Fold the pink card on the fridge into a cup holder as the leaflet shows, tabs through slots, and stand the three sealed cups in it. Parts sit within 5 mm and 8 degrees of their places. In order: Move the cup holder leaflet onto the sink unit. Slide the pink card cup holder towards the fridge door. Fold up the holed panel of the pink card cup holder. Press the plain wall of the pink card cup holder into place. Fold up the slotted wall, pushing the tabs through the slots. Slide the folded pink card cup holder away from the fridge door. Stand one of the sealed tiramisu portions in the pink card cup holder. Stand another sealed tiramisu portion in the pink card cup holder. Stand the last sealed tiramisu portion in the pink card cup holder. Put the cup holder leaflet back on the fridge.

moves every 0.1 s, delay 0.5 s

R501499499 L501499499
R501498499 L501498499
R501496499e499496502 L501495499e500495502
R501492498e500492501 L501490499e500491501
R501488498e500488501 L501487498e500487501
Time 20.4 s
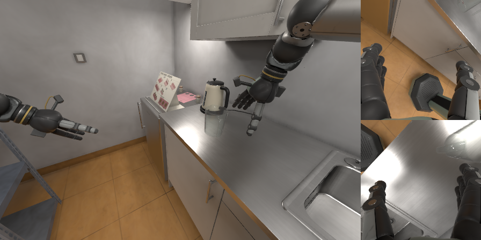C530 R562560358483596521513481597126t500425645i523574647m500574647r477574647e607500274 L412577356561568541578459452126t500576645i523426647m500426647r477426647e360554256 E502530

R501484499e499485502 L501483498e500484501
R501480499e499482502 L501480499e501480502
R501477499e498479501 L501476499e501478503
R501474499e497477501 L501473499e501477503
R501473498e497477501 L501473499e501477503
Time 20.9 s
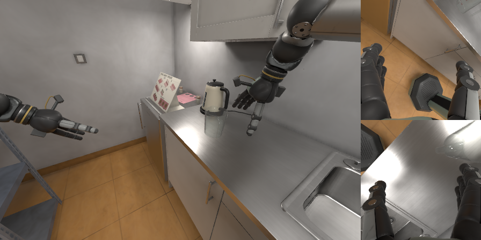C530 R562560357483596521513481597126t500425645i523574647m500574647r477574647e607500274 L412577356561568541578459452126t500576645i523426647m500426647r477426647e360554256 E502530

R501476498e499479501 L501476499e501478502
R502479499e499480502 L502478499e501479502
R502479499e499480502 L502478499e501478502
R501480499e499480502 L501480499e500479501
R501480499e499480501 L501479498e500479501
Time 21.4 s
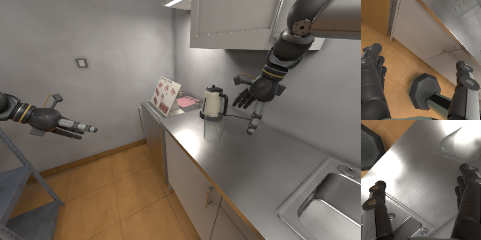C530 R562558358483596521513481597126t500425645i523574647m500574647r477574647e606500274 L412576356561568541578459452126t500576645i523426647m500426647r477426647e361554256 E502530

R501480498e499480501 L501479498e500479501
R501479498e499480501 L501478499e501479502
R501479499e499480502 L501479499e501480502
R501478499e499479502 L501478499e501478502
R501479499e499480502 L501479499e500478501
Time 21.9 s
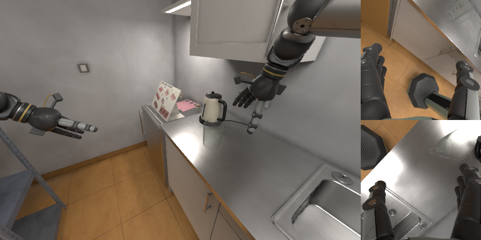C530 R562558358483596521513481597126t500425645i523574647m500574647r477574647e606500274 L412576356561568541578459452126t500576645i523426647m500426647r477426647e361553256 E502530

R502478498e499480501 L502477499e501479502
R502479498e499480501 L502477498e501479502
R501480498e499480502 L501479498e500480502
R501479499e499480502 L501478499e500479502
R501479499e499480502 L501479499e500478502
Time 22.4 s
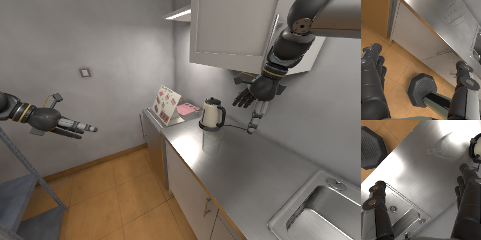C530 R562558358483596521513481597126t500425645i523574647m500574647r477574647e606500274 L412576356561568541578459452126t500576645i523426647m500426647r477426647e361553256 E502530

R501479499e499480502 L501479499e500479502
R501479498e499479502 L501478498e500479502
R501478498e499479501 L501478498e500478501
R502479498e499480502 L502478498e501478501
R502478499e498479502 L502477499e501478502
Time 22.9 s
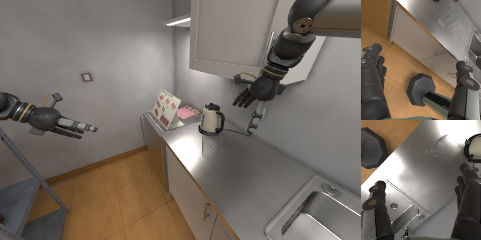C530 R562558358483596521513481597126t500425645i523574647m500574647r477574647e606500274 L412576356561568541578459452126t500576645i523426647m500426647r477426647e361553256 E502530

R501478499e498479502 L501478499e501478503
R501479499e499479502 L501479499e501479502
R501479498e499479502 L501477499e501478502
R501478498e499479502 L501477499e501477502
R501479498e499479502 L502478498e500478502
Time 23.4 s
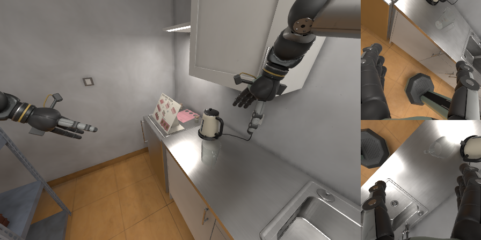C530 R562558357483596521513481597126t500425645i523574647m500574647r477574647e606500274 L412576356561568541578459452126t500576645i523426647m500426647r477426647e361553256 E502530

R502481499e500480502 L502480498e500479501
R502484499e501482502 L501484498e500481500
R502489499e500487502 L501488499e500486500
R501493498e499493502 L501493499e500492501
L501496499
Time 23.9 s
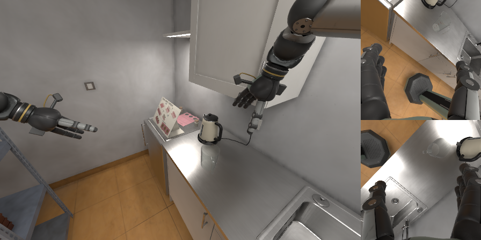C530 R562558357483596521513481597126t500425645i523574647m500574647r477574647e607500274 L412576356561568541578459452126t500576645i523426647m500426647r477426647e361554256 E502530

hold
hold
hold
Rt500498499i500502499m500502499r500502499
Rt500491495i500509496m500509496r500509496
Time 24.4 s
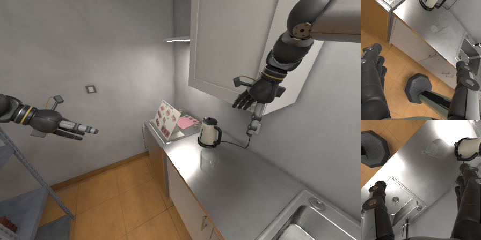C530 R562560357483596521513481597126t500425645i523574647m500574647r477574647e607500274 L412578356561568541578459452126t500576645i523426647m500426647r477426647e360554256 E502530

Rt500481488i500519489m500519489r500519489
Rt500476483i500524485m500524485r500524485
Rt500479483i500521485m500521485r500521485
hold
hold
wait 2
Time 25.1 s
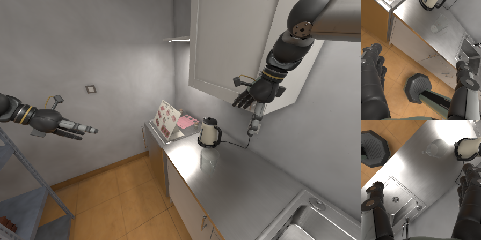C530 R562560357483596521513481597126t500415639i523585641m500585641r477585641e607500274 L412577356561568541578459452126t500576645i523426647m500426647r477426647e361554256 E502530

R502501496500498500500t500504504i500496503m500496503r500496503 L505499498499501500500
R503503493500496500500t500508507i500492505m500492505r500492505 L509500499498502499500
R504506489499492500500t500511510i500489507m500489507r500489507 L515502500496503497500
R505510484498488500500t500512510i500488508m500488508r500488508 L522504501494505495500
R506514478497484500500t500512509i500489507m500489507r500489507 L530506502492507494500
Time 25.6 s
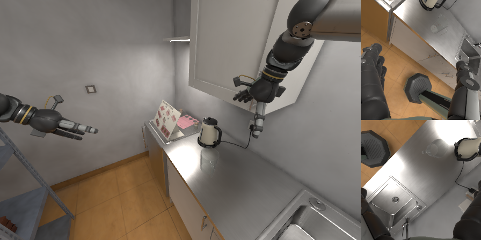C530 R562560357483596521513481597126t500398625i523601629m500601629r477601629e607500274 L412577356561568541578459452126t500576645i523426647m500426647r477426647e361554256 E502530

R506517473497481500500t500513509i500490507m500490507r500490507 L537508503490509493500
R506519470497477500500t500513508i500490506m500490506r500490506 L543510503488511491500
R506520468496475500500t500513507i500489506m500489506r500489506e511504491 L548511503487512490500
R505520467496474501500t500512505i500488505m500488505r500488505e510504491 L551513502486512489500
R504519468497474502500t500510502i500489503m500489503r500489503e513510495 L551514500487512488500
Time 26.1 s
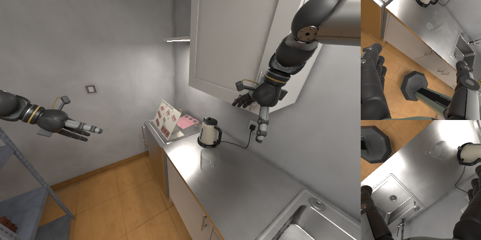C530 R563564352481597516498483599126t500408635i523590637m500590637r477590637e612502272 L420579356567567532572451451126t500576645i523426647m500426647r477426647e363552263 E502530

R503518469498474502500t500506501i500490501m500490501r500490501e515515499 L551514498488513487500
R502517470499475502500i500491500m500491500r500491500e512512499 L551515496488513487500
R501517471499474503500i500491500m500491500r500491500e509508497 L551516494488512486500
R500516472500474503500t500502500i500490500m500490500r500490500e507506497 L550516492489512485500
R499515474500474503500t500506500i500489500m500489500r500489500e506505498 L549517490490511484500e524527526
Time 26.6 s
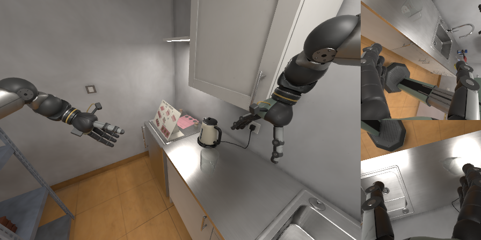C530 R565575335477597501455488589126t500425644i523574646m500574646r477574646e620507266 L444585357582557500550428453126t500576645i523426647m500426647r477426647e372552282 E502530

R498514476500475504500t500509500i500488500m500488500r500488500e506509502 L548518488491511483500
R497514478501475504500t500511500i500488500m500488500r500488500e507512505 L548519486490510481500
R497514480502475504500t500511499i500488500m500488500r500488500 L548519485490509480500
R496513483503475504500t500510499i500488500m500488500r500488500 L546520482489507480500
R495512484503474504500t500510499i500488500m500488500r500488500 L544521480488506479500
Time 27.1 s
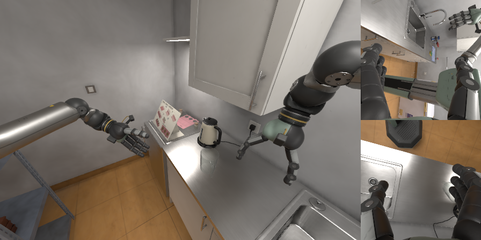C530 R565584320475596489419486557111t500430645i523559646m500559646r477559646e626512263 L472594354590531469518409463126t500576645i523426647m500426647r477426647e384563299 E502530

R493511486504474504500t500511500i500488500m500488500r500488500 L541520479487504479500
R491512489504475504500t500511500i500495500m500495500r500495500 L538520478486503479500
R490512493505475504500t500512500i500495500m500495500r500495500 L535520478484501480500
R488511496505475504500t500511500i500496500m500496500r500496500e495504514 L532521478483498481500
R485511498506475504500t500511500e493503516 L529521478482496482500
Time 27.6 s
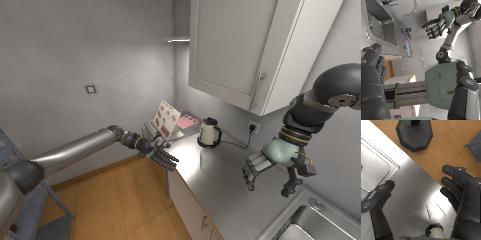C530 R564593310476595480403478512080t500444645i523541646m500541646r477541646e629517264 L498604346587490451479404482126t500576645i523426647m500426647r477426647e400589306 E502530

R483511500507475504500t500511500e490499515 L525521479481495483500
R480511503507476505500t500507499i500496499m500496499r500496499e488496516 L521521480480494485500
R479510504506478505500t500501500i500499500m500499500r500499500 L517521483481493488500
R486506503504486503500t500501500 L509513489488495493500
R494502501502495501500t500504500i500499500m500499500r500499500 L502504496
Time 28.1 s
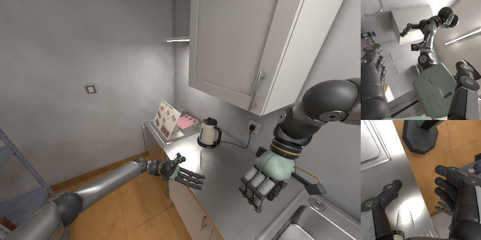C530 R559599306480595478411472464055t500459645i523532646m500532646r477532646e627518269 L517614335574446459444417508126t500576645i523426647m500426647r477426647e419621296 E502530

Rt500513498i500494499m500494499r500494499 L499499500499500500500
Rt500502500i500501500m500501500r500501500
hold
L499499498
hold
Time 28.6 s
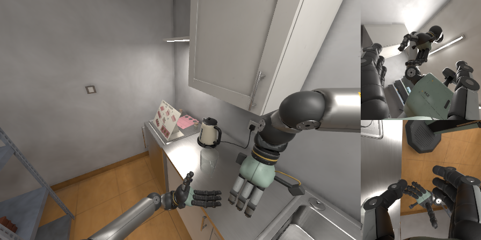C530 R550604308481596480432472432046t500466645i523529646m500529646r477529646e622517276 L526623329562423484427436523126t500576645i523426647m500426647r477426647e431637280 E502530

R499498498 L499499497
R499498497 L498499497
hold
hold
hold
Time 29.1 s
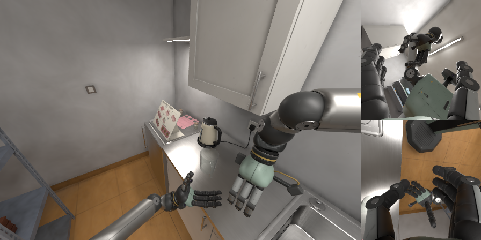C530 R550604308481596480432473432043t500469644i523529646m500530646r477530646e622517275 L526623329563423485427436524126t500576645i523426647m500426647r477426647e430638280 E502530

R484505504504490502500 L503510495491496497500
R469510510508481505500 L507521491481493495500
R461512511509477506500 L504528489476492496500
R458510510509477508500e476498524 L499528491476493499500
R453509509509477509500e476500523 L495530493475494502500
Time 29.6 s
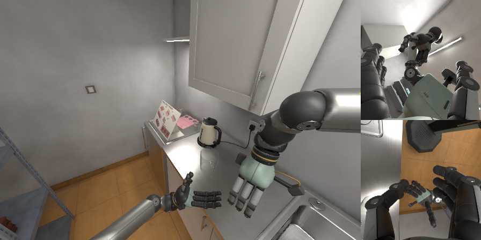C530 R550604308481596480432473432044t500469645i523530646m500530646r477530646e622517275 L526623328563424485427436524126t500576645i523426647m500426647r477426647e430638279 E502530

R452508509509479510500e477504523 L491530495475495504500
R455505509509483511500e483506519 L485531497476495506500
R460501510508486511500 L481531499476496507500
R468499508507490510500 L477531500476497508500
R476498507506493509500 L473530499476497508500
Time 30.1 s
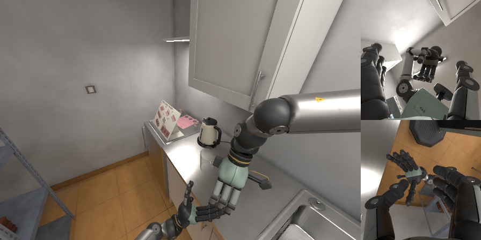C530 R530610314476596487468479408044t500469645i523530646m500530646r477530646e611516288 L527637325560424525421451537126t500576645i523426647m500426647r477426647e438649250 E502530

R484498504504495506500 L469530498476496508500
R491498502502497503500 L466528498476496507500
R496498501502499502500 L463526498476495507500
R498499500501500501500 L460523497476494507500
L457520496476493506500
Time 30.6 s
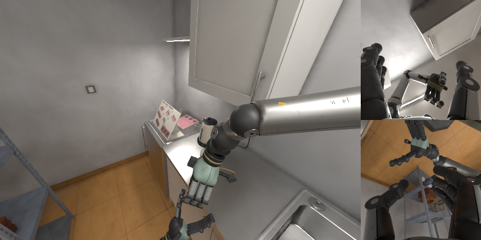C530 R510611319462592492494489401044t500469645i523530646m500530646r477530646e604519295 L517655326565452558424461552126t500576645i523426647m500426647r477426647e437649222 E502530

L455518494477492505500
L453514493478490504500
L452511492478488503500
L451506490478487502500e500485474
L451502489479486501500e502485476
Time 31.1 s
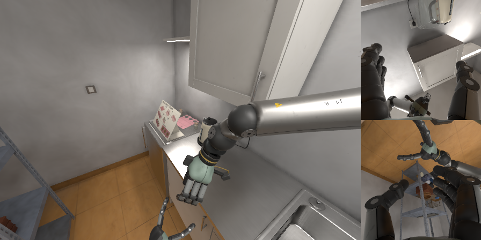C530 R508610320459591493497491400044t500469645i523530646m500530646r477530646e604520297 L495670326562492578423477560126t500576645i523426647m500426647r477426647e432643202 E502530

L452497488480484500500e502485478
L454492487482483500500e502485480
L460490488485485499500e503488484
L465490489488486499500
L473492491490489499500
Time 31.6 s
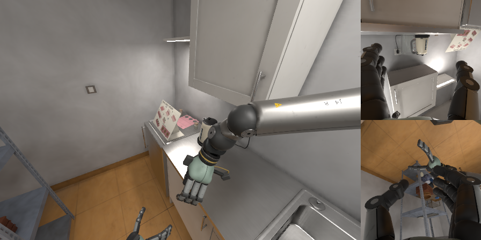C530 R508610321459591493497491400044t500469645i523530646m500530646r477530646e604520297 L469676321544529585412496547126t500576645i523426647m500426647r477426647e430634188 E502530

L479493493492491499500
L486495496495494500500
L492497497497496500500
L496498498
hold
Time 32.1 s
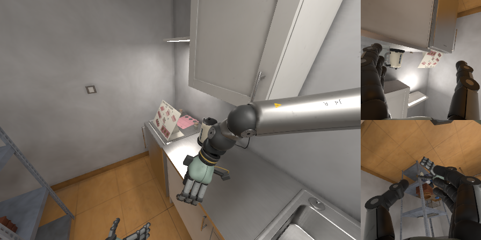C530 R508611321459591493497491400044t500469645i523530646m500530646r477530646e604520297 L448672316522552582403508522126t500576645i523426647m500426647r477426647e430628180 E502530

hold
hold
hold
hold
R501500499 L501500500
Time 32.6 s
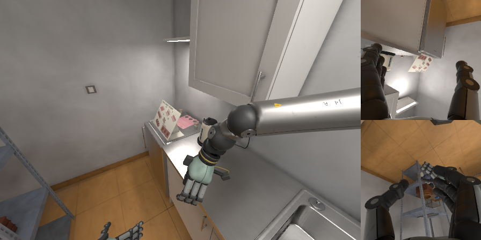C530 R508611321459591493497491400044t500469645i523530646m500530646r477530646e604520297 L443671314517556581402509515126t500576645i523426647m500426647r477426647e430627179 E502530

hold
L501499500
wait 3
B501502499
B503505498
B505508496
B506511494
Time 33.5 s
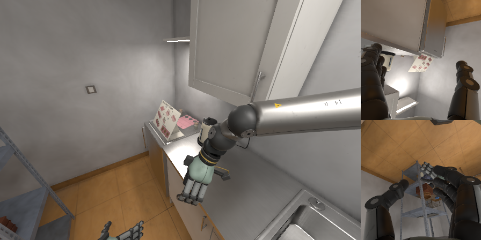C530 R508611321459591493497491400044t500469645i523530646m500530646r477530646e604520297 L444671315517556581402509515126t500576645i523426647m500426647r477426647e430627179 E502530

B508514493
B510517492
B513521490
B514524488
B516527486
B517530485
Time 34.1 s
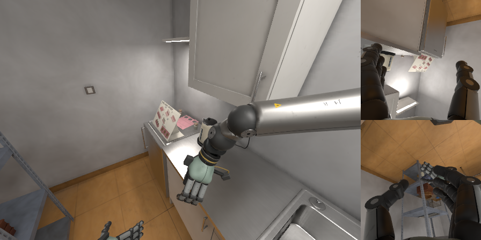C530 R508611321459591493497491400044t500469645i523530646m500530646r477530646e603520297 L443671315517556581402509515126t500576645i523426647m500426647r477426647e429628180 E501530

B519533484
B521535483
R499499499 B523538481
B525541479
B526542479
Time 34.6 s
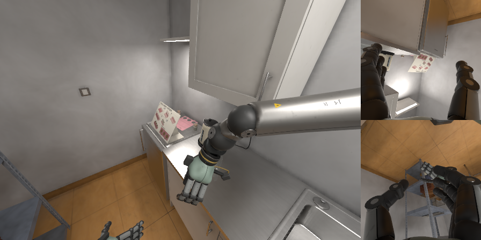C530 R508611321459591493497491400044t500469645i523530646m500530646r477530646e602520297 L443671315517556581402509515126t500576645i523426647m500426647r477426647e428628181 E502530

B527545478
B529548476
B530549475
B531552474
B532554473
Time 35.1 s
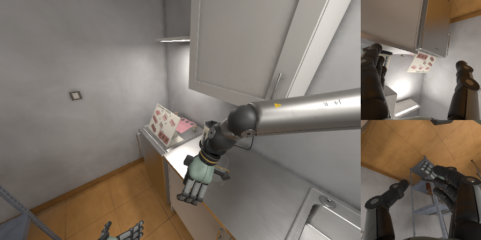C530 R508611321459591493497491400044t500469645i523530646m500530646r477530646e602520298 L444671315517556581402509515126t500576645i523426647m500426647r477426647e427628182 E502530

B533555472
B535557471
B536559471
B537560470
B537561469
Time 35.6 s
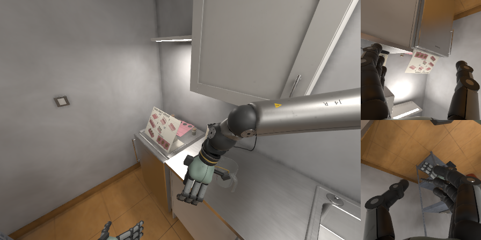C530 R508611321459591493497491400044t500469645i523530646m500530646r477530646e602520298 L443671315517556581402509515126t500576645i523426647m500426647r477426647e427628182 E502530

B538562469
B539563468
B539563468
B539564468
B539564468
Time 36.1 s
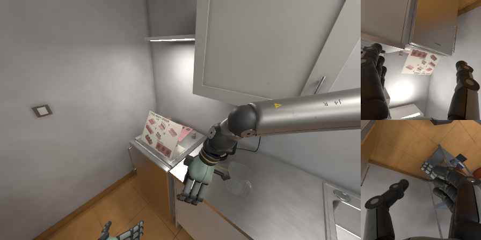C530 R508611321459591493497491400044t500469645i523530646m500530646r477530646e602520298 L444671315517556581402509515126t500576645i523426647m500426647r477426647e427628182 E502530

B540565468
B540565468
B539564467
B539564467
B539564468
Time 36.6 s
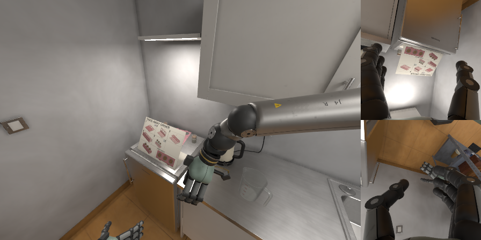C530 R508611321459591493497491400044t500469645i523530646m500530646r477530646e602520298 L444671315517556581402509515126t500576645i523426647m500426647r477426647e426628183 E502530

B539564468
B538562469
B538562469
B538561469
B537560470
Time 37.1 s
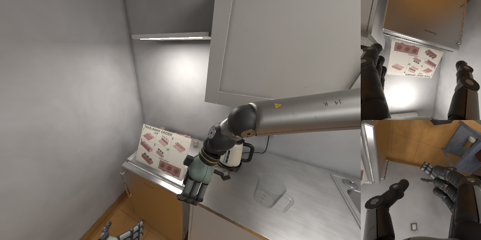C530 R508611321459591493497491400044t500469645i523530646m500530646r477530646e602520298 L444671315517556581402509515126t500576645i523426647m500426647r477426647e426628183 E502530

B535558471
B535558471
B533555472
B533553473
B531551474
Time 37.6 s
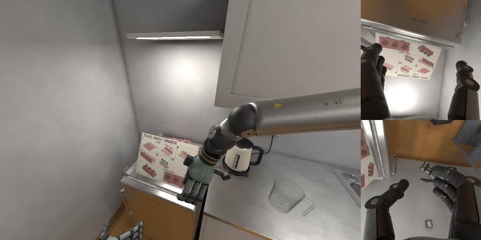C530 R508611321459591493497491400044t500469645i523530646m500530646r477530646e602520298 L444671315517556581402509515126t500576645i523426647m500426647r477426647e427628182 E502530

B531550475
B529548476
B527545478
B525543479
B525541480
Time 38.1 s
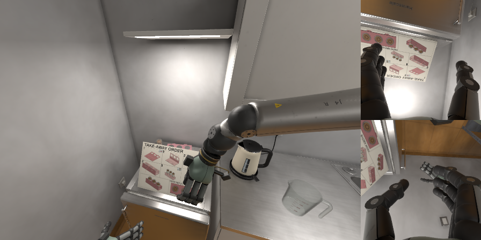C530 R508611321459591493497491400044t500469645i523530646m500530646r477530646e603520297 L444671315517556581402509515126t500576645i523426647m500426647r477426647e428627182 E502530

B523539480
B521536482
B519533484
B518530485
B516526486
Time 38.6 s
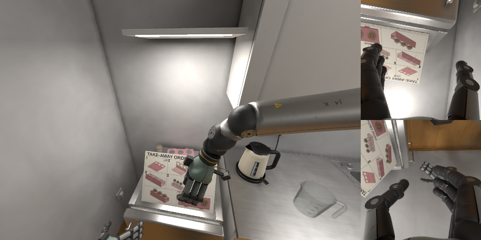C530 R508611321459591493497491400044t500469645i523530646m500530646r477530646e603520297 L444671315517556581402509515126t500576645i523426647m500426647r477426647e428627181 E502530

B514523488
B512520490
B510518492
B508515493
B507512494
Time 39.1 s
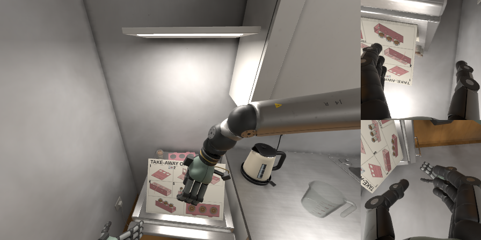C530 R508611321459591493497491400044t500469645i523530646m500530646r477530646e604520297 L444671315517556581402509515126t500576645i523426647m500426647r477426647e429627180 E502530

B505508496
hold
B501501499
hold
hold
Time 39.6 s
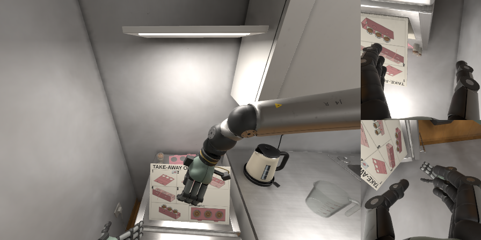C530 R508611321459591493497491400044t500469645i523530646m500530646r477530646e604520297 L444671314517556581402509515126t500576645i523426647m500426647r477426647e430627179 E502530

hold
hold
E500504
E498523
E496549
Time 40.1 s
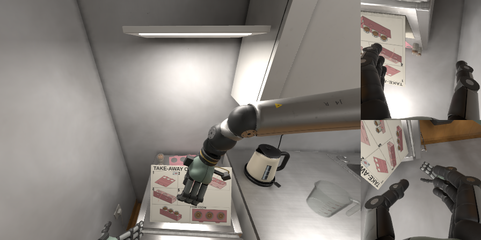C530 R508611321459591493497491400044t500469645i523530646m500530646r477530646e604520297 L443671315517556581402509515126t500576645i523426647m500426647r477426647e430627179 E502530

E494569
E495569
E496548
hold
hold
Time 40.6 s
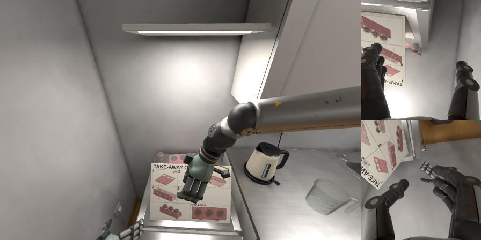C533 R508610321459591493497491400044t500469645i523530646m500530646r477530646e604519297 L443670315517556581401509515126t500576645i523426647m500426647r477426647e430627179 E501533

hold
hold
hold
hold
B501500500
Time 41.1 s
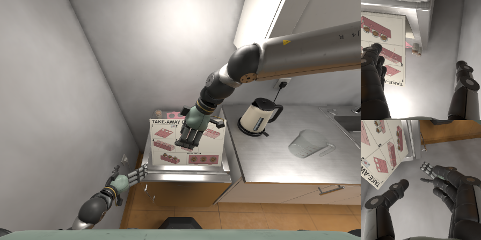C549 R506605322459591492500491400044t500469645i523530646m500530646r477530646e602514301 L441665315515556581401509512126t500576645i523426647m500426647r477426647e432621179 E500548

B507501498
B515502496
B518502495
B511502497
hold
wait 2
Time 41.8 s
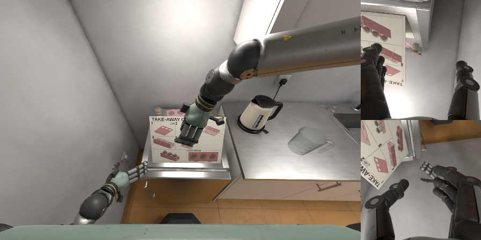C549 R505604323459591492500491400044t500469645i523530646m500530646r477530646e602514303 L441665315515556581401509512126t500576645i523426647m500426647r477426647e431622182 E500549

hold
hold
hold
hold
hold
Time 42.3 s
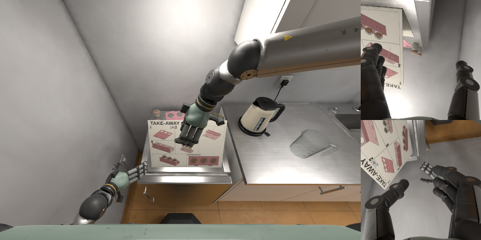C549 R506604321459591492500491400044t500469645i523530646m500530646r477530646e603514300 L441665314515556581401509512126t500576645i523426647m500426647r477426647e432621177 E500549

hold
R501500500
R502503506 L500499499
R502506513
R503509520
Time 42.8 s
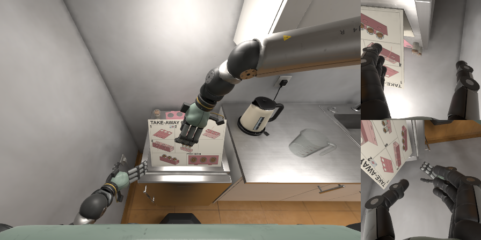C549 R506605322459591492500491400044t500469645i523530646m500530646r477530646e602514300 L441665314515557581401509512126t500576645i523426647m500426647r477426647e432621178 E500549

R504512527499500501500
R506515532
R507517537500500501500e490511512
R507518540500500501500e486511513
R507519542
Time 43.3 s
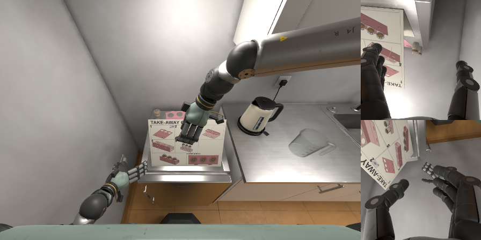C549 R506607327459591492500491400044t500469645i523530646m500530646r477530646e601516303 L441665315515556581401509512126t500576645i523426647m500426647r477426647e431622179 E500549

R506520542500500501500
R506518539500500501500
R506516535500500501500
R505512528
R504510522
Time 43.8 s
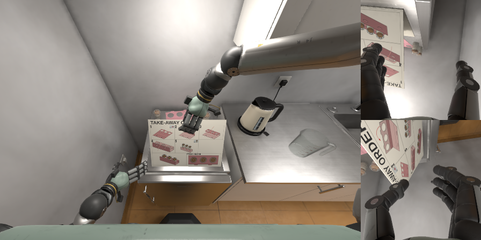C549 R509616347458590490500489401044t500469645i523530646m500530646r477530646e595523310 L441665315515556581401509512126t500576645i523426647m500426647r477426647e431621179 E500549

R503506514
R502503507500500500500
R501501503
hold
hold
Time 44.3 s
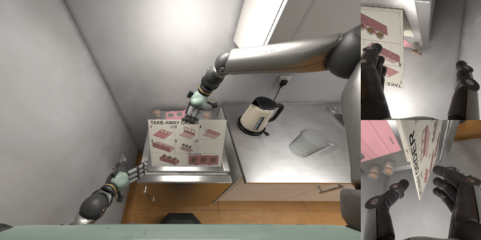C549 R512625366456589489501488401044t500469645i523530646m500530646r477530646e587531315 L441665314515556581401509512126t500576645i523426647m500426647r477426647e432621178 E500549

hold
R500502497
R500506495
R500512491
R501517488
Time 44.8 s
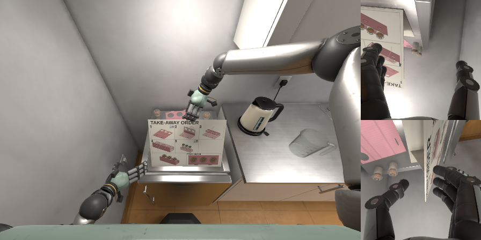C549 R513627370456589489501488401044t500469645i523530646m500530646r477530646e586532317 L441665314515556581401509512126t500576645i523426647m500426647r477426647e432621179 E500549

R501519487500501501500
R501518488
R500513491
R500509493
hold
hold
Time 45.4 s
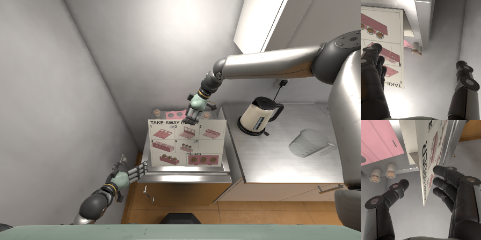C549 R513633366456589489501488401044t500469645i523530646m500530646r477530646e589536317 L441665314515556581401509512126t500576645i523426647m500426647r477426647e432621179 E500549

hold
Rt500503500i500497500m500497500r500497500
Rt500504500i500496500m500496500r500496500
Ri500496500m500496500r500496500
Rt500504500i500496500m500496500r500496500
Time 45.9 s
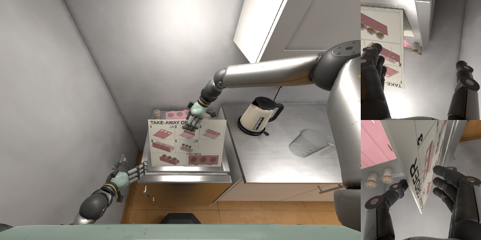C549 R513638363456589489500488401044t500469645i523530646m500530646r477530646e590538317 L441665314515556581401509512126t500576645i523426647m500426647r477426647e432621179 E500549

Rt500504500i500496500m500496500r500496500
Rt500504500i500496500m500496500r500496500
Rt500504500i500496500m500496500r500496500
Rt500504500i500496500m500496500r500496500
Rt500504500i500496500m500496500r500496500
Rt500504500i500496500m500496500r500496500
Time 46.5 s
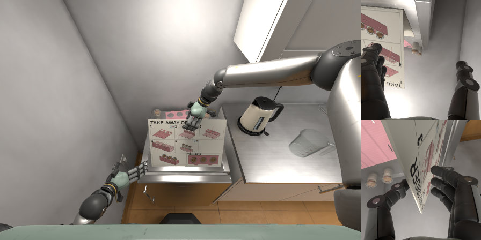C549 R513638363456589489500488401034t500473644i523525646m500525646r477525646e590538317 L441665314515556581401509512126t500576645i523426647m500426647r477426647e432621179 E500549

Rt500504500i500496500m500496500r500496500
Rt500504500i500496500m500496500r500496500
Rt500504500i500496500m500496500r500496500
Rt500504500i500496500m500496500r500496500
Rt500504500i500496500m500496500r500496500
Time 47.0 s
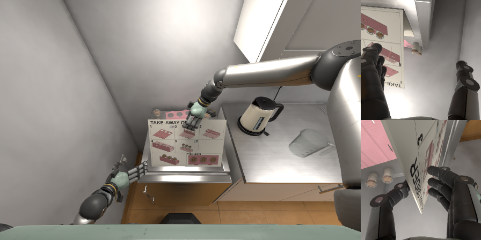C549 R513638363456589489500488401023t500479644i523519646m500519646r477519646e590538317 L441665314515556581401509512126t500576645i523426647m500426647r477426647e432621179 E500549

Rt500504500i500496500m500496500r500496500
Rt500504500i500496500m500496500r500496500
Rt500504500i500496500m500496500r500496500
Rt500504500i500501500m500496500r500496500
Rt500499500m500496500r500496500
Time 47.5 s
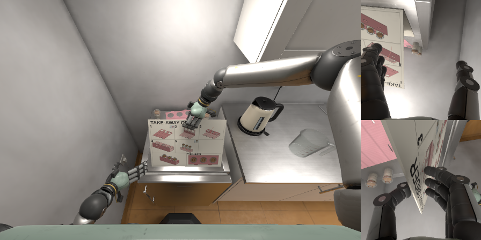C549 R513638363456589489500488401012t500484644i523514646m500514646r477514646e590538317 L441665314515556581401509512126t500576645i523426647m500426647r477426647e432621179 E500549

R500500499m500496500r500496500
Rt500501500i500499500m500501500r500501500
Rt500511496i500493498m500496498r500496498
Rt500520491i500489496m500492496r500493496
Rt500517492i500491496r500493497
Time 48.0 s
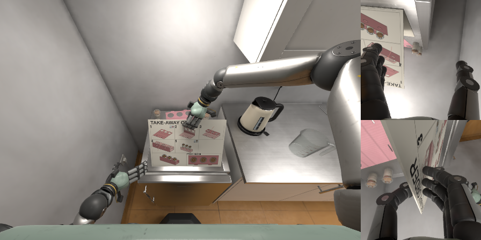C549 R513638363456589489500488401004t500487645i523513647m500508646r477508646e590538317 L441665315515556581401509512126t500576645i523426647m500426647r477426647e432621179 E500549

Rt500517491i500489495m500490495r500494497
Rt500519490i500487495m500489495
Rt500521488i500486494m500487494r500493497
Rt500524486i500485494m500486494r500492496
hold
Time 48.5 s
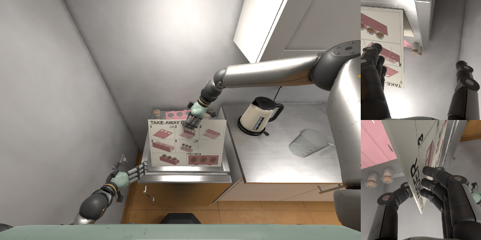C549 R513638363456589489500488401000t500490644i523512646m500508646r477503644e590538317 L441665314515556581401509512126t500576645i523426647m500426647r477426647e432621179 E500549

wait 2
R501499498
R501498496502500500500
R501496491503500500500
R501493486504499500500
R501491481506499500500
R500490477508500500500
R500489473508500500500
R500490471508500500500
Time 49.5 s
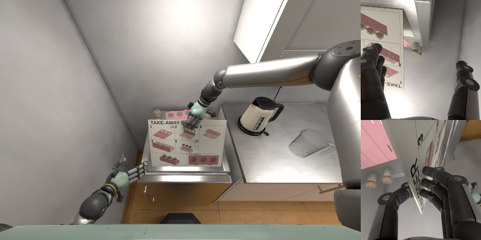C549 R513638362456589490500488401000t500490644i523511646m500507646r477503644e591537316 L441665314515556581401509512126t500576645i523426647m500426647r477426647e432621178 E500549

R501491472508500500500
R500491471508499500500e516490488
R500490472508499500500e513490489
R500489474508500500500e511491490
R500486478507500500500r500490495e510490490
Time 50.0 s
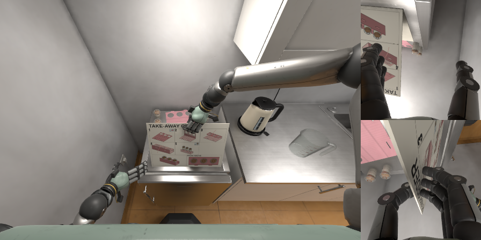C549 R513633351456590500500500400000t500490644i523510646m500507646r477503644e601532311 L441665314515556581401509512126t500576645i523426647m500426647r477426647e431621179 E500549

R500484484504500500500e507489491
R500485490502500500500
R500489494501500500500
R500493497
hold
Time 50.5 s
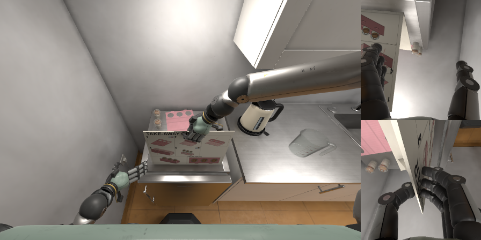C549 R513629337456589513500515401000t500491643i523509646m500507646r477504644e608528305 L441665315515556581401509512126t500576645i523426647m500426647r477426647e431621179 E500549

R500498499501500500500
hold
hold
R500496498
R500493499
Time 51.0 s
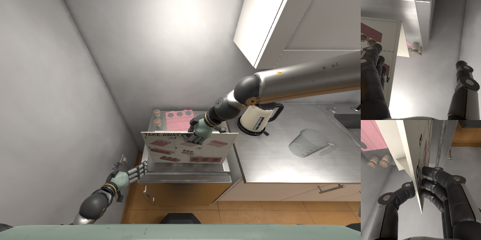C549 R513623333456588516500518402000t500492643i523510646m500507646r477504644e609525303 L441665315515556581401509512126t500576645i523426647m500426647r477426647e431621179 E500549

R500487499
R500482499t500521488m500485493r500488495
R501476498
R503472498
R513472499500501500500
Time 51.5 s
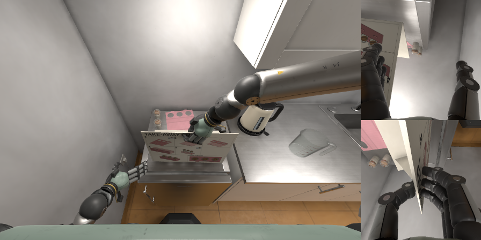C549 R513622333456588516500518402000t500492643i523510646m500507646r477504644e609524302 L441665315515556581401509512126t500576645i523426647m500426647r477426647e431621179 E500549

R524475500500503500500e520491476
R534483499501504500500e525498473
R541492498501505500500 L501499499
R544497499500505500500e534521473
R544498499500505500500
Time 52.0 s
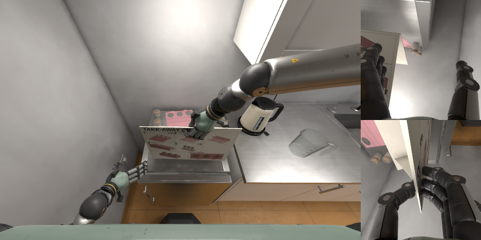C549 R514611333456588516500518402000t500491643i523510646m500507646r477504645e613519296 L441665315515556581401509512126t500576645i523426647m500426647r477426647e432621179 E500549

R543499499500505500500
R543499499500505499500e527527471
R543499499500505499500e524528471
R543499499500505499500e520523470
R543498498501505499500e517519468
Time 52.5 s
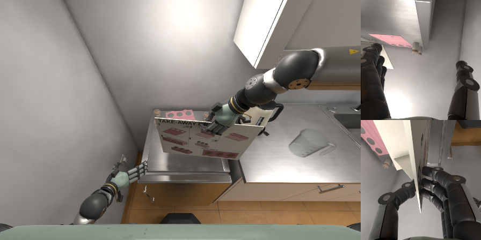C549 R535606334457588520492518402000t500491643i523510646m500507646r477504645e630525281 L441665315515556581401509512126t500576645i523426647m500426647r477426647e431621179 E500549

R543498497501505500500
R543498496500506500500
R542499493500506499500r500488493
R541499490500506499500
R541498488500507499500
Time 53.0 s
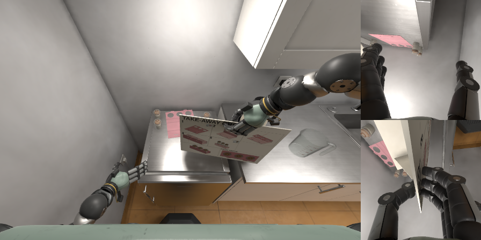C549 R559606334459588524482518403000t500491643i523510646m500507646r477504645e643538263 L441665315515556581401509512126t500576645i523426647m500426647r477426647e431621179 E500549

R540498486500507499500
R538498484501506499500
R533498483501506499500
R527498483500505499500e500512477
R526498483500505499500e500502475
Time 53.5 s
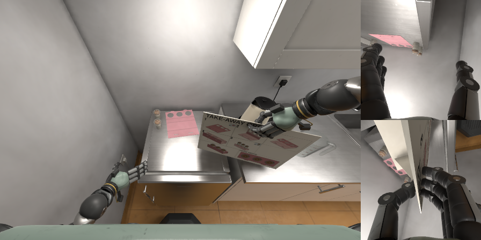C549 R583606331462588528472518406000t500491643i523510646m500507646r477503644e648553246 L441665315515556581401509512126t500576645i523426647m500426647r477426647e431622179 E500549

R528498482500506499500e499498472
R530498481500506500500e497498469
R526500483500505500500e496496472
R519505487500504499500e497497480
R510509493e497498486
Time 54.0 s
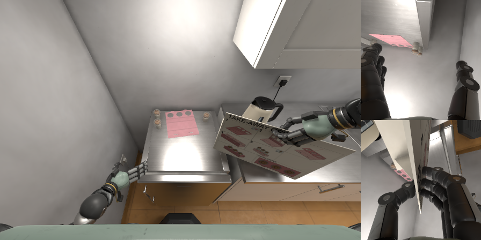C549 R602606323465588533461518410000t500491643i523510646m500507646r477504644e648563232 L441665315515556581401509512126t500576645i523426647m500426647r477426647e431622179 E500549

R503511497e498496490
R500509499e499495494
R499505500501501500500e499495494
hold
R499499498
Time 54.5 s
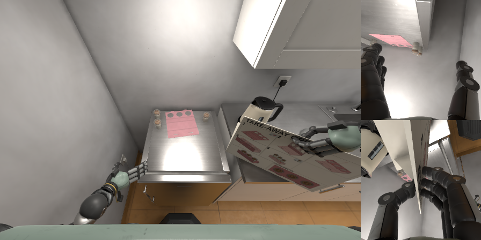C549 R616608315469588535453518413000t500491643i523510646m500507646r477503644e647562220 L441665315515556581401509512126t500576645i523426647m500426647r477426647e431622180 E500549

hold
hold
hold
hold
R497498500
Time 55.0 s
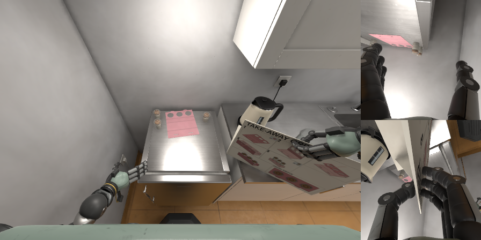C549 R617612314469588536453518414000t500491643i523510646m500507646r477503644e646560217 L441665315515556581401509512126t500576645i523426647m500426647r477426647e431622180 E500549

hold
hold
hold
R499500499
R499502499
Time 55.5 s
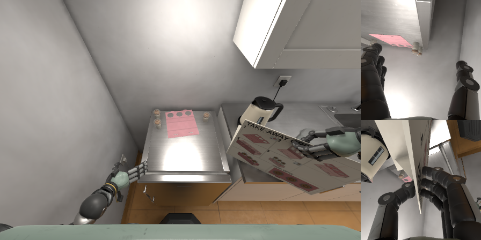C549 R617612314469588536453518414000t500491643i523510646m500507646r477503644e646560217 L441665315515556581401509512126t500576645i523426647m500426647r477426647e431622179 E500549

R499504499e501495498
R499504499e500493498 Le500500500
R498504499
R498505498t500520489
R499503499
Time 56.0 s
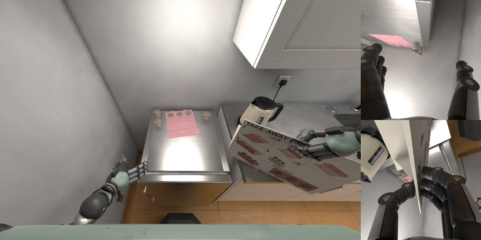C549 R616612315469588536453518414000t500491643i523510646m500507646r477503644e646560217 L441665315515556581401509512126t500576645i523426647m500426647r477426647e431622180 E500549

R499504499
R499498499
hold
hold
hold
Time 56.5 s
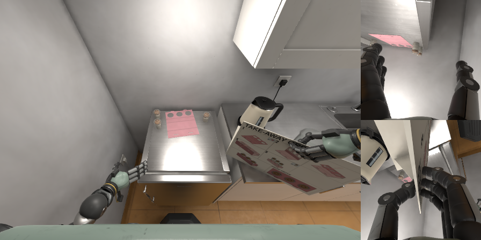C549 R616615315469588536453519414000t500491643i523510646m500507646r477503644e646558216 L441665315515556581401509512126t500576645i523426647m500426647r477426647e431622180 E500549

hold
hold
R499500500500499499500
R500501502499499499500
R503502505497500500500e502494511
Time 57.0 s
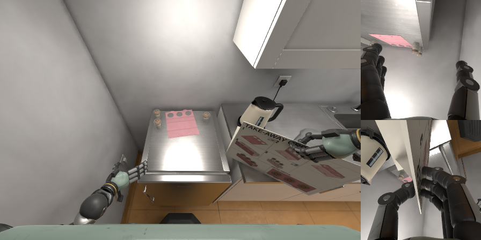C549 R616615315469588536453518414000t500491644i523509646m500506646r477503644e646558216 L441665315515556581401509512126t500576645i523426647m500426647r477426647e431622179 E500549

R505503510497500501500e503493515
R507504514496500502500
R509505518495500503500
R511506521494500503500
R511508522493500503500
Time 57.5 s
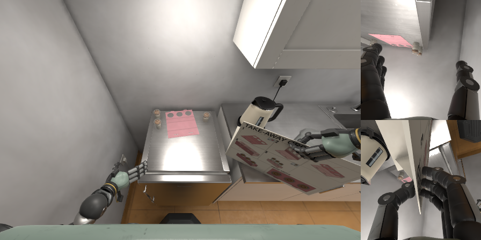C549 R617615316469589535453518413000t500491644i523510646m500506646r477503644e647557219 L441665315515556581401509512126t500576645i523426647m500426647r477426647e431622180 E500549

R510510522493500503500
R509510521494500502500
R508511519495500502500
R507511516495500502500
R506510513495499502500e496497529 Le500501500
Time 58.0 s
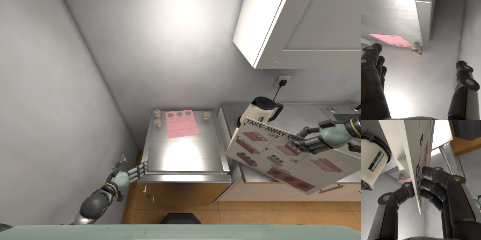C549 R622617325464590526453507412000t500491644i523510646m500506646r477503644e649556235 L441665315515556581401509512126t500576645i523426647m500426647r477426647e431622180 E500549

R506508512496499502500e494493525
R507507511496500501500t500523487i500488495r500491495e494491524
R506506509497501501500e494492519
R504503506
R502501504500500500500
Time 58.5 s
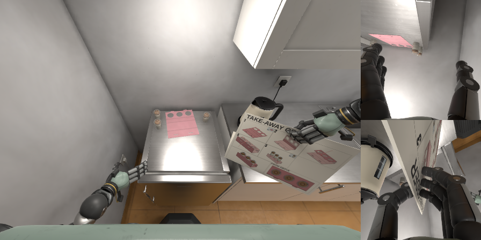C549 R627621335459590517453495412000t500490644i523509645m500506645r477502643e648556252 L441665315515556581401509512126t500576645i523426647m500426647r477426647e431622179 E500549

R501500501
hold
R500500500501500499500
hold
R499498499501500500500
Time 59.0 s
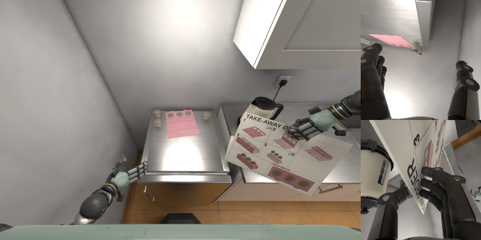C549 R630624340456589511453487413000t500489644i523509645m500506646r477502643e645553262 L441665315515556581401509512126t500576645i523426647m500426647r477426647e431622179 E500549

hold
hold
hold
hold
hold
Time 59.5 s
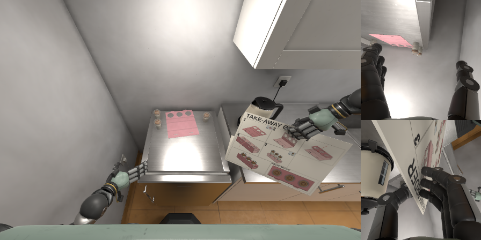C549 R630624340456589510453487413000t500489644i523509645m500506646r477502643e645553262 L441665315515556581401509512126t500576645i523426647m500426647r477426647e431622180 E500549

R499498499500500500500
Rt500524487i500488495m500487493r500492496
hold
hold
R498499498t500514494i500493498m500493497r500495498
Rt500501500i500499500m500499500r500499500
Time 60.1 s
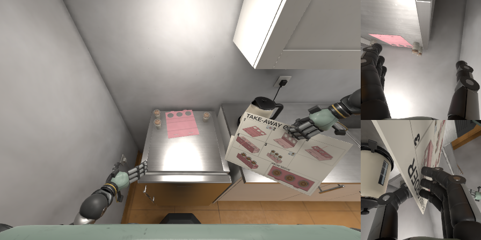C549 R630624340456589510453487413000t500489644i523509645m500506646r477502643e645553262 L441665315515556581401509512126t500576645i523426647m500426647r477426647e431622179 E500549

R499499499t500499500i500501500m500501500r500501500
hold
Rt500500499i500501500m500501500r500501500
Rt500500499i500501500m500501500r500502500
Rt500496499i500505500m500505500r500505500
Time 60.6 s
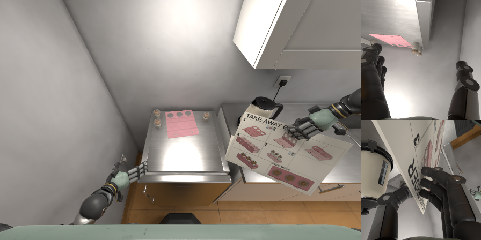C549 R630624340456589510453486413000t500488645i523509646m500506646r477502644e645553262 L441665315515556581401509512126t500576645i523426647m500426647r477426647e431622179 E500549

Rt500491499i500511500m500511500r500512501
Rt500486500i500513501m500514501r500516503
Rt500487501i500513501m500515501r500518503
Rt500488501i500512501m500514501r500517502
Rt500489500i500512500m500513500r500515500
Rt500488500i500513500m500513500r500514500
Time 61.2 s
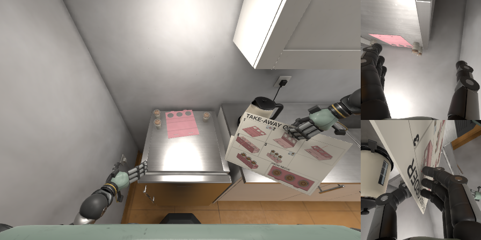C549 R630624340456589510453486413010t500484644i523514646m500511646r477508644e645553262 L441665315515556581401509512126t500576645i523426647m500426647r477426647e431622179 E500549

Rt500487500i500513500m500513500r500513500
Rt500487500i500513500m500512500r500513500
Rt500487500i500512500m500512500r500512500
Rt500487500i500512500m500512500r500512500
Rt500487500i500512500m500512500r500512500
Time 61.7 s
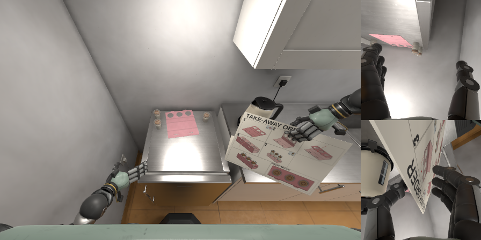C549 R630624340456589510453487413047t500467645i523533647m500531647r477531646e645553262 L441665315515556581401509512126t500576645i523426647m500426647r477426647e431622179 E500549

Rt500487500i500512500m500512500r500512500
Rt500486500i500512500m500512500r500512500
Rt500487500i500512500m500512500r500512500
Rt500486500i500512500m500512500r500512500
Rt500488499i500512499m500512499r500510500
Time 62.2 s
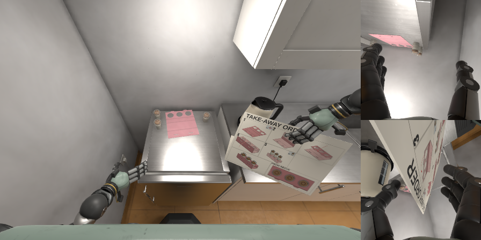C549 R630624340456589510453487413082t500449645i523551647m500549647r477549647e645553262 L441665315515556581401509512126t500576645i523426647m500426647r477426647e431622179 E500549

Rt500489499i500511498m500512499r500509500
Rt500491498i500511496m500511497r500511497
Rt500488495i500511494m500511495r500512495
Rt500486492i500511493m500511493r500513493
Rt500486491i500512492m500512492r500513492
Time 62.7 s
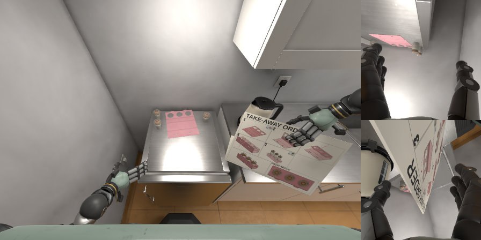C549 R630624340456589510453487413120t500431646i523570647m500568647r477568647e645553262 L441665315515556581401509512126t500576645i523426647m500426647r477426647e431622179 E500549

Rt500486490i500512492m500512492r500513492
Rt500487490i500513492m500513492r500513492
Rt500487488i500513491m500513491r500513491
Rt500490491i500509494m500511493r500510493
hold
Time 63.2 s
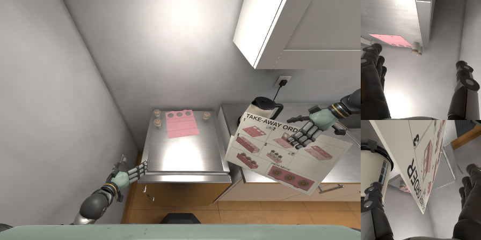C549 R630624340456589510453487413126t500415639i523586639m500584640r477584640e645553262 L441665315515556581401509512126t500576645i523426647m500426647r477426647e431622179 E500549

Rm500503498
hold
Rt500499499
hold
hold
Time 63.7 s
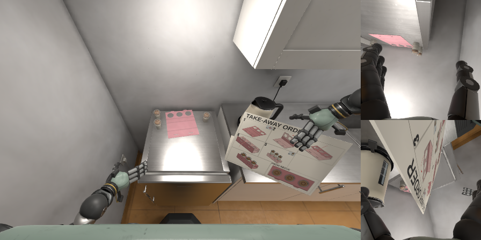C549 R630624340456589510453487413126t500399627i523601629m500602629r477601630e645553262 L441665315515556581401509512126t500576645i523426647m500426647r477426647e431622179 E500549

R499498500
R501496502501500499500
R503490506
R504481509
R503473512501501500500
R500469514503502501500
R491469512505505504500e501489493
R476471508509510508500
R465473505513514510500
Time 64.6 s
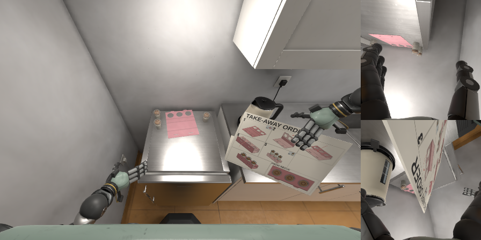C549 R631621342456589511453488413126t500398625i523602629m500602629r477602629e644549265 L441665315515556581401509512126t500576645i523426647m500426647r477426647e431622179 E500549

R459471505516516511500
R455469506517516512500
R454470508516516513500
R452474510515516513500
R451481513514516511500e499520478
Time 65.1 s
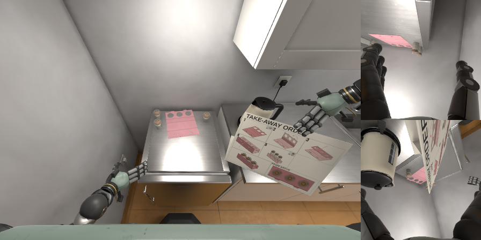C549 R626606349451584525444492417126t500398625i523602629m500602629r477602629e647549255 L441665315515556581401509512126t500576645i523426647m500426647r477426647e431621179 E500549

R450490515512515509500
R449498517509514508500
R450508519506513507500
R453514521503511504500
R455520521501509502500
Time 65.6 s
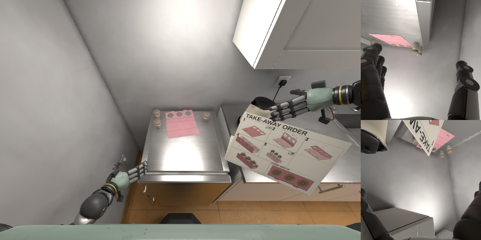C549 R602591355449560561422499437126t500398625i523602629m500602629r477602629e649561237 L441665315515556581401509512126t500576645i523426647m500426647r477426647e431622180 E500549

R456525522499508502500
R459528522498507501500
R460529522497506500500
R462531521496505499500
R464532521495504499500
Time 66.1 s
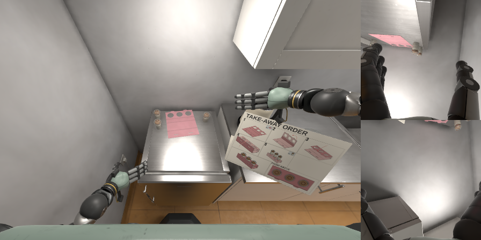C549 R576593367460547578410496457126t500398625i523602629m500602629r477602629e648554251 L441665315515556581401509512126t500576645i523426647m500426647r477426647e431622180 E500549

R464533521494504499500
R466533521494503498500
R467534520494503498500e460503547
R468535520494503498500e458506543
R469534520494503498500e457509538
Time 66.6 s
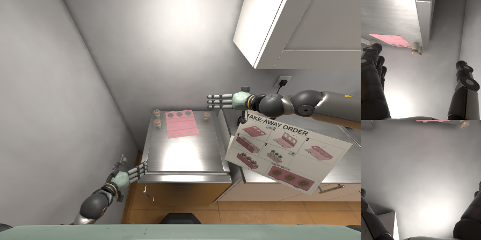C549 R555609379468552579406492468126t500398625i523602629m500602629r477602629e636547282 L441665315515556581401509512126t500576645i523426647m500426647r477426647e431622179 E500549

R469534520493503498500e455511534
R469533521493503499500
R468533521493503499500
R469535521493503498500
R469533521494503498500
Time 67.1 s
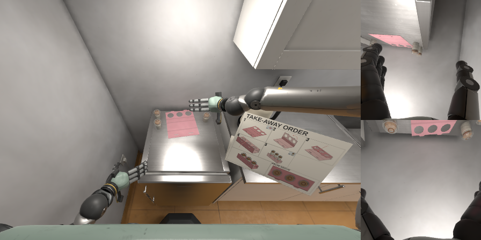C549 R537628391475562575404491474126t500398625i523602629m500602629r477602629e614550306 L441665315515556581401509512126t500576645i523426647m500426647r477426647e432622179 E500549

R469533520494503498500
R470532520494502498500e445523511
R474528518494502499500e448522506
R478522514495502499500e453521502
R484516510497502499500e462517499
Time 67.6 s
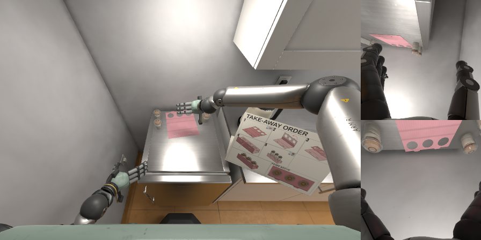C549 R521648403481572567402491481126t500398625i523602629m500602629r477602629e589561319 L441666315515556581401509512126t500576645i523426647m500426647r477426647e432621179 E500549

R490511506
R496505503499500500500
R500501501
hold
hold
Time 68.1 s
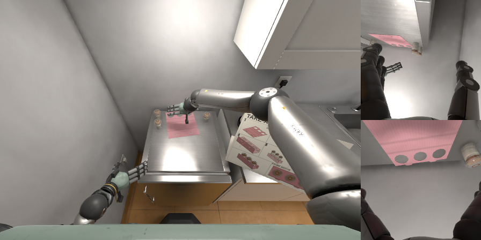C549 R506664413485579559401492486126t500398625i523602629m500602629r477602629e563572322 L442665314515556581401509512126t500576645i523426647m500426647r477426647e432621178 E500549

hold
hold
hold
R502498498
R503498498
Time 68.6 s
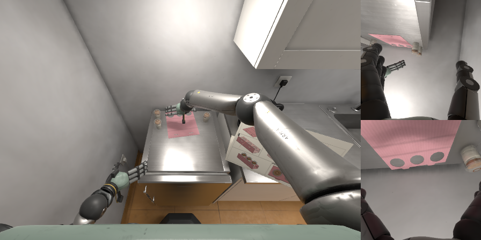C549 R504666415486580558401492487126t500398625i523602629m500602629r477602629e559574322 L441665314515556581401509512126t500576645i523426647m500426647r477426647e432621178 E500549

hold
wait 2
R500502499 L501502499
R501508499e497510500 L501508499e500509501
R501516499e498518500 L501516499e500518501
R501523499e498524499 L501523499e500523501
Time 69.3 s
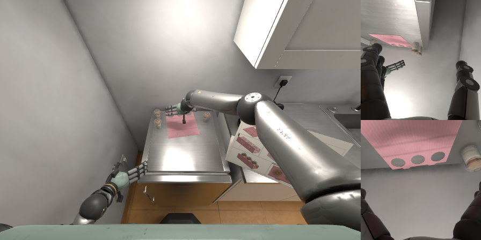C549 R505666414486580558401492487126t500398625i523602629m500602629r477602629e560573322 L441665314515556581401509512126t500576645i523426647m500426647r477426647e432621178 E500549

R501524499e497525499 L500524499e501523502
R501522498e498524499 L500523499e500522502
R500520499e498522500 L501520499e500521501
R501518499e498521500 L501518499e499521501
R501516499e499519500 L501516499e499521501
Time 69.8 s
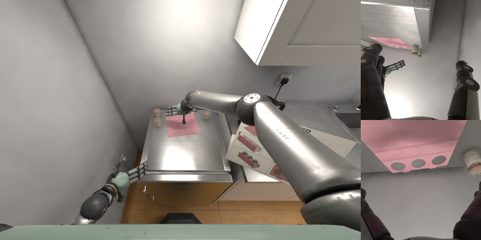C549 R505667415486580558401492487126t500398625i523602629m500602629r477602629e559574322 L442666314515556581401509512126t500576645i523426647m500426647r477426647e432621179 E500549

R501510499e501515501 L501511499e498519501
L501505499
hold
hold
hold
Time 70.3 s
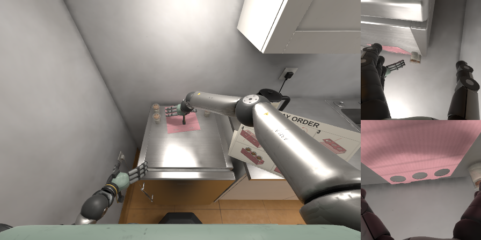C549 R505668415486580558401492487126t500398625i523602629m500602629r477602629e559575322 L442666315515556581401509512126t500576645i523426647m500426647r477426647e432622179 E500549

hold
R501503499
R501506500
R501511501
R501514501501501500500
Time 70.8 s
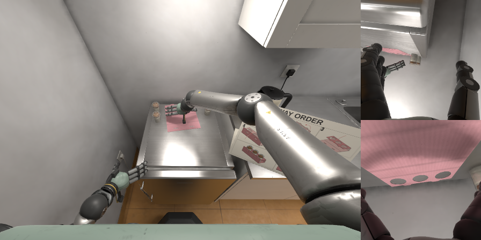C549 R505666415486580558401492487126t500398625i523602629m500602629r477602629e560574322 L442665315515556581401509512126t500576645i523426647m500426647r477426647e432621179 E500549

R502516501 L500499499
R502516501
R502512501
R501507500
R501503500
hold
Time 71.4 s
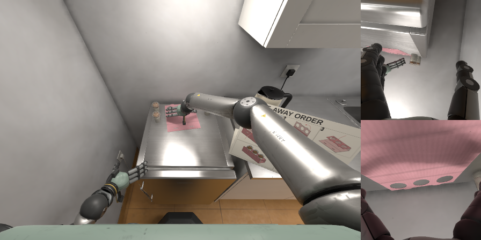C549 R505672415486580558401492488126t500398625i523602629m500602629r477602629e556579321 L442665315515556581401509512126t500576645i523426647m500426647r477426647e432621179 E500549

hold
hold
R501500499
R501502499
R500504498
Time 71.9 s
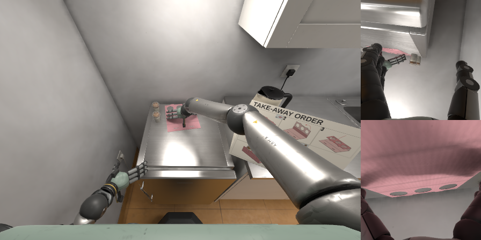C549 R506677416486580558401492488126t500398625i523602629m500602629r477602629e553583319 L441665315515556581401509512126t500576645i523426647m500426647r477426647e432621179 E500549

R500504498
R501505499
R501505499
R501499499
R501498498
hold
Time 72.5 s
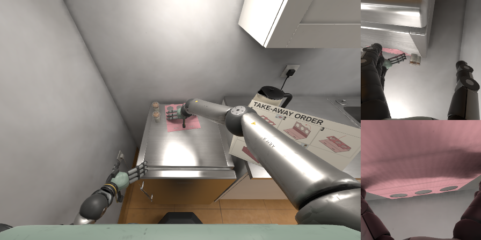C549 R505679416486580559401492488126t500398625i523602629m500602629r477602629e552584319 L441665315515556581401509512126t500576645i523426647m500426647r477426647e432621179 E500549

hold
hold
hold
R501500499
R501502499
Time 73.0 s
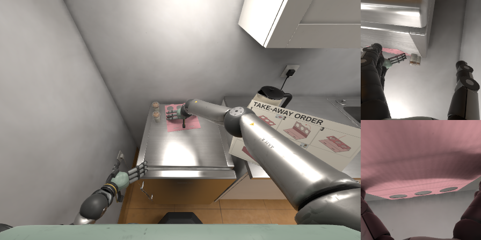C549 R505679416486580558401492488126t500397624i523602628m500602629r477602629e552584319 L441665315515556581401509512126t500576645i523426647m500426647r477426647e432621179 E500549

R501503498
R501504498
hold
R501503495
R501504491
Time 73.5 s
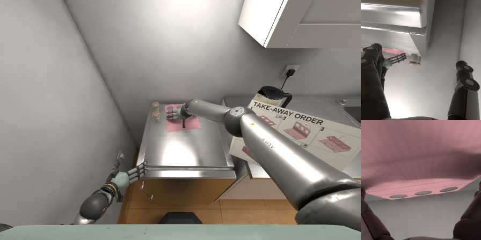C549 R505679416486580559401492488126t500397624i523603628m500602629r477602629e552585319 L441665315515556581401509512126t500576645i523426647m500426647r477426647e432621179 E500549

R502504487t500501501
R502504483500501500500
R502503478
R502503473500501501500
R502503467500501501500
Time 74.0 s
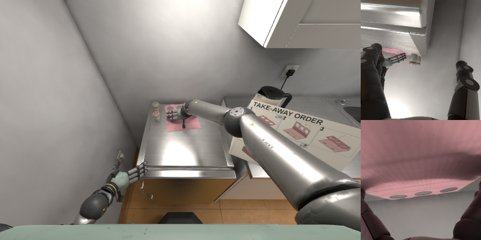C549 R506680416487580559401492488126t500397624i523603628m500602629r477602629e553584319 L442665315515556581401509512126t500576645i523426647m500426647r477426647e432622179 E500549

R502503462499502500500i500498501
R503503459
R503503458500502501500
R503503458
R502504457500501500500t500502502
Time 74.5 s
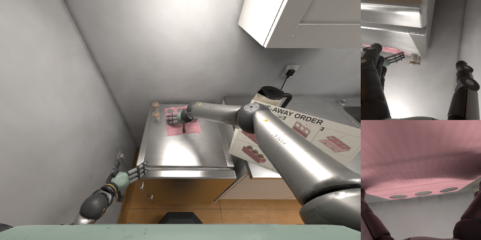C549 R506679404487579559401492489126t500397624i523603628m500602629r477602629e565581320 L441665315515556581401509512126t500576645i523426647m500426647r477426647e432621179 E500549

R502503458500502500500i500501500
R503503458
R503503458499502500500i500501500
R502503457
R502503458500502501500t500502501i500499500
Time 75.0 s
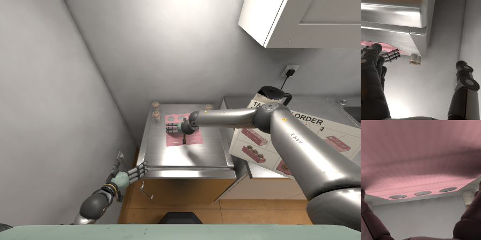C549 R507679383489579560401492493126t500397624i523601629m500602629r477602629e577581319 L441665315515556581401509512126t500576645i523426647m500426647r477426647e432621179 E500549

R502503459500503501500
R502503459
R502503457500502501500i500498501
R502503458500502501500
R502503460500502501500
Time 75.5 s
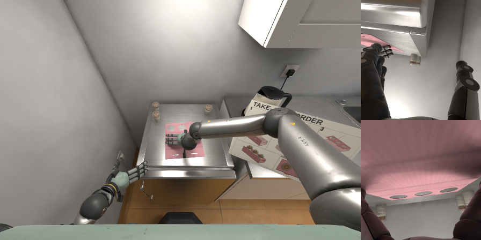C549 R508679362491580560400492496126t500398625i523603628m500602629r477602629e584585317 L441665315515556581401509512126t500576645i523426647m500426647r477426647e432622179 E500549

R502503464500502501500
R502503468500502501500
R501502474t500501501
R501502480i500501499
R500502485500501501500
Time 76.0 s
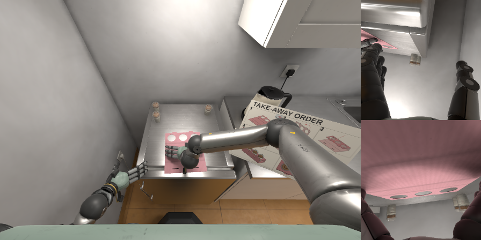C549 R509679341493580560400492499126t500398625i523601629m500602629r477602629e586594312 L441665315515556581401509512126t500576645i523426647m500426647r477426647e432622179 E500549

R500502488
hold
R500501495i500501499
Rt500502502
hold
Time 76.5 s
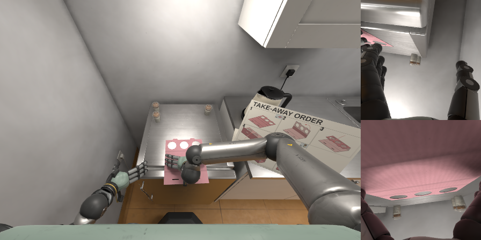C549 R510680330494580560400492501126t500397625i523601629m500602629r477602629e587605306 L441665315515556581401509512126t500576645i523426647m500426647r477426647e432622179 E500549

Ri500502499
Ri500502498 Lt500504498i500496498m500496498r500496498
Lt500513492i500487493m500487493r500487493
R500501497500501501500 Lt500521485i500478487m500478487r500478487
Lt500524482i500478486m500478486r500478486
Lt500518485i500482487m500482487r500482487
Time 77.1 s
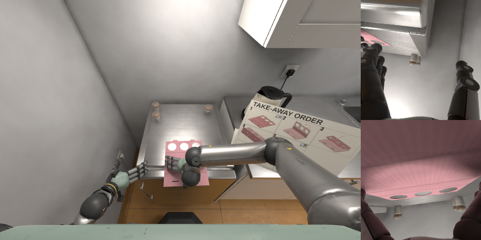C549 R510680329494580560400492501126t500397625i523602628m500602629r477602629e587607305 L441665315515556581401509512126t500576645i523426647m500426647r477426647e432622179 E500549

hold
hold
Ri500500499
Rt500503503i500498501m500498501r500499501
R500498498t500506505i500494503m500494503r500495503
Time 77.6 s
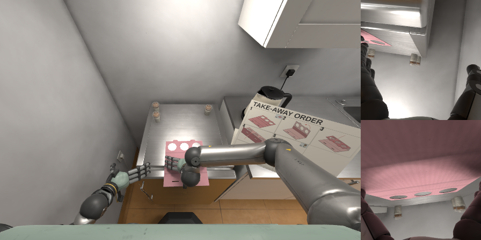C549 R510680329494580560400492501126t500397625i523603628m500602629r477602629e586607304 L441665315515556581401509512126t500597630i523403633m500403633r477403633e432622179 E500549

R499494498t500509508i500491505m500491505r500491505e502514488
R497487498t500511510i500489507m500490506r500488507e503534471
R496482498501500501500t500512510i500490507m500490507r500488508e502548451
R499480499t500512509i500489508m500489508r500488508e499554436
R502477501501502501500t500512509i500488508m500488508r500488508e490551429
R502473502501504502500t500513508i500488507m500488507r500488507e480541433
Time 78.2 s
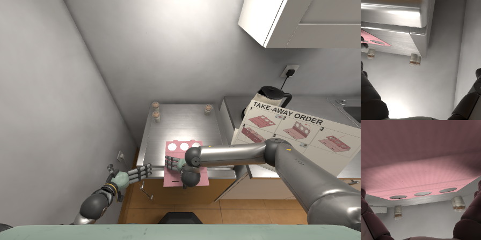C549 R509679328494580559400492501126t500399626i523598631m500597632r477599631e587610302 L441665315515556581401509512126t500602625i523398629m500398629r477398629e432622179 E500549

R502473503501505502500t500513507i500488506m500488506r500489506e478527449
R502477507501511506500t500514505i500488504m500489504r500489504e486513472
R501481512500517511500t500511502i500489502m500490502r500490502e492506489
R500486514499520513500t500507501i500490501m500490501r500490501e493502498
R500489514499521513500t500502500i500491500m500490500r500490500e492501502
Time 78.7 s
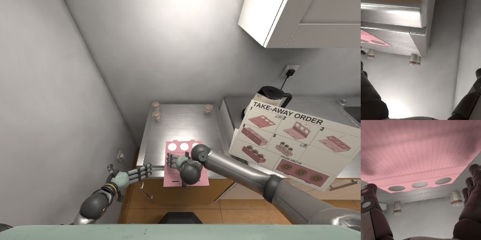C549 R509669328493580559401490503126t500414639i523582642m500582642r477582642e582636268 L441665315515556581401509512126t500602625i523398629m500398629r477398629e432622179 E500549

R500490514499521513500t500501500i500490500m500490500r500490500e492500504 L503500498499500500500
R500491514499520514500t500504500i500490500m500490500r500489500e492500505 L505502498497499500500
R499491514499520514500t500508500i500489500m500489500r500489500 L510504497493499499500
R500491514499520514500t500511500i500489500m500489500r500489500 L514506497489499499500
R500491514499521513500t500511500i500489500m500489500r500489500 L518508495484498500500
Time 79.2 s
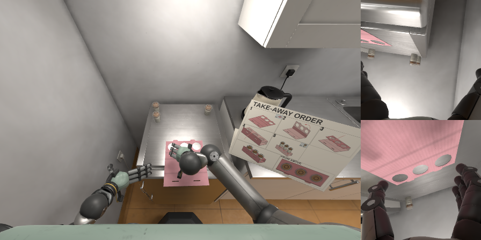C549 R509660334496581559408474530118t500430645i523565647m500566647r477565647e575640260 L441665315515556581401509512126t500602625i523398629m500398629r477398629e432622179 E500549

R500491514499521513500t500510500i500489500m500489500r500489500 L522509493481497501500
R500491514499520514500t500510500i500489500m500488500r500489500 L523506489478497502500
R501491513499519514500t500510500i500489500m500488500r500489500 L522501485476497504500
R501491513499520513500t500511500i500488500m500488500r500488500 L519495483477496506500e489519534
R500492512498519512500t500511500i500488500m500488500r500488500 L515491482479497507500e483517536
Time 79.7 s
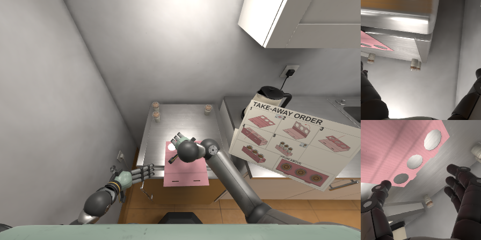C549 R509655342498582558435455561094t500438646i523550647m500550647r477549647e570640262 L446668314514566573401511509126t500602625i523398629m500398629r477398629e434625184 E500549

R499493510499516511500t500511500i500493500m500494500r500494500 L509488483482498508500e494515532
R500494508499513508500t500510500i500495500m500495500r500495500 L505488485486498507500
R501495505500509506500t500510500i500496500m500496500r500496500 L502490490492498505500
R500496503500505504500t500511500 L501493494495499504500
R500498501500503502500t500512500 L500496497
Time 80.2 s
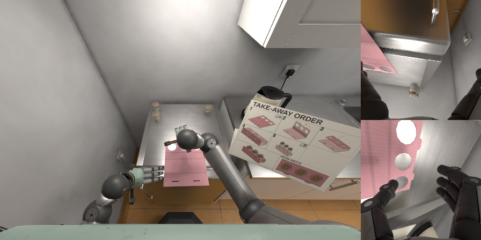C549 R509651350499583556476446580064t500451646i523534647m500533647r477533647e564640265 L456670306505591542400506499126t500602625i523398629m500398629r477398629e431635199 E500549

Rt500510498i500494499m500494499r500494499
Rt500502499i500499500m500499500r500500499
Rt500502500
Rt500501500i500502500m500502500r500502500
Rt500502500 L502502500
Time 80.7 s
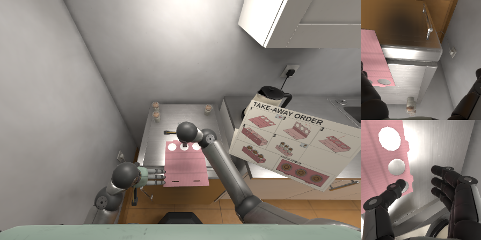C549 R509649353499584554498446584043t500466646i523526647m500526647r477526647e563639267 L458665300494597524400495496126t500602625i523398629m500398629r477398629e431638208 E500549

L504505501501500500500
L506511504503500501500
L507517506504500501500
L506520505503500500500
L505521503502500500500
L503515501
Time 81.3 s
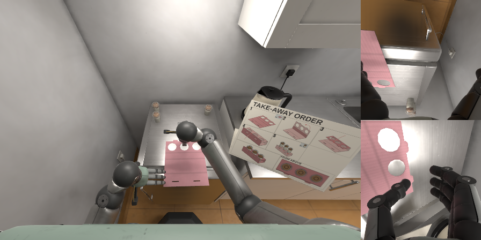C549 R509649354499584554499446584035t500472645i523525647m500525647r477525646e563639267 L459666301494597524400495496126t500602625i523398629m500398629r477398629e431638208 E500549

L501510499
L501506498
L501504499
L500504499
R501499499 L500504499
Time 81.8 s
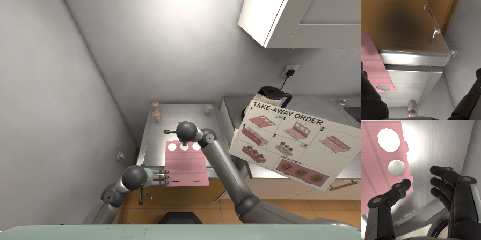C549 R509649354499584554499446584034t500473645i523525647m500525647r477525646e563639267 L462675303493595529400494495126t500602625i523398629m500398629r477398629e417637214 E500549

L501504499
L501504499
L501504499
L500503499
L500502500
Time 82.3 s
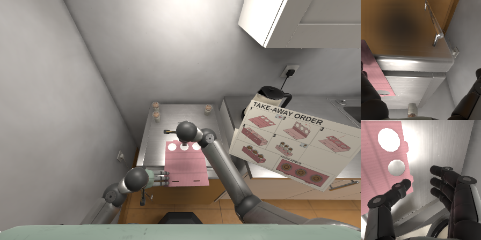C549 R509649354499584554499446584034t500473645i523525647m500525647r477525646e563639267 L461679303493595529400494495126t500602625i523398629m500398629r477398629e415636214 E500549

hold
hold
hold
R501502499 Li500499499
R501506500499499500500
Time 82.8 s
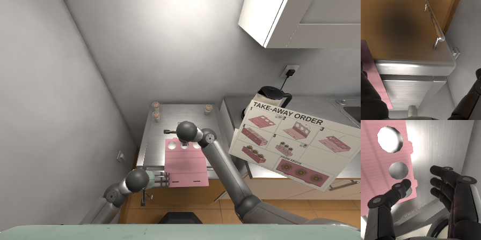C549 R509649353499584554499446584034t500473645i523525647m500525647r477525646e563639267 L462681303493596529400494495126t500602625i523398629m500398629r477398629e414636215 E500549

R502512501497499500500
R502518502495500500500
R503522504495500500500
R503525505495499500500
R503524506496499500500 Li500498499
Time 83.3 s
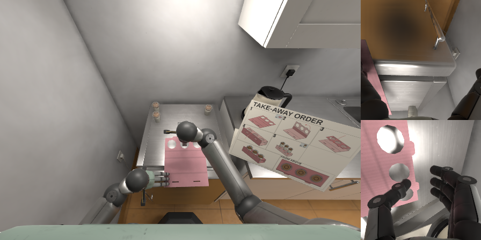C549 R509650354499584554498446584034t500473645i523525647m500525647r477525646e564639267 L462681303493596529400494495126t500602625i523398629m500398629r477398629e414636215 E500549

R502520506
R501516505
R501515505500500500500
R500511504
R501507503
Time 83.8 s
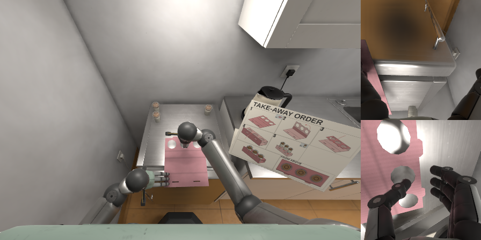C549 R510661356499589547497453588034t500473645i523525647m500525647r477525646e564639267 L462681303493596529400495495126t500602625i523398629m500398629r477398629e414636215 E500549

Li500501500
R500500499
Li500502500
hold
Li500500499
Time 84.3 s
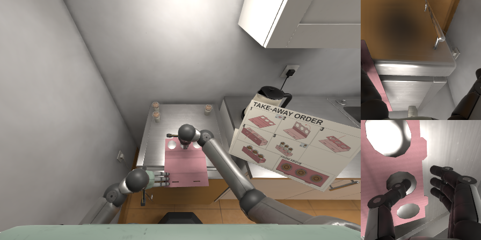C549 R510669359499589546497454589034t500473645i523525647m500525647r477525646e569637270 L462681303493596529400494495126t500602625i523396628m500398629r477398629e414636215 E500549

Li500497497
Li500495496
R499500500
Li500494495
R500499499
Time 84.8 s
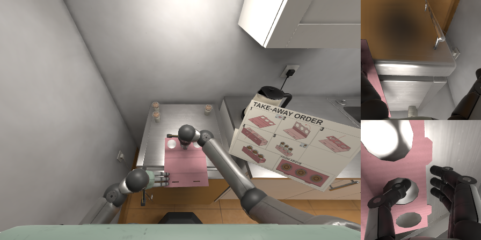C549 R510670359499589546497454589034t500473645i523525647m500525647r477525646e569637271 L462681303493596529400494495126t500602625i523401631m500398629r477398629e414636215 E500549

Li500495496
R501499499 Li500495496
Rt500503500i500496500m500497500r500497500 Li500495496
Rt500507500i500493500m500493500r500493500
Rt500510500i500490500m500490500r500490500 Li500501501
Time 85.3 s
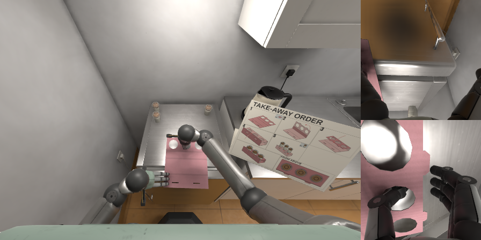C549 R510670359499589546497454589034t500473645i523525647m500525647r477525646e569637271 L462681303493596529400494495126t500602625i523399630m500398629r477398629e414636215 E500549

Rt500512500i500489500m500488500r500489500 Li500503503
Rt500504499i500498499m500498499r500499499 Li500504504
Rt500512496i500493498m500494498r500494498 Li500504504
Rt500501500i500498500m500498500r500498500 Li500505503
Rt500499501i500497501m500497501
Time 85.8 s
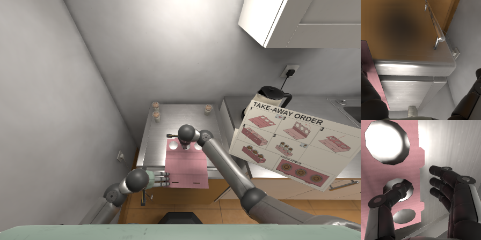C549 R510670359499589546497454589027t500476645i523521647m500521647r477521646e569637271 L462681303493596529400494495126t500602625i523393625m500398629r477398629e414636215 E500549

Ri500499501r500498501 Li500504502
Rt500509497i500496499m500496499r500497499
Rt500520491i500490496m500491496r500491496
Rt500523489i500489495m500490495r500490496 Li500499499
Rt500515493i500493497m500494497r500493497 L500500499i500498498
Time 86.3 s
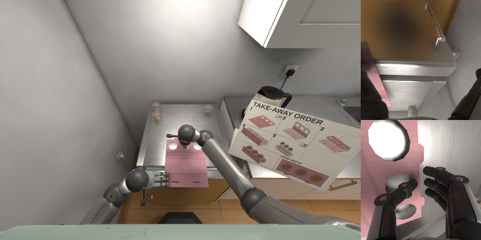C549 R510670359499589546497454589009t500486644i523512646m500512646r477513646e569637271 L462681303494596529400495495126t500602625i523397628m500398629r477398629e414636215 E500549

Rt500492504i500507503m500503502r500505503 Li500497498
Ri500509504 Li500496497
Rt500492504i500509504 Li500496497
Ri500503501 L500497499
L500494499i500498498
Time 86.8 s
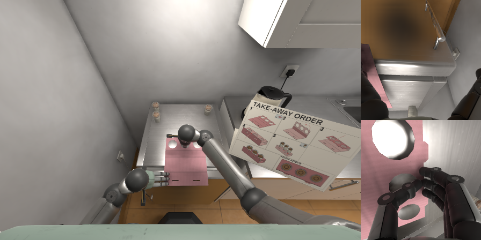C549 R510670359499589546497454589000t500495641i523504643m500508645r477505643e569637271 L462681303494596529400495495126t500602625i523401631m500398629r477398629e414636215 E500549

R500500499 L501489499
R500502500 L501482500i500499499
R501504502 L500480508498500500500
R502506503 L497483519495500499500i500499500
R502508504 L496489529492500498500
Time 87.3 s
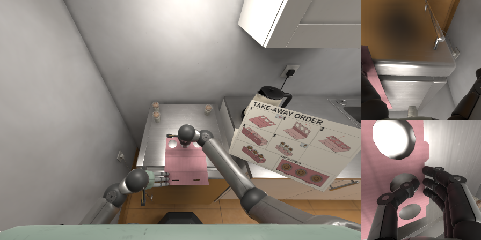C549 R510670359499589546497454589005t500488645i523512647m500511647r477510646e569637271 L461681303493596529400495495126t500602625i523398628m500398629r477398629e415636214 E500549

R501508504 L496497533491501498500
R500507503 L496501531492501498500
R499505502 L496501526493500499500i500501500
R499502500 L497500517495500499500
L498500511
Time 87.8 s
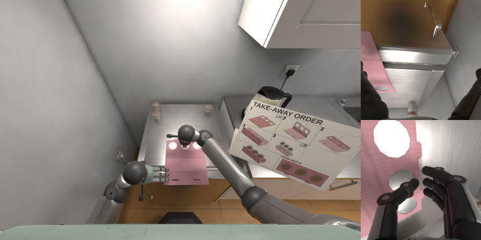C549 R510673361499589546497454589006t500488645i523511647m500511647r477511646e571636273 L460673309495597524400496496126t500602625i523397628m500398629r477398629e438642217 E500549

L499500505499500500500
hold
L500499500
hold
Rt500499500
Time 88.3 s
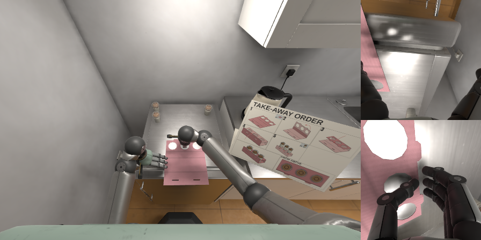C549 R510676362499589546497454589005t500488645i523511647m500511647r477511646e572635274 L459673322499599511400499497126t500602625i523398629m500398629r477398629e450644232 E500549

L500501498
L501504497499500500500
L501508496497501499500
L501512496496501498500
Rt500498501 L501514497496500499500
L500513498496500499500
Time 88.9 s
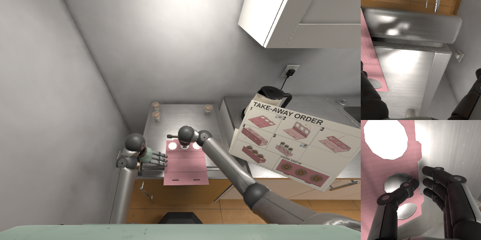C549 R510676362499589546497454589005t500488645i523511647m500511647r477511646e572635274 L458673323498599510400499497126t500602625i523399629m500398629r477398629e450644233 E500549

L500511499496500499500
L500509499497500499500
L501506499
hold
L500501499
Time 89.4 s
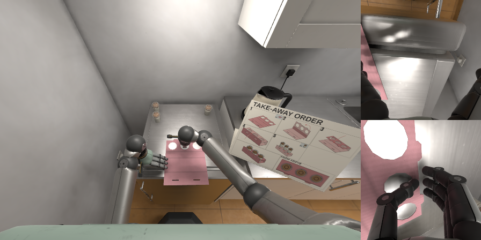C549 R510676362499589546497454589006t500488645i523511647m500511647r477511646e572635274 L459679322500600504400500498126t500602625i523399629m500398629r477398629e452644234 E500549

Li500499499
R500500500
L500502499
L500504499i500498499
L500506499
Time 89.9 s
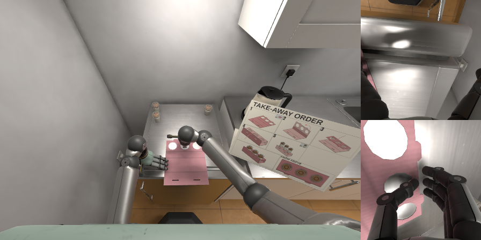C549 R510676362499589546497454589006t500488645i523511647m500511647r477511646e572635274 L459683322502600500400502498126t500602625i523399629m500398629r477398629e453644234 E500549

Rt500498501 L500507499
L500507499499500502500
L501507499i500502501
hold
Li500503502
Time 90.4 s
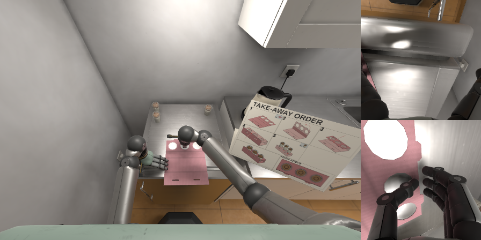C549 R510676362499589546497454589006t500488645i523511647m500511647r477511646e572635274 L459683322503600501400503498126t500602625i523396628m500398628r477398628e454644234 E500549

hold
Li500503502m500501501
hold
R500499499 L500506499r500501501
R500496499500501500500 L500507499
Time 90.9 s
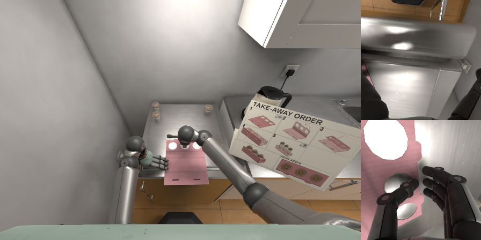C549 R510676363499589546497454589006t500488645i523511647m500511647r477511646e572635275 L459684322506600501400506498126t500602625i523396627m500397628r477397628e456644235 E500549

R501491498 L500508499i500503502
R501486496t500499500 Lm500502502
R500483494t500501499 L501507498m500503502
R500480492501500500500 L501508499i500504503r500502502
R501478489 Lm500504503r500503502
R501478487 Li500505503
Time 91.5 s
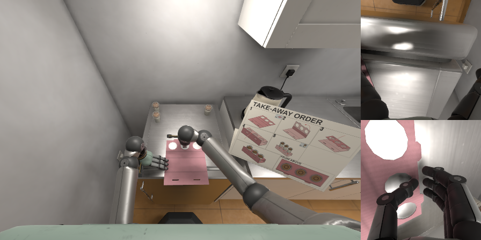C549 R510674362499589546498454589007t500486646i523511647m500511647r477511646e571636274 L459685322507600501400507498126t500602625i523396627m500396627r477396627e457643234 E500549

R501480484e485506487
R502481483501500500500e486506486 Lr500503502
R502482481
R501485479
R500488478
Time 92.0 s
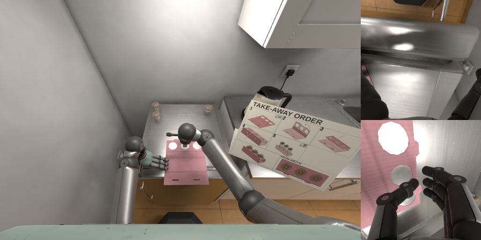C549 R510663357499588547498453588006t500487645i523511647m500511647r477511646e565639268 L459685323508600501400508498126t500602625i523397628m500397628r477397628e458643235 E500549

R501492478501501499500
R501496478
R502500478 Li500503502
R501502481500500500500 Lr500501501
R501504483
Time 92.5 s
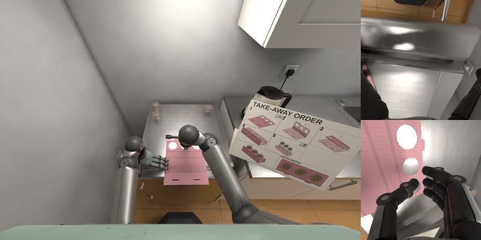C549 R511655346498588547498453588006t500487645i523511647m500511647r477511646e559642259 L459685323509600501400509498126t500602625i523398629m500398629r477398629e459643235 E500549

R501505486501500500500
R501504489 Li500503502
R501503493
R500501497
hold
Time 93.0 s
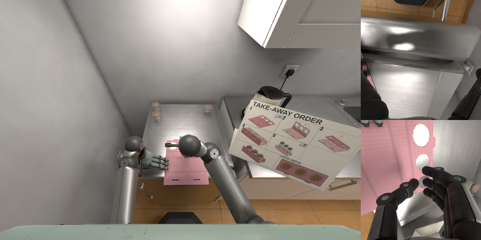C549 R511655336499587549498451587006t500487645i523511647m500511647r477511646e564643252 L459685323509600501400509498126t500602625i523398628m500398628r477397628e459643235 E500549

Lr500503502
hold
hold
hold
R500500500
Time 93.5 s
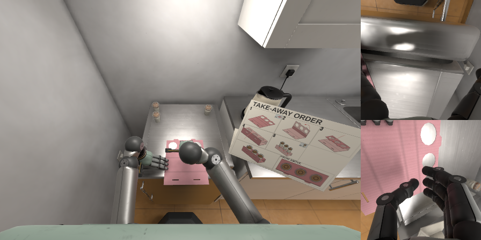C549 R511656333499587549498451587006t500487645i523511647m500511647r477511646e567643250 L459685323509600501400509498126t500602625i523397628m500397628r477397628e459643235 E500549

hold
R500500501
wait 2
R500499503t500498500i500502500m500502500r500503500 L499504498
R500498507t500494500i500505500m500506500r500506500 L499500498
R500497513t500491500i500509500m500509500r500509500 L499493497500500508500i500503502
R500496519t500489500i500511500m500511500r500511500 L499487494502500508500r500501501
R500495523t500490500i500510500m500510500r500510500 L500485486506500509500m500500501
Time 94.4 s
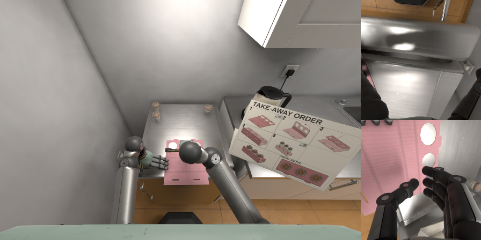C549 R511656333499587549498451587006t500487645i523511647m500511647r477511646e567643251 L459685323509600501400509498126t500602625i523398628m500398628r477398629e458643235 E500549

R500494525 L502487477510500509500i500498499m500498499r500498499
R499494524500500500500 L503490472512499508500i500497498r500498499
R500495522 L504491472513499507500i500497498m500499499
R500496515 L504493476511500505500
R500498509 L503495481509500504500
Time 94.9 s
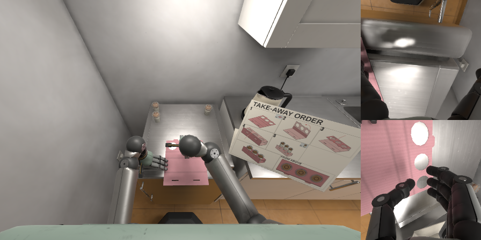C549 R511655341499587549498451587027t500477645i523522647m500522647r477522646e563642255 L459680319500600505400500498126t500602625i523401631m500400630r477400630e451644230 E500549

L502496487506499502500
L501497492503499501500
hold
hold
hold
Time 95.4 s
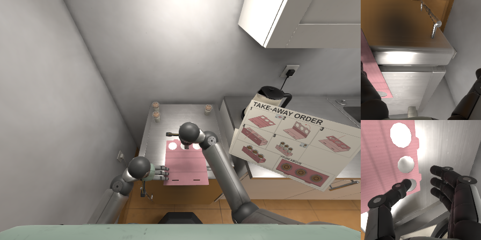C549 R511653351499587549498451587034t500473645i523525647m500525647r477525646e560640262 L461676306488596525401488496126t500602625i523398629m500398629r477397629e420639220 E500549

L501500499
hold
hold
hold
hold
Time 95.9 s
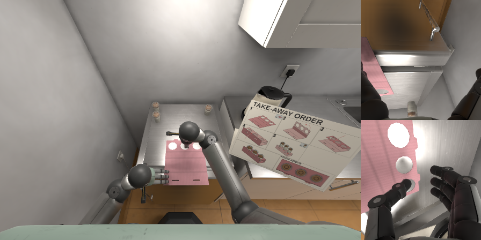C549 R511653352499587549498451587034t500473645i523525647m500525647r477525646e560640262 L461675305487595528401488495126t500602625i523398629m500398629r477397629e415638220 E500549

hold
R501499499
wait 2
L500501499501501499500
L500503499501502497500
L500504499501502496500
L501505499501501495500
L500504499501501497500
L500504498
L500504499
L500504500
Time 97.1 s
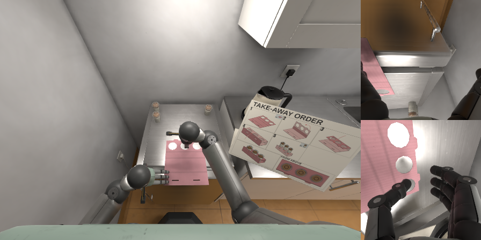C549 R512653351499587549498451587034t500473645i523525647m500525647r477525646e560640262 L461676304490595529400491496126t500602625i523398629m500398629r477397629e416637217 E500549

L501504500
L501504499
L501503499
L500503499
hold
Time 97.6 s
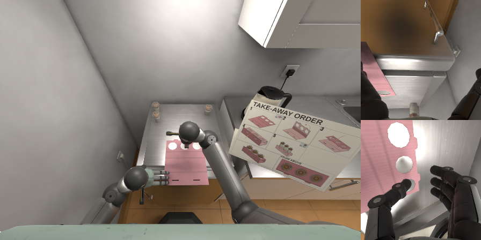C549 R511653352499587549498451587034t500473645i523525647m500525647r477525646e560640262 L461679304494595530400494497126t500602625i523398629m500398629r477397629e415636215 E500549

hold
hold
hold
hold
R501502500
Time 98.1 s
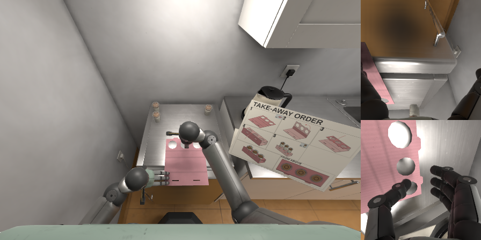C549 R511653352499587549498451587034t500473645i523525647m500525647r477525646e560640262 L461681305494595530400494497126t500602625i523397628m500398629r477397629e414636216 E500549

R500506502499501500500
R500512505
R500517508498500500500
R500522510
R499524511498500501500
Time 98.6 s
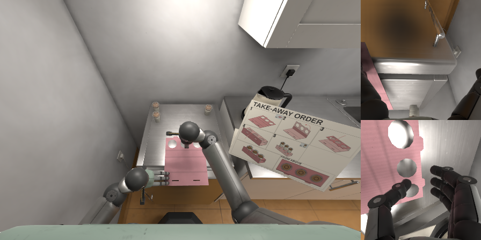C549 R511653352499587549498451587034t500473645i523525647m500525647r477525646e560640263 L461681305494595530400494497126t500602625i523397628m500398629r477397629e414636215 E500549

R500523510 Li500501501
R500519508
R501517506
R501515506
R501511504
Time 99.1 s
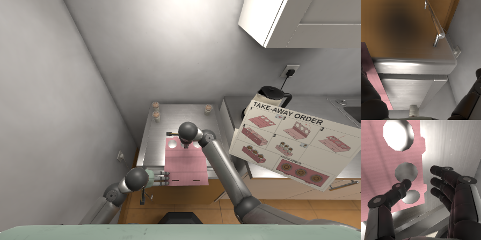C549 R511662356500589546499454589034t500473645i523525647m500525647r477525646e565639267 L461681305494595530400494497126t500602625i523397628m500398629r477397629e414636215 E500549

R500507502
R500503501 Li500501500
hold
hold
hold
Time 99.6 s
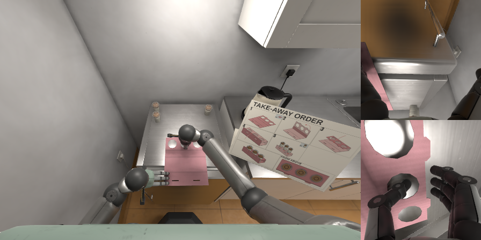C549 R511672361499589545499455589034t500473645i523525647m500525647r477525646e571636272 L461681304494595530400494497126t500602625i523398629m500398629r477397629e414636215 E500549

hold
Li500498499
Li500498498
R499499499 Li500498498
hold
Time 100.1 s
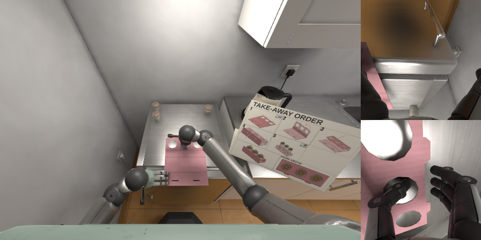C549 R511674361499589546499454589034t500473645i523525647m500525647r477525646e571636273 L461681304494595530400495497126t500602625i523400630m500398629r477397629e414636215 E500549

hold
Li500498498
hold
Rt500503500i500496500m500496500r500497500 Li500497498
Rt500506500i500493500m500493500r500493500
Rt500510500i500490500m500490500r500490500 Li500497498
Rt500511500i500489500m500488500r500489500
Rt500502500i500498500m500498500r500499500 Li500501500
Rt500511496i500494498m500494498r500495498
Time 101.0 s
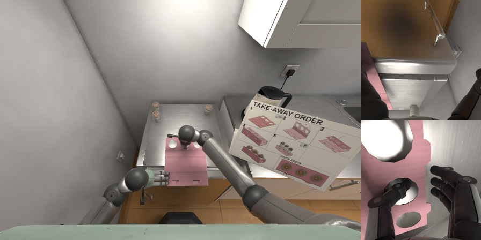C549 R511674361499589546499454589034t500473645i523525647m500525647r477525646e571636273 L461681304494595530400494498126t500602625i523399629m500398629r477397629e414636215 E500549

Rt500502500i500498500m500498500r500498500 Li500502501
Rt500504500i500496500m500496500r500496500
Rt500501502r500497501
Rt500504499i500497499m500497499r500498499
Rt500514494i500492497m500492497r500493497
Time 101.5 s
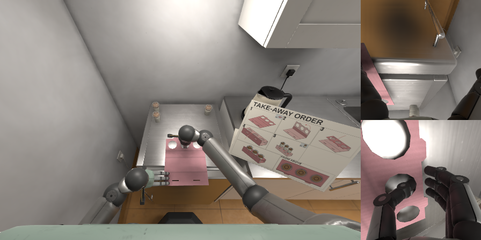C549 R511674361499589546499454589015t500482645i523515647m500515647r477516646e571636273 L461681304494595530400494498126t500602625i523396627m500398629r477397629e414636215 E500549

Rt500500501i500500501m500499500r500501500
Rt500505498i500498499m500497499r500497499 Li500498498
Rt500495503i500503502m500503501r500503502
Rm500502501r500501502
Rr500501501
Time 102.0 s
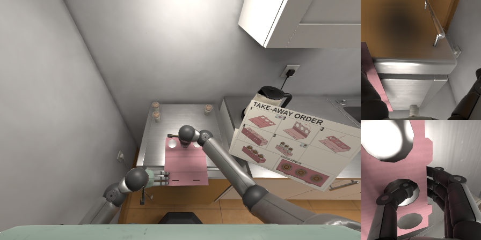C549 R511674361499589546499454589002t500490643i523509646m500509646r477510645e571636273 L461681304494595530400494498126t500602625i523399629m500398629r477397629e414636215 E500549

Ri500501500
Li500497498
hold
L501498499i500498498
L501495499i500501501
L501488499i500502501
R501500499 L500482499
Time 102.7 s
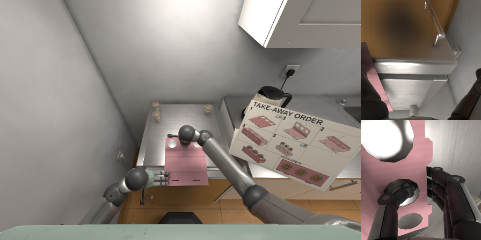C549 R511674361499589546499454589004t500489645i523510647m500510647r477510646e571636273 L461681304494595530400494497126t500602625i523398629m500398629r477397629e414636215 E500549

R501501499 L500480507498500499500
R501502500 L498483519495500499500
R501503502 L497490528492500499500
R501504502 L496497533491500498500
R500503502 L496501531491500498500i500498499
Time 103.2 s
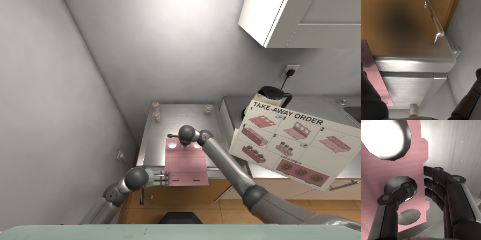C549 R511674361499589546499454589005t500488645i523510646m500510647r477510646e571636273 L461677304494595530400494498126t500602625i523397628m500398629r477397629e418637214 E500549

L496502525493500499500
L497501517496500499500
R500499498 L498500510498500499500
L500499505499500500500
L500499502
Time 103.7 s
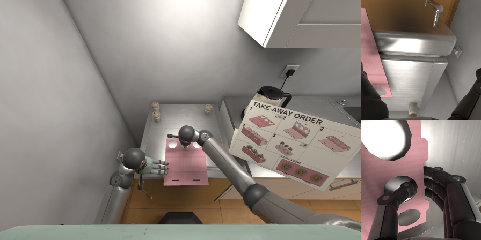C549 R510676362499589545499454589005t500488645i523510646m500510647r477510646e572635274 L459672317497598518400498498126t500602625i523399630m500398629r477397629e446644226 E500549

hold
L500500499500500500500
hold
L500501499
L500504499499500500500
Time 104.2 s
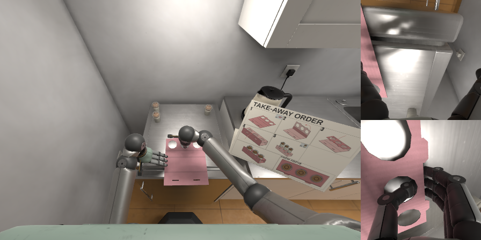C549 R511676362499589546499454589005t500488645i523510646m500510647r477510646e572635274 L458673324499599511400499499126t500602625i523397629m500398629r477397629e450644234 E500549

L500509499497500499500
L501512499496500499500
L501513499496500499500
L501513499496500499500
L500511499496500499500
L500509499497500499500
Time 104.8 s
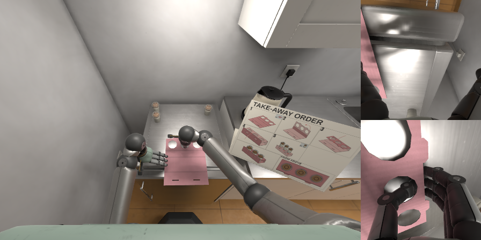C549 R511676362499589546499454589005t500488645i523510646m500510647r477510646e572635274 L458675324499600510400499499126t500602625i523397629m500398629r477397629e450644234 E500549

L500506499498500499500
Lr500501500
hold
Li500501500
hold
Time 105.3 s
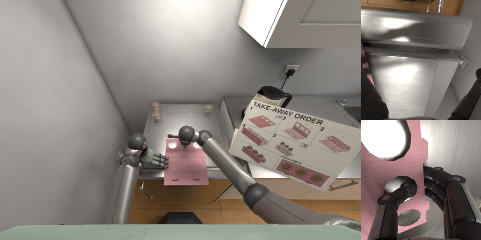C549 R511676362499589546499454589005t500488645i523510646m500510647r477510646e572635274 L459682324501600502400501499126t500602625i523397629m500398629r477397629e452644236 E500549

Lm500501500
L500503499
L499506499
L499507498
L499507498i500499499
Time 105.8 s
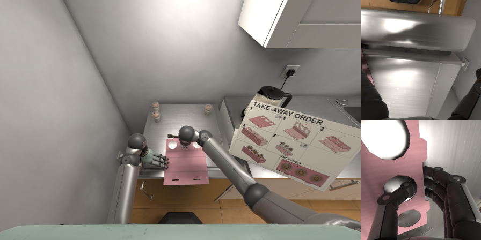C549 R511676362499589546499454589005t500488645i523510646m500510647r477510646e572635274 L459683324503600501400503499126t500602625i523398629m500397628r477398629e453644236 E500549

L499507498r500499499
Rt500500499 L499507499
hold
hold
hold
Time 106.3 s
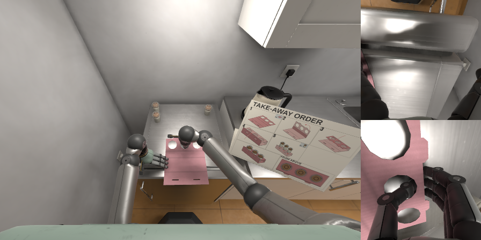C549 R511676362499589546499454589005t500488645i523510646m500510647r477510646e572635274 L459684325504600501400504499126t500602625i523398629m500398629r477398629e455644236 E500549

R500497499 L500506498m500500499
R500493498500499500500
R500488496 L499507498
R500484495t500501500 L499508499m500499499
R500481493501500499500
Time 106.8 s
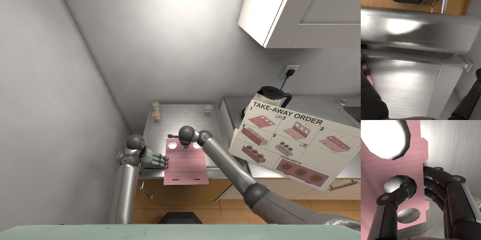C549 R511676362499589546499454589005t500487645i523510646m500510647r477510646e572635274 L459684325506600501400506499126t500602625i523398628m500398629r477398628e456644236 E500549

R500479491
R500479488501500500500 L500507499
R500479485t500502500e484506487 Lr500501500
R501479483 L500508498
R501481482 Li500501501m500501501
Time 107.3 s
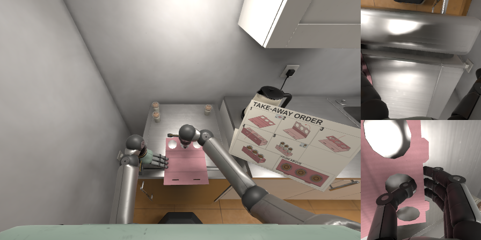C549 R511670361499589546498454589006t500487645i523510646m500510647r477510646e569637271 L459685325507600501400507499126t500602625i523397628m500397628r477397628e457644236 E500549

R501483480501500500500t500504499
R501486479 Li500502501r500501500
R501489478 Li500503502m500502502r500501501
R501493477t500504498 L501508499m500503502
R501498478 Li500503502r500502501
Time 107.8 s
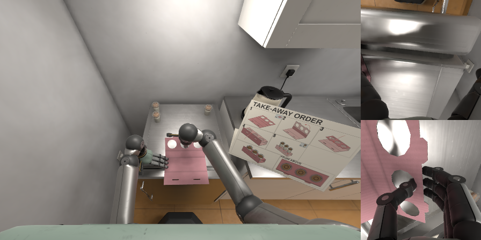C549 R511660353499588547498453588007t500486646i523510646m500510647r477510646e561640263 L459685325508600501400508499126t500602625i523397628m500397628r477397628e458643236 E500549

R501501479501500500500t500502499
R501504481t500499500 Lm500504502
R501505484 Li500503502m500503502r500502501
R500505488500500500500t500498501 Li500503502m500503502r500502501
R500504491 L499508499
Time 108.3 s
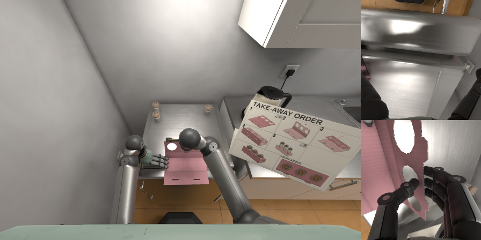C549 R511654342499588548498452588004t500489645i523511647m500511647r477511646e561643254 L459685325509600501400509499126t500602625i523396627m500396627r477396627e458643236 E500549

R500502495
Ri500499500
hold
hold
hold
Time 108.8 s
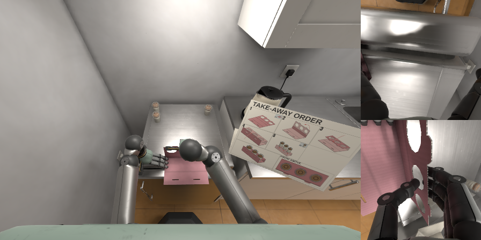C549 R511656333499587549498451587004t500489645i523511647m500511647r477511646e567643250 L459685325509600501400509499126t500602625i523398628m500398629r477398629e458643237 E500549

hold
R500500500 Lr500501500
Ri500498499
Lm500502501
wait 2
R500503491t500497500i500502500m500503500r500503501e503501496 Lr500500499
R500507484t500493500i500507500m500507500r500507501e507501491 Lr500500499
R498507483499500500500t500490500i500511500m500510500r500510501e508500493
R495506486t500488500i500515499m500512500r500511500e505500496
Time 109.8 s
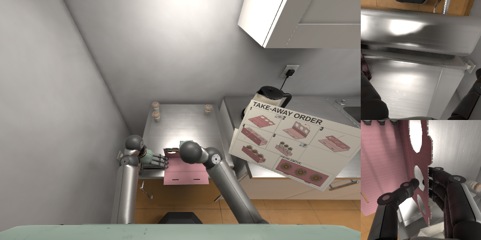C549 R511657333499587549498451587005t500488645i523511647m500511647r477511646e567643250 L459685325509600501400509499126t500602625i523398628m500398629r477398629e458643237 E500549

R493506488499500500500t500487500i500517499m500512500r500513499e502500498 Lr500499499
R493506489498500500500t500487500i500517498m500512500r500516498e502500499
R494506490t500487500i500517498m500512500r500515499e502500499 Lm500501501
R494506490499500500500t500487500i500516498m500512500r500511500
R493506491499500500500t500487500i500515498m500513500r500509501
R493506491499500500500t500487499i500510499m500515499r500509500
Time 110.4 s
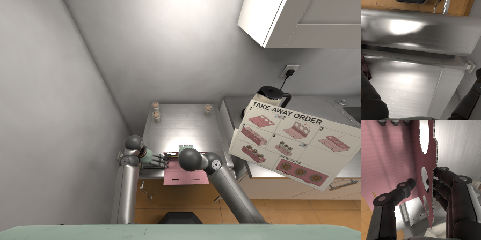C549 R510660326499587548498452587025t500478645i523524647m500521647r477522647e570643247 L459685325509600502400509499126t500602625i523398629m500398629r477398629e458643237 E500549

R493506491499500500500t500487500i500504502m500516499r500511500
R493506491499500500500t500487499i500503502m500517498r500511499 Lm500503502
R493506492499499500500t500487500i500504502m500516498r500512500
R494507493t500488500i500506501m500515498r500511500
R496507492498500500500i500505501m500503500r500509500 Lm500503502
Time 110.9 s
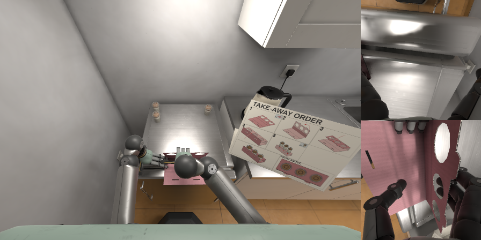C549 R507663321499589546499454589062t500461645i523549644m500541647r477540647e571643248 L459685325509600501400509499126t500602625i523397628m500397628r477397628e458643237 E500549

R499506492m500496502
R500505492m500493502r500501500 Lr500501501
R501505493499500500500 Li500504503
R500506492i500498500m500493501
R500507492499500500500m500491502 Lm500504503
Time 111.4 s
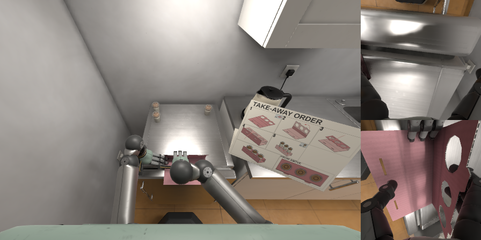C549 R503667317499589545498455589104t500444645i523558646m500565645r477556647e572643248 L459685325509600501400509499126t500602625i523397628m500397628r477397628e458643237 E500549

R501506493498500499500i500498500m500490502
R501506493m500490502 Lr500502502
R500506493499500500500m500490502 Lr500503502
R500506494m500489502
R500507495499500500500t500501500i500498500m500495501r500498500
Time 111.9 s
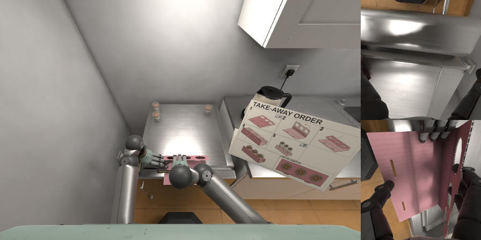C549 R503670312499590543499457590106t500441645i523560647m500564645r477559647e575643248 L459685325509600501400509499126t500602625i523397628m500397628r477397628e458643237 E500549

R500508496t500505501i500496501r500496501 Li500505503
R500508499502500500500t500499500i500499500m500499500r500499500 Lm500505503
R500508501504500501500t500499500i500501500r500501500 Li500505503
R500507502506500501500
R500506503507500500500 Lr500502501
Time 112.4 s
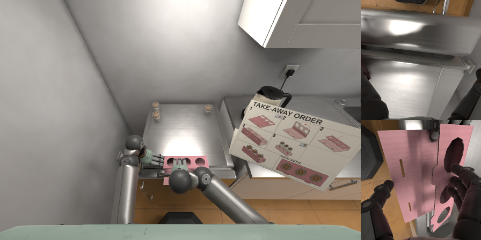C549 R503673309500591542498458591102t500440645i523559646m500559647r477559647e576643247 L459685325509600501400509499126t500602625i523397628m500397628r477397628e458643237 E500549

R500505505506499500500m500496501 Li500503502m500503502
R501504505504500500500m500496501
R501503504502500500500m500496501 Lr500501501
Rm500495501
Li500503502m500503502r500501501
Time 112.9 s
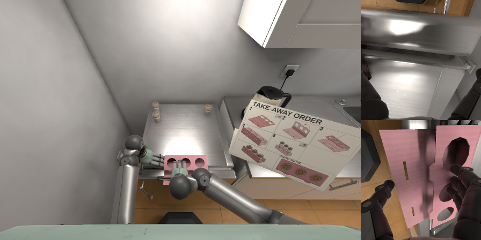C549 R503676309499587549499451587103t500440645i523558647m500561646r477558647e585638262 L459685325509600501400509499126t500602625i523399629m500398629r477398629e458643237 E500549

Li500503502m500503502
R499500500t500501500i500498500r500499500
R497497502496501500500t500504500i500495500m500493501r500495500 Li500503502
R498494504492502500500t500508500i500492500m500490501r500492500
R499492505491501500500t500499499i500489500m500488500r500489500e476520455
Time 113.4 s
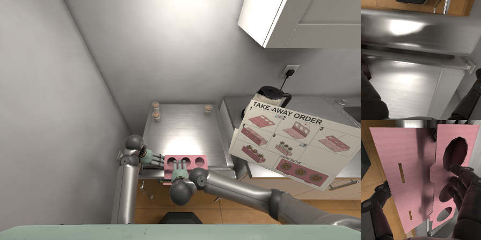C549 R503677311499584555498445584102t500440645i523558647m500560646r477558647e587634270 L459685325509600501400509499126t500602625i523398629m500398629r477397628e458643237 E500549

R500493505493500500500t500498500i500489500m500487500r500489500e475515463
R500494506494500500500t500503500i500499500m500498500r500499500e478509473 Lr500503502
R501495506496501500500t500518501i500496500m500495501r500496500e483505483
R501497506t500532499i500492500m500490501r500492500
R500498506t500533499i500489500m500487501r500489500
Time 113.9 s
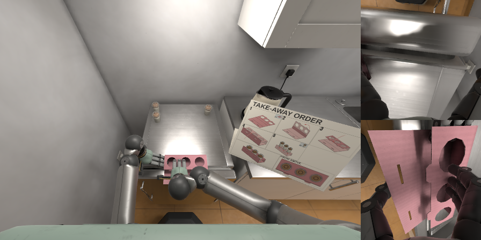C549 R503675312500588548499452588094t500443645i523551647m500554646r477551647e581640257 L459685325509600501400509498126t500602625i523398628m500398628r477397628e458643237 E500549

R500499506502500500500t500528497i500485499m500482499r500484499
R500499506503500500500t500521495i500486498m500484498r500486498 Lm500503502
R500500505503500500500t500517494i500483497m500480497r500483497
R500500504503500500500t500510497i500488499m500485498r500489499
R501500503t500503500i500493500m500489499
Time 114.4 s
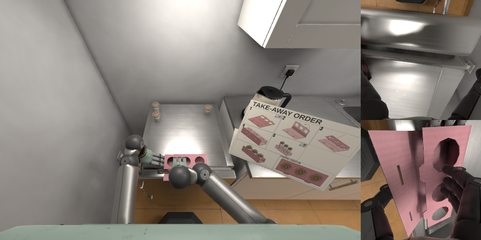C549 R503673314500591542499458591066t500461645i523541647m500544647r477541647e574643250 L459685325509600501400509499126t500602625i523398628m500398629r477398629e458643237 E500549

Rt500500501i500499501m500493500r500499501 Lr500502501
Rt500500501m500495500
Rt500499501i500501501m500496501r500501501
Rt500498501i500502501m500497501r500502501 Lr500501501
R500502501
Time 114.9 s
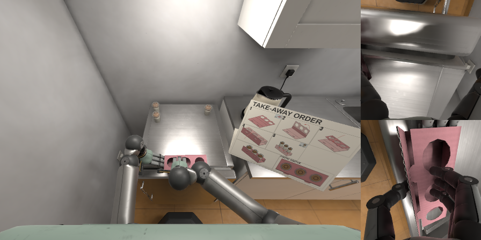C549 R503672316500588548499452588037t500475643i523522645m500529645r477522645e578641256 L459685325509600501400509498126t500602625i523398628m500398629r477398629e458643237 E500549

Rt500499500m500498500
Rt500499500 Li500503502
Ri500501500r500501500 Lm500503502
Rm500499500
hold
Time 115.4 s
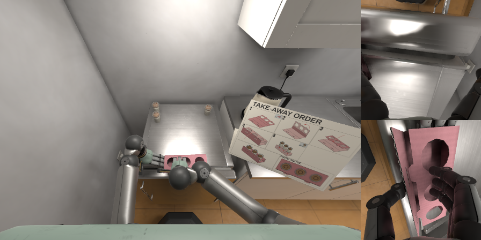C549 R503672316500588548499452588040t500471644i523523646m500528646r477523646e578641256 L459685325509600502400509498126t500602625i523398628m500398628r477397628e458643237 E500549

Rt500501500
hold
hold
R500500502 Li500503503
R500498503t500501500i500501500 Lr500503502
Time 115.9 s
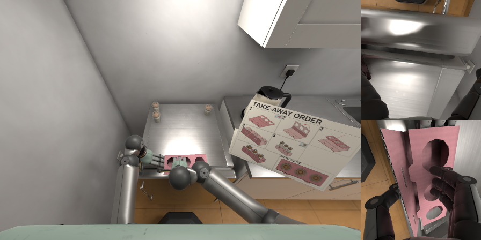C549 R503672316500588548499452588042t500468645i523524646m500528646r477524646e578641256 L459685325509600501400509498126t500602625i523397628m500397628r477397628e458643237 E500549

R500497504 Li500504503
R500497503
R500498502 Li500505504m500504503
Li500505504
hold
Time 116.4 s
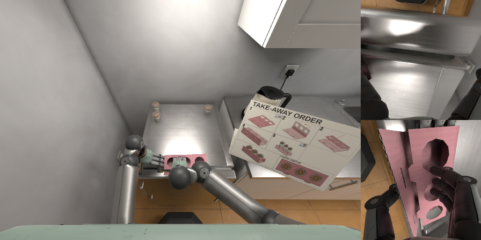C549 R503672317500588548499452588043t500467645i523524646m500527646r477524646e578641255 L459685325509600501400509498126t500602625i523396627m500397628r477397628e458643237 E500549

hold
R500498501
R500497502
Li500506504m500504503
hold
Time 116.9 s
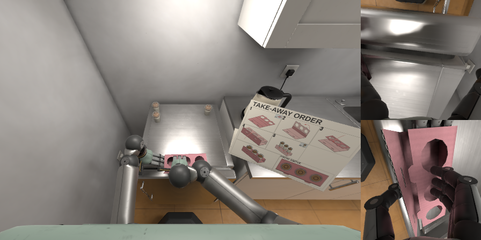C549 R503671317500588547499453588044t500466645i523525646m500527646r477524646e577641255 L459685325509600502400509499126t500602625i523397628m500397628r477398628e458643237 E500549

R500499500
hold
Li500505504
hold
Rt500517499
Rt500517500
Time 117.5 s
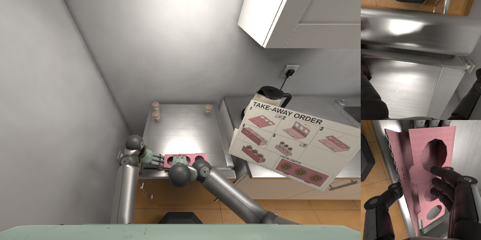C549 R503671318500588547499453588044t500465645i523525646m500527646r477524646e576642254 L459685325509600502400509498126t500602625i523398628m500398628r477398629e458643237 E500549

hold
Rt500510500m500498500 Lm500504503r500502501
hold
Li500506504
Lr500501501
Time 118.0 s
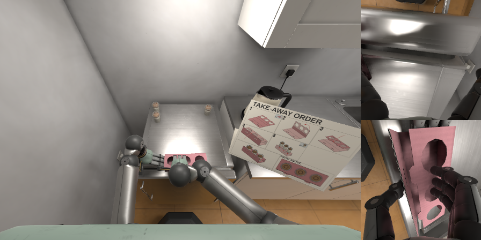C549 R503670318500588547499453588039t500471646i523525646m500528646r477524646e576642254 L459685325509600502400509498126t500602625i523397628m500398628r477398629e458643237 E500549

hold
Li500506504
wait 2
Ri500492501r500493501
hold
Ri500492501r500492501
Ri500490500r500490500
Ri500489499r500490499
Ri500489498r500490498
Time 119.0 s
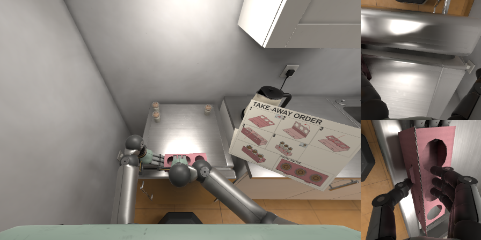C549 R503670318500588547499453588033t500476647i523525646m500527647r477524646e576642254 L459685325509600501400509498126t500602625i523398628m500398628r477397628e458643237 E500549

Ri500491498r500488497
Lr500502502
Rr500495498
Rr500493496
Rr500491495
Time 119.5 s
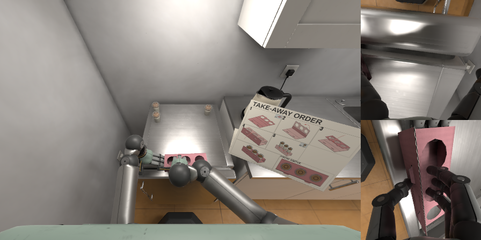C549 R503670318500588547499453588032t500476647i523517648m500526646r477512647e576642254 L459685325509600501400509498126t500602625i523398628m500398628r477397628e458643237 E500549

Rr500488494 Lr500503502
Rr500485493
L498506499
L497503499
L496499499
L495495499i500505504
L495495499i500504503
L495495499i500502502m500502502
Li500501501m500501501
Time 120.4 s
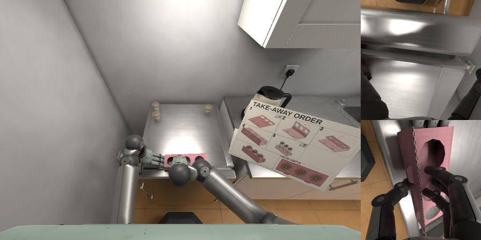C549 R503670318500588547499453588034t500475647i523515648m500526646r477508646e576642254 L459685325509600501400509498126t500602625i523398629m500398629r477398629e458643237 E500549

L499499499i500498499m500499500r500500501
Li500496497m500498498r500499500
Lm500498498
L500500499t500498502i500501500m500501500r500502501
L497499499501500501500t500495505i500506503m500505503r500506503
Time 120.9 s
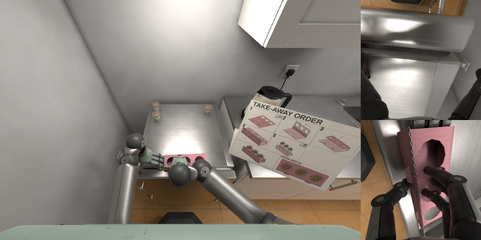C549 R503670317500588547499453588035t500473648i523513648m500526646r477506645e576642253 L457682324503600501400503499126t500602625i523402632m500400631r477399630e454644237 E500549

L493497499503500501500t500492508i500509505m500509505r500510505
L485493500505500501500t500489510i500511507m500511507r500512508
R500500500r500500501 L481489502509499500500t500488510i500511508m500511508r500512508
R500500503 L487485508515498498500t500487509i500512508m500511508r500512508
R500500507r500501501 L497482514520496497500t500487508i500511507m500511507r500511507
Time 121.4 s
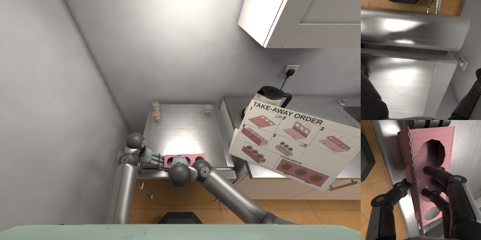C549 R503670317500588547499453588035t500473648i523513648m500526646r477506645e576642253 L457682324502600501400502499126t500602625i523400630m500400630r477398629e453644237 E500549

R501500511r500499499 L503478520525493497500t500487508i500511507m500512507r500511507
R501500515i500494498r500496497 L506476524530492496500t500488506i500511505m500512505r500511505
R501501520r500494496 L507476525531492495500t500490505i500512504m500512504r500511504e444496472
R500501526t500506499r500491495 L508476525531492495500t500490502i500512502m500511502r500511502e421491482
R500501532500501500500 L508476526531492493500i500510501m500509501r500509501e435489491
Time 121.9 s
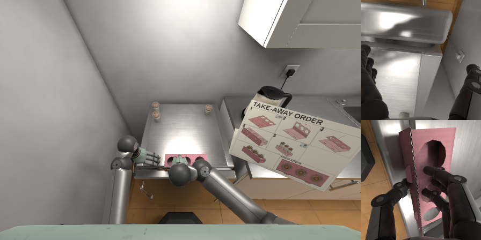C549 R503670318500588547499453588035t500474647i523514648m500526646r477508647e576642254 L451677327503598519400504497126t500588638i523416640m500415640r477415640e454644229 E500549

R501501538 L508476527531492491500i500510500m500510500r500510500
R503501542 L507474528530491487500t500497500i500510500m500510500r500510500e499498492
R504501543r500497500 L506474527527490483500t500495500i500510500m500511500r500511500e509501495
R504501544r500495500 L503475525522491477500t500491500i500511500m500511500r500511500
R503501544r500493500 L500478523516493471500t500489500i500511500m500511500r500511500
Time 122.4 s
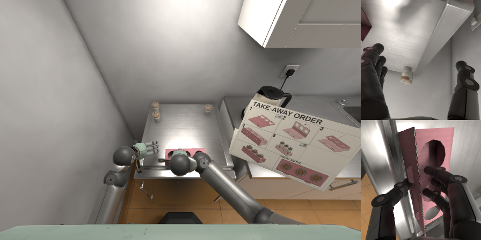C549 R503670330500588547499453588034t500475647i523515648m500526646r477508645e572641259 L454663342504574567402516487123t500572645i523433647m500432647r477431647e425640219 E500549

R502501544501501500500r500491499 L496481520509495468500t500489500i500511500m500512500r500511500
R502501543r500489497 L495484516504498467500t500490500i500509500m500510500r500510500e487499512
R503501542r500487494 L494487512500500466500t500490500i500504500m500505500r500505500e479497512
R503501543 L492488510497502466500t500490500i500503500m500503500r500504500e480497511
R503502543 L492489508495503466500t500489500e481497512
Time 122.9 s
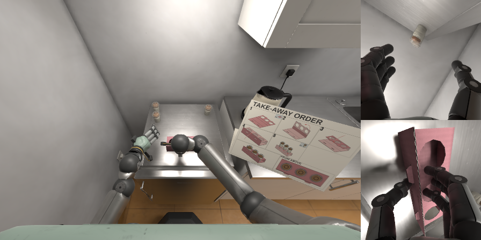C549 R504670352500589546500454589034t500475647i523515648m500526646r477509647e567636273 L456649358506534594417553486099t500564645i523448647m500447647r477447647e427641219 E500549

R503502542501501500500r500499498 L492491507494504467500t500499500m500502500e482496513
R503502537r500501498 L492493508492504467500t500491499i500507499m500507499r500507499
R503502533r500502498 L493494509491504467500t500500499i500501500m500501500r500501500
R503501526 L495495511489502468500t500496500
R502501519r500495497 L498496514487500468500t500498500
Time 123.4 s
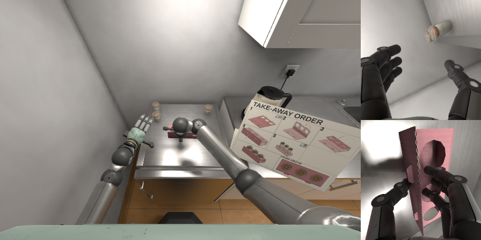C549 R505670375500588547501453588034t500474647i523514648m500526646r477507647e565626290 L454641365521523595465592486075t500551645i523457647m500458647r477457647e419640224 E500549

R502501513t500505499r500491496e497487512 L501497518484498470500
R502501509r500487495 L503500522481497473500m500499500
R503501506 L507504528477495478500
Rr500497500 L512508532473493484500
Rr500497501 L517510535470492491500
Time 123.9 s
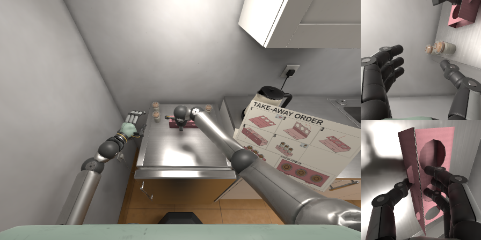C549 R506670393501588547502453588033t500475647i523515648m500526646r477511646e562617300 L450638370539520590522593470067t500545645i523460647m500460647r477460646e415639233 E500549

Ri500494498r500495501 L518512536469492497500
Rr500492499 L517511533472492500500
Rr500490497 L515509529476493501500
R501502498r500490495 L513507522480495501500
Rr500492496 L510504517484496500500
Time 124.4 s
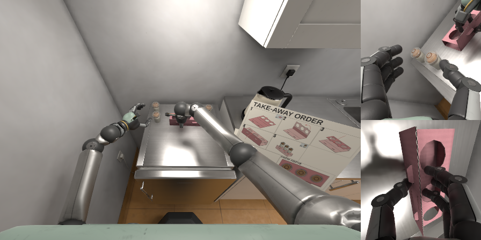C549 R506670397501588547502453588034t500474647i523515648m500526646r477508646e561614302 L454641385542539582560556443066t500543645i523459647m500459647r477459647e419637259 E500549

L507503511490498500500
L505501507494499500500
L503500502497499500500
L501499500
hold
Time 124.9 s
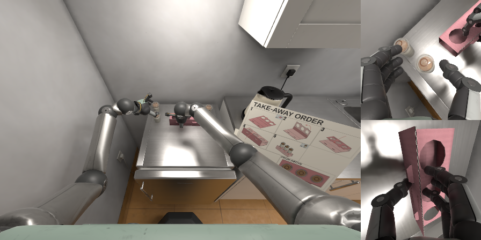C549 R505670396501588547502453588034t500474647i523515648m500526646r477507647e561614302 L461648401533572561568526432066t500543645i523459647m500459647r477459647e428624288 E500549

hold
L500504499
L501509499
L502517499
L502522499
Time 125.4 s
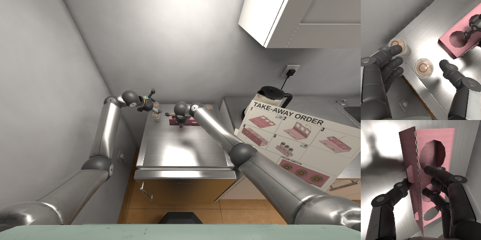C549 R505670396501588547502453588034t500474647i523515648m500526646r477508647e561614302 L463649404532577555570520431066t500543645i523459647m500459647r477459647e430621293 E500549

L502523499
L501520499
L501515499
L501511499
hold
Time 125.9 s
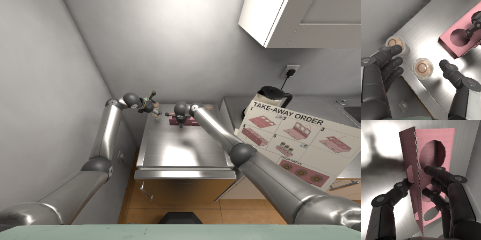C549 R505670396501588547502453588034t500474647i523515648m500526646r477508647e561614302 L463655404532577555570520431066t500543645i523459647m500459647r477459647e429623291 E500549

hold
hold
hold
Rt500503499i500497499r500499499 Lt500497500i500503500m500503500r500504500
Rt500499500i500499500r500499500 Lt500493500i500507500m500507500r500507500
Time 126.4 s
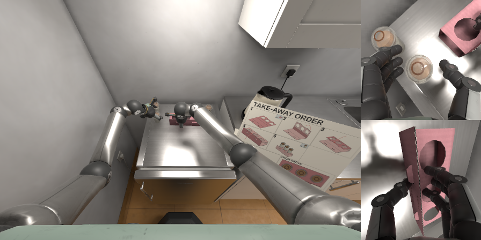C549 R505670396501588547502453588034t500474647i523515648m500526646r477508647e561614302 L463664404532577555570520431066t500543645i523459647m500459647r477459647e428625289 E500549

Ri500501500m500501500r500501500 Lt500490500i500510500m500510500r500510500
Lt500488500i500512500m500512500r500511500
Rt500499500i500501500m500502500 Lt500499500i500500499m500501500r500501500
Rt500498500m500502500r500501500 Lt500494499i500503499m500503499r500503499
Rt500494499i500505499m500505500r500505499 Lt500490498i500504499m500505499r500504499
Rt500494498i500511498m500508500r500512498 Lt500487497i500507499m500508499r500506499
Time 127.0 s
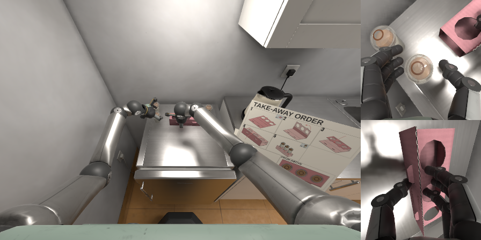C549 R505670396501588547502453588034t500474647i523516648m500526646r477509648e561614302 L463664404532577556570520431059t500540645i523463647m500463647r477463647e428625288 E500549

Rt500494498i500515497m500511500r500514498 Li500505499m500508499
Rt500494498i500515498m500512500r500521499 Lt500488497i500505499m500512498r500508499
Rt500492499i500512499m500513500r500518500 Lt500489498
Rt500490500i500510501m500513500r500516501 Li500503500
Ri500508501m500510500r500511501 Lm500512498
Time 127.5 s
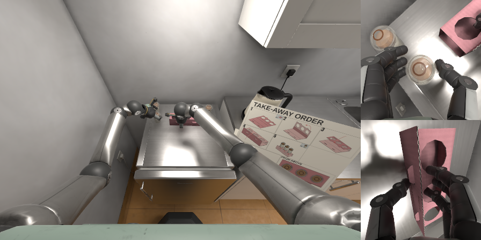C549 R505670396501588547502453588041t500471647i523519648m500529646r477512647e561614302 L463664404532577555570520431047t500532645i523471646m500467647r477471646e428625288 E500549

Rt500495500m500505500
Rm500501500r500503500
Ri500501500m500499500
R501498499m500498500
R501497501m500497500
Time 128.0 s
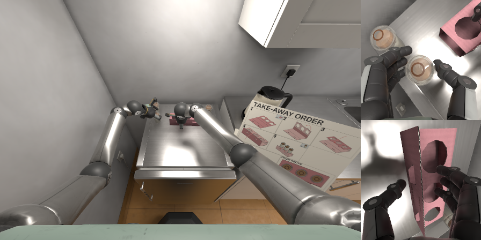C549 R506670396501588547502453588069t500461645i523537646m500547647r477536646e561614302 L463664404532577556570520431045t500530644i523477645m500468647r477471646e428625288 E500549

R501497502m500497500
R500497503m500497500
R500493502m500497500 L500498499
R501486501m500496500 L500495499
R501478501m500496500 L501489498
R501470500m500496500 L501482498
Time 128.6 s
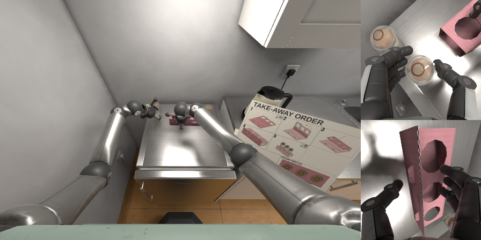C549 R506670397501588547502453588073t500457645i523541647m500548647r477541647e561614302 L463664404532577556570520431045t500531644i523478645m500468647r477471646e428625288 E500549

R502468492501499500500 L501476498
R504471479502497501500 L502469499
R509479466503494502500 L509465496500499500500
R513489456505492503500 L520468491499497501500
R515495449506492503500 L528476488499496501500
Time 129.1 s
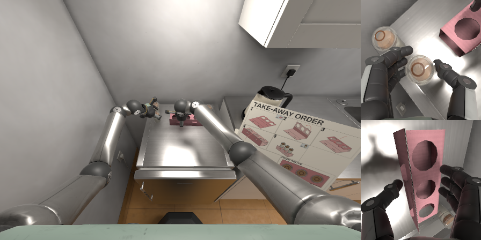C549 R506663398501588547502453588068t500457645i523541647m500543647r477541647e560613303 L463661403532577556570520432045t500531644i523478645m500468647r477471646e429624289 E500549

R515497447505492503500 L532487487500495500500
R514498448505491503500e509527455 L529496488500495500500
R512498449505491503500e510525453 L523499490500497500500
R512498449505491503500e506523443 L516499493500498500500
R512498448505491504500e506520439 L511500494500498500500
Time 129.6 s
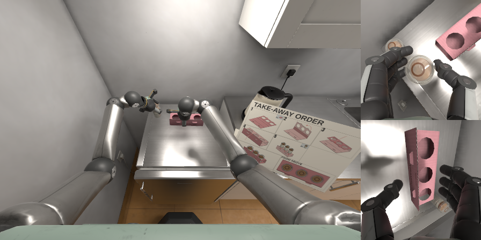C549 R510652382493585553495447584067t500457645i523541647m500541647r477541647e565628286 L469646401530577556572520434045t500531644i523478645m500468647r477471646e436623292 E500549

R513498448506491504500e519512445 L506499496
R514498449506491503500e544503453
R513499451505492503500e558493455
R511499455504492503500
R509498461504493503500 L500499499
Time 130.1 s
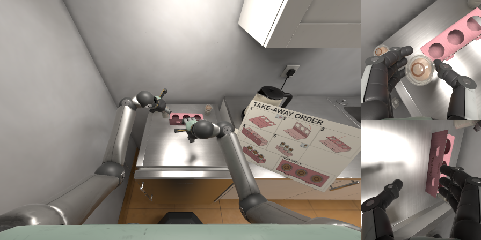C549 R516650355479578559486438577067t500457645i523541647m500541647r477541647e568642257 L481644397527577558576520438045t500531644i523478645m500468647r477471646e440626289 E500549

R507498470504494503500
R505498478503496502500
R503498486502498501500
R501499491
R501500496501499500500
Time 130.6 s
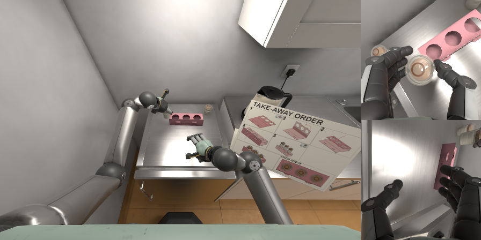C549 R523649330465570562478429567067t500457645i523541647m500541647r477541647e592639230 L482644397526577558577520439045t500531644i523478645m500468647r477471646e440626289 E500549

hold
hold
hold
hold
hold
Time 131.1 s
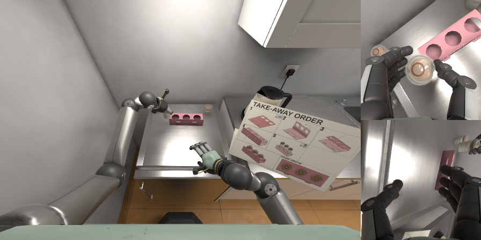C549 R525648322460567563476426563067t500457645i523541647m500541647r477541647e597635219 L482644397526577558577520439045t500531644i523478645m500468647r477471646e440626289 E500549

R498500498 L499498498
hold
Lr500508498
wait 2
L502499501
L506500503
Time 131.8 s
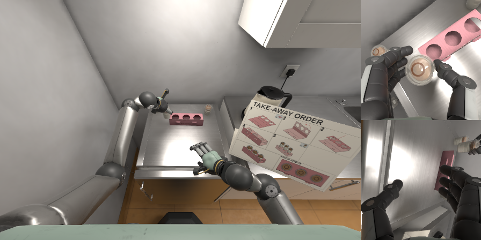C549 R525648321460567563476426563067t500457645i523541647m500541647r477541647e596635218 L482644397526577558577520439045t500531644i523478645m500468647r477471646e440626289 E500549

L513500506501500501500
L520500510501500502500
L525501513501500502500
L527504514501500502500
L520511510
L510517504501500501500e495495505
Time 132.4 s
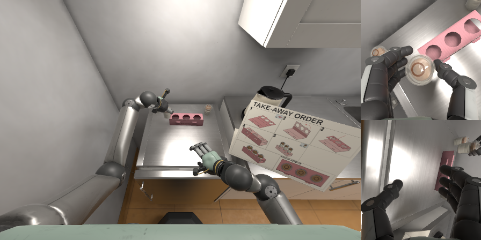C549 R525648321460567563476426563067t500457645i523541647m500541647r477541647e596635218 L484644398526577558577520439045t500531644i523478645m500468647r477471646e440625291 E500549

L503516500
R499499498 L500509499
L499504498
hold
hold
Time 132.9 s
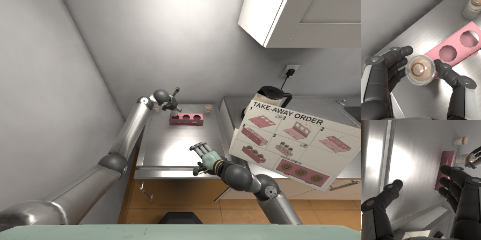C549 R525649321460567563476426563067t500457645i523541647m500541647r477541647e596635218 L495648405523577559576523439045t500531644i523478645m500468647r477471646e440620296 E500549

L500500499
L500502500
L500506500
L499509499
L499511498
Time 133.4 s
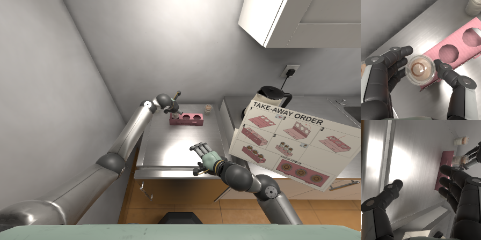C549 R525648321460567563476426563067t500457645i523541647m500541647r477541647e596635218 L496652405523577559576524439045t500531644i523478645m500468647r477471646e440621296 E500549

L499512498
L500512499
L499511499
L500509499
L499507499
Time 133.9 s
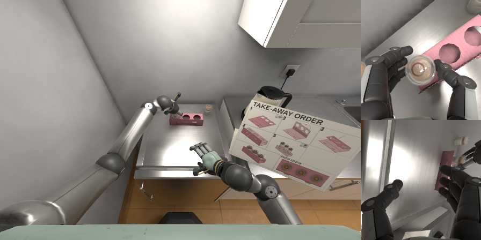C549 R525648321460567563476426563067t500457645i523541647m500541647r477541647e596635218 L496657405523577559576524439045t500531644i523478645m500468647r477471646e439621295 E500549

L500505499
L499503499
L499501499
hold
hold
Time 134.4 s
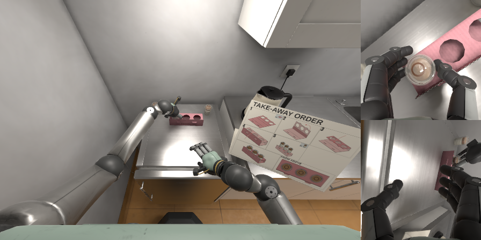C549 R525648321460567563476426563067t500457645i523541647m500541647r477541647e596635218 L496663405523577559576524439045t500531644i523478645m500468647r477471646e439622294 E500549

Lt500495499m500506499r500504499
L500499500t500501500m500501500r500500501
Li500499500m500499500r500499500
L500498501
L500495501t500501500i500498500m500499500r500499500
L500491501i500498500m500499500r500499500
L500483500t500505500i500494500m500495500r500494500
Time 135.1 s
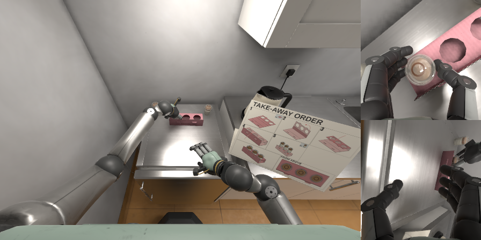C549 R525648321460567563476426563067t500457645i523541647m500541647r477541647e596635218 L496664405523577559576524439046t500532645i523478645m500468647r477471646e439622294 E500549

L498476500t500510500i500487501m500492500r500490500
L492470503500500499500t500513500i500485501m500492500r500487500e499493507
L483471508501500499500t500509500i500488501m500495500r500491500
L470481516501501499500t500503500m500499500r500497500
L461494521501501498500i500497500
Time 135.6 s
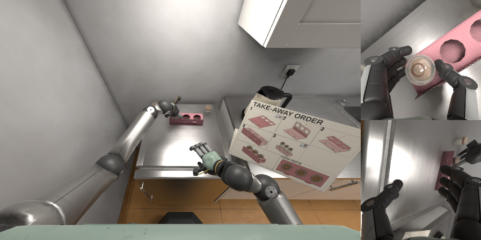C549 R525648321460567563476426563067t500457645i523541647m500541647r477541647e596635218 L496660406523577559576524439051t500534645i523475645m500465647r477469647e439621295 E500549

L456499524501500497500
L457499524502500497500t500499500i500499500r500501500
L459499522502501498500
L460499520
L468498517501500499500
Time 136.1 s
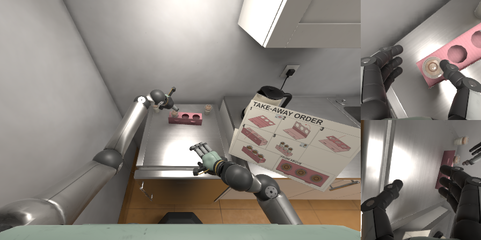C549 R525648321460566563476426563067t500457645i523541647m500541647r477541647e596635218 L484650413525576560576523439068t500544645i523460647m500459647r477458647e436617299 E500549

L475499513501500498500
L483499508
L489498505501500500500
L495498501
hold
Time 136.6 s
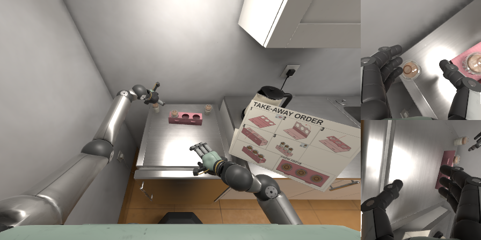C549 R525648321460567563476426563067t500457645i523541647m500541647r477541647e597635218 L463650425528573562576522439067t500543645i523460647m500459647r477458647e430609305 E500549

hold
hold
L501504499
L501509499
L501515500
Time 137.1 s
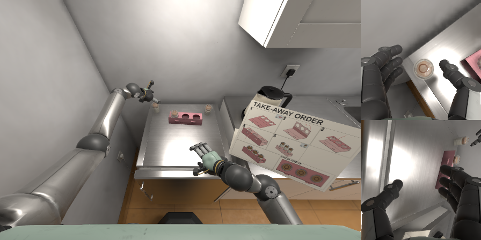C549 R525648321460567563476426563067t500457645i523541647m500541647r477541647e597635217 L458649428529572562576522439067t500543645i523460647m500459647r477458647e428606306 E500549

L502520500
L502522499
L501520498
L500514499
L500510499
L500504498
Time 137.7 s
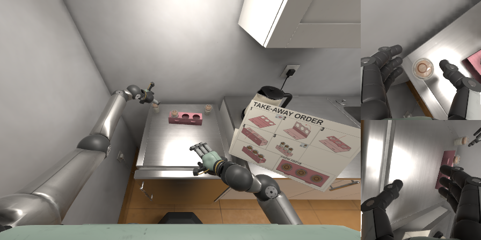C549 R525648321460567563476426563067t500457645i523541647m500541647r477541647e597635218 L458655429529572562576522439067t500543645i523460647m500459647r477458647e429606307 E500549

hold
hold
L500499499
hold
hold
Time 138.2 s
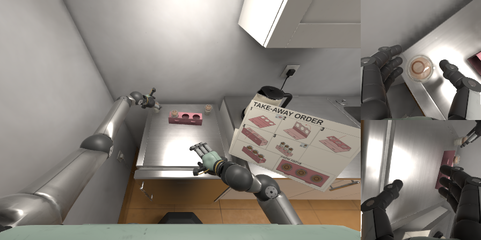C549 R525648321460567563476426563067t500457645i523541647m500541647r477541647e597635217 L459664429529572562576522439067t500543645i523460647m500459647r477458647e431607306 E500549

hold
hold
hold
L500498498
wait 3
Lt500496500i500503500m500503500r500503500
Lt500493500i500507500m500507500r500507500
Lt500490500i500510500m500510500r500510500
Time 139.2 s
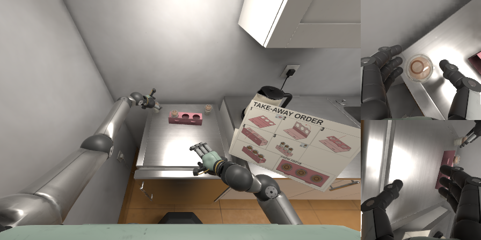C549 R525648321460567563476426563067t500457645i523541647m500541647r477541647e597635217 L459664428529572563576522439067t500543645i523460647m500459647r477458647e431607306 E500549

Lt500488500i500511500m500512500r500512500
Lt500498500i500500499m500501500r500500499
Lt500497499i500499499m500500499r500499499
Lt500493498i500500499m500503498r500500499
Lt500490498i500503500r500503500
Lm500505499
Lt500489498i500507499m500510499r500507499
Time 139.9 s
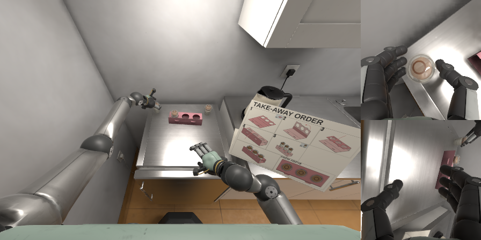C549 R525648321460567563476426563067t500457645i523541647m500541647r477541647e597635218 L459664428529572563576522439049t500534645i523470647m500467647r477469647e431607306 E500549

Li500507499m500513498r500507499
Lt500490498r500508499
L500497499m500513498
L500494499t500489498i500502500m500513498
L500489499e497495503
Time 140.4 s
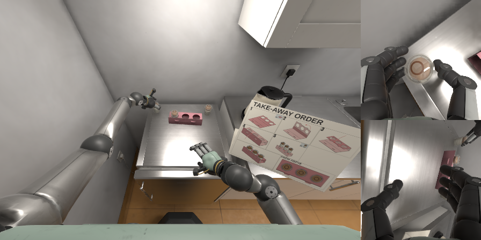C549 R525648321460567563476426563067t500457645i523541647m500541647r477541647e597635217 L459664428529572563576522439047t500530644i523471646m500465646r477469646e431607306 E500549

L500484498
L500476498
L500470498
L500464499
L501460498
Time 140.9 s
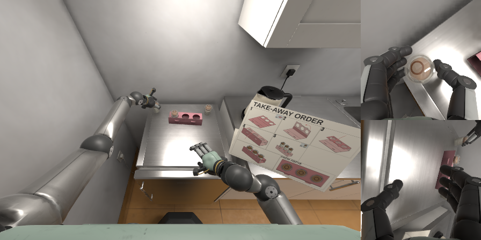C549 R525648321460567563476426563067t500457645i523541647m500541647r477541647e597635217 L459662428529572562576522439046t500530644i523477645m500467647r477470646e430606306 E500549

L509464492500501500500
L521476482500502500500
L531488474500503500500
L536495472500503500500e508517489
L538499471500503499500e509516489
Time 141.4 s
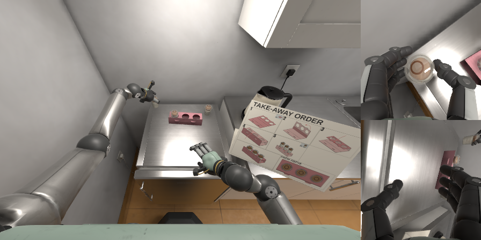C549 R525648321460567563476426563067t500457645i523541647m500541647r477541647e597635217 L459645428529572563576522439045t500530644i523477645m500467647r477470646e428605307 E500549

L538501470500504500500
L537501470500504500500
L536500471499503500500
L534500473499503500500
L530500476500503500500
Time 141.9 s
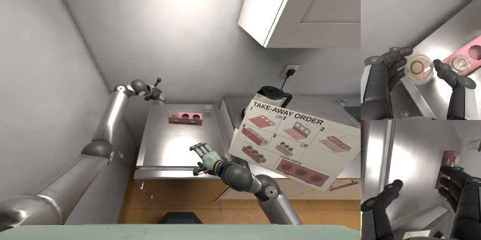C549 R525648321460567563476426563067t500457645i523541647m500541647r477541647e596635218 L475639416532572561573522436045t500530644i523477645m500467647r477470646e431613302 E500549

L523500480
L518500484500502499500
L514499488
L508499492500501500500
L504499496
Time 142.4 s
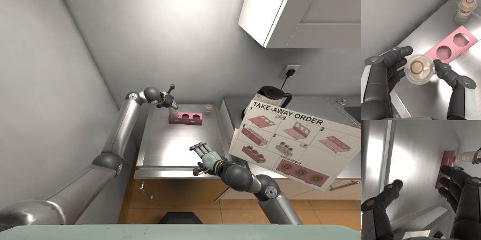C549 R525649321460567563476426563067t500457645i523541647m500541647r477541647e596635218 L494640401535572559569522431045t500530644i523477645m500467647r477470646e438621295 E500549

hold
hold
hold
hold
hold
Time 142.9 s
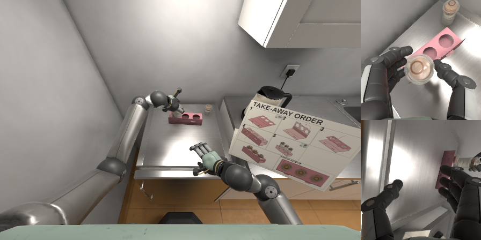C549 R525649321460567563476426563067t500457645i523541647m500541647r477541647e596635218 L501640396537572558568522430045t500530644i523477645m500467647r477470646e441624293 E500549

L503499501
L507500504501500500500
L514502509502500501500
L520503513502500501500
L524507515502500501500
L524511516503500501500
L514518510
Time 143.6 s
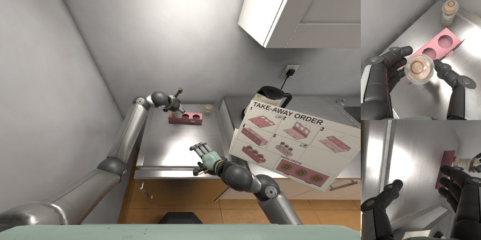C549 R525649321460567563476426563067t500457645i523541647m500541647r477541647e596635218 L503640397537572559568522430045t500530644i523477645m500467647r477470646e441623293 E500549

L505521503e497498502
L500518499
L498511499
hold
hold
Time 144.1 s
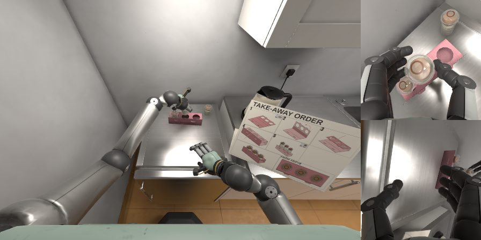C549 R525649321460567563476426563067t500457645i523541647m500541647r477541647e596635217 L513646405536571561567526431045t500530644i523477645m500467647r477470646e444618298 E500549

hold
L500501499
L500503499501500500500
L500506499
L499509499
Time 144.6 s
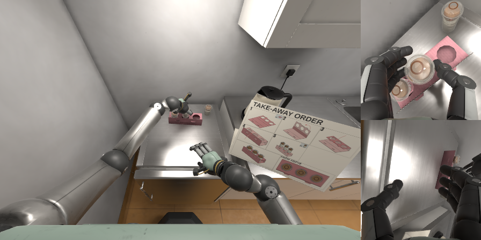C549 R525649321460567563476426563067t500457645i523541647m500541647r477541647e596635217 L514652405536570561568526431045t500530644i523477645m500467647r477470646e443619298 E500549

L499511499
L499512499
L500512499
L499512499
L500510498
L500508498
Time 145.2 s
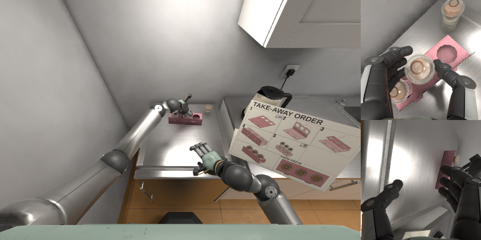C549 R525649321460567563476426563067t500457645i523541647m500541647r477541647e596635218 L514656405536570562568526431045t500530644i523477645m500467647r477470646e443620297 E500549

L499506499
L499503499t500490498r500508498
hold
hold
R500500503499502501500 L499500499
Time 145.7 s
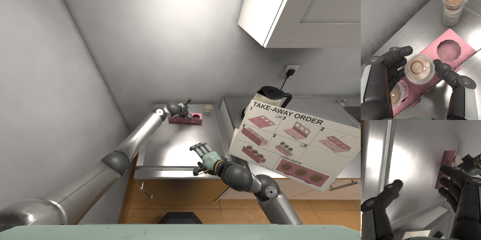C549 R525649321460567563476426563067t500457645i523541647m500541647r477541647e596635218 L514662405536570562568526431045t500530644i523477645m500467647r477470646e443620296 E500549

R501500508499504502500
R503500513499505503500
R504500517498507503500
R506500524498510505500
R508500531497513507500
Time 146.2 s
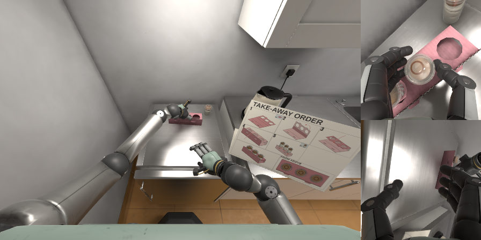C549 R525649321460567563476426563067t500457645i523541647m500541647r477541647e596635218 L514664406536570562568527431045t500530644i523477645m500467647r477471646e443621296 E500549

R509500538496516508500
R510499543496518509500
R512499546496519510500
R512499547496519510500
R512500547496520510500 L500500499
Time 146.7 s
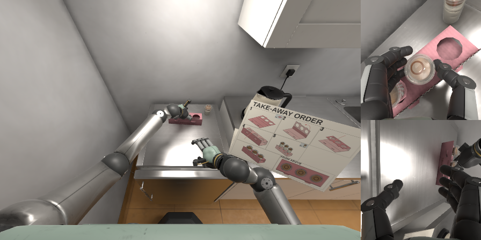C549 R528649332464566566491427568067t500457645i523541647m500541647r477541647e592638226 L514664406536570562568527431045t500530644i523477645m500467647r477471646e443621296 E500549

R512499546496520510500
R512499546496519510500e490498537
R512499547496519510500e494495540
R513499547496520510500e495492541
R513499546496520510500e494489541
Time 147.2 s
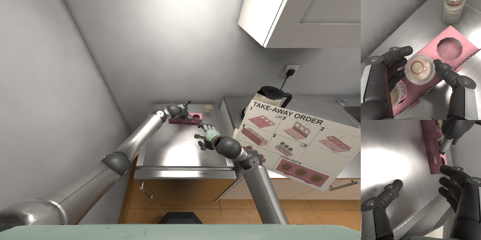C549 R534649357475566571529435570067t500457645i523541647m500541647r477541647e579642242 L514664405536570562568527431045t500530644i523477645m500467647r477471646e443621296 E500549

R513499547496520510500e493486543
R513499547496520510500e492483544
R513499546496519509500e492481544
R512498545496519509500e490478544
R511498541497517508500e490477540
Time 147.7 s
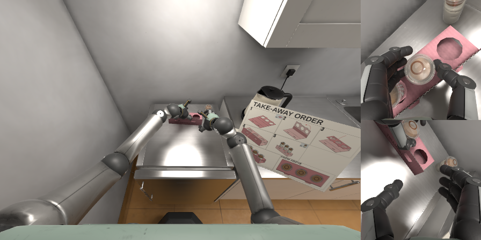C549 R541649383488569572564450558067t500457645i523541647m500541647r477541647e573639263 L514664405535570562568527431045t500530644i523477645m500467647r477471646e443621296 E500549

R510498535497515507500e490476535
R508499527498512506500e492479528
R507499520499508504500
R505499513499506503500
R503498509500505502500
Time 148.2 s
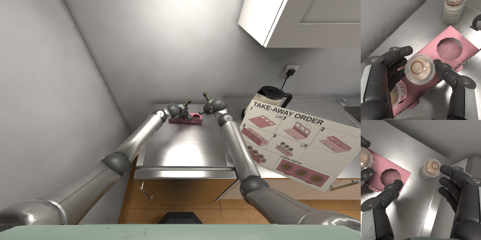C549 R548650408500574568589469534067t500457645i523541647m500541647r477541647e568629285 L514664405535570562568527431045t500530644i523477645m500467647r477471646e443621295 E500549

R501499505
R500499501
R500499499500500500500
hold
hold
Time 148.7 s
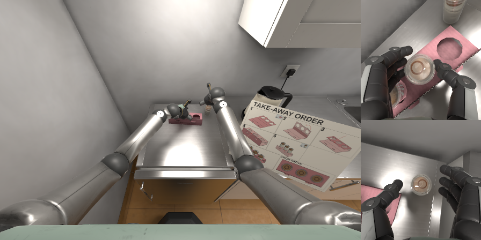C549 R552650420505577564596479518067t500457645i523541647m500541647r477541647e564621295 L514664405536570562568527431045t500530644i523477645m500467647r477471646e443621295 E500549

R501503499
R502507499
R503514500
R503519501
R501520500
R500518499
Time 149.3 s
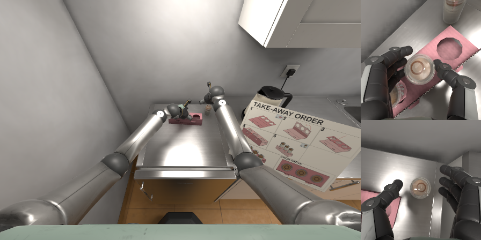C549 R552650422505576564596479517067t500457645i523541647m500541647r477541647e564621296 L514664405536570562568527431045t500530644i523477645m500467647r477471646e443621295 E500549

R500513498
R500508498
R500504499
hold
hold
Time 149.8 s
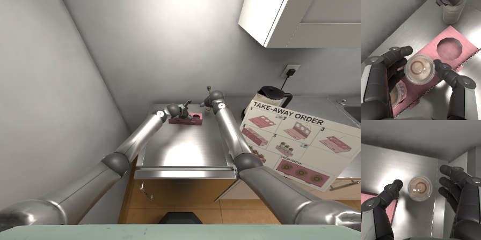C549 R553659422505577564596479517067t500457645i523541647m500541647r477541647e564621295 L514664405536570562568527431045t500530644i523477645m500467647r477471646e443621295 E500549

hold
hold
hold
R500497499
hold
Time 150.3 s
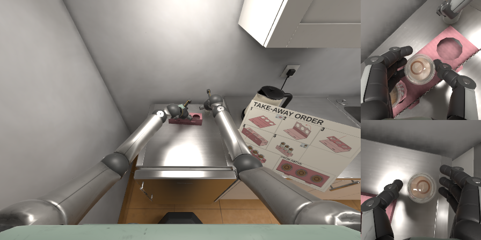C549 R553663422505576564596479517067t500457645i523541647m500541647r477541647e564622295 L514664405536570562568527431045t500530644i523477645m500467647r477471646e443621295 E500549

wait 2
Rt500503500i500497500m500497500r500497500 Lt500495499m500506499r500504499
Rt500507500i500493500m500493500r500493500 L500499500t500501500m500501500r500501500
Rt500510500i500490500m500490500r500490500 L500499501i500499500m500499500r500499500
Rt500512500i500488500m500488500r500488500 L500498501
Rt500503500i500498500m500498500r500498500 L500495501t500501500i500498500m500499500r500499500
Rt500506498i500498499m500497499r500498499 L500491501i500498500m500499500r500498500
R500496499t500510498i500497499m500494499r500497499 L500483500t500505500i500494500m500495500r500494500
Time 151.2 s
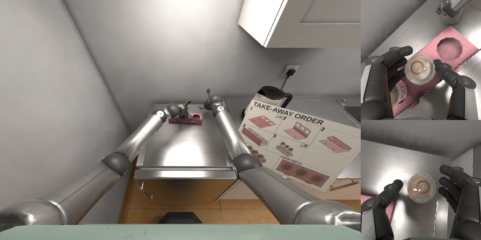C549 R554662422505576564596479517062t500459645i523539647m500539647r477539647e564622295 L514664405536570562568527431046t500531645i523477645m500466647r477471646e443621295 E500549

R500491499t500512497i500495499r500495499 L498475499t500510500i500487501m500492500r500489500
R500484499t500513497i500494499m500490498r500492499 L491469497500497500500t500513500i500485501m500491500r500487500e495496503
R499478498i500495499m500489498r500491498 L482468494500494500500t500509500m500495500r500492500e490500500
R499469498 L468476490500491499500t500504500m500499500r500498500e485507492
R498464497500499500500r500491498 L456487487499487499500m500501500e480512485
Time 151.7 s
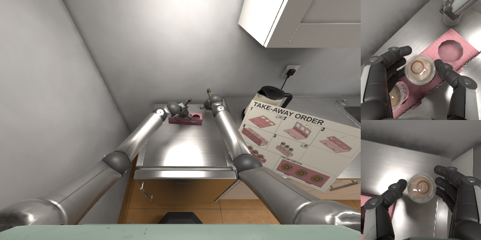C549 R554662422505577564596479517049t500467645i523530646m500533647r477531646e564622294 L514660406536570562568526431051t500533645i523475645m500464647r477468646e444620296 E500549

R494467487500495500500m500489498 L452491487499485500500t500499500m500502500
R490475474499490500500 L451492487500485500500i500499500
R488485464499486500500 L450491486500485500500
R487493461500484500500 L451491486500485500500
R488499463500486500500 L452491487500484500500e481504486
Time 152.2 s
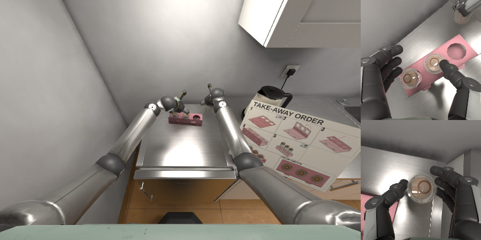C549 R553649422505576565596479518046t500469644i523524645m500533647r477531646e564621295 L501647402527570566577526441068t500543645i523460646m500457647r477458646e436623292 E500549

R489500468500488500500 L451492487500484499500e481503487
R491501475500490500500 L451492487499485500500e483503488
R493501481500492501500 L451492487499485500500
R495499487499494501500 L452491487500485500500
R497499491499496500500 L453492487500485500500
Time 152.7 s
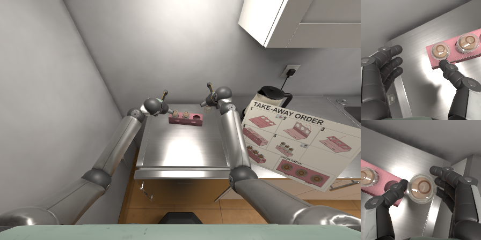C549 R547642405490576564589479540046t500469644i523524645m500533647r477531646e558630283 L474643396508570571590525465066t500543645i523460646m500459647r477458646e426628282 E500549

L457492488499486500500
L462492490499487500500
L469494491500490500500
L477495493500493501500
L484496495500494501500
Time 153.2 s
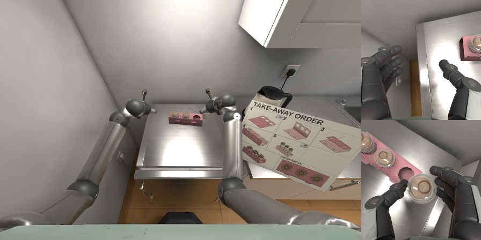C549 R544642396481577561583479552046t500469644i523524645m500533647r477531646e548633278 L447639389489571570597524491066t500543645i523460646m500459647r477458646e418631274 E500549

L489497496500496500500
hold
hold
hold
L500499499
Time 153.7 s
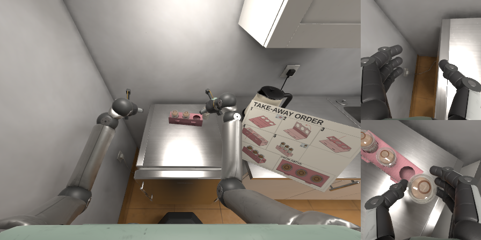C549 R544642396481577561583479552046t500469644i523524645m500533647r477531646e548633278 L431636385477571567597524508066t500543645i523460646m500459647r477458646e413630271 E500549

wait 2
R498499500501500500500
R494500502502500500500
R488501505503500500500
R483502508503500500500
R478504511504500499500e516499505
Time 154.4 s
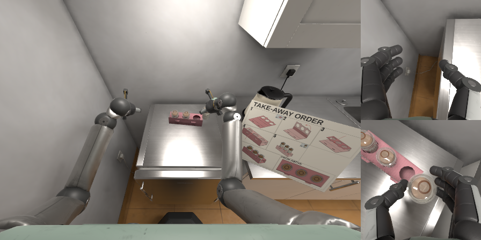C549 R544642396481577561583479552046t500469644i523524645m500533647r477531646e548633277 L430636385476571566597524509066t500543645i523460646m500459647r477458646e413631271 E500549

R476506512505500499500e518499506
R483513508504500500500
R492517504
R498514500
R500509498
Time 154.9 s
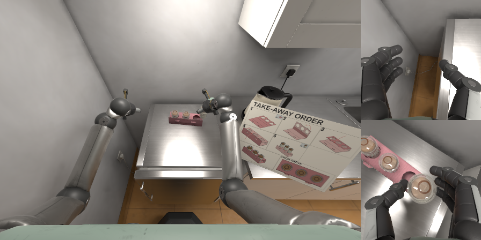C549 R537643399481574564583477551046t500469644i523524645m500533647r477531646e553633278 L430636385476571566597524509066t500543645i523460646m500459647r477458646e413631271 E500549

hold
R501500499
hold
hold
hold
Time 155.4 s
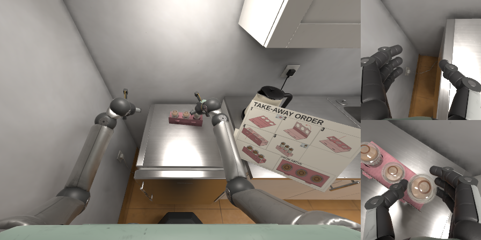C549 R531650403482572567583474550046t500469644i523524645m500533647r477531646e557634277 L430636385476571566597524509066t500543645i523460646m500459647r477458646e413631271 E500549

hold
hold
R501499499
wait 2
R501500499501500500500
R501503499
R501507499501500499500
R500509499
R500511499
R500511499
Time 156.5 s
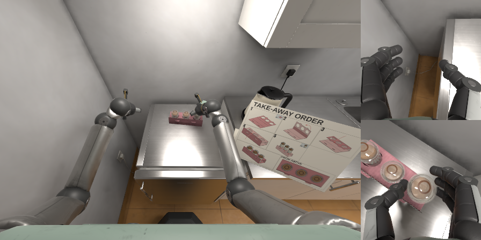C549 R531651403482571568583474550046t500469644i523524645m500533647r477531646e557634277 L430636385476571566597524509066t500543645i523460646m500459647r477458646e413631271 E500549

R501512498
R501512498
R500510499
R500508499
R501506499
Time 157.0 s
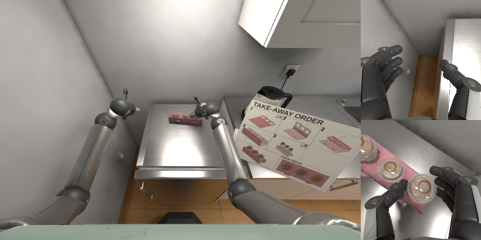C549 R531656403482571568583473549046t500469644i523524645m500533647r477531646e559635276 L430636385476571566597524509066t500543645i523460646m500459647r477458646e413631271 E500549

R501504499
Rt500511498i500499500m500488497
hold
hold
Rt500505499m500494499r500496499
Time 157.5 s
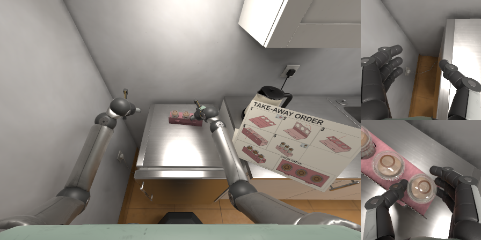C549 R531662403482571568583473549046t500469644i523524645m500533647r477531646e559635275 L430636385476571566597524509066t500543645i523460646m500459647r477458646e413631271 E500549

R501501500t500500499i500501500m500500501r500501500
R501500500t500499500m500501500
R501499501i500502500r500501500
R501495501t500499500i500502500m500501500r500501500
R501490501t500499500i500503500r500502500
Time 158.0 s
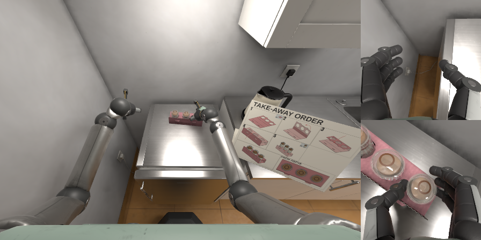C549 R531663403482570569582472549045t500470644i523523645m500532646r477529646e559635275 L430636385476571566597524509066t500543645i523460646m500459647r477458646e413631271 E500549

R501480500t500495500i500506500m500505500r500506500
R501470499t500490500i500513501m500508500r500510500
R501461498501500499500t500487500i500513501r500512500
R503456497502499496500t500492500i500510501m500504500r500507500
R508454494506497489500t500497500i500506500m500501500r500502500e521496509
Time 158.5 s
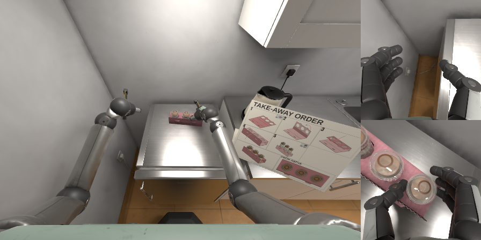C549 R531662404482571568582473550049t500468644i523525645m500534646r477531646e559634276 L430636385476571566597524509066t500543645i523460646m500459647r477458646e413631271 E500549

R512456490509495482500i500503500r500499500e539496507
R510460483510493479500e547494504
R505464477510491479500
R498471473510489479500
R494477470509488479500
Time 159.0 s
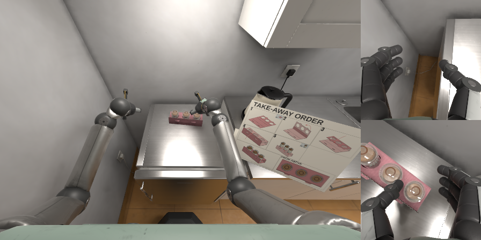C549 R532643403485570570581468550067t500457644i523539646m500542647r477543646e562633279 L430636385476571566597524509066t500543645i523460646m500459647r477458646e413631271 E500549

R491482468508486480500
R490487469507485481500
R489489470507484481500
R490491472507483481500
R490494476506482482500
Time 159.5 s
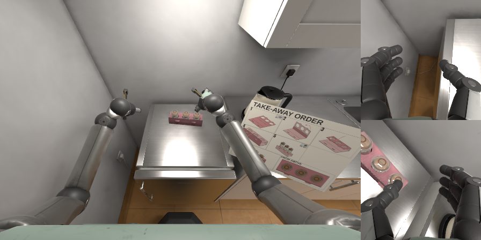C549 R534624393498558581552431550067t500457644i523541646m500542647r477542646e589627281 L430636385476571566597524509066t500543645i523460646m500459647r477458646e413631271 E500549

R490495478506482482500
R490495480506482483500e522477504
R491495483507482483500e520477503
R491496485507482483500e517481501
R492497488506483484500e513485500
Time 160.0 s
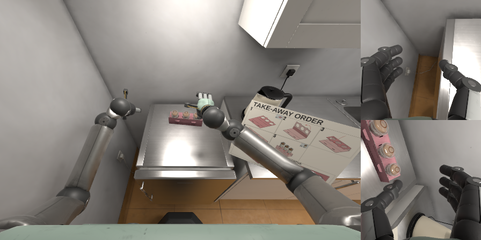C549 R529617377493548588508413548067t500457644i523541646m500542647r477542646e609615282 L429636385476571566597524509066t500543645i523460646m500459647r477458646e413631271 E500549

R495498493504489490500
hold
R499500498
hold
R499499498500499499500
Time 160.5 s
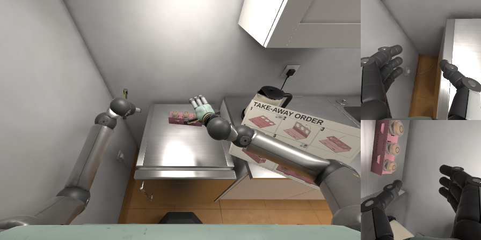C549 R524615368478541588464412532067t500457644i523541646m500542647r477542646e620603283 L429636385476571566597524509066t500543645i523460646m500459647r477458646e413631271 E500549

R496499495503492493500
R493498492505485487500
R493498491506482484500
R494498491507482484500
R495499491507481484500
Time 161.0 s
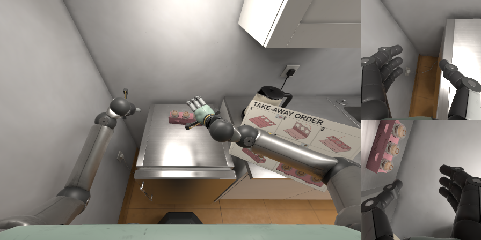C549 R523615367475541588456414527067t500457644i523541646m500542647r477542646e621602283 L429636385476571566597524509066t500543645i523460646m500459647r477458646e413631271 E500549

R496499492506481484500
R498500492506481483500
R499501492505481483500
R501502492504481483500
R504502492504481484500
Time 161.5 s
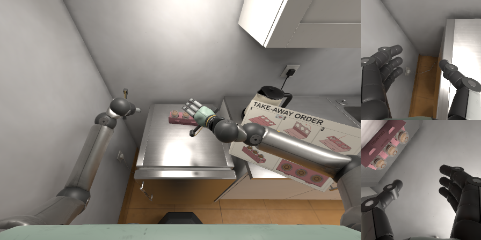C549 R519614363459540582429429500067t500457644i523541646m500542647r477542646e626595282 L429636385476571566597524509066t500543645i523460646m500459647r477458646e413631271 E500549

R507503491503480483500e508479502
R510503490502480483500e508478502
R514503489500481483500
R517503487499481483500
R522502487498480483500
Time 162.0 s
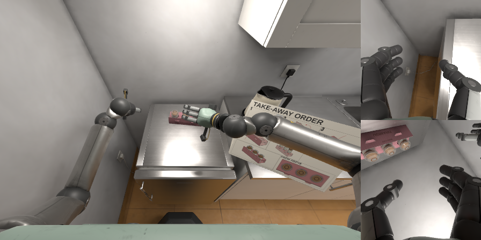C549 R518615359446548569417456466067t500457644i523541646m500542647r477542646e630587282 L429636385476571566597524509066t500543645i523460646m500459647r477458646e413631271 E500549

R527501485496480483500
R533497481494481484500
R536494479493482485500
R535491479492484487500
R532490480491487489500
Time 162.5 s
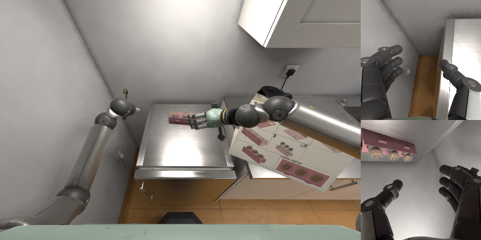C549 R527618352442566548426483435067t500457644i523541646m500542647r477542646e634575282 L429636385476571566597524509066t500543645i523460646m500459647r477458646e413631271 E500549

R526491483492491491500e501482501
R520492486494493493500e501480501
R513494491496495495500e499487502
R507497494497497497500e498492502
R503499496
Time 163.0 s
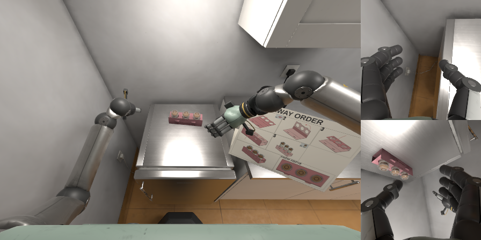C549 R545615341451585521446490416067t500457644i523541646m500542647r477542646e637565280 L429636385476571566597524509066t500543645i523460646m500459647r477458646e413631271 E500549

hold
hold
hold
hold
hold
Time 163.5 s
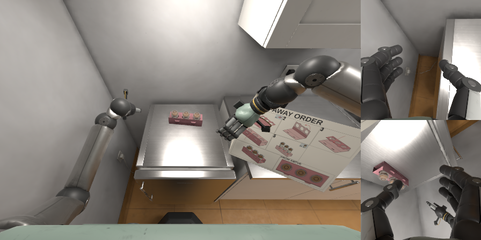C549 R552614337456589511452487413067t500457644i523541646m500542647r477542646e637559280 L429636385476571566597524509066t500543645i523460646m500459647r477458646e413631271 E500549

R498500499
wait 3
R499497499 L499497499
R499491499e499492502 L499491499e500491504
R500483499e499483501 L500483499e499482503
R500476499e499478501 L500476499e501477502
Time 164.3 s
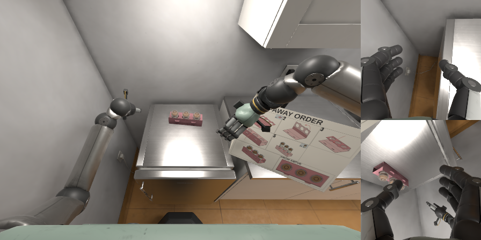C549 R552614337456589511452487413067t500457644i523541646m500542647r477542646e637559280 L429636385476571566597524509066t500543645i523460646m500459647r477458646e413631271 E500549

R499473498e499477502 L500473498e504479503
R499474498e499478502 L499474498e503479503
R500477499e499479502 L500477499e501479502
R499480499e499480502 L499479499e499478502
R499480499e499480502 L499480499e498477501
R499485499e499482501 L499485499e494477499
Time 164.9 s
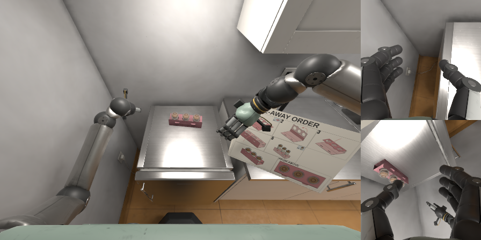C549 R552612337456589511452487413067t500457644i523541646m500542647r477542646e637557280 L429635385476571566597524509066t500543645i523460646m500459647r477458646e414629272 E500549

R500492499 L500492499
R500498498
hold
hold
hold
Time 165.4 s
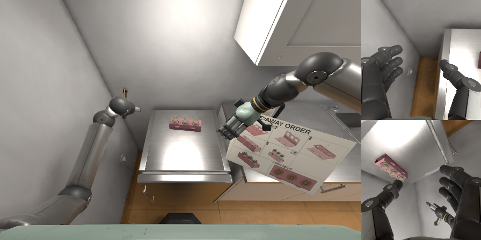C549 R552612337456589511452487413067t500457644i523541646m500542647r477542646e637557280 L429635385476571566597524509066t500543645i523460646m500459647r477458646e413629271 E500549

R502498500501499500500t500502500i500498500m500499500r500499500
R507496502502498501500t500505500i500495500m500495500r500495500e503494494 L499499498
R513494506504497502500t500509500i500492500m500492500r500492500e507491489
R520492510506495503500t500505500i500495500m500489500r500489500
R528490513508493505500t500505500i500495500m500495500r500495500
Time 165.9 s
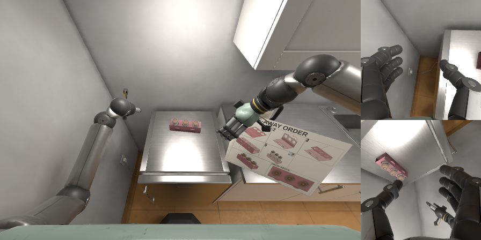C549 R552613337456589511452487413067t500457644i523541646m500542647r477542646e637559280 L429636385476571566597524509066t500543645i523460646m500459647r477458646e413630271 E500549

R535489517510492506500t500504500i500495500m500495500r500495500
R541487521512491506500t500504500
R544486522513491506500t500501500i500500501m500499500r500499500
R545486521512491506500t500505500i500498500m500496500r500497500
R548488519510492505500t500502500i500499500m500499500r500499500
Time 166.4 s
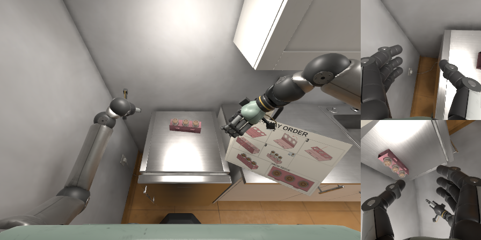C549 R559611341452587514458492410053t500463644i523535646m500533647r477534646e641557273 L429636385476571566597524509066t500543645i523460646m500459647r477458646e413630271 E500549

R549492514507495504500t500504500i500497500m500498500r500498500
R550495509504497502500t500500501i500499500m500501500r500500501
R551500503499501499500r500501500
R549504496495504496500t500499500r500501500e497489507
R543508490491507494500e496484506
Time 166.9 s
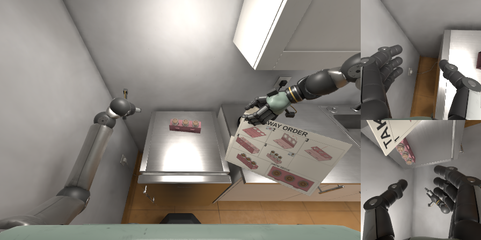C549 R583604353440576523474508404045t500467644i523531647m500530647r477530646e644557264 L429636385476571566597524509066t500543645i523460646m500459647r477458646e412630271 E500549

R539509487489509493500e497486506
R534511485488509493500e497483505
R533512485488510493500e495479507
R531510486489509493500e495481507
R526509488490507494500e494484509
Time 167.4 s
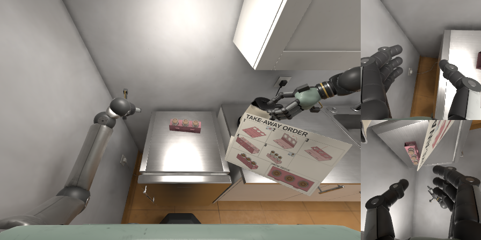C549 R610604355440577523474508404044t500468645i523529647m500530647r477530647e644553265 L429636385476571566597524509066t500543645i523460646m500459647r477458646e412630271 E500549

R517506491493505495500e495488508
R510503494495504497500e496492507
R505501496497502498500
hold
R499500498
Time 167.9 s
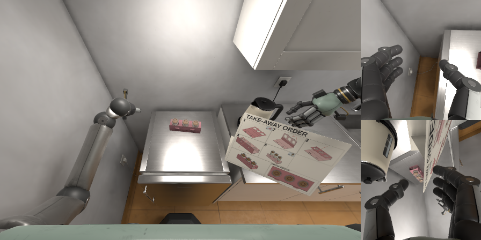C549 R630611348452587515458492410044t500468645i523529647m500530647r477530647e642544267 L429636385476571566597524509066t500543645i523460646m500459647r477458646e412630271 E500549

hold
hold
hold
hold
R497498498
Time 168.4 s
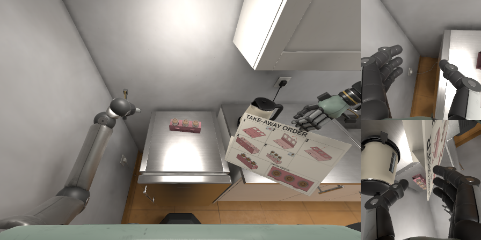C549 R634613346456589511453488412044t500468645i523529647m500530647r477530647e641542268 L429636385476571566597524509066t500543645i523460646m500459647r477458646e412630271 E500549

hold
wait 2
R498502497
R497506495
R495511492
R493516489
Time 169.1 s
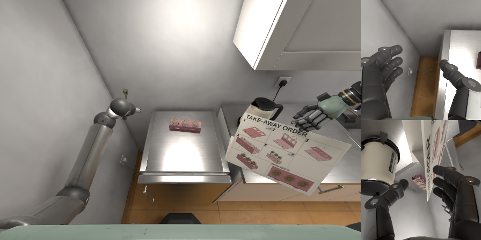C549 R634613346456589511453488412044t500468645i523529647m500530647r477530647e641542268 L429636385476571566597524509066t500543645i523460646m500459647r477458646e412630271 E500549

R493518487
R493518487
R494514491
R496508494
R497502497
R498500498
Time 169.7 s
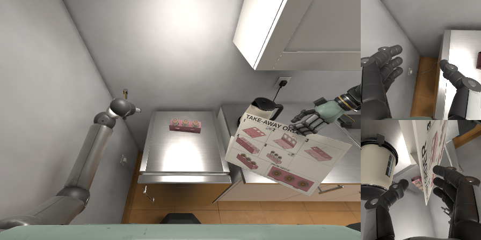C549 R632619343456589511453488412045t500468645i523529647m500530647r477530647e644547263 L429636385476571566597524509066t500543645i523460646m500459647r477458646e412630271 E500549

hold
hold
hold
hold
hold
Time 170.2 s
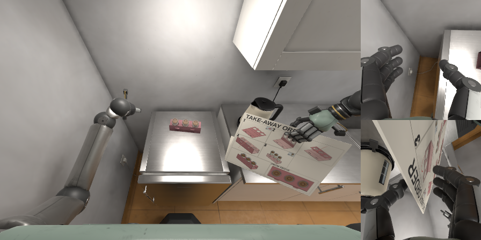C549 R630625340456589511453488412045t500468645i523529647m500530647r477530647e645549260 L429636385476571566597524509066t500543645i523460646m500459647r477458646e412630271 E500549

R499498498
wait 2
R499499499
hold
Rt500503500i500496500m500496500r500496500
Rt500505500i500495500m500495500r500495500
Ri500495500m500495500r500495500
Rt500505500i500495500m500495500r500495500
Rt500504500i500495500m500495500r500495500
Rt500504500i500495500m500495500r500495500
Rt500504500i500495500m500495500r500495500
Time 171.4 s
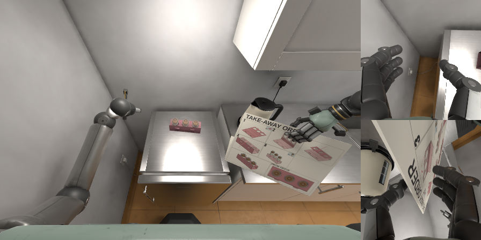C549 R631625340456589511453488412040t500470645i523527647m500528647r477528647e645549260 L429636385476571566597524509066t500543645i523460646m500459647r477458646e412630271 E500549

Rt500504500i500495500m500495500r500495500
Rt500504500i500495500m500495500r500495500
Rt500504500i500495500m500495500r500495500
Rt500504500i500495500m500495500r500495500
Rt500504500i500495500m500495500r500495500
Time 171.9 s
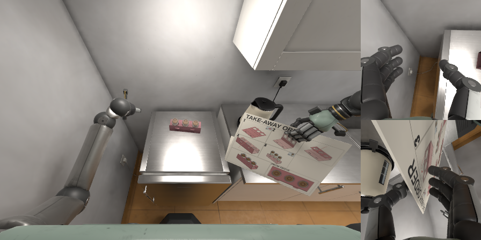C549 R631625340456589511453488412028t500476645i523520647m500521647r477521647e645549260 L429636385476571566597524509066t500543645i523460646m500459647r477458646e412630271 E500549

Rt500504500i500495500m500495500r500495500
Rt500504500i500495500m500495500r500495500
Rt500504500i500495500m500495500r500495500
Rt500504501i500499500m500495500r500495500
Rt500504501m500495500r500495500
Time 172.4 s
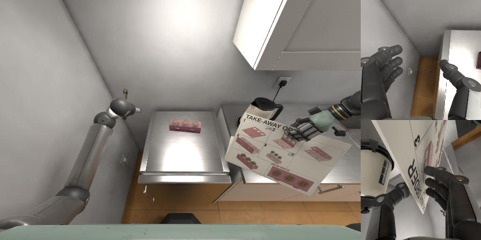C549 R631625340456589511453488412015t500481645i523513647m500514647r477514647e645549260 L429636385476571566597524509066t500543645i523460646m500459647r477458646e412630271 E500549

Rt500502500i500501499m500496500r500495500
Rt500509496i500492497m500495498r500496498
Rt500518490i500486495m500490495r500492495
Rt500525485i500482493m500486492r500489493
Ri500484493
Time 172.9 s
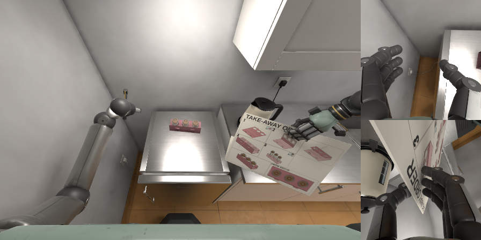C549 R631625340456589511453488412004t500485645i523510647m500507647r477507647e645549260 L429636385476571566597524509066t500543645i523460646m500459647r477458646e412630271 E500549

Rt500525486i500483493m500486493r500492497
hold
hold
hold
hold
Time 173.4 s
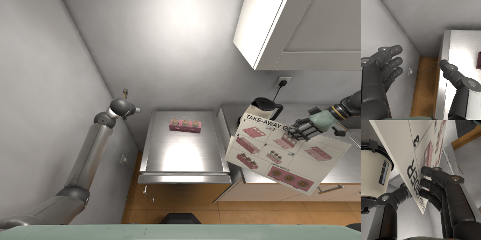C549 R631625339456589511453487413000t500488644i523508646m500505646r477501644e645549260 L429636385476571566597524509066t500543645i523460646m500459647r477458646e412630271 E500549

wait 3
R499498498
R498497496502500499500
R495495492503500499500
R493493488505500498500
R491491484506500497500
R488489479507500497500
R486489476507499496500
R485489475507499496500
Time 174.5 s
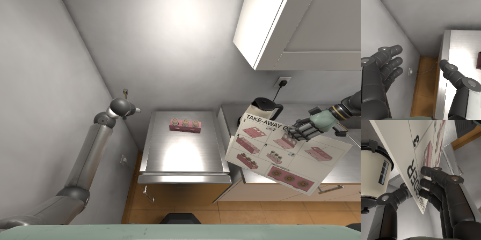C549 R630624338457589512453488413000t500488644i523508647m500505646r477501644e646550257 L429636385476571566597524509066t500543645i523460646m500459647r477458646e412630271 E500549

R485490475507500496500
R485491475508500497500e500517467
R486490475507500497500e497512466
R487489475506500496500e496509470
R488485480506500497500e496504475
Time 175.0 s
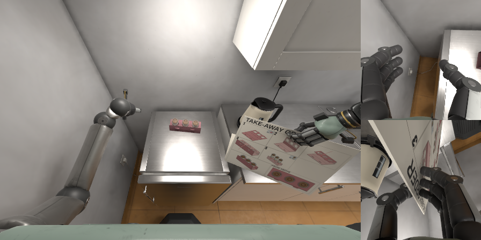C549 R624619328462590522453502412000t500488644i523507646m500504646r477502644e649560239 L429636385476571566597524509066t500543645i523460646m500459647r477458646e412630271 E500549

R492484487504499498500e498496485
R495485492502499499500t500524486r500490495e499494492
R496489495e500494497
R497493497
hold
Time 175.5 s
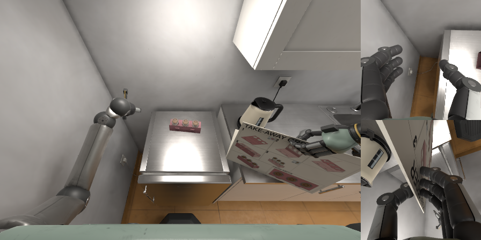C549 R618614316468589534453516413000t500489644i523506646m500504646r477503645e647567222 L429636385476571566597524509066t500543645i523460646m500459647r477458646e412630272 E500549

R499497499501500499500
hold
R499498498
R499497498
R499495499
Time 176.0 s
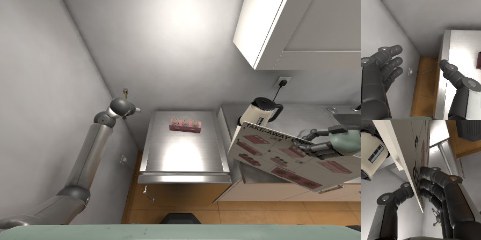C549 R616609314469588534454517413000t500489644i523506647m500505646r477503645e647564219 L429636385476571566597524509066t500543645i523460646m500459647r477458646e412630272 E500549

R496493501e501494503
R491491503501499500500e503490506
R485492506500497500500e502487510
R479494509500496500500e504488516
R473497513501495500500e503490520
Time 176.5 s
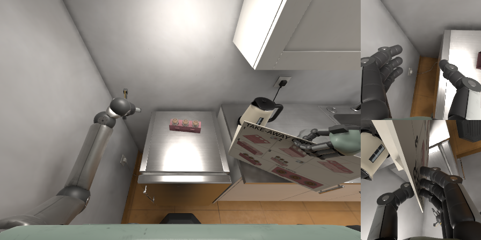C549 R617609314469589535454518413000t500489644i523506647m500505646r477503645e647564219 L429636385476571566597524509066t500543645i523460646m500459647r477458646e412630272 E500549

R468498517501494500500e503490526 Le500500501
R465498519501494500500
R462499518500494500500
R460497517501493500500
R459498514501493500500
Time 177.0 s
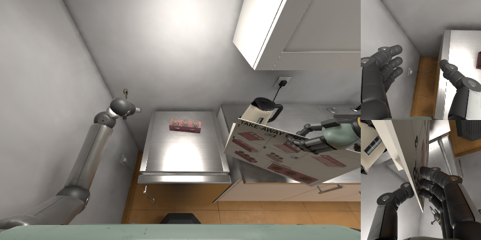C549 R608607318467588533459518411000t500489644i523506647m500505646r477503645e648559225 L429637385476571566597524509066t500543645i523460646m500459647r477458646e412630272 E500549

R458498512501493500500
R456498510501493500500
R456499507501494499500m500487494r500489494
R456499504501494499500
R456498502500494500500e489493536
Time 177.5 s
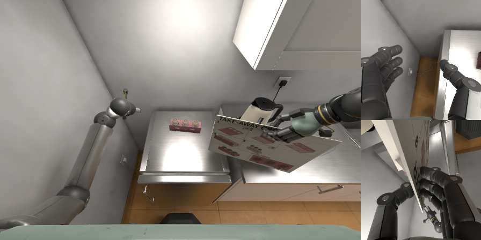C549 R587606328463588529470518406000t500489644i523506647m500505646r477503645e649555244 L429636385476571566597524509066t500543645i523460646m500459647r477458646e412630271 E500549

R456498500500494500500
R456498499501494500500
R455499498501494500500
R457500498501495500500
R458502497500495501500
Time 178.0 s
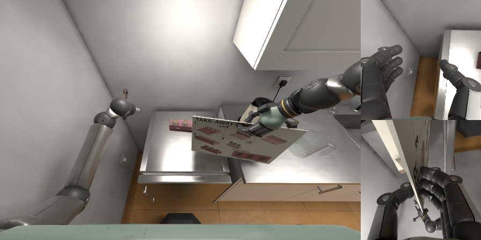C549 R564606332460589524482518403000t500489644i523506647m500505646r477502645e644552264 L429636385476571566597524509066t500543645i523460646m500459647r477458646e412630271 E500549

R460505497500495501500
R463509498501496500500e478498530
R466512498501496500500e478500527
R469514498501497500500
R472516498501497500500
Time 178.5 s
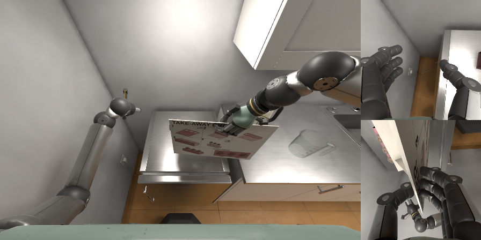C549 R540607332458588520492518402000t500489644i523506647m500505646r477502645e635551283 L429636385476571566597524509066t500543645i523460646m500459647r477458646e413630271 E500549

R474517498501497500500
R476518498
R479518498500498500500
R486516498e488516510
R494515498e495516504 Le499499502
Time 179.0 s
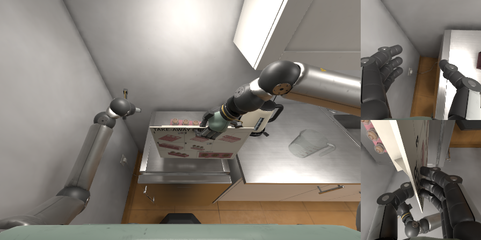C549 R522615332457588517499518402000t500489644i523507647m500505646r477502645e623552298 L429636385476571566597524509066t500543645i523460646m500459647r477458646e413630271 E500549

R499512498e498511501
R500507499e500504500
R500504498
hold
hold
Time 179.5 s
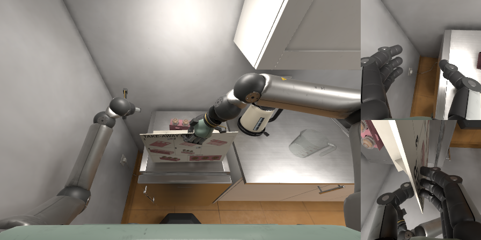C549 R513625331456589515502518402000t500489644i523507647m500505646r477502645e616559305 L429635385476571566597524509066t500543645i523460646m500459647r477458646e414630271 E500549

hold
hold
hold
R501499498
R502499499
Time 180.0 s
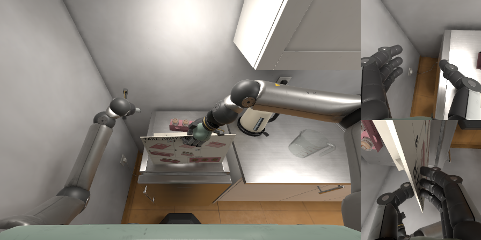C549 R513628332456589515502518402000t500489644i523507647m500505646r477502645e615561305 L429636385476571566597524509066t500543645i523460646m500459647r477458646e413630271 E500549

hold
hold
hold
R500500498
R500502498
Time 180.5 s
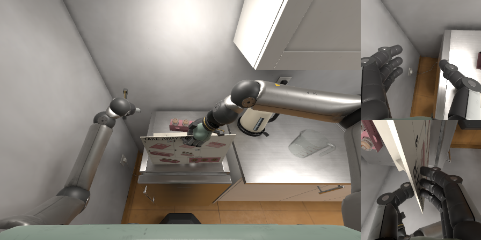C549 R513628332456589515502518402000t500489644i523507647m500505646r477502645e616561305 L429636385476571566597524509066t500543645i523460646m500459647r477458646e413630271 E500549

R500504498
R500504499
R500504499501500501500
R500504499t500523487i500484492
R501504498
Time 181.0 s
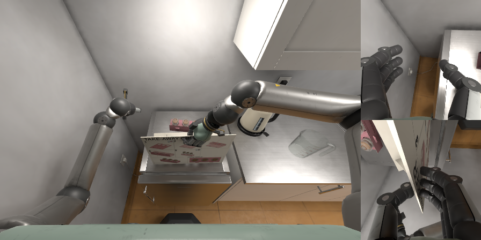C549 R513628332456589515502518402000t500489644i523507647m500505646r477502645e616561305 L429636385476571566597524509066t500543645i523460646m500459647r477458646e413630271 E500549

R501505498
R500498499
hold
hold
hold
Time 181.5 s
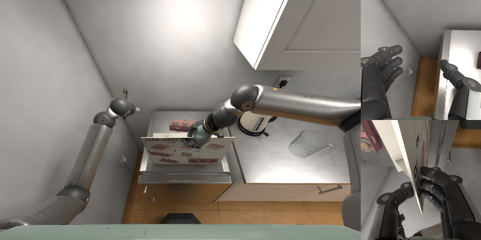C549 R513631332455588516502519402000t500489644i523507647m500504646r477502644e616563304 L429636385476571566597524509066t500543645i523460646m500459647r477458646e413630271 E500549

hold
hold
R501500499500500499500
R501501501
R501502506498500499500
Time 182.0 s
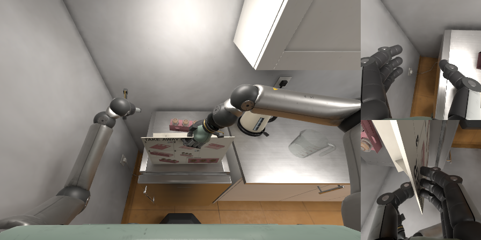C549 R513631332455588516502518402000t500489644i523506647m500504646r477502644e616563304 L429636385476571566597524509066t500543645i523460646m500459647r477458646e413630271 E500549

R501503511497500499500
R500504516496500499500r500491496
R500506519494500499500
R500508522493500499500
R500510524493500499500
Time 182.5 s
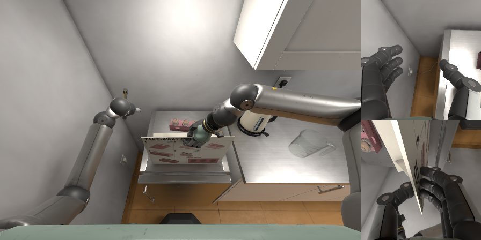C549 R513631334456589514502517401000t500489644i523506647m500504646r477502644e616563305 L429636385476571566597524509066t500543645i523460646m500459647r477458646e413630271 E500549

R500512523493500499500
R500513521493499499500
R500514519493499499500
R500515516494500499500i500483491m500488494r500493497
R500515513495500499500
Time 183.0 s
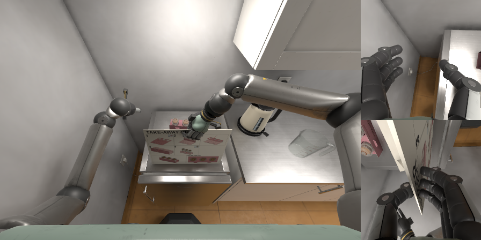C549 R513632345456590505501506400000t500489644i523507647m500504646r477501644e610563309 L429636385476571566597524509066t500543645i523460646m500459647r477458646e413630272 E500549

R500515510495499499500t500525486i500485493r500492496
R500514508495499499500
R501512508496499499500
R501506507
R501504503500500500500
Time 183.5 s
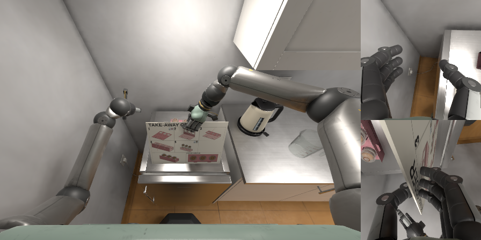C549 R513635357456590495501495400000t500488644i523506646m500503645r477500643e601563314 L429636385476571566597524509066t500543645i523460646m500459647r477458646e413630271 E500549

R502502500500500500500
hold
hold
hold
R501498499500500500500
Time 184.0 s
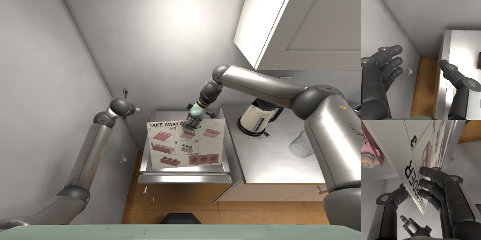C549 R513639361457589488502488401000t500487644i523506646m500503645r477500644e595564316 L430636385476571566597524509066t500543645i523460646m500459647r477458646e413630271 E500549

hold
hold
hold
hold
R501498498500500500500
hold
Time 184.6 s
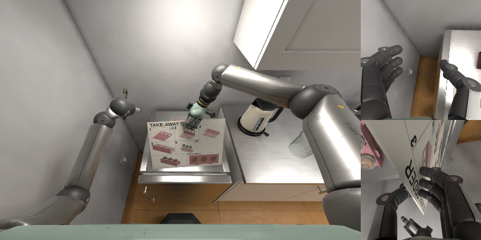C549 R513639361457589487502486401000t500487644i523506646m500503645r477500644e593563317 L429636385476571566597524509066t500543645i523460646m500459647r477458646e413630271 E500549

R500499499501500500500
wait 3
R500500499t500519490i500490496m500492496r500494497
Rt500506498i500497499m500498499r500498499
Rt500499500i500501500m500501500r500501500
hold
Rt500500499i500501500m500501500r500501500
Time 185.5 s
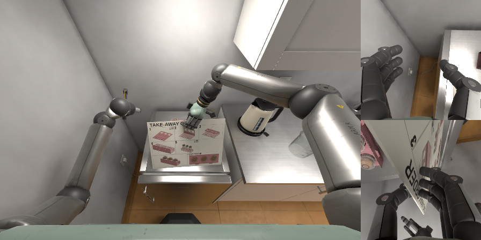C549 R513639361457589486501486401000t500487644i523506646m500503645r477500644e593563317 L429636385476571566597524509066t500543645i523460646m500459647r477458646e413630271 E500549

Rt500500499i500501500m500501500r500502500
Rt500498499i500504500m500504500r500504500
Rt500493499i500510500m500510500r500511501
Rt500488500i500513500m500515501r500517502
Rt500487500i500514500m500516501r500519502
Rt500487500i500513500m500516501r500518502
Rt500490500i500511500m500513500r500514501
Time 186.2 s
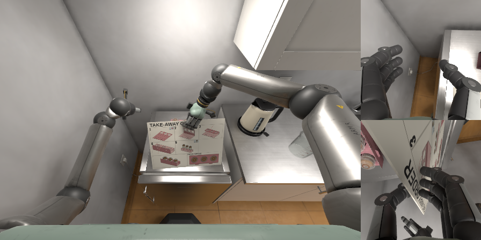C549 R513639361457589487502486401004t500484645i523508646m500506645r477503644e593563317 L429636385476571566597524509066t500543645i523460646m500459647r477458646e413630271 E500549

Rt500494500
Rt500498500
Rt500501500m500502500
hold
hold
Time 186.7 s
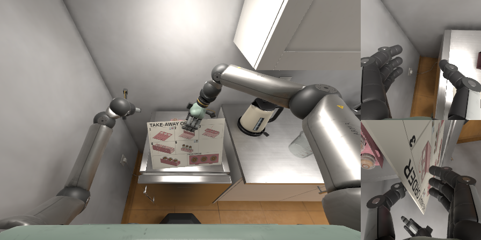C549 R513639361457589487502486401040t500469645i523526646m500526646r477526646e594563317 L429636385476571566597524509066t500543645i523460646m500459647r477458646e413630271 E500549

R500497500501500500500
R500493504502500501500
R500485508
R501478511
R502472511e490477504
R504468507e493471501
R509466495e507471496
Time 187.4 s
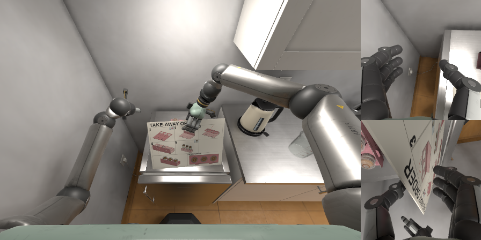C549 R513639362457590488502487401045t500467645i523530646m500530646r477530646e594563317 L429636385476571566597524509066t500543645i523460646m500459647r477458646e413630271 E500549

R514467484e518475491
R516471481e518480490
R513477483e514482491
R508485489e507486494
R504490493
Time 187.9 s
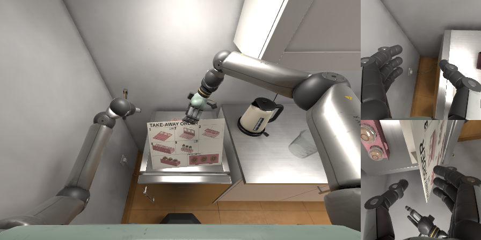C549 R514625367457589488502488401045t500467645i523530646m500530646r477530646e594551317 L430636385476571566597524509066t500543645i523460646m500459647r477458646e413630271 E500549

hold
hold
hold
hold
hold
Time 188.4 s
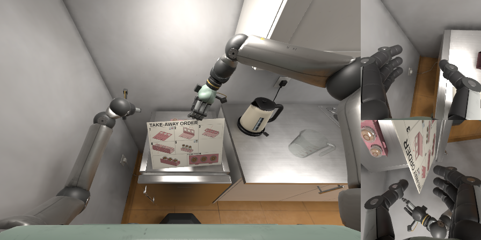C549 R520613360457589489502488401045t500467645i523530646m500530646r477530646e602542312 L429636385476571566597524509066t500543645i523460646m500459647r477458646e413630271 E500549

hold
hold
hold
hold
hold
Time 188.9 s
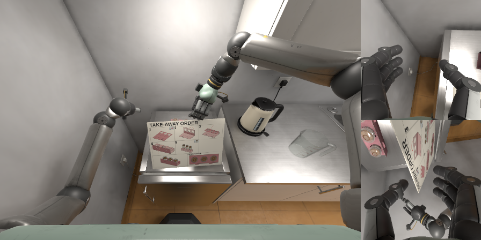C549 R520612359457589488502488401045t500467645i523530646m500530646r477530646e602542312 L429636385476571566597524509066t500543645i523460646m500459647r477458646e413630271 E500549

hold
hold
hold
hold
hold
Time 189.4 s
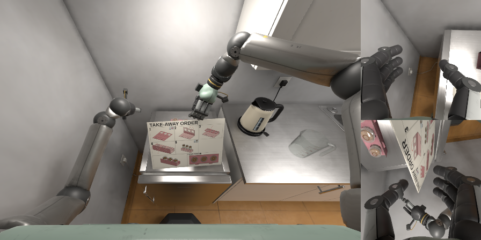C549 R520612359457589488502488401045t500467645i523530646m500530646r477530646e602542312 L429636385476571566597524509066t500543645i523460646m500459647r477458646e413630271 E500549

done
